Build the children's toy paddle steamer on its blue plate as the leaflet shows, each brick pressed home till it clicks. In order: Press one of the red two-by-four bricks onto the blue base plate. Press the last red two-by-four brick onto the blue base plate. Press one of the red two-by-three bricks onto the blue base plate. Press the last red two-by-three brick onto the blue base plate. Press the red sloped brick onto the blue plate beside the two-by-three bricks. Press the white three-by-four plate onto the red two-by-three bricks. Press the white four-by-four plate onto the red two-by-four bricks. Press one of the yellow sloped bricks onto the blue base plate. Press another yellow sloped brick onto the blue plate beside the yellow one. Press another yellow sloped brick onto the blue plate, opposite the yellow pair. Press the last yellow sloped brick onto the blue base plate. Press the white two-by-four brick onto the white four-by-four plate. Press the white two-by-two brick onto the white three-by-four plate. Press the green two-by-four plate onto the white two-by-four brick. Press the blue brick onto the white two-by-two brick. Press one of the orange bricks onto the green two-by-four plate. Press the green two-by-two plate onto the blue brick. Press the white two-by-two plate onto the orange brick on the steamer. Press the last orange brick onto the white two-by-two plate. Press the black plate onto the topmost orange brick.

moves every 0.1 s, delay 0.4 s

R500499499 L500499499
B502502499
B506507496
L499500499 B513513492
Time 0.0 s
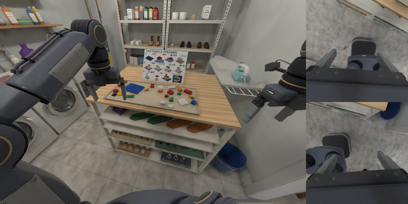C539 R592567310500600500600500508110e557535245 L454567337500600500600500507110e430539269 E497539

B520520488
B526526485
B532532481
B538537478
B543542475
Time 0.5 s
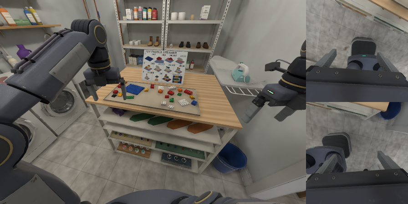C539 R592567310500600500600500508110e557535246 L453566337500600500600500507110e430539269 E497539

B546546473
B549548471
B551550470
B551550470
R500500499 B552551469
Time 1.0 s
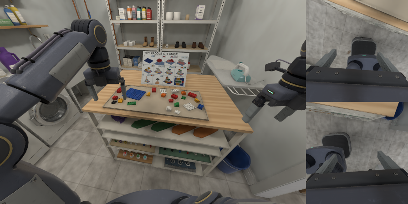C539 R593567310500600500600500508110e557535245 L454567337500600500600500507110e430539269 E497539

B550549470
B549548472
B547546473
B543543475
B537537477
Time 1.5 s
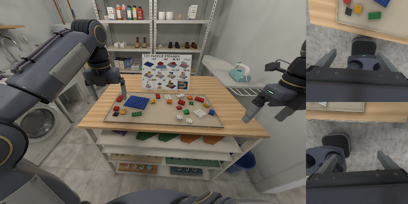C539 R593567310500600500600500508110e557535245 L454567337500600500600500507110e431539268 E497539

B533533480
B527527484
B521522488
B514514492
B508508495
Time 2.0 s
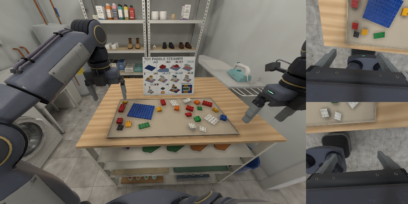C539 R593567310500600500600500508110e557535245 L454567336500600500600500507110e431539268 E497539

hold
hold
hold
hold
hold
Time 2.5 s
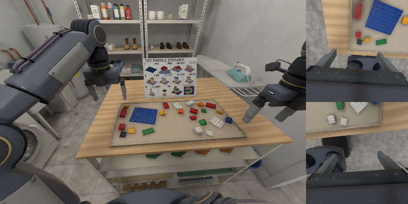C539 R593567309500600500600500508110e557535245 L454567336500600500600500507110e431539268 E497539

hold
hold
E492500
E472500
E449500
E438500
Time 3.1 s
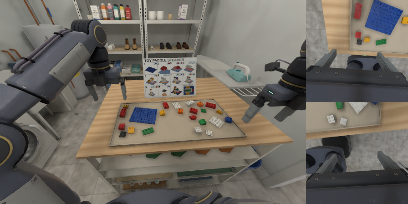C539 R593567310500600500600500508110e557535245 L454567337500600500600500507110e430539269 E497539

E449500
hold
hold
hold
hold
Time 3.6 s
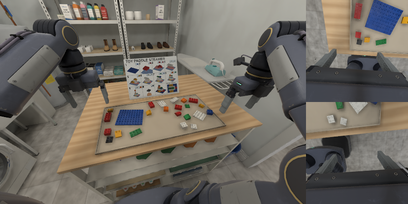C539 R573567328500600500596500529110e552535257 L431567324500600500596500529110e423539252 E484539

hold
hold
R498505510500493500460 L498506504500508500460
R496511523500486500460 L496513509500516500460
R495518536500483500460 L495517513500519500460
R494522544500483500500 L495516512500519500500
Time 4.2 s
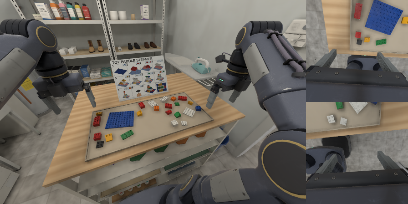C539 R568567331500600500594500534110e551535259 L427567320500600500594500533110e422539249 E481539

R493524547500484500460 L495516512500519500465
R493524548501484500460 L495517512501520500500
R492524547501483501471 L495517512501520500500
R492523547501483501500 L495516511500519500500
R492524547501483500500 L494516512500519500500
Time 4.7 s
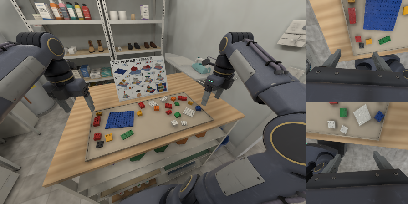C539 R565577350500600499581500558074e567539275 L424575326500600499600500502072e421540252 E481539

R492524547501483500500 L494517512500520500500
R493523546501483500500 L494517511500519500500
R493524547501483500500e496531552 L495517511501519500500
R492524547500483500500e489533550 L495517512501519500500
R493524546500484500500e482533548 L495516512500519500500
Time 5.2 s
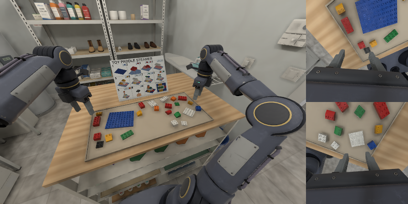C539 R560589375500600500560500580045e578552301 L421584333500600499594500467065e419542257 E481539

R493525545501484499500e476532544 L494516512500519500500
R494527541501484499500 L494517511500520500500
R495527530501485500500 L494517511501520500500
R498523517501488500500 L495517511501519500500
R500512506501493500500 L495516510500519500500
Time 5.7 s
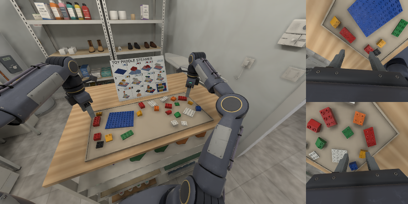C539 R556603399500600499534501594045e571568326 L419593340500600499577500437065e417545262 E481539

L495518510500520500500
L495518509500519500500
L497519508501519500500
L497519506501517500500
L497518503500513500500
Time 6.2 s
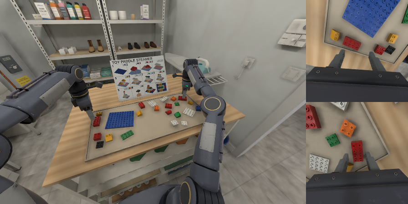C539 R555613408500600499516501599045e565576334 L416602346500600500550500413065e415548267 E481539

L499511501500508500500
hold
hold
hold
hold
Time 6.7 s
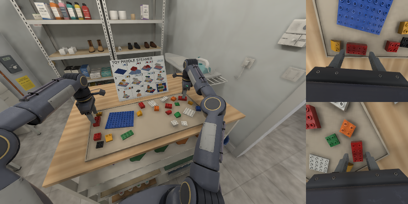C539 R555612408500600500517500599045e566576334 L415611349500600500525499403065e412551270 E481539

hold
R500498498
L499498498
hold
R499499498
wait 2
R499504499
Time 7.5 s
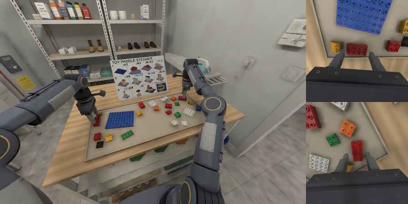C539 R555612408500600500517500599045e566576334 L415611349500600500525500403065e412551270 E481539

R499510500
R499514500
R500514500500500500489
R500510499
R500505499
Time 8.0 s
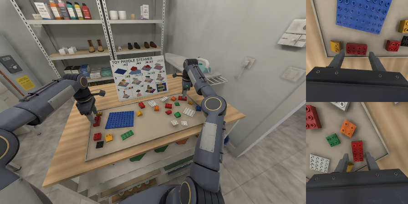C539 R555613408500600500517500599045e567576334 L415611349500600500525500403065e412551270 E481539

R499501499
hold
R499499498501500500466
R500499498
R500499498500500500500
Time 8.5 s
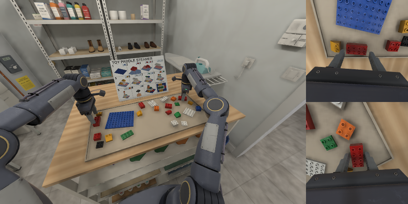C539 R555619409500600500517500599034e569577333 L415611349500600500525500403065e412551270 E481539

hold
hold
R500499499
hold
hold
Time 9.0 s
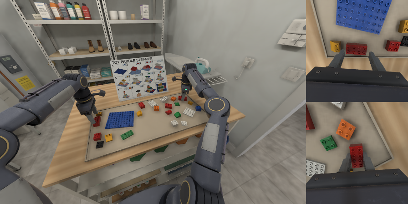C539 R554619409500600500517500599030e569577333 L415611349500600500525500403065e412551270 E481539

R499485499
R495471497500499500500
R480467489500498500500
R465476481500497499500
R453486476500496499500e499485490
R449495475500496500500e500489492
R447500475500495501500e497491494
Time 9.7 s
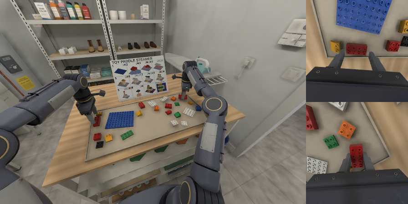C539 R553612408499600500516500599030e565574333 L415611349500600500525500403065e412551270 E481539

R448500474500495501500e493492496
R447500474500496501500
R447500474500496500500
R449501475500496500500
R447501474500496500500
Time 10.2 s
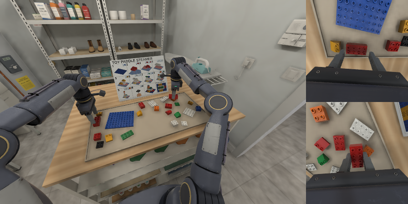C539 R528607396500600500508500600030e564567328 L415611349500600500525500403065e412551270 E481539

R449501475500496501500e480501507
R447500474500495501500
R448501474500496500500
R448500475500496500500
R449500475500496500500
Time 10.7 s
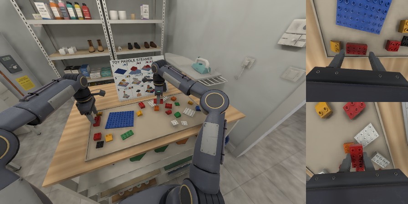C539 R501608382501600500501500600030e555564329 L415611349500600500525500403065e412551270 E481539

R448501475500496501500e465506506
R449504475500496501500
R452508476500496500500
R466513482500496500500
R480517489
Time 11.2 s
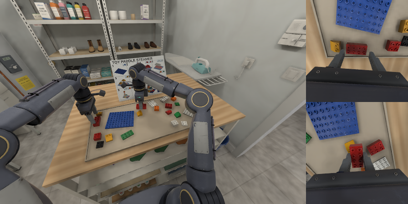C539 R474608369501600500493500600030e539565331 L415611349500600500525500403065e413551270 E481539

R493512496500498501500
hold
hold
hold
hold
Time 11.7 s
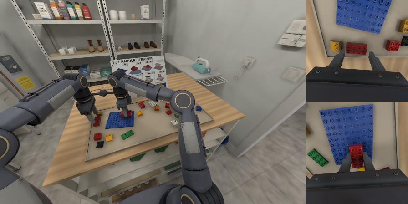C539 R456615360500600500487500599030e528568332 L415611349500600500525500403065e413551270 E481539

hold
R502499500
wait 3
R500501500
R500502500500501500500
R500503500
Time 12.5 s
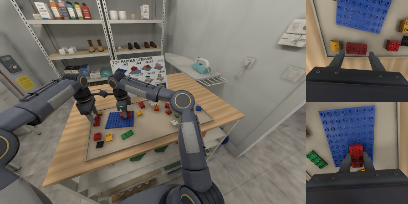C539 R456615360500600500487500599030e528568332 L415611349500600500525500403065e413551270 E481539

R500504499
R501506499
R501507499
R501510499
R501513499
R501515500
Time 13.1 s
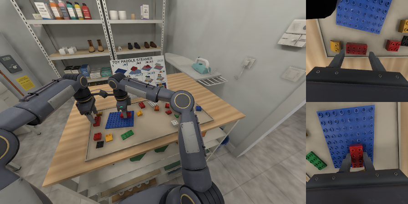C539 R456617361500600500487500599030e529568332 L415611349500600500525500403065e413551270 E481539

R501516500
hold
hold
R501508499500500499510 L501505501
R501501499500500499505e499504502 L501510501
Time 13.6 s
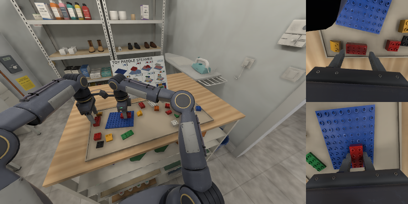C539 R456617361499600501487499599030e529569333 L415611349500600500525500403065e412551271 E481539

R501500499e499503502 L501512500
R501499499 L501508499
L501504499
L500501499
hold
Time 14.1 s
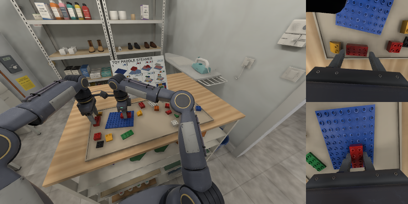C539 R456617361500600500487500599030e529569333 L415614349500600500525500403065e412551271 E481539

R500499499500500500508 L501499499500500500460
L501499499500500500460
L501500499500500500460
L500500499500500500460
L500500499500500500490
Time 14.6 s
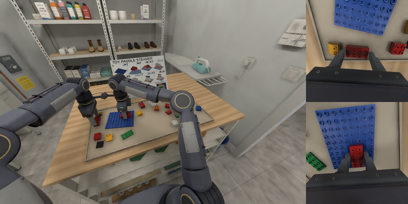C539 R456617361500600500487500599035e529569333 L415616349500600500525500403065e412551271 E481539

L500500499500500500490
L501500499500500500490
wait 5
R502486500 L501491499500497500500
R506473501500501500500 L503482499500493500500
R522471506500503500500 L508479499501488501500
R540480512500505500500 L514483499500484501500
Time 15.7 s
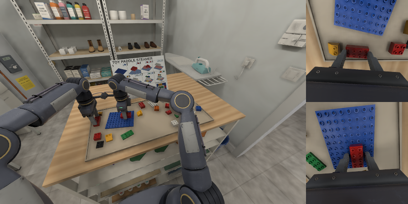C539 R456617361500600500487500599043e528569333 L415616349500600500525500403056e412551271 E481539

R552489517500506500500e538493498 L519487500500481500500
R554496517500506500500e540496497 L520490500500480500500
R555499518500506500500e540496495 L521493500500480500500
R555499517500506500500e537496493 L522494500500481500500
R555499518500506500500 L522495500500481500500
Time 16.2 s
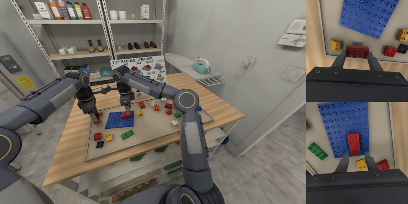C539 R467607365500600500492500600043e538564330 L419608349500600500543500410056e416550271 E481539

R553500517500506500500 L521496500500481500500
R553500517500506500500 L521496500500481499500
R554500517500506499500 L522496500500480499500
R553502517500506499500e523503493 L522496500500480500500
R551505516500506500500e522505495 L521496499500480500500
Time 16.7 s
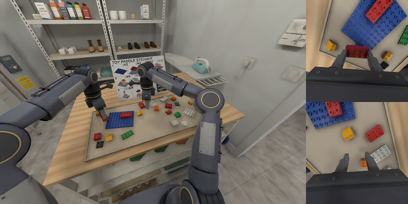C539 R495607375500600500503500600043e557562326 L430605350500600500572500430056e421548272 E481539

R538511512500506500500 L521496499500481500500
R525515507500505500500 L522496500501481500500
R510511503 L521497500501481500500
R503504500 L521498500500480500500
L521500499500481499500
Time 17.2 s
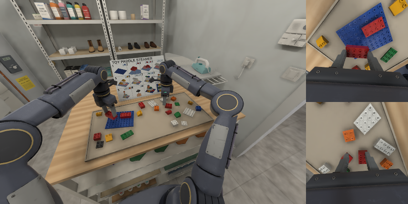C539 R522608384500600500514500599043e569562322 L441603350500600500592500460056e427547273 E481539

L521503499500481499500
L517508499500482500500
L512514500500485500500
L506519499500491500500
L502521499
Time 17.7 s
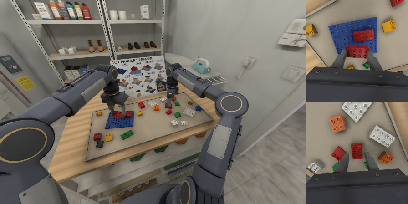C539 R526612386500600500517500599043e571563322 L452603351500600500600500494056e433547275 E481539

L500513499
L499505499
hold
hold
hold
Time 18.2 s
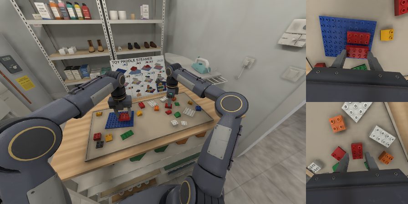C539 R526612386500600500517500599043e571563322 L457611351500600500599500513056e435547276 E481539

hold
R499499499
R498499499
hold
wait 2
L500500501
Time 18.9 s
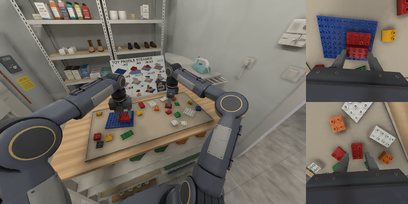C539 R526612386500600500517500599043e570563322 L457612351500600500599500512056e435547276 E481539

L500502502
L500503502
L500504500
L500506499
L499507499
L500509499
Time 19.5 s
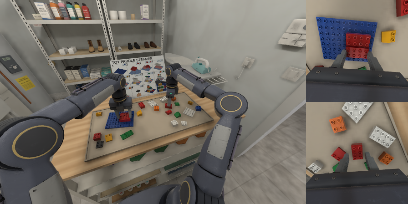C539 R526612386500600500517500599043e570563322 L457613352500600500599500512056e435548277 E481539

L500512499
L500515499
L499514499
L500514499
hold
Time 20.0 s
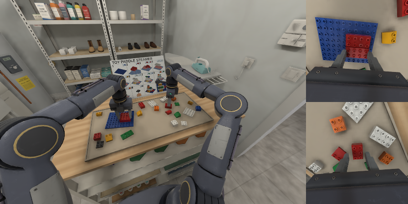C539 R525612386500600500517500599043e570563322 L457614353500600500599500512056e435548278 E481539

hold
R499504500 L500506499499500500510
R498509500500501499500 L500500499499500500505
R499512499 L500499498
R499512499500500500491
R500509499 L500498498
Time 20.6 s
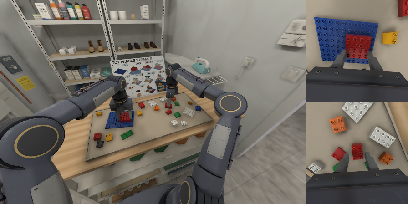C539 R525613386500600500517500599043e570563323 L457615353500600500599500512056e435548278 E481539

R500506498
hold
hold
hold
R499499499501500500466 L499500499500500500504
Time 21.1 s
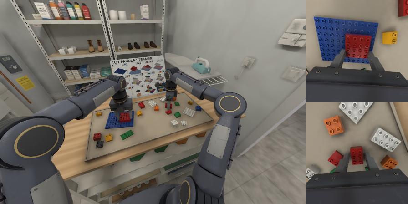C539 R525619386500600500517500598043e571564323 L457614352500600500599500512061e435548277 E481539

hold
hold
hold
hold
hold
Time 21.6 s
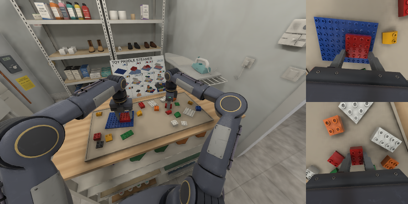C539 R525619386500600500517500598030e571564322 L457614352500600500599500512062e435548277 E481539

L497489499500503500500
R500497499 L494479499500507500460
R498487498 L486478501501513500460
R493476496500499500500 L478484502501517500460
R478473490500497500500 L471489502500519500460
R463476484500496500500e482497506 L470493502500520500470
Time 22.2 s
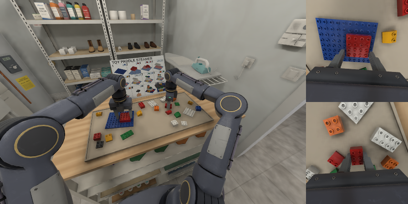C539 R525619386500600500518500598030e571564322 L456610352500600499600500508065e434548277 E481539

R453481480500495500500e479498508 L469495503500520500500
R450487479500495500500e476498509 L470496502500519500500
R450490479500495500500e474498509 L470497502500519500500
R450490478500495500500e472500509 L470497502500520500500
R450490479500495500500 L470497503500520500500
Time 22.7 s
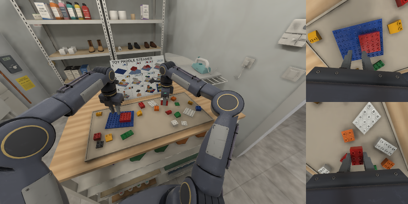C539 R512607380500600500512500599030e564562323 L442605354500600500597500474025e428549277 E481539

R451491479500495500500 L471497503500519501500
R449490479500495500500 L470497503500520501500
R450490479500495501500 L470497502500520500500
R450490478500495501500 L470496502500520500500
R450490479500495500500e457507504 L470496503501520500500
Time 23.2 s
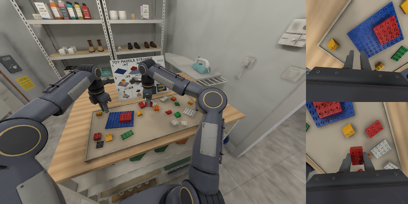C539 R486602369501600500503500600030e550561327 L427603356500600500582500442017e422551278 E481539

R450490479500495500500 L470497503501520500500
R451492479500496500500 L470498503500520500500
R453499479500496500500 L471500502500519501500
R456510481500495500500 L472502502500519501500
R470528487501496501500 L477509502500517500500
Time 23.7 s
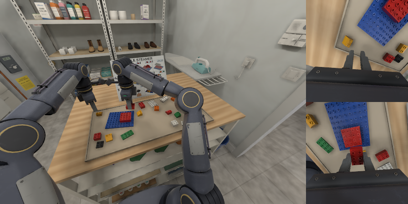C539 R460597358500600500494500600030e528563328 L411602357500600500556500417017e416555280 E481539

R486541494501498501500 L484513502500514500500
R498540499e509513514 L493510501500509500500
R501528500
R502515499
hold
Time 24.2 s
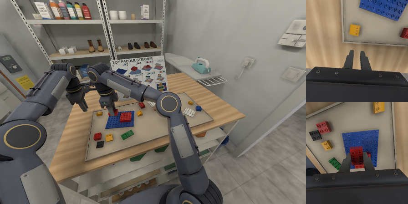C539 R442607351501600501488499599030e515567327 L398605359500600500527500404017e412560283 E481539

hold
hold
hold
hold
R501500500
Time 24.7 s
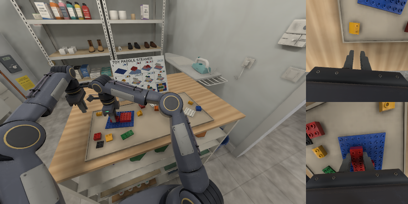C539 R442615351500600500488500599030e517569330 L398606359500600500524500403017e411560282 E481539

R502500500 L502499499
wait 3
R502500499
R504502499
R503503499
R502504499
R501505499
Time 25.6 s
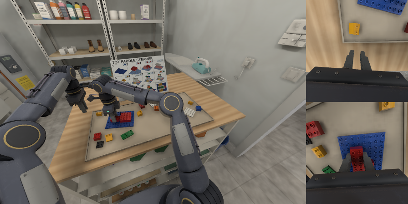C539 R443615351500600500488500599030e517569330 L398606359500600500524500403017e411560282 E481539

R501507500
R501509499
R501511499
R501511499
R501513499
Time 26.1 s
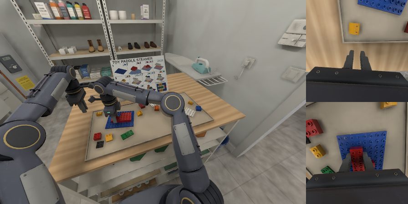C539 R443617351500600501488499599030e518569331 L398606359500600500525500403017e411560283 E481539

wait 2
R501506499500500499510
R501500499500500499513
R501499499
R501499499500500500500 L501498499
hold
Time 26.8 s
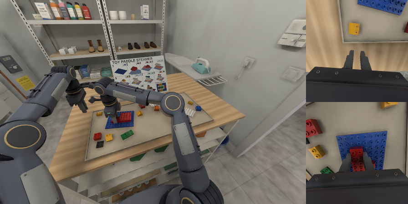C539 R443617351500600501488499599030e518569331 L398606359500600500525500403017e411561283 E481539

hold
hold
hold
hold
R501488500500501500500
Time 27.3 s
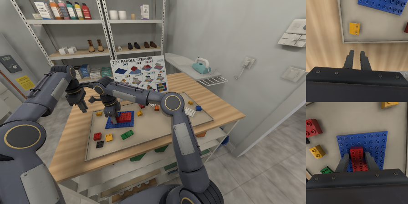C539 R443617351500600500488500599043e518569330 L398606359500600500524500403017e411560283 E481539

R503478501500503500490
R508476506500509500500
R514481512500515500500
R518487517500518500500
R520492518500518500500
R521496519500518500500e512501505
R522497520500518500500e512502505
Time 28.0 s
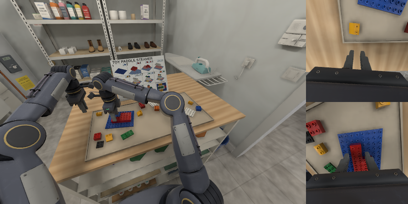C539 R445610353500600500496500600033e519566328 L398606359500600500525500403017e411560283 E481539

R522499520500518500500e511502504
R521499519501518500500e510501503
R522498520501519500500
R522498520500518500500
R521499520500518500500
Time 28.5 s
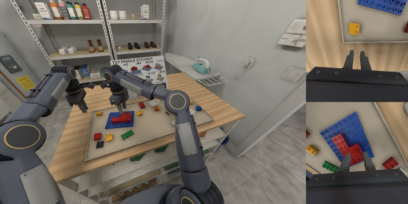C539 R455607363500600500529500596033e524566330 L398606359500600500525500403017e411560282 E481539

R521499519500518500500
R521499519500518500500
R522500520500518500500
R521502519500518500500
R520505518500518500500
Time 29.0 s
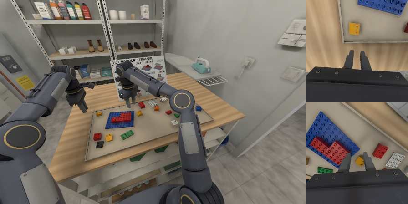C539 R466606374500600500559500581033e529566331 L398606359500600500524500403017e411560282 E481539

R516510515500516500500
R512514511501513500500
R506510504501507500500
hold
hold
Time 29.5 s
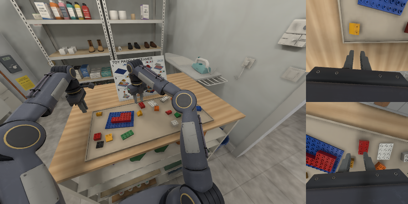C539 R476608384500600500582500558033e532568333 L398606359500600500525500403017e411560282 E481539

R500499499500500500500
hold
R500500499
R499505499
R499510499
R500511500
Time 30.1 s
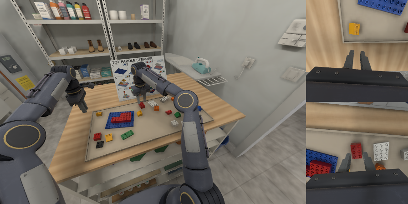C539 R478611387500600500587500550033e534568333 L398606359500600500525500403017e411560282 E481539

R500508500
R500504499
hold
hold
R501499499500500500467
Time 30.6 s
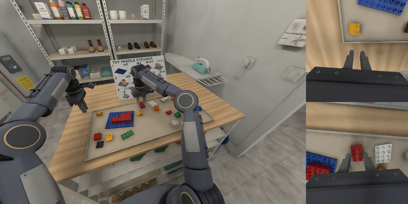C539 R478615387500600500587500550033e535569334 L398606359500600500525500403017e411560282 E481539

hold
hold
hold
hold
hold
hold
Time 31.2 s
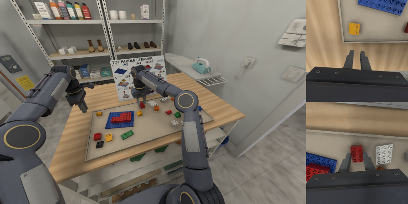C539 R478616387500600500587500550025e535569334 L398606359500600500525500403017e411560282 E481539

hold
R499489498500497500500
R497479496500493500500
R490476492500487500500
R484480487500483500500e485501499
R479485484500480500500
R478489482500480500500
R477491481500480500500
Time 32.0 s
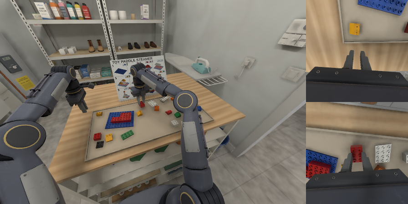C539 R477610386500600500583500555024e532568333 L398606359500600500525500403017e411560282 E481539

R476493481500480500500
R476493482500480500500
R477493482500480500500
R477493481500480501500
R477493481500480501500
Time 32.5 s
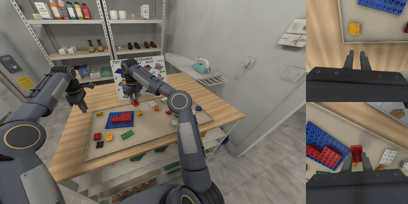C539 R466604377500600500558500581024e524568331 L398606359500600500525500403017e411560282 E481539

R476493482500480500500
R476494482500480500500
R477498482500480500500
R478503482500480500500
R483513486500484500500
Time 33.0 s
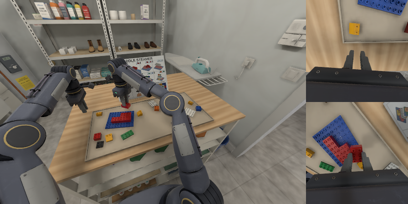C539 R453601368500600500525500597024e514567328 L398606359500600500524500403017e411560282 E481539

R489523491500488501500e503508508
R496526496500493501500e509509511
R500524498e509507510
R501514499
R501505499500500500500
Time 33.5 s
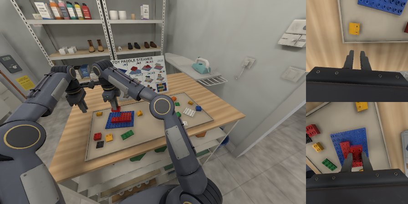C539 R442603360501600500492500600024e509570327 L398606359500600500525500403017e411560283 E481539

hold
hold
R503500498
R505502497
R504504497
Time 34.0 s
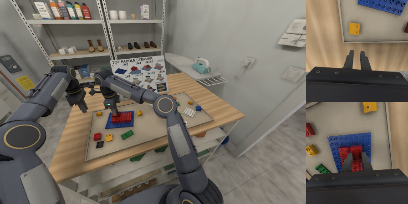C539 R441612359500600500488500599024e512571329 L398606359500600500524500403017e411560282 E481539

R502504499500500500510
R501502499500500500503
R501499499500500500507
hold
hold
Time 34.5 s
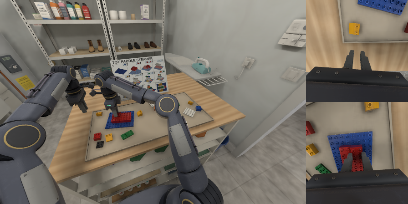C539 R442613359500600500488500599024e513571330 L398606359500600500525500403017e411560282 E481539

hold
hold
hold
hold
R501496499
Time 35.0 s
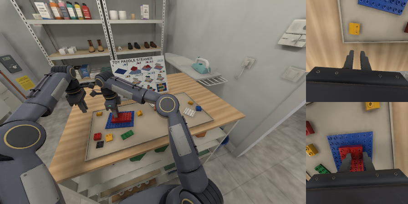C539 R442613359500600500488500599031e513571330 L398606359500600500524500403017e411560283 E481539

R500494499500500500481
R500495499
hold
hold
hold
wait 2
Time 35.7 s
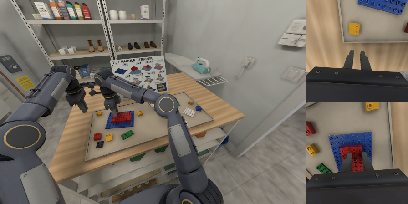C539 R442612359500600500487500599013e513571329 L398606359500600500525500403017e411560283 E481539

R501501499
R501503499
R501505499
R501507499
R501509499
R501512499
R501512499
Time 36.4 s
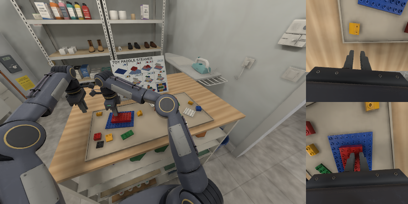C539 R442613359500600500488500599012e513571330 L398606359500600500524500403017e411560283 E481539

R501514499
hold
hold
R502502500500501499500
R506489500500503499533
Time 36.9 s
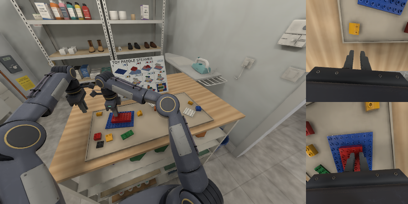C539 R442614359499600500488500599012e514571330 L398606359500600500524500403017e411560283 E481539

R522481502500510499500
R540477503500516500500e533486501
R551486506500520500500
R554495507500520500500
R556499507500521500500
R556499507500521500500
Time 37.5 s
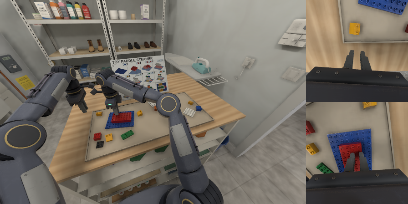C539 R448609359500600500497500600022e521567329 L398606359501600500525500403017e411560283 E481539

R555499506500520500500
R555499507500520500500e542491486
R556499507499520500500
R555500507499521500500
R554500506500520500500
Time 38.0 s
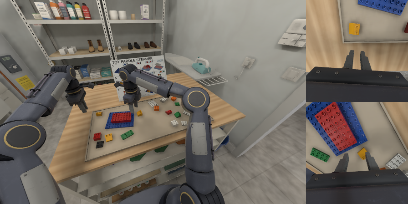C539 R475606364500600500533500594045e546559325 L398606359500600500524500403017e411560283 E481539

R555500506500520499500
R553502506500520499500
R549505506500520500500e520495483
R539511505500518500500
R524515503500514500500
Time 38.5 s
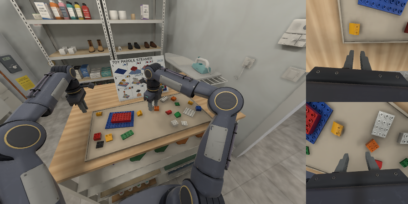C539 R504607368500600500565500576045e564553314 L398606359500600500524500403017e411560283 E481539

R511511500500508499500
hold
hold
hold
hold
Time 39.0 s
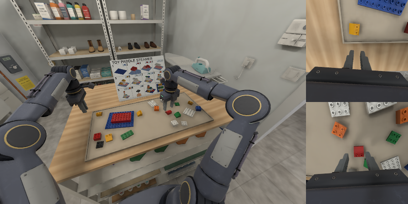C539 R524612371500600500585500552045e571552308 L398606359500600500525500403017e411560283 E481539

hold
R499500499
hold
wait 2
R500504499
R501509499
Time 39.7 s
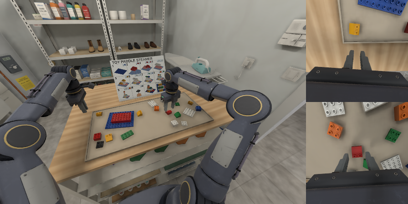C539 R524612371500600500586500552045e571552308 L398606359500600500525500403017e411560283 E481539

R501513499
R501513499500500500489
R500510499
R500506499
hold
hold
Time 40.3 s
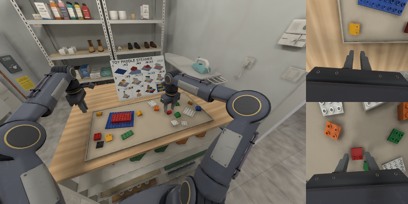C539 R524617371500600500586500552045e571552309 L398606359500600500525500403017e411560283 E481539

R500499499500500500460
R500499499500500500466
hold
hold
hold
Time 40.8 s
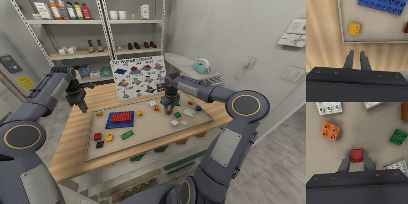C539 R524619371500600500586500552031e571553309 L398606359500600500525500403017e411560283 E481539

hold
R497487498501498500500
R491475497501494500500
R475472495500489500500
R460478493499485500500
R450484491500482500500e480508522
R448489489500482500500e478509523
R447491489500482500500e473509523
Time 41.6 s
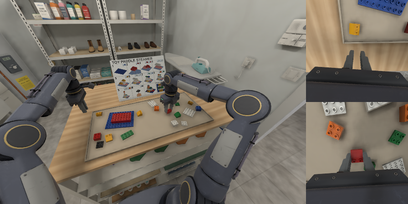C539 R521613371500600501583499556030e569552309 L398606359500600500525500403017e411560283 E481539

R446491489500482501500e469509522
R448492490500482501500
R448492490500482500500
R447492489500482500500
R446491489501482500500
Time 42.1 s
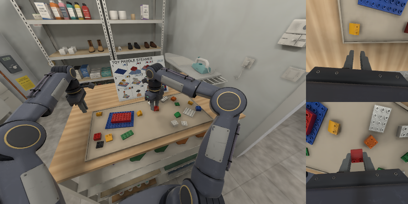C539 R495606366501600500561500580030e556556320 L398606359500600500525500403017e411560283 E481539

R447492490501482501500
R448492490500482501500
R448492490500482500500e445516502
R448492490500483500500e441517497
R448497490500483500500e439518490
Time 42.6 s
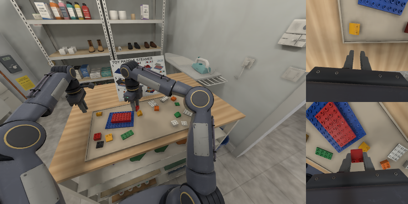C539 R468601360501600500532500595030e533560326 L398606359500600500525500403017e411560282 E481539

R451505490501483500500e442519485
R464523492501486501500
R481537496501490501500
R495537500500495501500
R499529499
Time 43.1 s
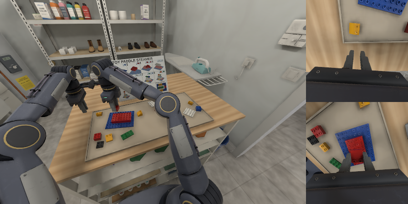C539 R440599355501600499500501600030e503569323 L398606359500600500525500403017e411560282 E481539

R501515499
hold
hold
hold
hold
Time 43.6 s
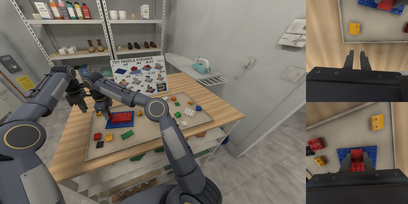C539 R432614353500600500487500599030e504573327 L398606359500600500524500403017e411560282 E481539

hold
R502499500
hold
hold
R502499499
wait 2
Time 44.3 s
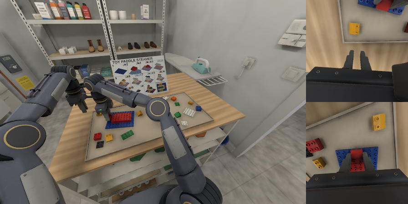C539 R432615354500600500488500599030e504573327 L398606359500600500525500403017e411560283 E481539

R502501499
R503502499
R503503499
R502504499
R501506499
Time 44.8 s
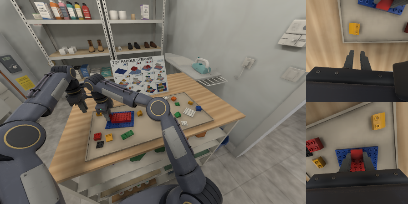C539 R433615353500600500488500599030e505573327 L398606359500600500525500403017e411560283 E481539

R501507499
R501509499
R501511499
R501512499
R501514499
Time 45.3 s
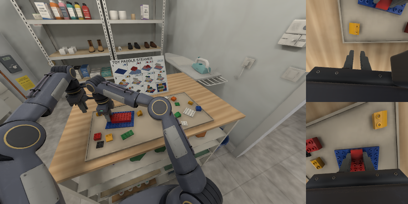C539 R433617354500600500487500599030e506573328 L398606359500600500525500403017e411560283 E481539

R501515499
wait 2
R501507499499500499510
R501500499499500499508
R501499499
hold
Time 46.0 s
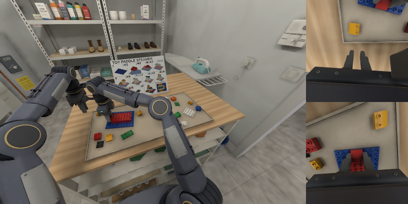C539 R433618354499600501488499599030e506573329 L398606359500600500525500403017e411561283 E481539

hold
hold
hold
hold
hold
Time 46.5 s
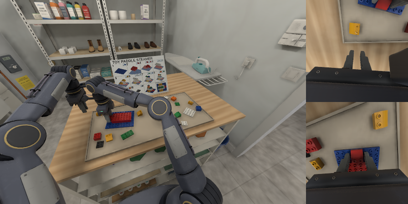C539 R433617353500600500487500599038e506573328 L398606359500600500524500403017e411560283 E481539

R501487500500501500500
R504475501500503500511
R517472508500509500500e505494499
R531478517500515500500e519493505
R541487524500519500500e530493509
R544494525501520500500e534494509
R544498526500520500500e535496508
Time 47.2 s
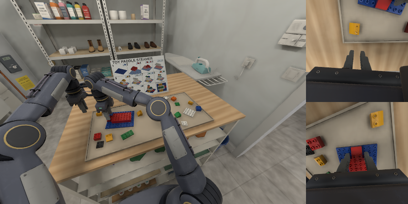C539 R436610355500600500493500600047e506571326 L398606359501600500524500403017e411560283 E481539

R543499525500519500500e532496507
R543500525500519500500e530496505
R543500525500519500500e527498504
R544500525500519500500e525500503
R545499526500520500500e524500502
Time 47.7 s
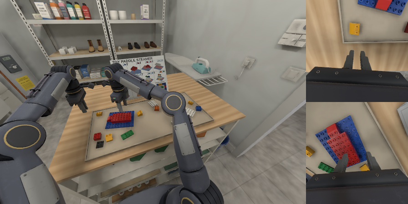C539 R457606369500600500528500596049e523568331 L398606359500600500524500403017e411560282 E481539

R543500525500519500500e520501502
R543500525500519500500e518502503
R544503525500520499500e517504503
R541505524500520499500e515506503
R530511517500517500500
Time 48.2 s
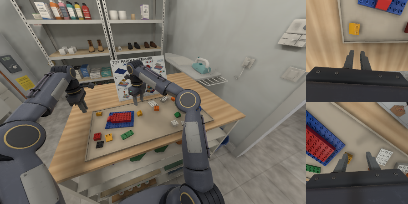C539 R479606383500600500559500580049e537566332 L398606359500600500524500403017e411560282 E481539

R519515510501513500500
R509511504501507500500
hold
hold
R499499499500500500500
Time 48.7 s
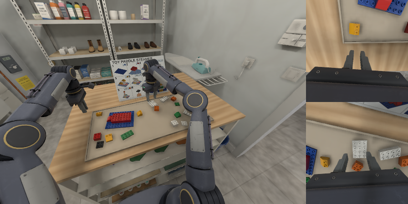C539 R497611393500600500582500558049e545568333 L398606359500600500525500403017e411560282 E481539

hold
hold
hold
hold
R500499498
hold
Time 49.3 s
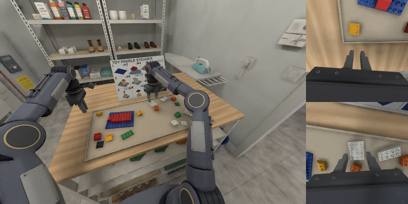C539 R497612394500600500583500556049e545569333 L398606359500600500525500403017e411560282 E481539

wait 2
R500505499
R500510499
R500514499
R500514499
R500510499
R500505499
hold
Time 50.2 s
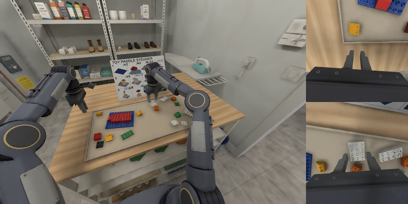C539 R497615394500600500583500556049e547569334 L398606359500600500525500403017e411560282 E481539

hold
R501499499500500500460
R501499499500500500460
R500499499500500500460
hold
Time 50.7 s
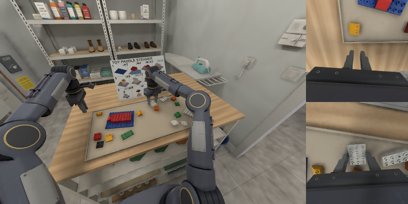C539 R497619394500600500583500556049e547569334 L398606359500600500525500403017e411560282 E481539

hold
R501500499500500500490
R501500499500500500490
R501500499500500500490
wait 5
R500488498500501499500
R496476496500502499500
R483471487501505500500
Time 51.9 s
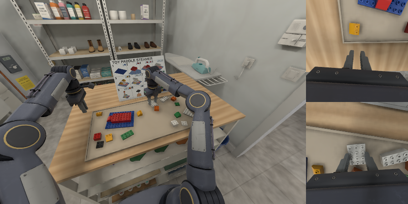C539 R497619394500600500583500556040e548570334 L398606359500600500525500403017e411560282 E481539

R470476478501508500500
R461484472500509500500
R459492470500509500500e481497497
R457495469500509501500e481498498
R458496469500509501500
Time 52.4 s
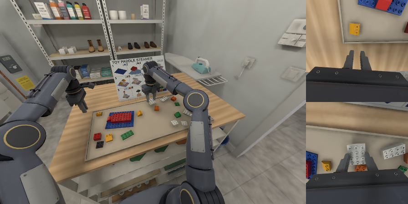C539 R491609389500600501587499550040e542566332 L398606359500600500525500403017e411560282 E481539

R458496469500509500500
R458497469500509500500
R457496469500509501500
R457496469500510501500
R458499470500510500500
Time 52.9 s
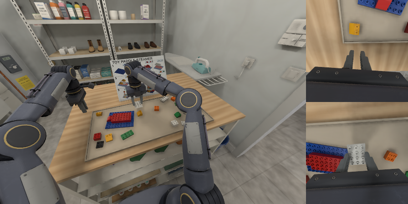C539 R469606373500600501594499535040e532563329 L398606359500600500524500403017e411560282 E481539

R460503471500509500500e470506496
R472510479500508500500
R485513488500506501500
R494510494
hold
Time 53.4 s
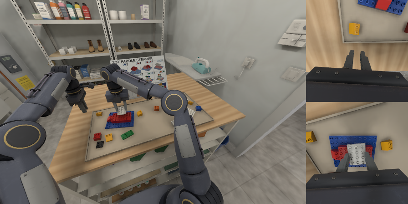C539 R447606358501600500598499518040e517563325 L398606359500600500524500403017e411560283 E481539

hold
hold
hold
R501499500500501500500
R502499500
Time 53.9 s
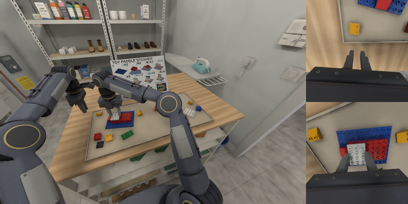C539 R443610354500600500599500513040e515564325 L398606359500600500525500403017e411560282 E481539

hold
hold
R501499500500499500470
hold
R501500499500500500500
hold
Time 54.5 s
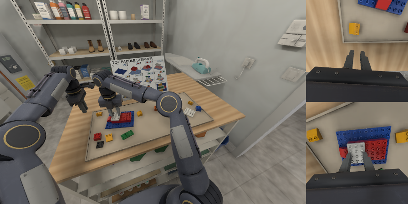C539 R443610355500600500599500512030e515564325 L398606359500600500525500403017e411560282 E481539

hold
hold
R500500499
hold
hold
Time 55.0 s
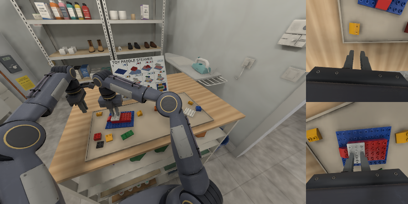C539 R443610355500600500599500513002e515564325 L398606359500600500525500403017e411560282 E481539

hold
R501499499500500500528
hold
hold
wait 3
R501500499
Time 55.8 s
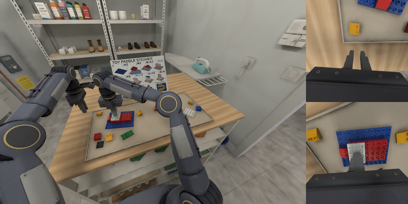C539 R443610355500600500599500513000e515565325 L398606359500600500525500403017e411560282 E481539

R501502499
R500503500
R500506500
R501509500
R501513500
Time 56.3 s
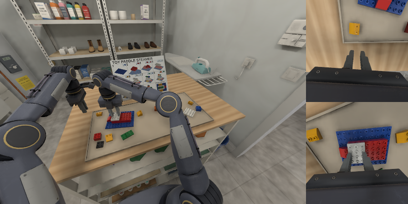C539 R443611354500600500599500513028e515565325 L398606359500600500525500403017e411560282 E481539

R501517500
R501521500
R500521500
R500521500
hold
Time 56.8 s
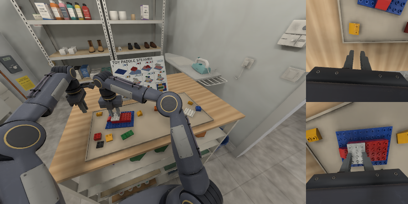C539 R443612355499600501599501513028e515565326 L398606359500600500524500403017e411560283 E481539

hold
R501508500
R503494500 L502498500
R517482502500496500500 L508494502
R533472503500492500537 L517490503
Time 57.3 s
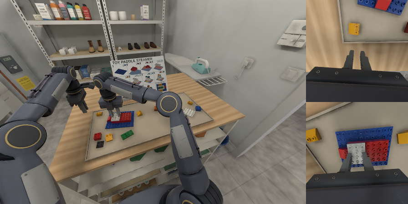C539 R442612355500600501599500513028e515565326 L398607360500600500525500403017e411561284 E481539

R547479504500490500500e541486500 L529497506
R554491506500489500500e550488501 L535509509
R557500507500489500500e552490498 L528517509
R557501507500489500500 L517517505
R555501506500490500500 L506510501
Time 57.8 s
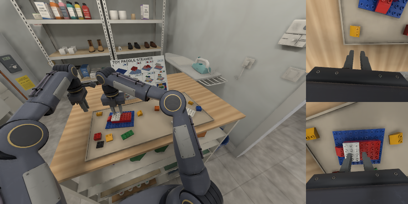C539 R451605356500600500598500520028e525560325 L402604360500600500525500403017e414560284 E481539

R556500506500490500500 L502503499
R557501506500489500500
R555501507500489500500e536496484
R554501507500489499500e533497484
R557501507500489499500
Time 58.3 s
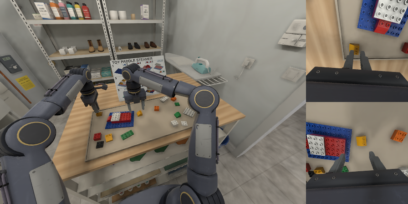C539 R481605360500600500592500539065e551555320 L412611364500600500525500403017e416560286 E481539

R556501506500489500500
R555501506500489500500
R555501506499489499500
R556501507500489499500
R555501507500489500500e515500484
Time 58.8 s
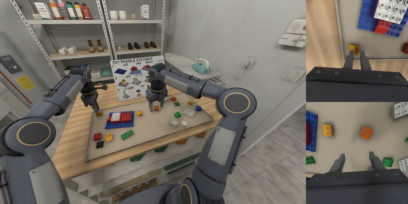C539 R510606365500600500583500556065e568551309 L412611364500600500524500403017e415560286 E481539

R556501506500489500500e515501487
R555503506500489499500e513502489
R550506506500489499500
R539512504500491500500
R524516502500493500500
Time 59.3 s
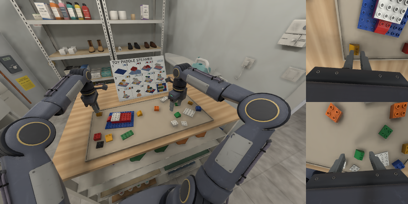C539 R539606369499600500570501572065e577550299 L412611364500600500525500403017e415560286 E481539

R510511500501495499500
R502504499
R500499499
R500499499
hold
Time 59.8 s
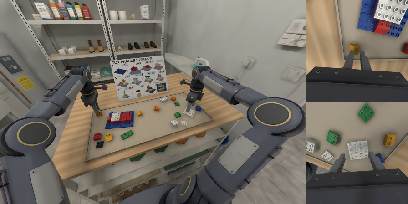C539 R559612372499600499557501582065e581551297 L412611364500600500525500403017e415561286 E481539

hold
L499499499
R498499498 L498500499
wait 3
R500505500
R499510501
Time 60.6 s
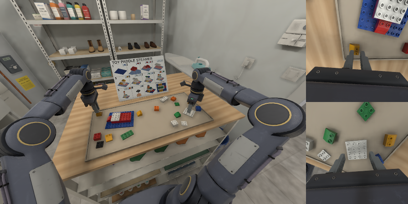C539 R559612372500600500556500583065e580551296 L412611364500600500525500403017e415561286 E481539

R499514500499501501500 L500499499
R499513499
R500510499500500500500
R500505499
hold
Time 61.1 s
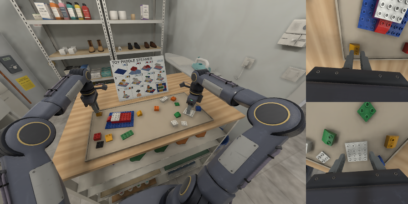C539 R558616372500600500557500582065e581552297 L412611364500600500525500403017e415561286 E481539

hold
R500499499500500500460
R500499499500500500460
R500499499500500500460
R500499499500500500460
R500499499500500500490
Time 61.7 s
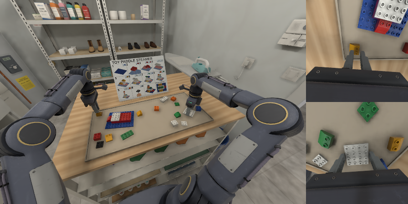C539 R558619372500600500557500582065e582552298 L412611364500600500524500403017e415561286 E481539

R499499499500500500490
R499499498500500500490
hold
R500499499
hold
hold
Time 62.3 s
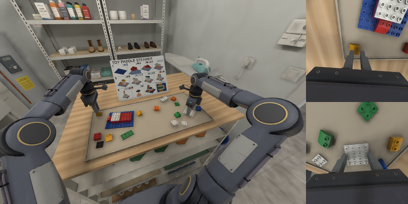C539 R558619372500600499557501582056e582552298 L412611364500600500525500403017e415561286 E481539

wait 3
R497485498501499500500
R492472497501497500500
R474470495500493500500
R456479493500490500500e493501510
R444488492500489500500e493503515
R441493491500489500500e491504519
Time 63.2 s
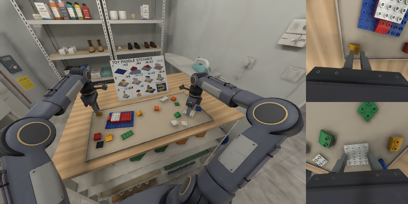C539 R558616372500600500556500583056e580551297 L412611364500600500525500403017e415561286 E481539

R441496491500489500500e488505522
R441497491500489500500e485507525
R440497491500489501500e482508527
R442497491500489501500e478509528
R442496491500489500500e474509528
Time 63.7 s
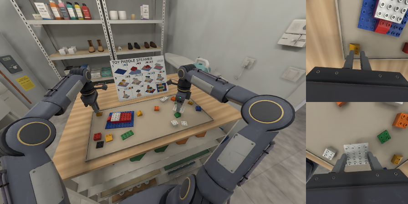C539 R534608369500600500540500592056e576552304 L412611364500600500524500403017e415561286 E481539

R441496490500489500500e469510529
R441496491500489501500
R442497491500488501500
R442497491501488500500
R442497491501489500500
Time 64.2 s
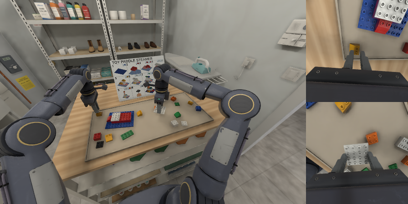C539 R503606364500600499521501598056e563556318 L412611364500600500524500403017e415560286 E481539

R442500491500489501500e451514516
R446503491500489501500e452516513
R460510494501491500500
R477515496501493500500
R491512498
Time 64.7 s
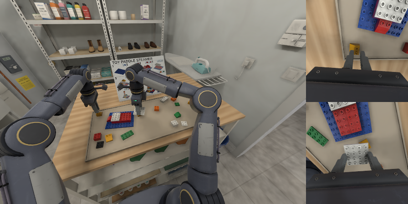C539 R472605359500600500500500600056e540562328 L412611364500600500525500403017e416561286 E481539

hold
hold
hold
hold
hold
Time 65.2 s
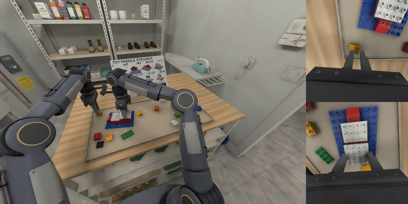C539 R457610357500600500488500599056e530565330 L412611364500600500524500403017e416560286 E481539

hold
R502499500
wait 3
R499501498
R497503497
R498505497
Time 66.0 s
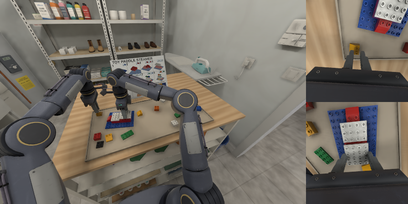C539 R458610357500600500488500599056e530565330 L412611364500600500525500403017e416561286 E481539

R499505499
R500507499
R500510499
R500514499
R500518499
R501522499
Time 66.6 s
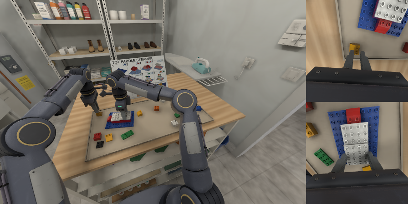C539 R457612356500600500488500599056e530566331 L412611364500600500525500403017e416561286 E481539

R501524499
R501525499
hold
hold
R500512499
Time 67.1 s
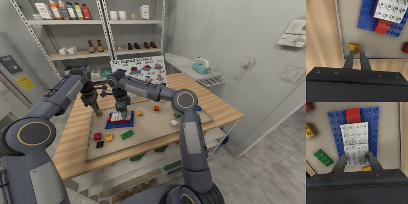C539 R456612357499600501488499599056e530566331 L412611364500600500524500403017e415561287 E481539

R500502499
R501500500499499499500
hold
hold
R500501499
R500505499
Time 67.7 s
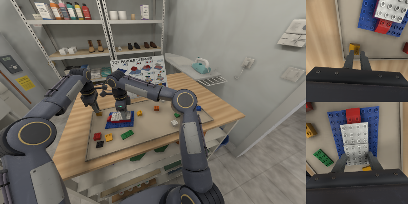C539 R456612357500600500488500599056e529565331 L412611364500600500525500403017e416561286 E481539

R500509499
R500514499e503507506
R501518499
R501521499
R501524499
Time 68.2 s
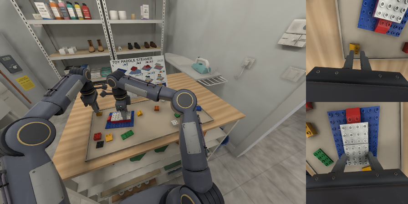C539 R456612357500600500487500599056e530565331 L412611364500600500524500403017e416560286 E481539

R500524499
hold
hold
R501511499499500499510 L500505500
R501501499499500499505 L500510500
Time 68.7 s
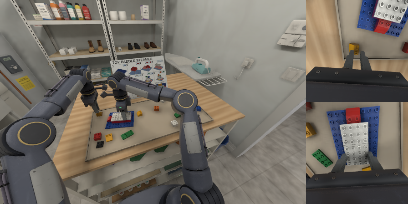C539 R456613357499600501487499599056e530567332 L412611364500600500525500403017e415561287 E481539

R501499499 L500511499
L500508498
hold
L501501499
hold
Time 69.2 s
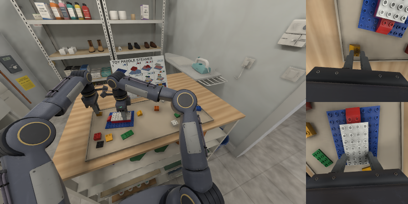C539 R457613357500600500487500599056e530566331 L412615364500600500524500403017e415561286 E481539

R500499499500500500504 L501500499500500500483
hold
hold
hold
hold
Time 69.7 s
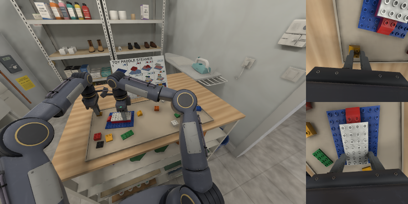C539 R457613356500600500487500599061e530566331 L412616364500600500525500403017e415561285 E481539

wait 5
L501500500
hold
R501500499
L501500499
hold
R501498500 L501498499
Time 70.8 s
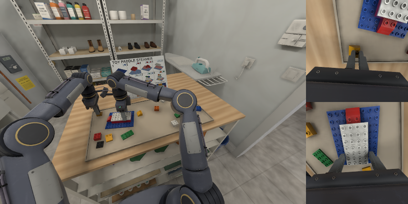C539 R457613357500600500487500599065e530566331 L412616364500600500524499403008e415561286 E481539

R506488501500502500500 L502491499500496500500
R515479504500505500460 L504484500500492500500
R532480509500508500460 L509481500500487501500
R547488515500511500460e536493496 L513484500500483501500
R554495517500512500460e542494495 L517487501500481500500
R556498517500511500500e541495492 L517490501500480500500
R555499517500511500500e538495490 L519492501500480500500
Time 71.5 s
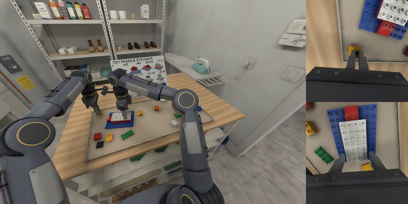C539 R461607358500600500492500600064e534563329 L413612364500600500532500405008e417560286 E481539

R555500518500511500500e535496489 L519492500500480500500
R554500517500511500500e531496488 L519493500500480500500
R555500517500512500500e528497487 L520494501500480499500
R555499517500512499500e525498488 L520495501500481499500
R554499517500511499500 L519494501500481500500
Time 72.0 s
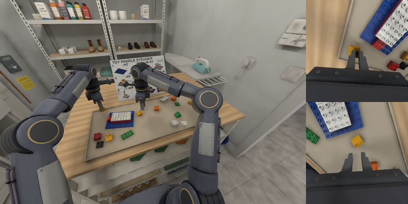C539 R489606368499600500513500599017e555560325 L421606365500600500563500422008e423559288 E481539

R556500517500511499500 L519494500500480500500
R555500517500511500500 L519495500500480500500
R555499518500512500500 L519495501500480500500
R554499517500512500500e514506498 L519495501500480500500
R555500517500512499500e513508500 L520495501501480500500
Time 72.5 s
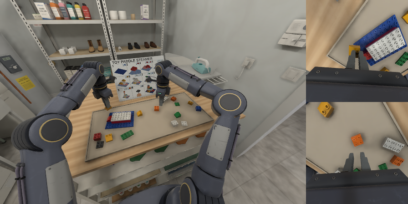C539 R517606378500600499533501594017e568559318 L432603366500600499586500449008e428559289 E481539

R554501517501511499500e511509503 L519497500501480500500
R555502517501511499500 L520500500500480500500
R552505516500511500500 L519504500500481500500
R538511512500510500500 L514511500500484500500
R524515508500509499500 L508518500500487499500
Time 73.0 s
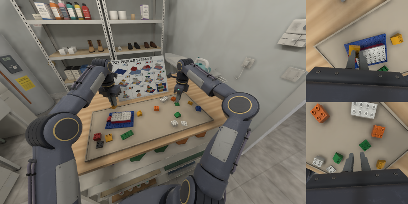C539 R546606388499600499552501585017e576561316 L442601367500600500599500483008e435559291 E481539

R511511503 L503523499500493499500
L500523499
R499499498501500500500 L499515498
hold
hold
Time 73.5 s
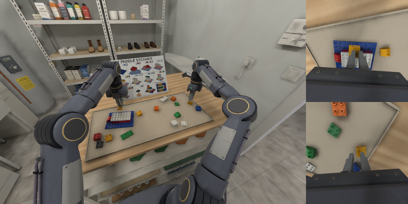C539 R566611395500600499566501575017e579566319 L449607368500600500599500512008e437559291 E481539

hold
hold
hold
hold
R498498499 L499499499
hold
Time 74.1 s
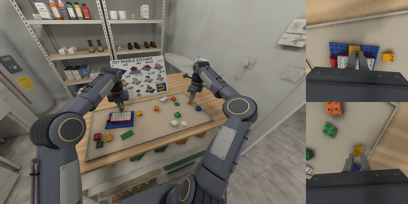C539 R566612395500600500566500575017e579565318 L449612368500600500599500513008e436558290 E481539

hold
R499499498
hold
L499500498
L500502496500500499500
L500503495500500498500
L500504497
L499505498
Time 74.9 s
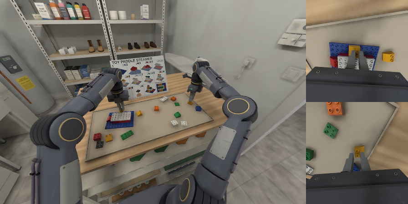C539 R566612395500600500566500575017e579565318 L449612368500600500599500512008e436558290 E481539

L499506499
L499507498
L499511498
L499512498
L499514499
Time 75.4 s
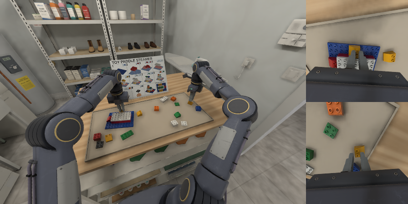C539 R566612395500600500566500575017e579565318 L449614367502600500599498512008e435557290 E481539

L499515499
hold
hold
R500504499 L499507498498500500510
R500509498500499500500 L499501498499499500505
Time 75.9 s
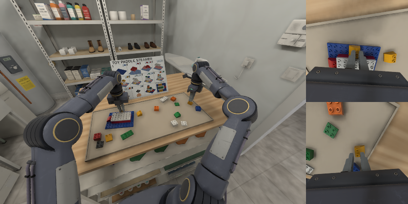C539 R566612395500600500566500575017e579565319 L449615368502600501599498512009e435557290 E481539

R500510498 L499499498
R499506498
R499503498
L500499499
hold
R500499499500500500483
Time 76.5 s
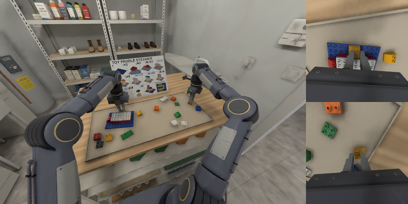C539 R566615395500600500566501575017e580566318 L449615367502600500599498513015e435557289 E481539

hold
L499499499500500500503
hold
hold
L500500498
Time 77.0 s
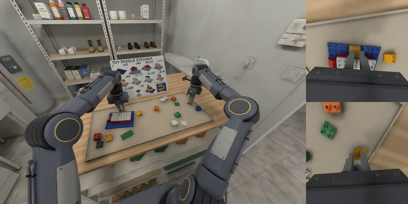C539 R566616395500600500566501575017e580566318 L449615367502600500599498513013e435557289 E481539

hold
hold
L499499499
hold
hold
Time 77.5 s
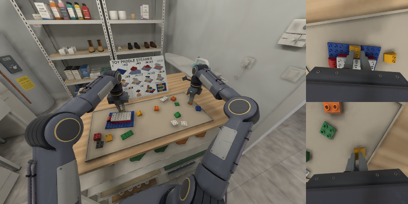C539 R566616395500600500566501575008e580566318 L449615367502600500599498513016e435557289 E481539

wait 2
R496486498500502500500 L499488498500503500500
R490474497500503500500 L498478495500506500500
R475472493501506499500 L493476487500511500500
R459477490500508499500e487492501 L488482479500516500500
R449483487500509500500e486493502 L485488473500519500500
R446488487500509501500 L484492471500520500500
R446491487500510500500 L484495471500520500500
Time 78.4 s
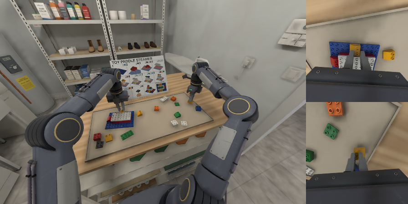C539 R563610394499600500568501573008e577563318 L448609366502600499600498507016e434556288 E481539

R446492488500510500500 L484496471500520501500
R445491488500509500500 L484497471500520501500
R446491487500509501500 L485496471500520500500
R445491487500509501500e477500511 L483497470500520500500
R446491487500509500500e475502512 L484497471500520500500
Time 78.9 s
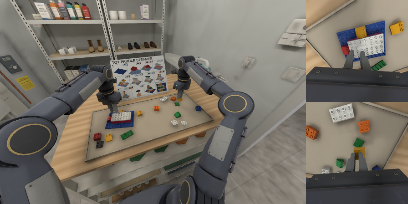C539 R537603388500600500580500560008e568559319 L441604352501600499596498473016e426548274 E481539

R446491488500509500500 L484497471500520500500
R446491487500510500500 L484496471500520500500
R446491487500510500500 L485497471500520501500
R446491487500509500500 L485498471500520501500
R446492488500509500500 L485500471500520500500
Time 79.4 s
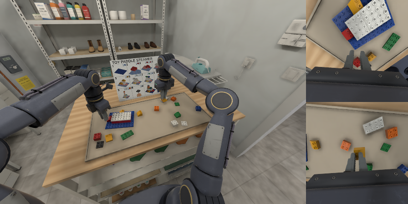C539 R509598382500600500589500546008e555558323 L433603338501600499580499440016e419543259 E481539

R447492488501509501500 L485502472500519500500
R446492488501510501500 L488508477500517500500
R447493488500510500500e448514501 L492513484501514500500
R449502488500509500500 L496510491500508500500
R454514489500508500500 L499503496500503500500
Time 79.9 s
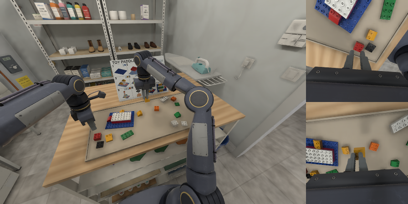C539 R481594375500600499595500530008e534560326 L425603323500600500554500416016e416540244 E481539

R471531493500506500500
R488543497500504501500
R499542499
R502530499
R501515499
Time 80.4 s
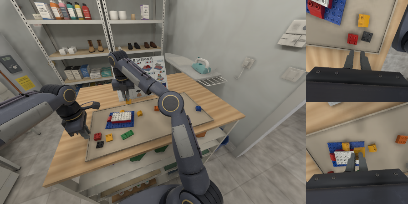C539 R455596369501600500599500515008e514566326 L423606317500600500539500408016e416540239 E481539

R501504499
R501500499
hold
hold
hold
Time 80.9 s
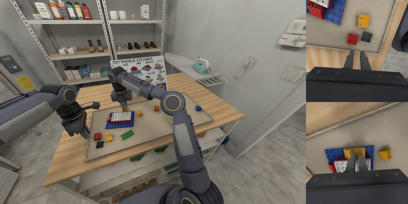C539 R453612369500600500599500512008e520567329 L423606317500600500539500408016e416540239 E481539

R502499500 L501500500
hold
R502499500
L501499499
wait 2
R500501497
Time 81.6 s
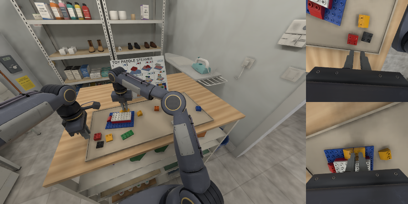C539 R454612369500600500599500512008e520567329 L423607317500600500539500408016e416540240 E481539

R498503494
R499504495
R500504498500500500510
R501502499500500500503
R500500499500500500506
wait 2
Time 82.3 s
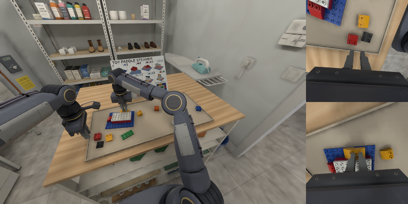C539 R453614368500600500599500512008e521566329 L423606317500600500539500408016e416540240 E481539

hold
R501500499
hold
hold
hold
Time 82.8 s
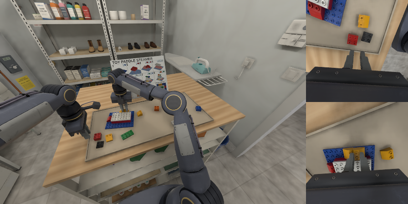C539 R453614368500600500599501512014e521566329 L423607317500600500539500408016e416540240 E481539

hold
R502497500
R502494500500500500486e498503502
R501494500
R501497499
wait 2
R500501500
R500503500
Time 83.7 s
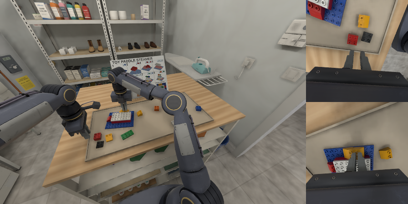C539 R454612368500600500599500512000e521567330 L423606317500600500539500408016e416540239 E481539

R501506499
R501507499
R501509499500500499500
R501510499
R501512499
R501514499
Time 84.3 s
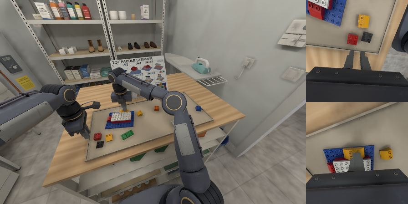C539 R453613368499600500599501512000e521567330 L423606317500600500539500408016e416540240 E481539

R501515499
hold
hold
R501502499
R505489499499499499517
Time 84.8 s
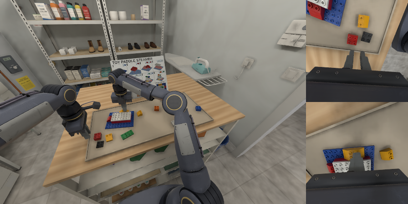C539 R453614369499600501599501512000e521567330 L423607318500600500539500408016e416540240 E481539

R520479498500494500500
R538475497500489500500
R550486497500486500500e546485496
R550500498500486500500e548490496
R540510498500487500500e540494497
R524515498500490500500
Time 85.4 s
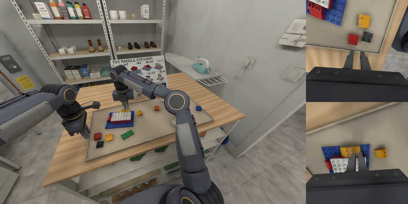C539 R461607368500600500598500520017e527563328 L423606317500600500539500408016e416540239 E481539

R510511499
hold
hold
hold
R501505499500499500500
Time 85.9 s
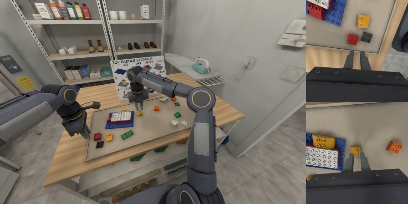C539 R478611368500600500592500539017e545560327 L423606317500600500539500408016e416540240 E481539

R501510499
R501511499
R500508500
R500505499
hold
hold
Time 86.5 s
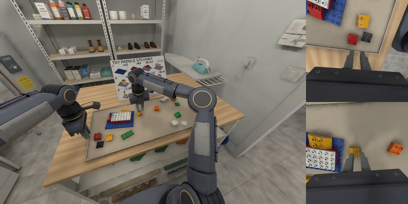C539 R478614368500600500592500539017e545561327 L423607317500600500539500408016e416540240 E481539

R501499500500500500483
hold
R500499499
hold
hold
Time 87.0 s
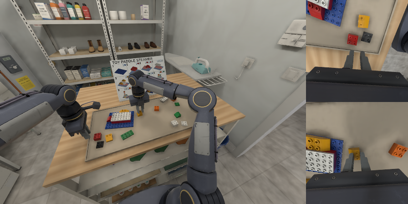C539 R478616368500600500592500539017e545561328 L423607317500600500539500408016e416540240 E481539

hold
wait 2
R499488498500502500500
R496475495500504500500
R487468487500506500500
R479467479500507500500
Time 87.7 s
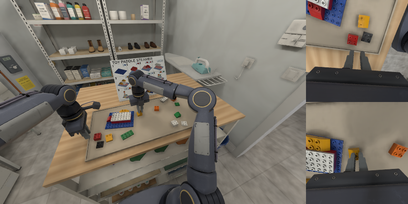C539 R478616368500600500592500539008e545561328 L423607317500600500539500408016e416540239 E481539

R471470472500508500500
R469474469500508500500e475496494
R467477468500508500500e473497494
R468481469500508500500e473497493
R469493470500509500500e476498494
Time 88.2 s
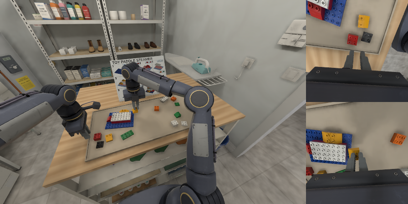C539 R470602360500600500596500529008e538557324 L423607317500600500539500408016e416540240 E481539

R472508473500508500500e482501497
R482527483500505500500e493503503
R494540493e504505507
R501538499e508506508
R502527499
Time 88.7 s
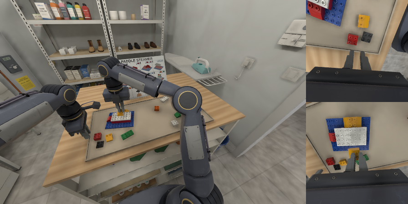C539 R454596344500600500599500515008e526556321 L423606318500600500539500408016e416540240 E481539

R501514499
hold
hold
hold
R501501501500500499500
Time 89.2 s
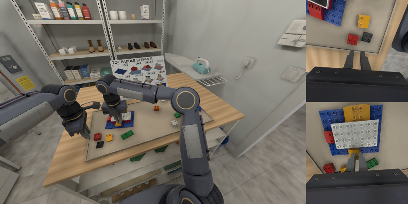C539 R452612343500600500599500513008e528558323 L423607317500600500539500408016e416540240 E481539

R501502503500501498500
R501504502
R501504500
R501505499
R501506499
R501508499
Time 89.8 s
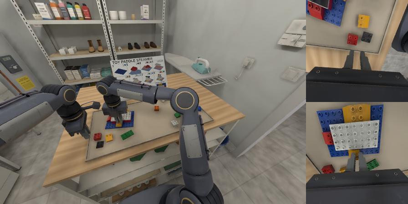C539 R452613344502600499599498512008e526559324 L423607317500600500539500408016e416540240 E481539

R501509500
R501510500
R501512500
hold
hold
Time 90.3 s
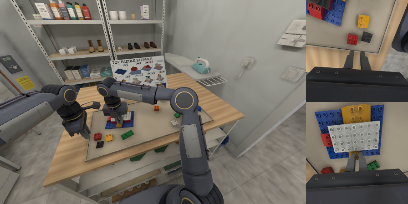C539 R452615344502600500599498512008e527559324 L423607318500600500539500408016e416540240 E481539

R501506500500500499510
R501500500500500499508
R501499500
hold
hold
hold
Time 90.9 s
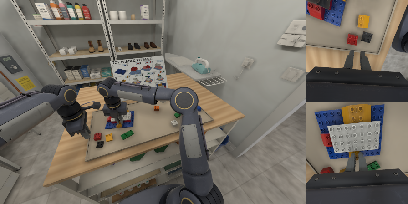C539 R452615344502600500599498512008e526559324 L423607318500600500539500408016e416540240 E481539

hold
hold
hold
hold
hold
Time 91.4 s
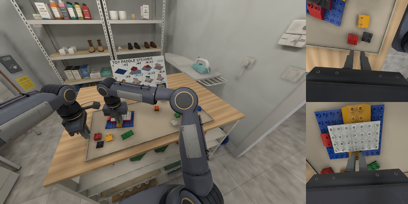C539 R452615344502600500599498512016e527558324 L423606318500600500539500408016e416540240 E481539

R501487499500499500500
R504475502500498500540
R515472512500495500540
R529479524500491500540e518500504 L503498500
R538488532500489501540e526503507 L511493503
R540496534500489501540 L522490507
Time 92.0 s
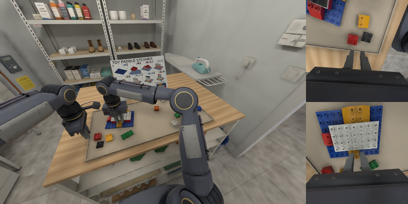C539 R453610344502600500599498514016e526557323 L423607317500600500539500408016e416540240 E481539

R541500534500490500540 L535497511
R541501535500490500540 L544508514
R540502534500489500540 L537517511
R541501535500489500532 L524520507
R540500534500489500500e517509507 L509513502
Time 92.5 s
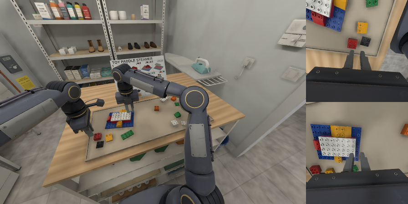C539 R470604360501600500595499531019e538558325 L431604321500600500539500408016e417540243 E481539

R541500535500489500500e515511509 L503505500
R540501534500490500500e512511509
R539501533501490500500e509511508
R540501534501489500500
R540501535500489500500
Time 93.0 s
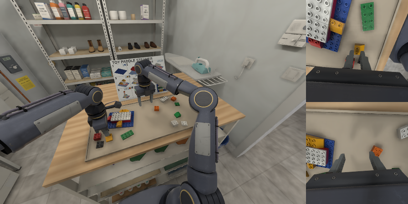C539 R491605379501600500587500549065e548562328 L442611324500600500539500408016e418540250 E481539

R540504534500489500500
R536507531500489500500
R529512523500491500500
R516516514501493500500
R507511506501496500500
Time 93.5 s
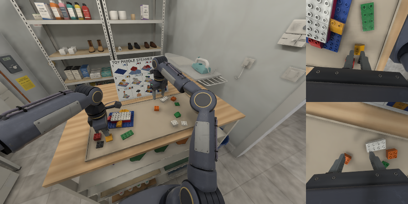C539 R511606398500600500576500565065e550568333 L442611324500600500539500408016e418540250 E481539

hold
hold
hold
hold
hold
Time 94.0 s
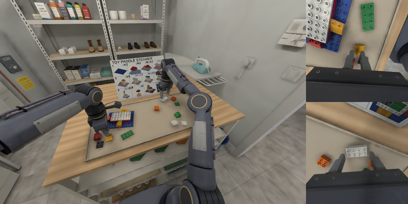C539 R520612405500600500569501573065e551573336 L442611324500600500539500408016e418540250 E481539

R499499498 L499500499
R498499498
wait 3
L500505499
L500510499
L500511499
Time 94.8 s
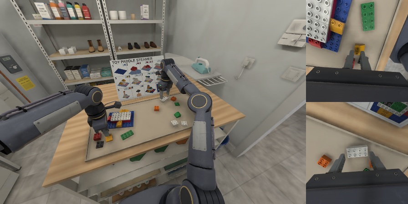C539 R519611405500600500569500572065e551573336 L441611324500600500539500408016e418540250 E481539

L500509499
L500505499
hold
hold
L500499499500500500484
hold
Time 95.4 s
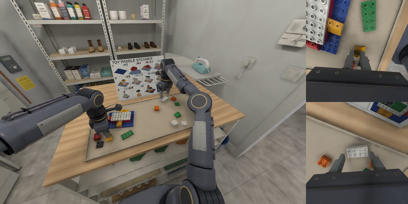C539 R519611405500600500569500572065e551573336 L441616324500600500539500408016e418541251 E481539

hold
hold
hold
hold
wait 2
L500492499500497500500
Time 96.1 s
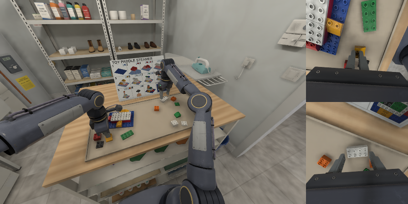C539 R519611405500600500569500572065e551573336 L442616324500600500539500408008e418541251 E481539

L501485500500493500500
L503482503500487500500
L505485505500483500500
L507488507500481500500
L508489508500480500500
L508490509500480500500
L509492510500480500500
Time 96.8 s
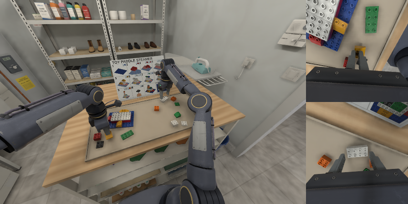C539 R519611405500600500569500572065e551573336 L443610326500600500554500416008e419540251 E481539

L509492510501480500500
L509493510501480500500
L509493510500480500500
L510494510500480500500
L509495511500480500500
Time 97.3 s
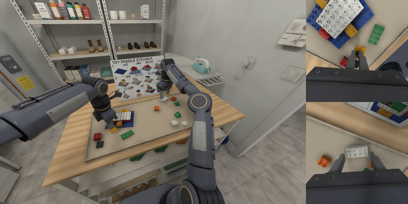C539 R519611405500600500569500572065e551573336 L447605331500600500580500440008e422541256 E481539

L509495511500481500500
L510496511501480499500
L510497511501480500500
L509500511500480500500
L509503510500481500500
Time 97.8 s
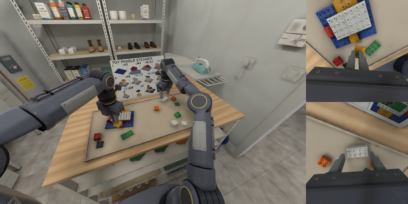C539 R519611405500600500569500572065e551573336 L452602337500600499596500473008e427542263 E481539

L507510507501484500500
L504515504501489500500
L501521501500494500500
L500521499
L500514499
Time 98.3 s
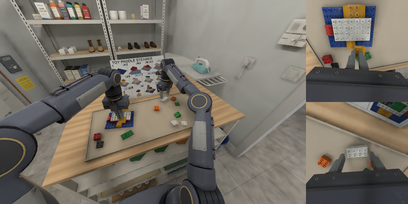C539 R519611405500600500569500572065e551573336 L457604343500600500600500507008e432543268 E481539

hold
hold
hold
hold
L497501500
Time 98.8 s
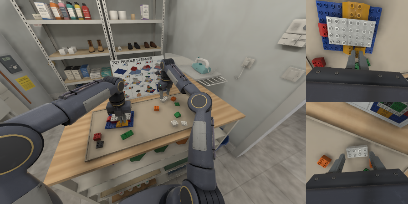C539 R519611405500600500569500572065e551573336 L457612343500600500599501512008e432544270 E481539

L495503501
L496505501
L499505500500500500510
L500502499500500500503
L499499498500500500506
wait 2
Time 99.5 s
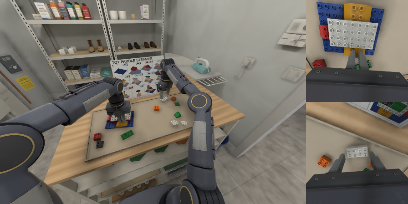C539 R519611405500600500569500572065e551573336 L456614344500600500599500512008e431544270 E481539

L500499499
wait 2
L501497499
L502494499500500500486
L502495499
hold
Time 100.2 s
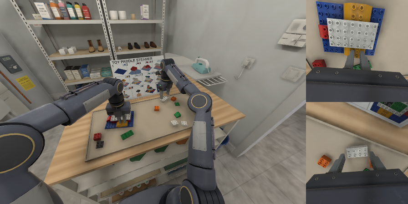C539 R519611405500600500569500572065e551573336 L456614344500600500599500512014e431544270 E481539

hold
hold
hold
hold
L500501499
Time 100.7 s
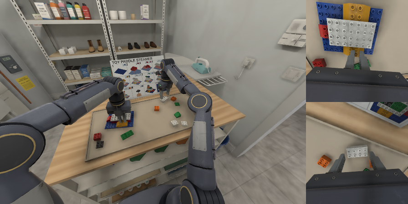C539 R519611405500600500569500572065e551573336 L456612344500600499599501512000e432544270 E481539

L500503499
L499505499
L499506499
L499508499
R500499499 L500510499
L499511499500500500500
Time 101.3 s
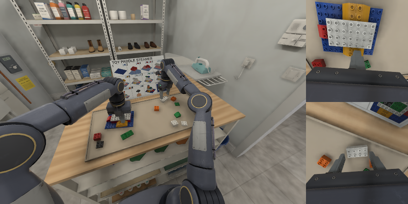C539 R519611405500600500569500572065e551573336 L456613344500600500599500512000e432544270 E481539

L499513499
hold
hold
R500505499
R500510499
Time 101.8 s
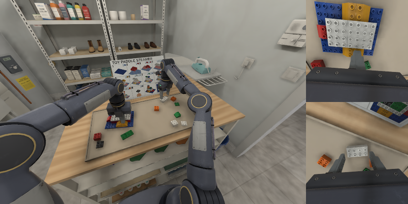C539 R519611405500600500569500572065e550573336 L456614345500600501599500512000e431544271 E481539

R500510499
R499507499
R499504500
hold
hold
R500499499500499500460
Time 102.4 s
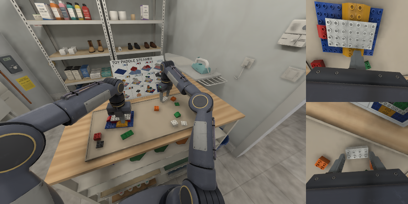C539 R519615405500600500569500572065e552573336 L456614345500600501599500512000e431544271 E481539

R500499499500499500460
R500499499500500500460
R499499499500500500460
R499499499500500499490
R500499499500500499490
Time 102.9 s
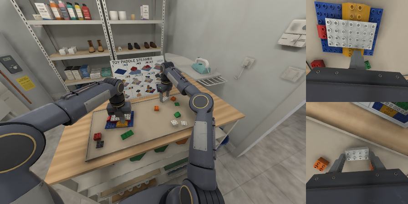C539 R519616405500600500568500573063e552573336 L456614345500600500599500512000e432544271 E481539

R500499499500500500490
hold
hold
hold
hold
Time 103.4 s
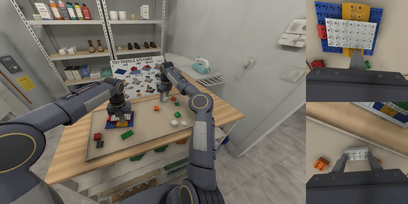C539 R519616405500600500568500573056e552573336 L456614345500600500599500512000e432544271 E481539

hold
R496486497500503500500 L499499498
R490474492500505500500 L499485494500498500540
R476472481501509500500e492488494 L499474477500491500540
R463479469501512500500e496484491 L500471457501485499540
R455487464500513500500e494485490 L500480445500482499540
R451492462500513500500e490487492 L499488441500481500540
R452495464500513500500 L499495442500481500532
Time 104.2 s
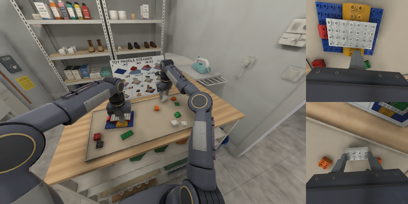C539 R516609403500600500572500569056e550570334 L456610342500600500599500514000e431542266 E481539

R452494463500514500500 L499498442500481500500
R452494463500514500500 L500506454499483500500
R452495463499513501500 L500513470499487500500
R452495464499513501500 L500511486499492500500
R454495464500514500500e476497497 L500504495
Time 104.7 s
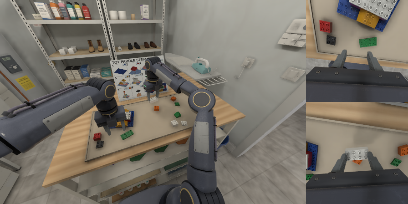C539 R493604385500600500586499551056e545563329 L457602315500600501589500545065e425537240 E481539

R454497464500514500500
R456500466500513500500
R466507473500512501500
R479513483500509501500
R492511492500506501500
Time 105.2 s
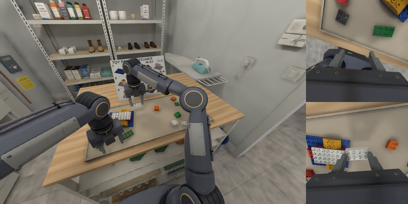C539 R469602366501600500596499528056e533560326 L457606304500600500580500559065e423537234 E481539

hold
R501499499500500500500
hold
hold
hold
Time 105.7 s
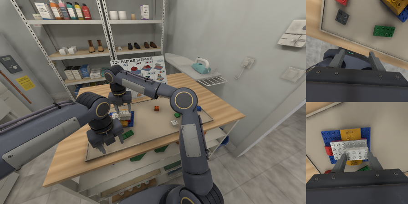C539 R456606356500600500599500512056e527560325 L457606304500600500581500559065e423537235 E481539

hold
R501500500
hold
R501500500
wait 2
R501501500
R500503500
R500504500
R500505499
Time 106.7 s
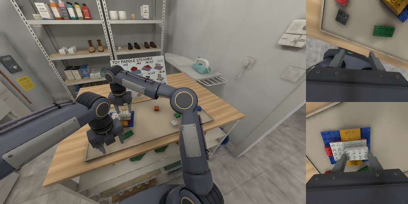C539 R456606356500600500599500512056e527560325 L457606304500600500581500559065e423537235 E481539

R501506499
R501507499
R501511499
R501514499
R501516499
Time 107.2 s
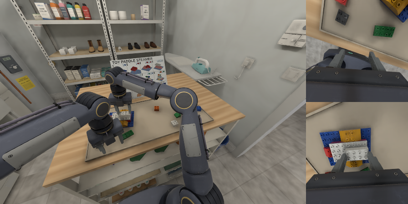C539 R456607356500600500599500512056e528560326 L457606304500600500581500559065e423537235 E481539

R501516499
hold
hold
R501508499498500499510
R501501499498500499509
R501500499
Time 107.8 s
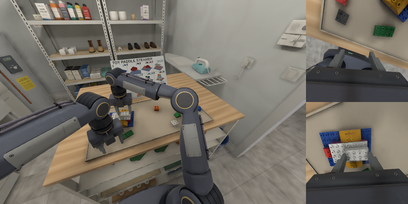C539 R456608357499600501599500512056e528560326 L457607305500600500581500559065e423537235 E481539

R501499499
hold
hold
hold
hold
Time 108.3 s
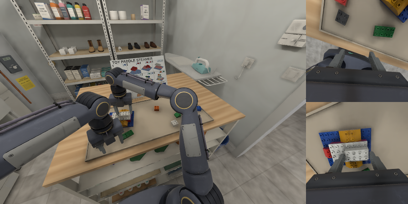C539 R456608356500600500599500512065e527560326 L457606304500600500581500559065e423537235 E481539

R506489498500499500500
R514480497501498500480e511495497
R531482495501496501500
R546492494500495500500
R554499492500494500500
R555502491500494500500
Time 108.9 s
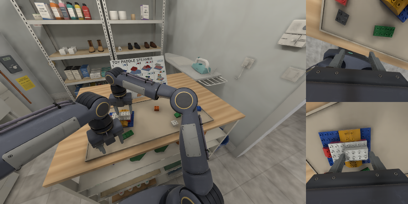C539 R458606356500600499599500513065e529559325 L457606304500600500581500559065e423537234 E481539

R556504491500494500500
R554504492499494500500
R554504492499495499500e537490469
R555503491500495499500e533489464
R554503491500494500500
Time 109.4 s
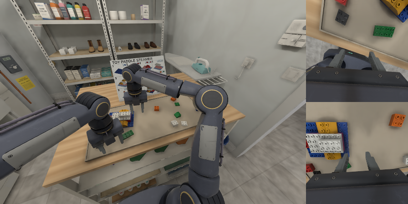C539 R482603353500600500597500523045e554551315 L457606304500600500581500559065e423537235 E481539

R555504491500494500500
R553507492500494499500
R550510492500494499500
R537514494500495500500
R523516496500496500500
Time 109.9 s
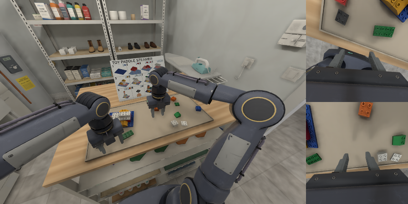C539 R511606350499600500594501533045e570544294 L457607304500600500581500559065e423537235 E481539

R511512498
hold
hold
hold
hold
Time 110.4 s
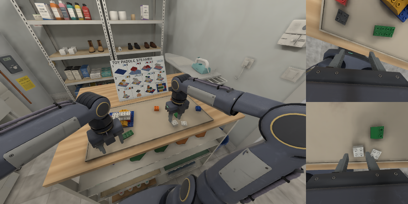C539 R530612347500600500591500541045e569540281 L457607305500600500581500559065e423537235 E481539

hold
R499499499
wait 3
R499504499
R499509499
R499513499
R500513499500500500489
R500510499
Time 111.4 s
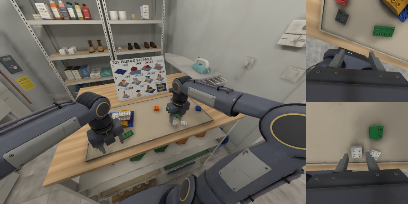C539 R530613347500600500591500541045e569541281 L457607305500600500581500559065e423537235 E481539

R500505499
R500502499
hold
hold
R500499499500500500466
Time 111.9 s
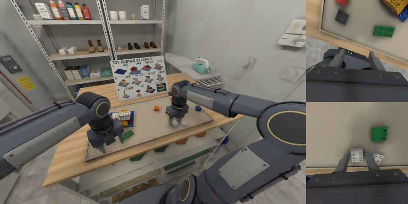C539 R530619347500600500591500541045e570541283 L457607305500600500581500559065e423537235 E481539

hold
hold
hold
hold
hold
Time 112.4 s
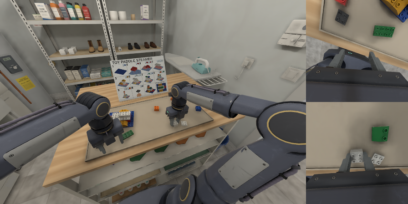C539 R530619347500600500591500541030e570541283 L457607305500600500581500559065e423537235 E481539

R497487499500497500500
R491475500500493500500
R477471501500487500500
R464476502500483500500
R454481504500480500500
R451485505500480500500e496516548
R449487505500480500500e489518549
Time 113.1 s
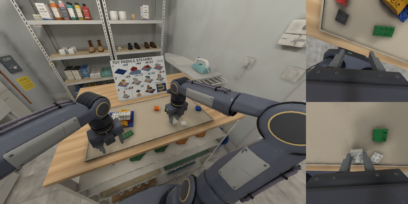C539 R526612348500600500587500549030e570541284 L457607305500600500581500559065e423537235 E481539

R450488504500481500500e480517545
R449488503500480500500e472515542
R450488504501480500500e467514538
R451488505501481501500e463514533
R450488504500481501500
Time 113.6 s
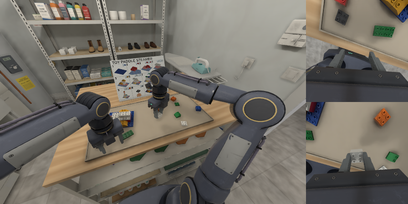C539 R500603350500600499564500577030e565549307 L457606304500600500581500559065e423537235 E481539

R450488504500480500500
R451488504501480500500
R450488505501480500500
R451489505500481501500e443511503
R450493504500481501500
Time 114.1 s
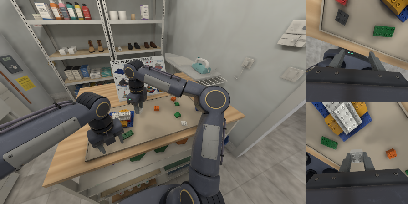C539 R474597352500600499533501594030e545557323 L457607304500600500581500559065e423537235 E481539

R453501504501482501500
R466520503501485500500
R482536502501489500500
R495537501
R500528500
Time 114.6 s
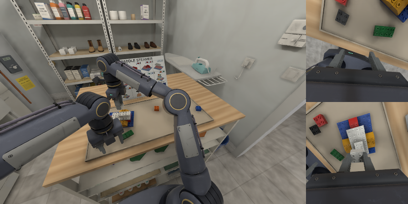C539 R448593354500600499498501600030e515563325 L457606304500600500581500559065e423537235 E481539

R501515499
hold
hold
hold
hold
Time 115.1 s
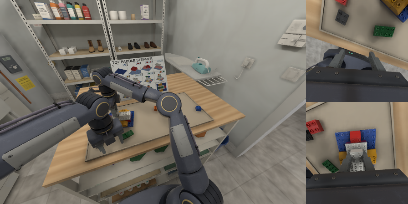C539 R443609355500600500488500599030e515567328 L457606304500600500581500559065e423537234 E481539

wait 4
R503500500
R505502500
R504503499
R502504499
R501505499
R501506499
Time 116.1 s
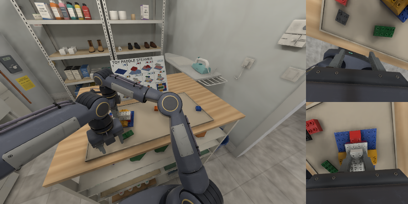C539 R444609355500600500489500599030e516567328 L457606304500600500581500559065e423537235 E481539

R501507499
R501509499
R501510499
R501511499
hold
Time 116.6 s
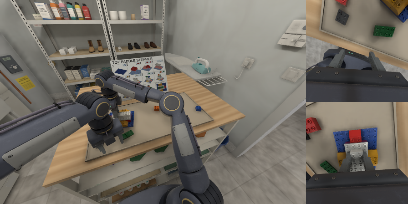C539 R445611355500600501488499599030e517567329 L457606304500600500581500559065e423537235 E481539

hold
R501505499499500499510
R501500499499500499508
R501499499
hold
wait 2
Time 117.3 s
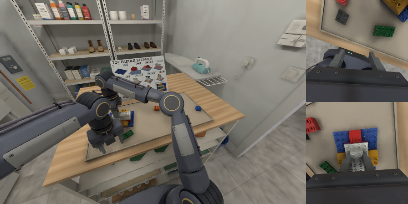C539 R445611355500600500488500599031e517568329 L457607305500600500581500559065e423537235 E481539

hold
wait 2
R501485500
R504472500500500500507
R521471502501501500500e513491498
R540479506501502500500
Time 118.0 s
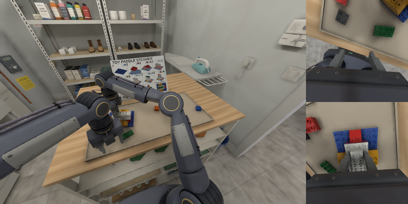C539 R445611355500600500488500599038e517567329 L457606304500600500581500559065e423537235 E481539

R553490509500503500500
R556498509499503500500 L502499500
R557502509499503500500 L503493506
R557502509500503500500e550493492 L505488515
R558502509500504500500e548494489 L510492528
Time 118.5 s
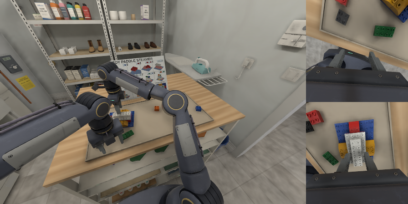C539 R455601357500600501490499600045e528562328 L457607304500600500581500559065e423537235 E481539

R556503509500503500500e543494486 L513502538
R556503509500503500500e539493483 L514511542
R556503508500503500500e536493481 L513516539
R557502508500503499500e532494480 L510519527
R555502508500503499500 L505518514
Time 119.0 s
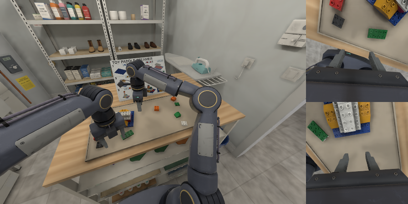C539 R485601363500600500497500600045e553558323 L460603313500600500581500559065e427537245 E481539

R556502509500503500500 L501512506
R555502509500503500500
R557503509500503500500
R556503508500503499500
R556502509500503499500e516501487
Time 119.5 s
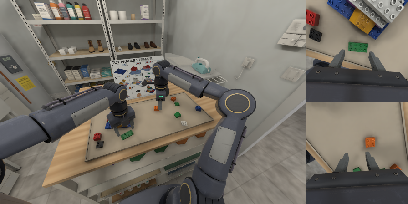C539 R514603368500600500502500600045e570554312 L464612328500600499581501559065e432539258 E481539

R556502509500503500500e515503490
R556503509500503500500e513504492
R555503508500503499500e512505495
R555505508500504499500
R552508508
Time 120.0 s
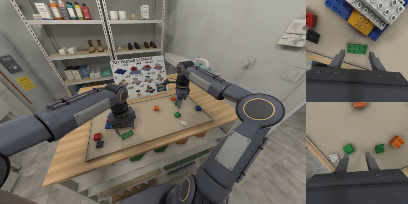C539 R544605374500600500507500600045e579554304 L464613328500600500581500559065e432539258 E481539

R538513506500503500500
R524516503
R510511501501501499500
hold
hold
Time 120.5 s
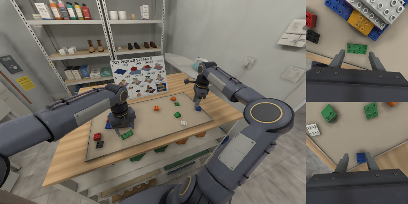C539 R572609379500600500512501599045e585557303 L464613328500600500581500559065e432539258 E481539

hold
hold
hold
hold
R498498498
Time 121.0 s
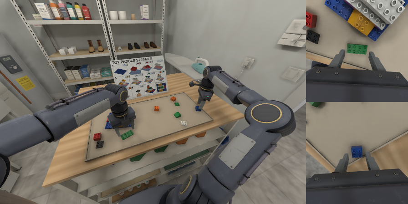C539 R576613380500600500514500599045e586557302 L464613328500600500581500559065e432539258 E481539

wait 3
L500505498
L500510498
L499514499
L499514499
L500510499
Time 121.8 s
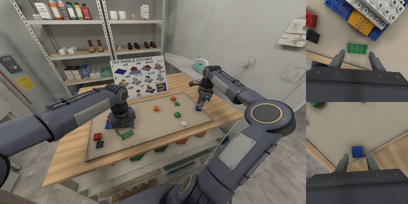C539 R575612380500600500514500599045e586557302 L464613328500600500581500559065e432539258 E481539

L500505499
hold
L499500499
L499499499501500500460
L500499499500500500460
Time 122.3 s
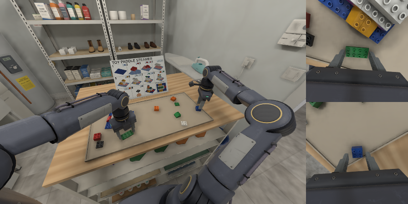C539 R575612380500600500514500599045e586557302 L464619328500600500581500559065e432539260 E481539

L500499498500500500460
hold
L499500499500500500460
L499500499500500500490
L499500499500500500490
L499500499500500500490
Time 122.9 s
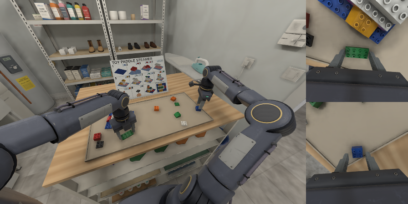C539 R575612380500600500514500599045e586557302 L464619328500600500581500559057e432539259 E481539

hold
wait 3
L499489500501503500500
L498477502500506500500
L496467512500511500500
L493466523500515500500
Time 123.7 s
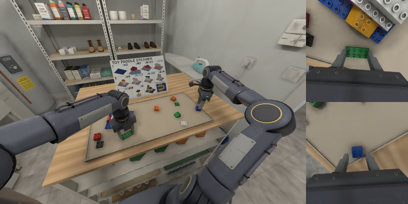C539 R575612380500600500514500599045e586557302 L464619328500600500581500559056e432539260 E481539

L490472534500517500500
L489480540500518500500
L488488543500518500500
L487493542501517500500
L490502531501514500500
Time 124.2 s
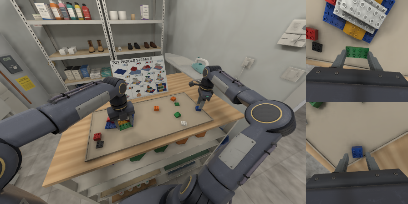C539 R575612380500600500514500599045e586557302 L461605337500600500591500541056e433541264 E481539

L494507519501512500500
L497507508
hold
L500500499500500500500
hold
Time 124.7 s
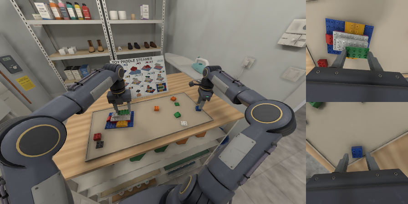C539 R575612380500600500514500599045e586557302 L456603355500600500599500514056e435549280 E481539

hold
L499501498
L499502498
L499503498
L500504499
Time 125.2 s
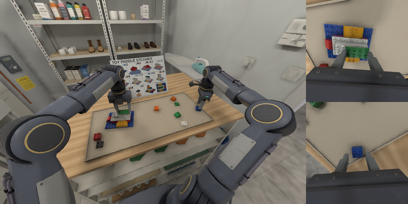C539 R575612380500600500514500599045e586557302 L456604356500600500599500512056e435550280 E481539

L500506499
L499508499
L499511498
L500514498
L500517499
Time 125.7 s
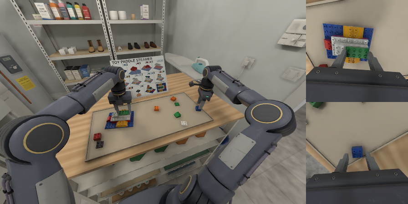C539 R575612380500600500514500599045e586557302 L456606356500600500599500512056e435550280 E481539

L500516498
L500516498
hold
hold
R499504500 L499508498498500500510
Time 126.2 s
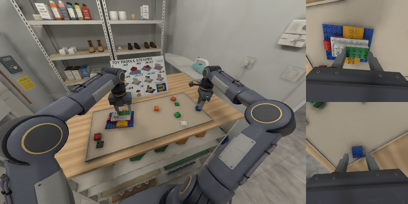C539 R575613380500600500514500599045e585557303 L456607357500600502599500512056e434550281 E481539

R499509500 L499501498498500500505
R500513499 L500499498499500500500
R500512498500500500489
R500509498 L499499498
R500505499
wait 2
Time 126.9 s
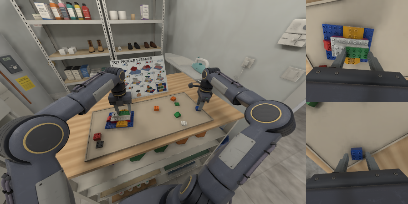C539 R576617380500600500514500599045e586558302 L456607356500600500599500512061e435550280 E481539

R499499498500500500464 L500499499500500500504
hold
hold
L499500499
hold
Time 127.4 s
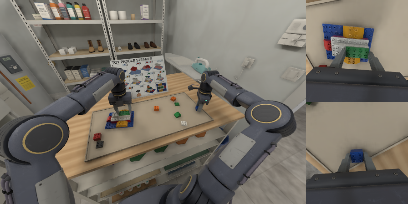C539 R576619380500600500514500599031e587558302 L456607356500600500599500512061e435550280 E481539

hold
hold
R496486499 L498487496
R490474498500499500500 L494475491500499500468
R473472494500498500500e492494500 L485475476501498500500
R456479490500497500500e491493500 L475486461500497500500
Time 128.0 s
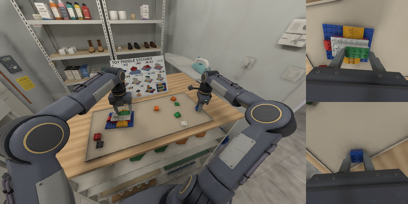C539 R576619380500600500514500599030e587558302 L456607356500600500599500512065e435550280 E481539

R445485489500497500500e489493502 L469495452500497500500
R444491489500497500500e488495505 L468501452500497500500
R445495490500497500500e488497507 L469503453500497500500
R444494490500497501500e488499510 L469503452
R444494489500497501500e487500513 L470505453499498500500
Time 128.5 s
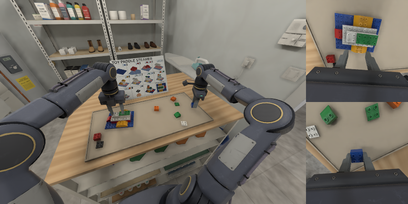C539 R559609377500600500510500599030e582555302 L448599342500600500599500516033e428543266 E481539

R444494489500497500500e485502516 L471509455499497500500
R444494489500497500500e483503518 L479514466500497500500
R443494490500497500500e480504521 L486517478500498500500
R444494490500497501500e477505522 L494512490
R446495490500497501500e475505521
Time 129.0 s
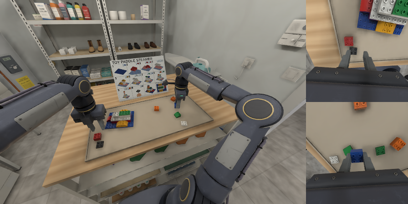C539 R531606372500600500505500600030e575554308 L432602318500600500598500520033e420538241 E481539

R445495489500497500500e471506521
R443494489500497500500e466507522 L500499499
R444494490500497500500e463508520
R445494490501497501500e460507517
R445494489501497501500e457507514
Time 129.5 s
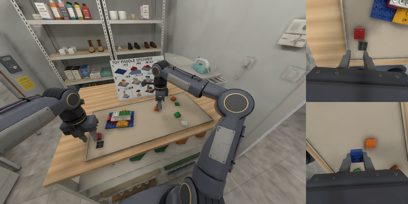C539 R501603366500600500499500600030e562556319 L429606312500600500598500522033e419538235 E481539

R444494489500497500500e452509512
R444494489500497500500
R445495490500497500500
R445497489501497501500
R449502490501497501500
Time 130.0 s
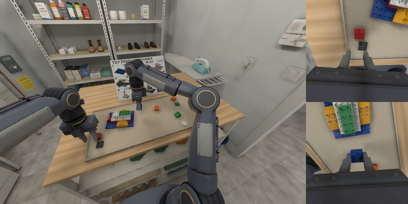C539 R472600360500600500494500600030e540560327 L429606312500600500598500522033e419538235 E481539

R463509492500497501500
R478515496500498500500
R492511499
R499504499
hold
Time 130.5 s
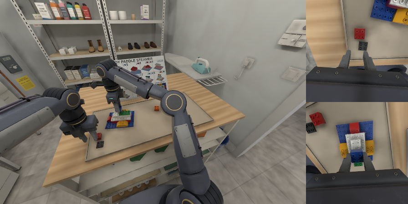C539 R446601355500600500489500599030e515565326 L429606312500600500598500522033e419538235 E481539

hold
hold
hold
R502499500
R503500500 L502499499
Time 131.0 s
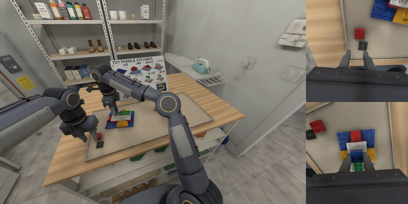C539 R444604355500600500488500599030e513566327 L429606312500600500598500522033e419538235 E481539

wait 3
R502500499
R503502499
R503503499
R502504499
R501505499
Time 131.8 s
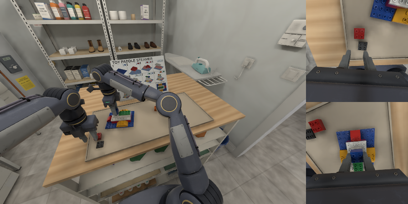C539 R444604355500600500488500599030e514566327 L429606312500600500598500522033e419538235 E481539

R501506499
R501507499e501505505
R501509499
R501510499
R501510499
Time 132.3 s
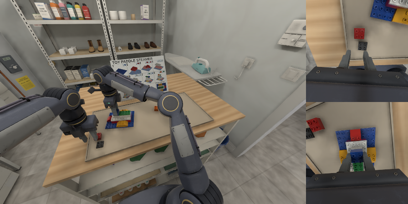C539 R445606355500600500488500599030e516566327 L429606312500600500598500522033e419538235 E481539

R501511499
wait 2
R501505499499500499510
R501500499499500499513
R501499499
hold
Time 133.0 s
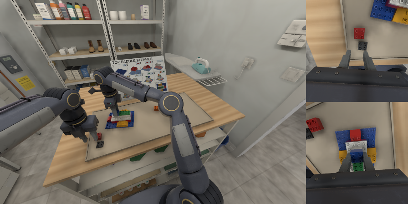C539 R445606355499600500488499599030e516567329 L429607312500600500598500522033e419538235 E481539

hold
hold
hold
hold
hold
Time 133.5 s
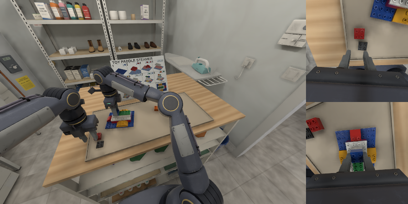C539 R445606355500600500488500599041e516567328 L429606312500600500598500522033e419538235 E481539

R501485500 L507503502
R506472501 L512508504
R524474507500501500503 L513513503
R543486515500503500500 L510516502
R553499520500503500500e547494508 L506511501
R555506521500503500500e550496507
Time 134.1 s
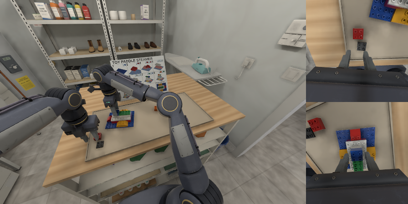C539 R446601355500600499488501599043e514566326 L431608313500600500598500522033e420538236 E481539

R556510521500503500500e550497503
R554510520500503500500e545498499
R554510519500503500500e542499497
R553510519500503500500
R554513520500503500500
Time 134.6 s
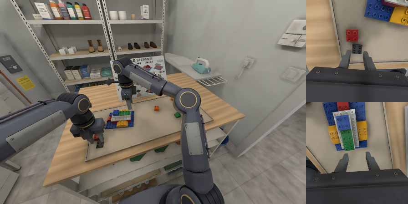C539 R471600366500600500493500600046e536562329 L434613314500600500598500522033e420538238 E481539

R552515519500503500500
R539519514
R523520508501502500500
R510514503
R504504500
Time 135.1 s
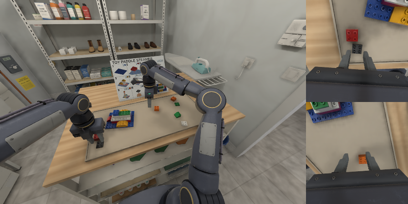C539 R498607377500600499499501600046e556561326 L434612314500600500598500522033e419538238 E481539

hold
hold
hold
hold
R499499499
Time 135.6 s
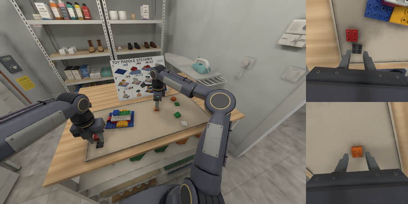C539 R505613379500600500500500600046e561562325 L434612314500600500598500522033e419538238 E481539

R498499499
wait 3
R501505499
R501510499e503506504
R501513500
R500513499500500500488
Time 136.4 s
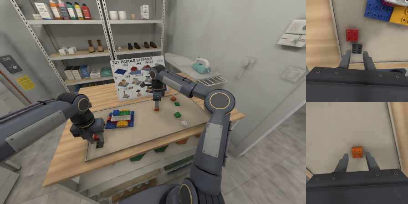C539 R504612379500600500500500600046e561562325 L434612314500600500598500522033e419538238 E481539

R500509499
R500505499
R500502499
hold
hold
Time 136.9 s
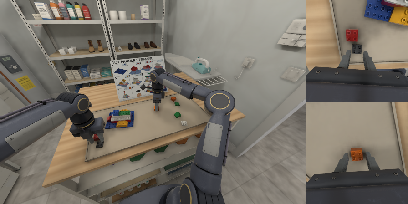C539 R504618379500600500501500600046e562564326 L434612314500600500598500522033e419538238 E481539

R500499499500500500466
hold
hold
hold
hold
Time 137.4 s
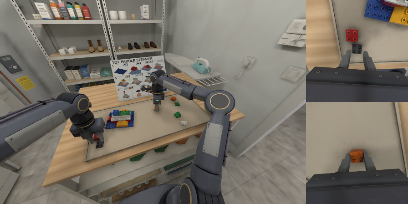C539 R504619379500600500501500600031e562564326 L434612314500600500598500522033e419538238 E481539

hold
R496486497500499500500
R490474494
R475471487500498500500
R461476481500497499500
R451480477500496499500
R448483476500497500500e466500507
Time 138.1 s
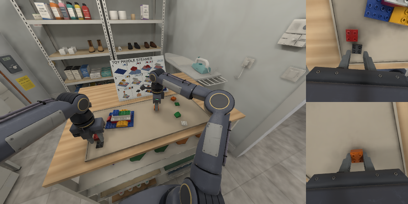C539 R502614378499600500500500600030e560563326 L434612314500600500598500522033e419538238 E481539

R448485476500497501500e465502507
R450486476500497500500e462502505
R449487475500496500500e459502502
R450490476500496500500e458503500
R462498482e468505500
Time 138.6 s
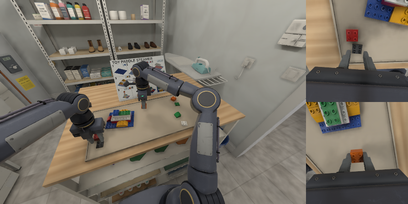C539 R479604367500600500494500600030e545561328 L434612314500600500598500522033e420538238 E481539

R476506488500498501500
R489506494
hold
hold
hold
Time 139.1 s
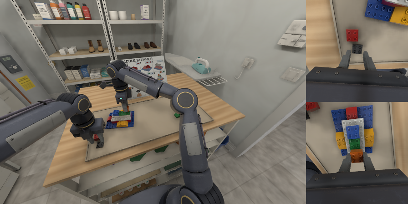C539 R458601357500600500489500599030e528563328 L434613314500600500598500522033e420538238 E481539

hold
hold
R502500499
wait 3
R500500500
R500502499
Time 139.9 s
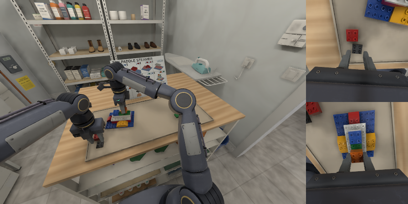C539 R457602356500600500488500599030e527563328 L434612314500600500598500522033e420538238 E481539

R500504499
R501505499
R501505499
R501505499
R501507499
R501508499
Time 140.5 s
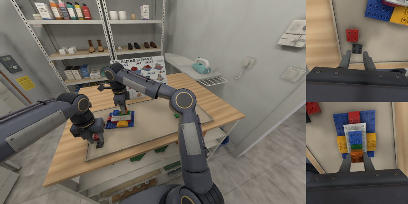C539 R457604357500600500488500599030e528564329 L434612314500600500598500522033e420538238 E481539

R501508499
R501509499
R501510499
hold
hold
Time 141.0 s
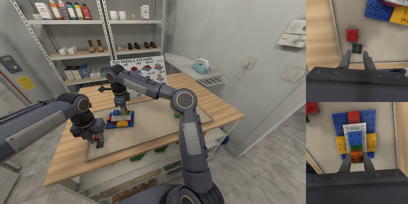C539 R457605357499600500488500599030e528564329 L434613314500600500598500522033e420538239 E481539

R501505499499500499510
R501500499499500499513
R501499499
hold
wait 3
R501486500
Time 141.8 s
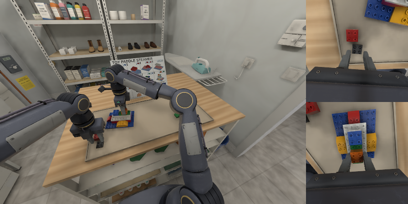C539 R457605357500600500488500599043e528563329 L434612314500600500598500522033e420538238 E481539

R505475501500500500490
R520475507
R537484514
R548494519e536497501
R551502520e540499501
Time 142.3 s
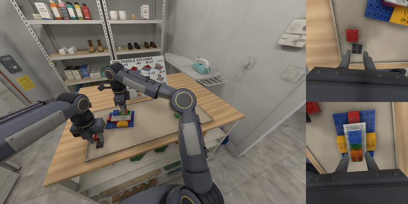C539 R457600357500600499488501599043e527562327 L434612314500600500598500522033e420538238 E481539

R551507520e539500499
R550507519
R550507519
R550507520
R550507520
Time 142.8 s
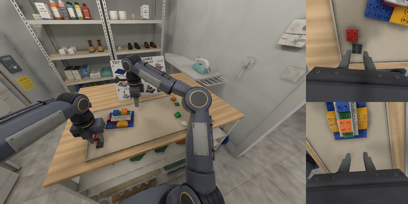C539 R480597367500600499488501599033e544560327 L434612314500600500598500522033e420538238 E481539

R551507520e527504495
R551507519e525505496
R551508520501501500500e522505496
R550507520e519505497
R550507520
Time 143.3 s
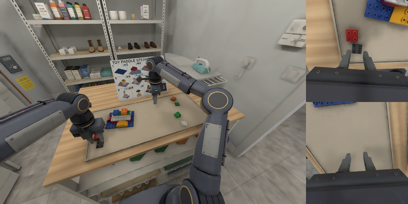C539 R506601378500600499488501599033e560560324 L434612314500600500598500522033e419538238 E481539

R548509519
R546513518
R534517513
R520518507
R509512503
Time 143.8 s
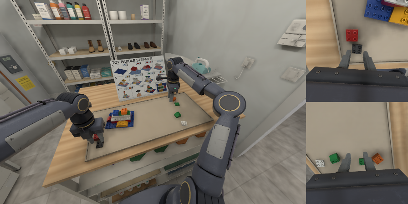C539 R532606389499600500489500599033e570563322 L434612314500600500598500522033e419538238 E481539

hold
hold
hold
hold
hold
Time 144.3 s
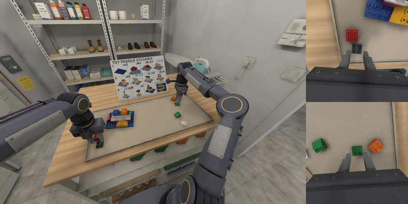C539 R542613394499600500489500599033e574566323 L434612314500600500598500522033e419538238 E481539

R498498498
hold
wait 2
R500505499
R500510499
R501513499
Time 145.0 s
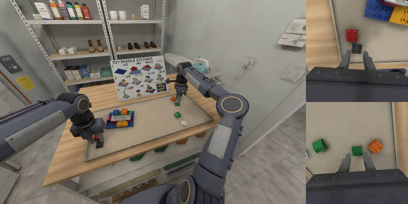C539 R542612393500600500489500599033e574566323 L434612314500600500598500522033e419538238 E481539

R500513499e505506502
R500510499
R500506499
hold
hold
hold
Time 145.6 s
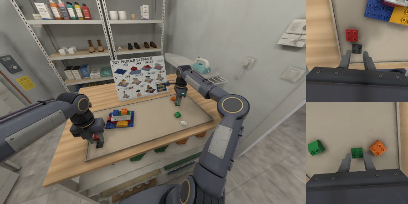C539 R542618393500600500489500599033e576567323 L434612314500600500598500522033e419538238 E481539

R499499499500500500467
hold
hold
hold
hold
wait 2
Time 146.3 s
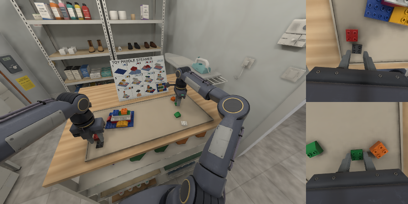C539 R542619393500600500489500599029e576567323 L434612314500600500598500522033e419538238 E481539

hold
R497487498
R492475496
R476472490
R461477484
R452483481
R449487480e482495505
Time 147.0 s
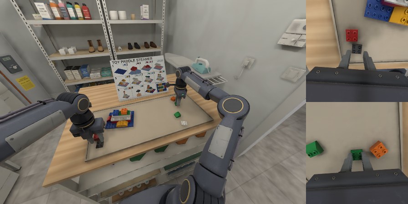C539 R541616393499600500489500599024e574566323 L434612314500600500598500522033e419538238 E481539

R450490480e482497507
R449491480e479497507
R449491480e476497507
R450491480e473499508
R450490480e471500508
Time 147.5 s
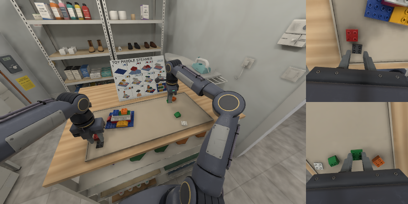C539 R520607385500600500489500599024e566562324 L434612314500600500598500522033e419538238 E481539

R449490480e468500508
R450490481e466500507
R450490480500499500500e463501506
R450491480e461502505
R449491480e458503503
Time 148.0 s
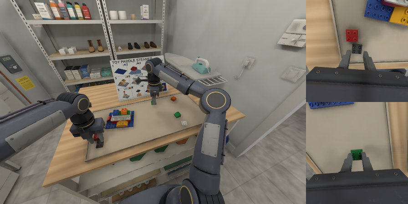C539 R494602375500600500489500599024e552561327 L434612314500600500598500522033e420538238 E481539

R450491480e456504500
R451491480e454506497
R450493480e452507495
R453498482e453508493
R465506486
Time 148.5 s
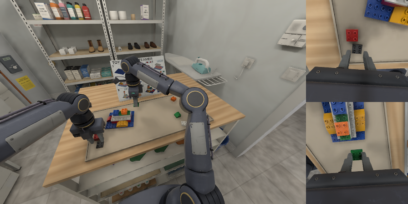C539 R468598364500600500488500599024e531562328 L434613314500600500598500522033e420538238 E481539

R481512492
R493509496
hold
hold
R501499500
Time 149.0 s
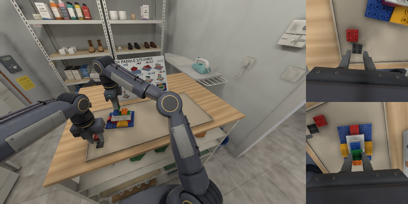C539 R446597356501600500488500599024e513566326 L434613314500600500598500522033e420538238 E481539

hold
hold
R501501499
R502503499
R502504499
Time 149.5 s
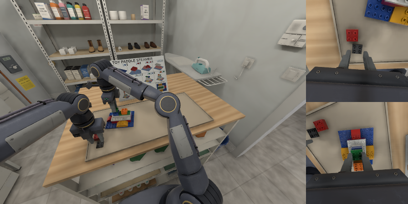C539 R444599355500600500488500599024e512566326 L434612314500600500598500522033e420538238 E481539

R501504499
R500505499
R501505499
R501507500
R501509500
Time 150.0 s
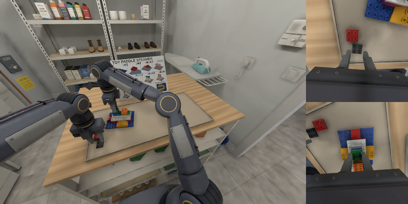C539 R445601355500600500488500599024e513566326 L434612314500600500598500522033e420538238 E481539

R501510500
R501510500
hold
hold
R500505500499500499510
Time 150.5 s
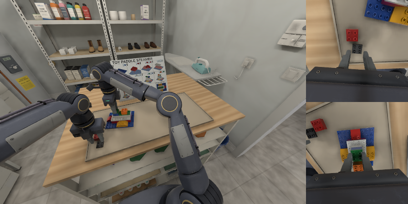C539 R445602355500600500488500599024e514566327 L434613314500600500598500522033e420538238 E481539

R501500499499500499509
R501499499
R501498499
hold
hold
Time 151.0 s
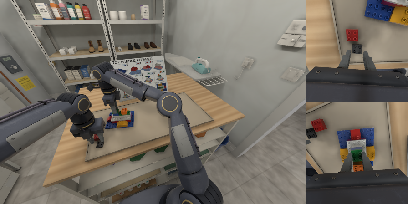C539 R444602355500600500488500599024e514566327 L434613314500600500598500522033e420538239 E481539

hold
hold
hold
R501500500
R502500500
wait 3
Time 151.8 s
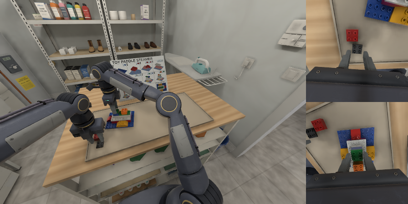C539 R445601355500600500488500599033e514566326 L434612314500600500598500522033e420538238 E481539

R508490498
R518482498500501500500
R535485497500502500500
R548495496500502500500e552487502
R557502495500502500500e562487499
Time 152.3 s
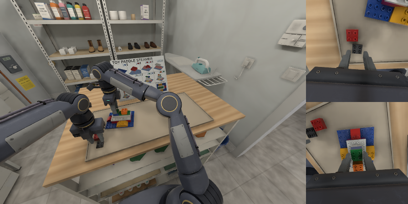C539 R446600355500600499488501599033e515565326 L434612314500600500598500522033e420538238 E481539

R557505494500502500500e559488493
R557506494500502500500
R556505494500502500500
R555505495500502500500
R556506495500502500500
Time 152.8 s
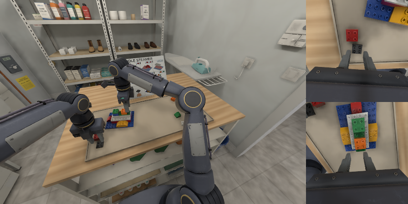C539 R469598354500600500492500600033e540558325 L434612314500600500598500522033e420538238 E481539

R556506494499502500500e540489467
R556506494499503499500e535489463
R555506495e526487459
R555506495500502500500e518485453
R556506495500502500500e509483449
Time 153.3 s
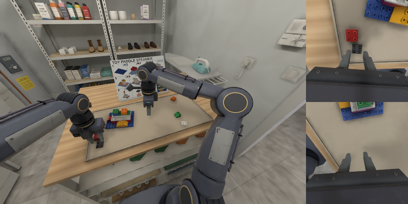C539 R499601352499600500495500600033e565551311 L434612314500600500598500522033e419538238 E481539

R556506494500503500500e498483450
R554508495
R552511495500502499500
R540516496500502499500
R525518496
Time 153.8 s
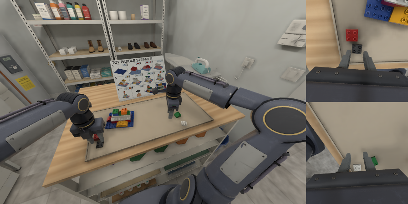C539 R528605350499600500500500600033e573543286 L434612314500600500598500522033e419538238 E481539

R511512498500501500500
hold
R500500499
hold
hold
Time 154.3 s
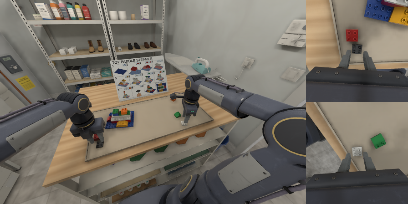C539 R545612349500600500503500600033e567539275 L433612314500600500598500522033e419538239 E481539

R499504499
R499509499
R500513499
R500513499
R500510499
R500506499
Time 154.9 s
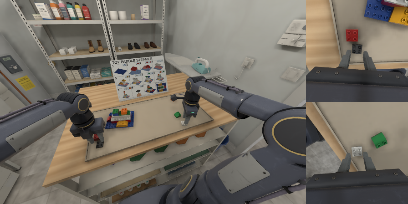C539 R545615349500600500503500600033e568539276 L433612314500600500598500522033e419538238 E481539

hold
hold
hold
R500499499500500500467
hold
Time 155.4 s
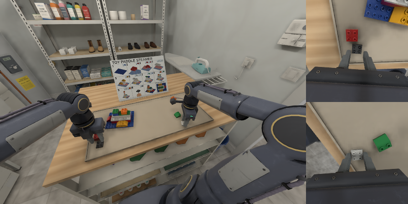C539 R545619349500600500503500600033e569540277 L434612314500600500598500522033e419538238 E481539

hold
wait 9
R496487499
R489474500500499500500
R473471502500498500500
R457477504500498500500
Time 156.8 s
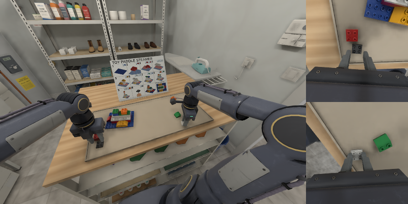C539 R545619349500600500503500600024e569540277 L434612314500600500598500522033e419538238 E481539

R447483505500498500500
R443487505500497500500
R443490505500497500500
R444490505500497500500
R444490504e480517549
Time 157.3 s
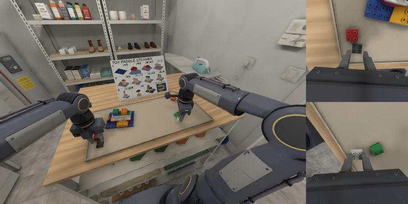C539 R532608350500600500500500600024e573543286 L433612314500600500598500522033e419538239 E481539

R443490504501498501500e471516545
R443490505501497501500e463515540
R444489505501497500500e456513535
R445489505500497500500
R444490505500497501500
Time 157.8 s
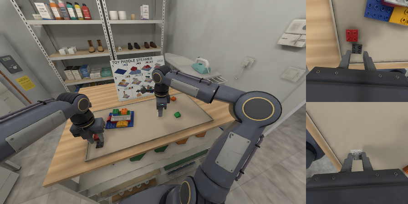C539 R503603352500600499496501600024e566552312 L434612314500600500598500522033e419538238 E481539

R445491505
R447492504501498500500
R458497503501497500500
R471502502
R486502501
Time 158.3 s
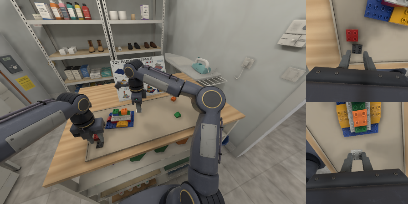C539 R473598355500600499491501600024e539559326 L434612314500600500598500522033e420538238 E481539

hold
hold
hold
R501500499
hold
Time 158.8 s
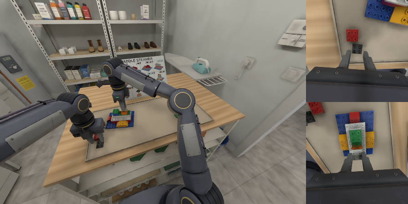C539 R456597356500600500488500599024e525562327 L434612314500600500598500522033e420538238 E481539

R501501500
R501503500
R501504499
R501504499
R501504499
R501506499
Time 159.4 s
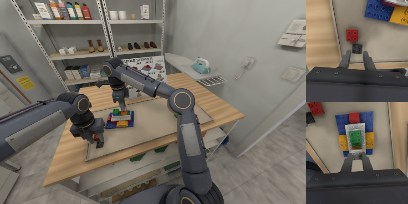C539 R456598357500600500488500599024e525562327 L434612314500600500598500522033e420538238 E481539

R501508499
R501509500
R501509500
R501511500
Re501506505
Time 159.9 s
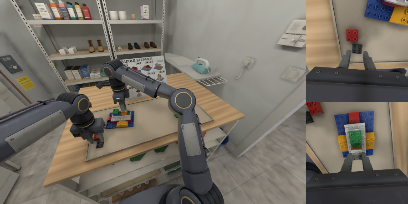C539 R457600357500600500488500599024e527562328 L434612314500600500598500522033e420538238 E481539

hold
hold
hold
R501505500499500499510
R501500499499500499509
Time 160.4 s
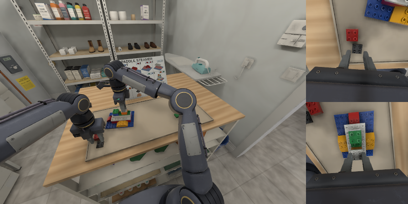C539 R456600357499600501488499599024e527563329 L434613314500600500598500522033e420538239 E481539

R501499499
hold
hold
hold
hold
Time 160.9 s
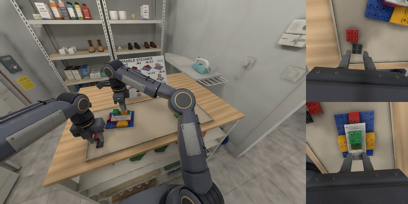C539 R457600357500600500488500599034e526563328 L434612314500600500598500522033e420538238 E481539

R506490503500503500500
R514482508500507500512
R527486515501510500500
R540496523500512500500
R546503527500513500500
R546506527500513500500e531502504
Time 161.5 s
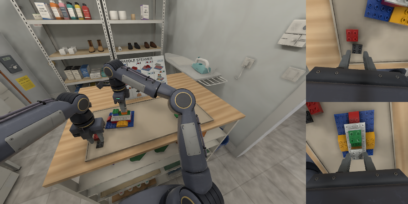C539 R458597357500600500491500600033e527562327 L434612314500600500598500522033e420538238 E481539

R545507526500513500500
R546507527500513500500
R546507527500513500500
R547507527500514500500
R545507526500514499500
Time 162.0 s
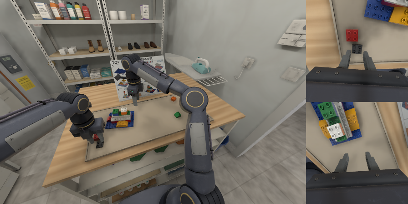C539 R479597370500600500513500599045e542561328 L434612314500600500598500522033e420538238 E481539

R545507526501513499500e517507503
R545507527501513500500
R545507526500513500500
R545507526500513500500
R545507526500513500500
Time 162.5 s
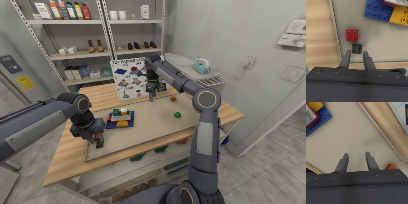C539 R502601385500600499537500593045e553563328 L434612314500600500598500522033e420538238 E481539

R545509526501514499500
R541513524501513499500
R531517518500511500500
R518518510500509500500
R508511504500506500500
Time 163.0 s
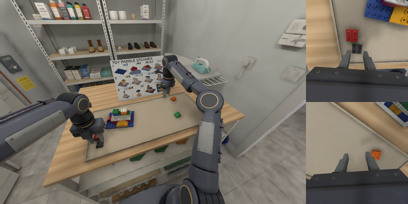C539 R526605400499600499558501581045e557568332 L434612314500600500598500522033e419538238 E481539

hold
hold
hold
hold
R499505498
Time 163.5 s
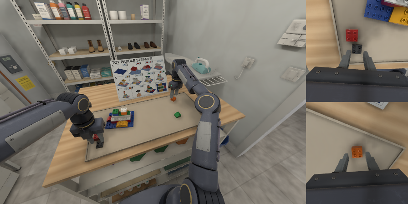C539 R537613407499600499571501571045e558573334 L434612314500600500598500522033e419538238 E481539

R499510498e508503499
R500513498e509504500
R500513499501500500489e508504500
R500509498
R500505499
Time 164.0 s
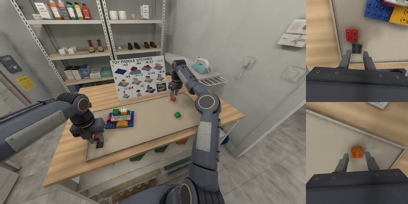C539 R537615407500600499570501571045e560573334 L434612314500600500598500522033e419538238 E481539

hold
hold
hold
R499499499500500500466
hold
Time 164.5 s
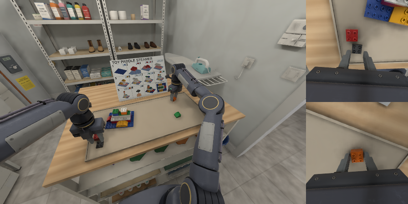C539 R537619407500600500570500571034e563574334 L434612314500600500598500522033e419538238 E481539

hold
R500499498
hold
hold
hold
R498487498500501500500
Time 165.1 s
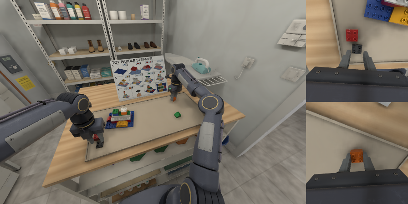C539 R537619407500600500570500571030e563574334 L434612314500600500598500522033e419538238 E481539

R493475495500503500500
R478472486500507499500
R465476477500509499500
R456481472500510500500
R454486471500510501500
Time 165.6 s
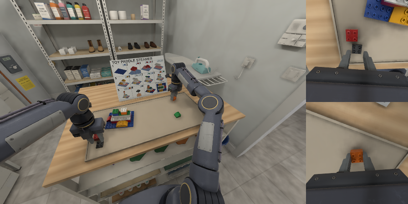C539 R536614406499600500572500570030e561572333 L434612314500600500598500522033e419538238 E481539

R454490471500510500500
R453490471500510500500e488491495
R455489471500510500500
R455490471499510501500
R454489471499510501500
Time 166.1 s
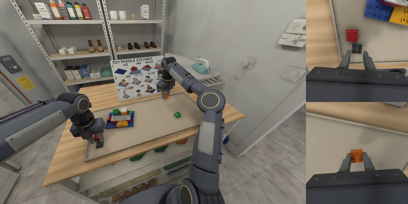C539 R515606393500600500583500556030e556563328 L434612314500600500598500522033e419538238 E481539

R454490471500511500500
R455490472500510500500
R453490471500510500500e474498500
R453489471500510501500e472499500
R455490471500510500500e470499498
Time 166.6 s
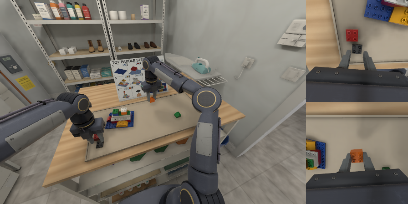C539 R491601378500600500592500540030e547559326 L434612314500600500598500522033e420538238 E481539

R455490471500510500500e468499496
R457492473500510500500e467501496
R466498479500509501500
R478503486500507501500
R489503492500504501500
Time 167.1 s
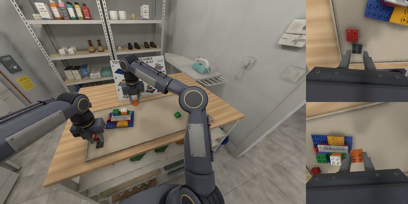C539 R467596363501600500597500522030e532558324 L434612314500600500598500522033e420538238 E481539

hold
R501499499500500500500
hold
hold
R501501499
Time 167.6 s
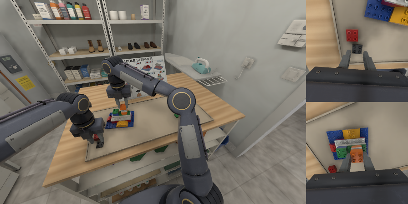C539 R456596356500600500599500512030e524558323 L434612314500600500598500522033e420538238 E481539

R501502499
R501503499
R501504499
R500505499
R501505499
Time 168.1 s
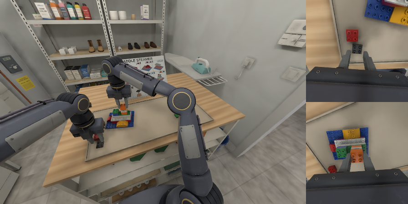C539 R457597356500600500599500512030e524558323 L434612314500600500598500522033e420538238 E481539

R501507499
R501509499
R501509499
R501510499
hold
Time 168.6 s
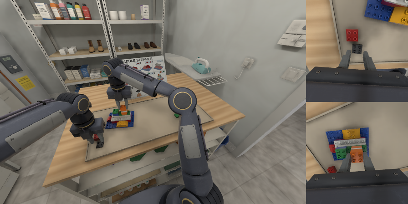C539 R457598356499600500599500512030e525558323 L434612314500600500598500522033e420538238 E481539

hold
R501505499499500500510 L501505500
R501500499499500500505 L501510500
R501499499 L501513499
L500513499
L500510499
L501506499
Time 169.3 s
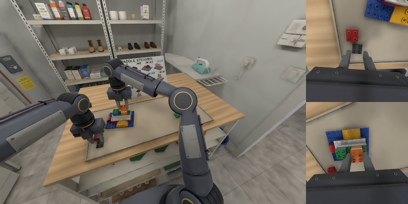C539 R457598356499600500599501512030e525558323 L434614314500600500598500522033e420538239 E481539

hold
hold
hold
R501499499500500500508 L500500499500499500467
hold
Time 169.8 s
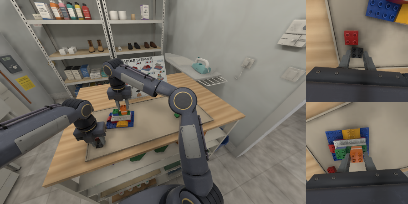C539 R457598356499600500599501512035e526558323 L434619314500600500598500522033e420538240 E481539

L500500499500500500500
L501499500
hold
hold
hold
R500500499
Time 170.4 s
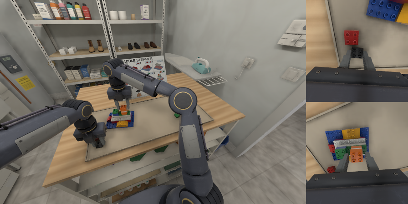C539 R457598356499600500599501512043e526558323 L434619314500600500597500522025e420538240 E481539

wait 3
R501487500
R504475500500500500507 L501498499
R516469499 L502488501
R532473500 L504476505500501500500
R545480501e534489495 L510468516500502500500
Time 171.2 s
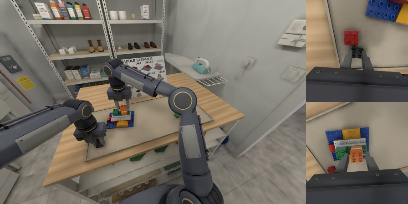C539 R457597356500600500599501512043e525558323 L434619314500600500597500522024e420538240 E481539

R551488501e542490493 L516466527500502500500
R551493501e543490489 L520468534500502500500
R552494500e541490485 L522470536500502500500
R551494500500500499500e537491483 L522472537500503500500
R552494501e534492481 L522472537
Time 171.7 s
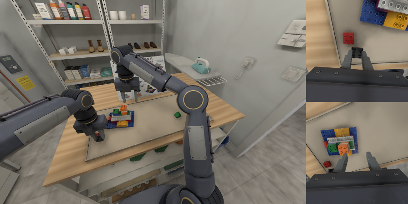C539 R473585357499600500599501512050e537553319 L437608321500600500598500520024e421538245 E481539

R552496501 L522471538501503500500
R547500500 L522474537
R535507499 L522480539501503500500
R523512499 L521489538
R510510500 L515504526500502500500
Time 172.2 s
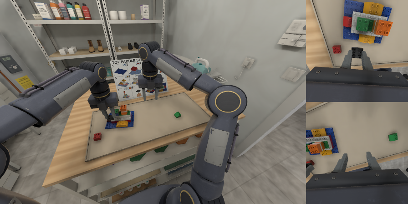C539 R500583358500600500599500512050e557548309 L448592340500600500599500516024e429542265 E481539

L507514513500502500500
L501512503
hold
hold
hold
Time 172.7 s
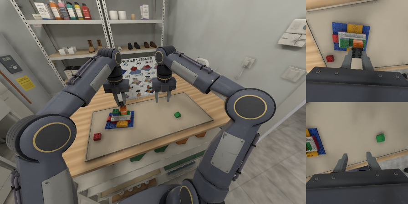C539 R511587359500600500599500512050e563546303 L457590356500600499599500512024e438551282 E481539

hold
hold
L499500498
hold
hold
L499499499
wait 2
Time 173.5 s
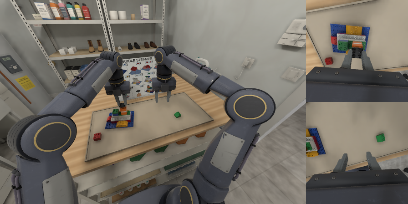C539 R511586359500600500599500512050e563546303 L457591356500600500599500512024e438551282 E481539

L500501499
L501502499
L500504499
L500505499
L499505498
L500505498
L500507498
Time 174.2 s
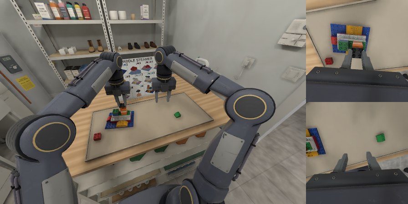C539 R511586359500600500599500512050e563546303 L457592356500600500599500512024e438551282 E481539

L500509498
L500510498
L500510498
hold
hold
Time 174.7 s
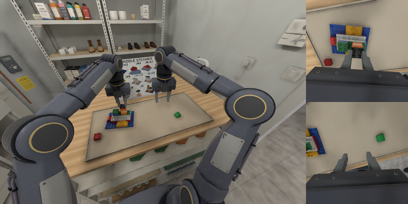C539 R511586359500600500599500512050e563546303 L457594356500600501599500512024e437550281 E481539

L499505498498500500510
R500499499 L499500498498500500509
L499499498499500500500
hold
hold
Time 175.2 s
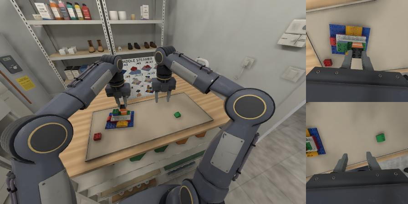C539 R511587359500600500599500512050e563546304 L456594356500600501599500512024e437550281 E481539

L500499499
hold
hold
hold
L498488497
L493477495500500500537
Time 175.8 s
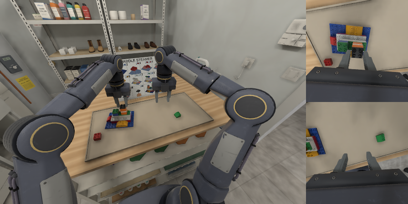C539 R511586359500600500599500512050e563546303 L457594356500600500599500512033e437550281 E481539

L480475487
L466480478
L457486472
L455491471
L454494471
L454495471
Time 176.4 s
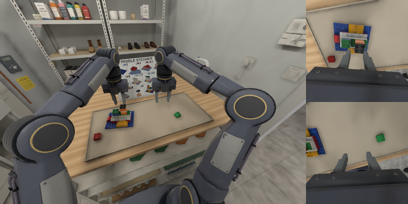C539 R511586359500600500599500512050e563546303 L451586353500600500599500512033e434548277 E481539

L456495471
L455495470
L455495471
L455496472
L455498471
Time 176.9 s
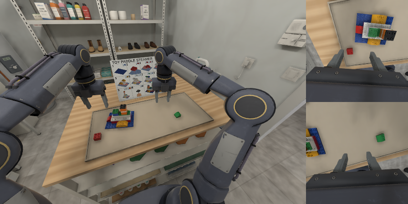C539 R511586359500600500599500512050e563546303 L428582338500600500599500512070e422542260 E481539

L459501473
L470508480
L480513487500499501500
L491510493
hold
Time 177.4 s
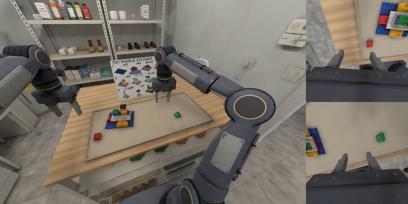C539 R511586359500600500599500512050e563546304 L405580323501600500599499512070e417540247 E481539

L501500499
hold
hold
hold
hold
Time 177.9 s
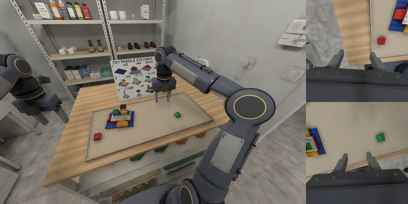C539 R511586359500600500599500512050e563546304 L398585318500600500599500513070e416540243 E481539

L501499499
hold
hold
hold
hold
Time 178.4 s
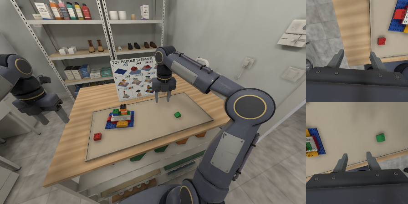C539 R511586359500600500599500512050e563546304 L398585319500600500599500513070e416540243 E481539

hold
hold
hold
hold
hold
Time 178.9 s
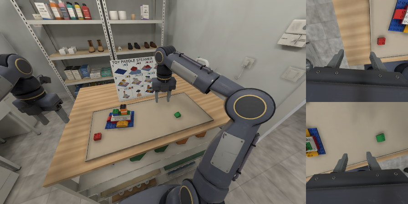C539 R511586359500600500599500512050e563546304 L398585319500600500599500513070e416540243 E481539

done
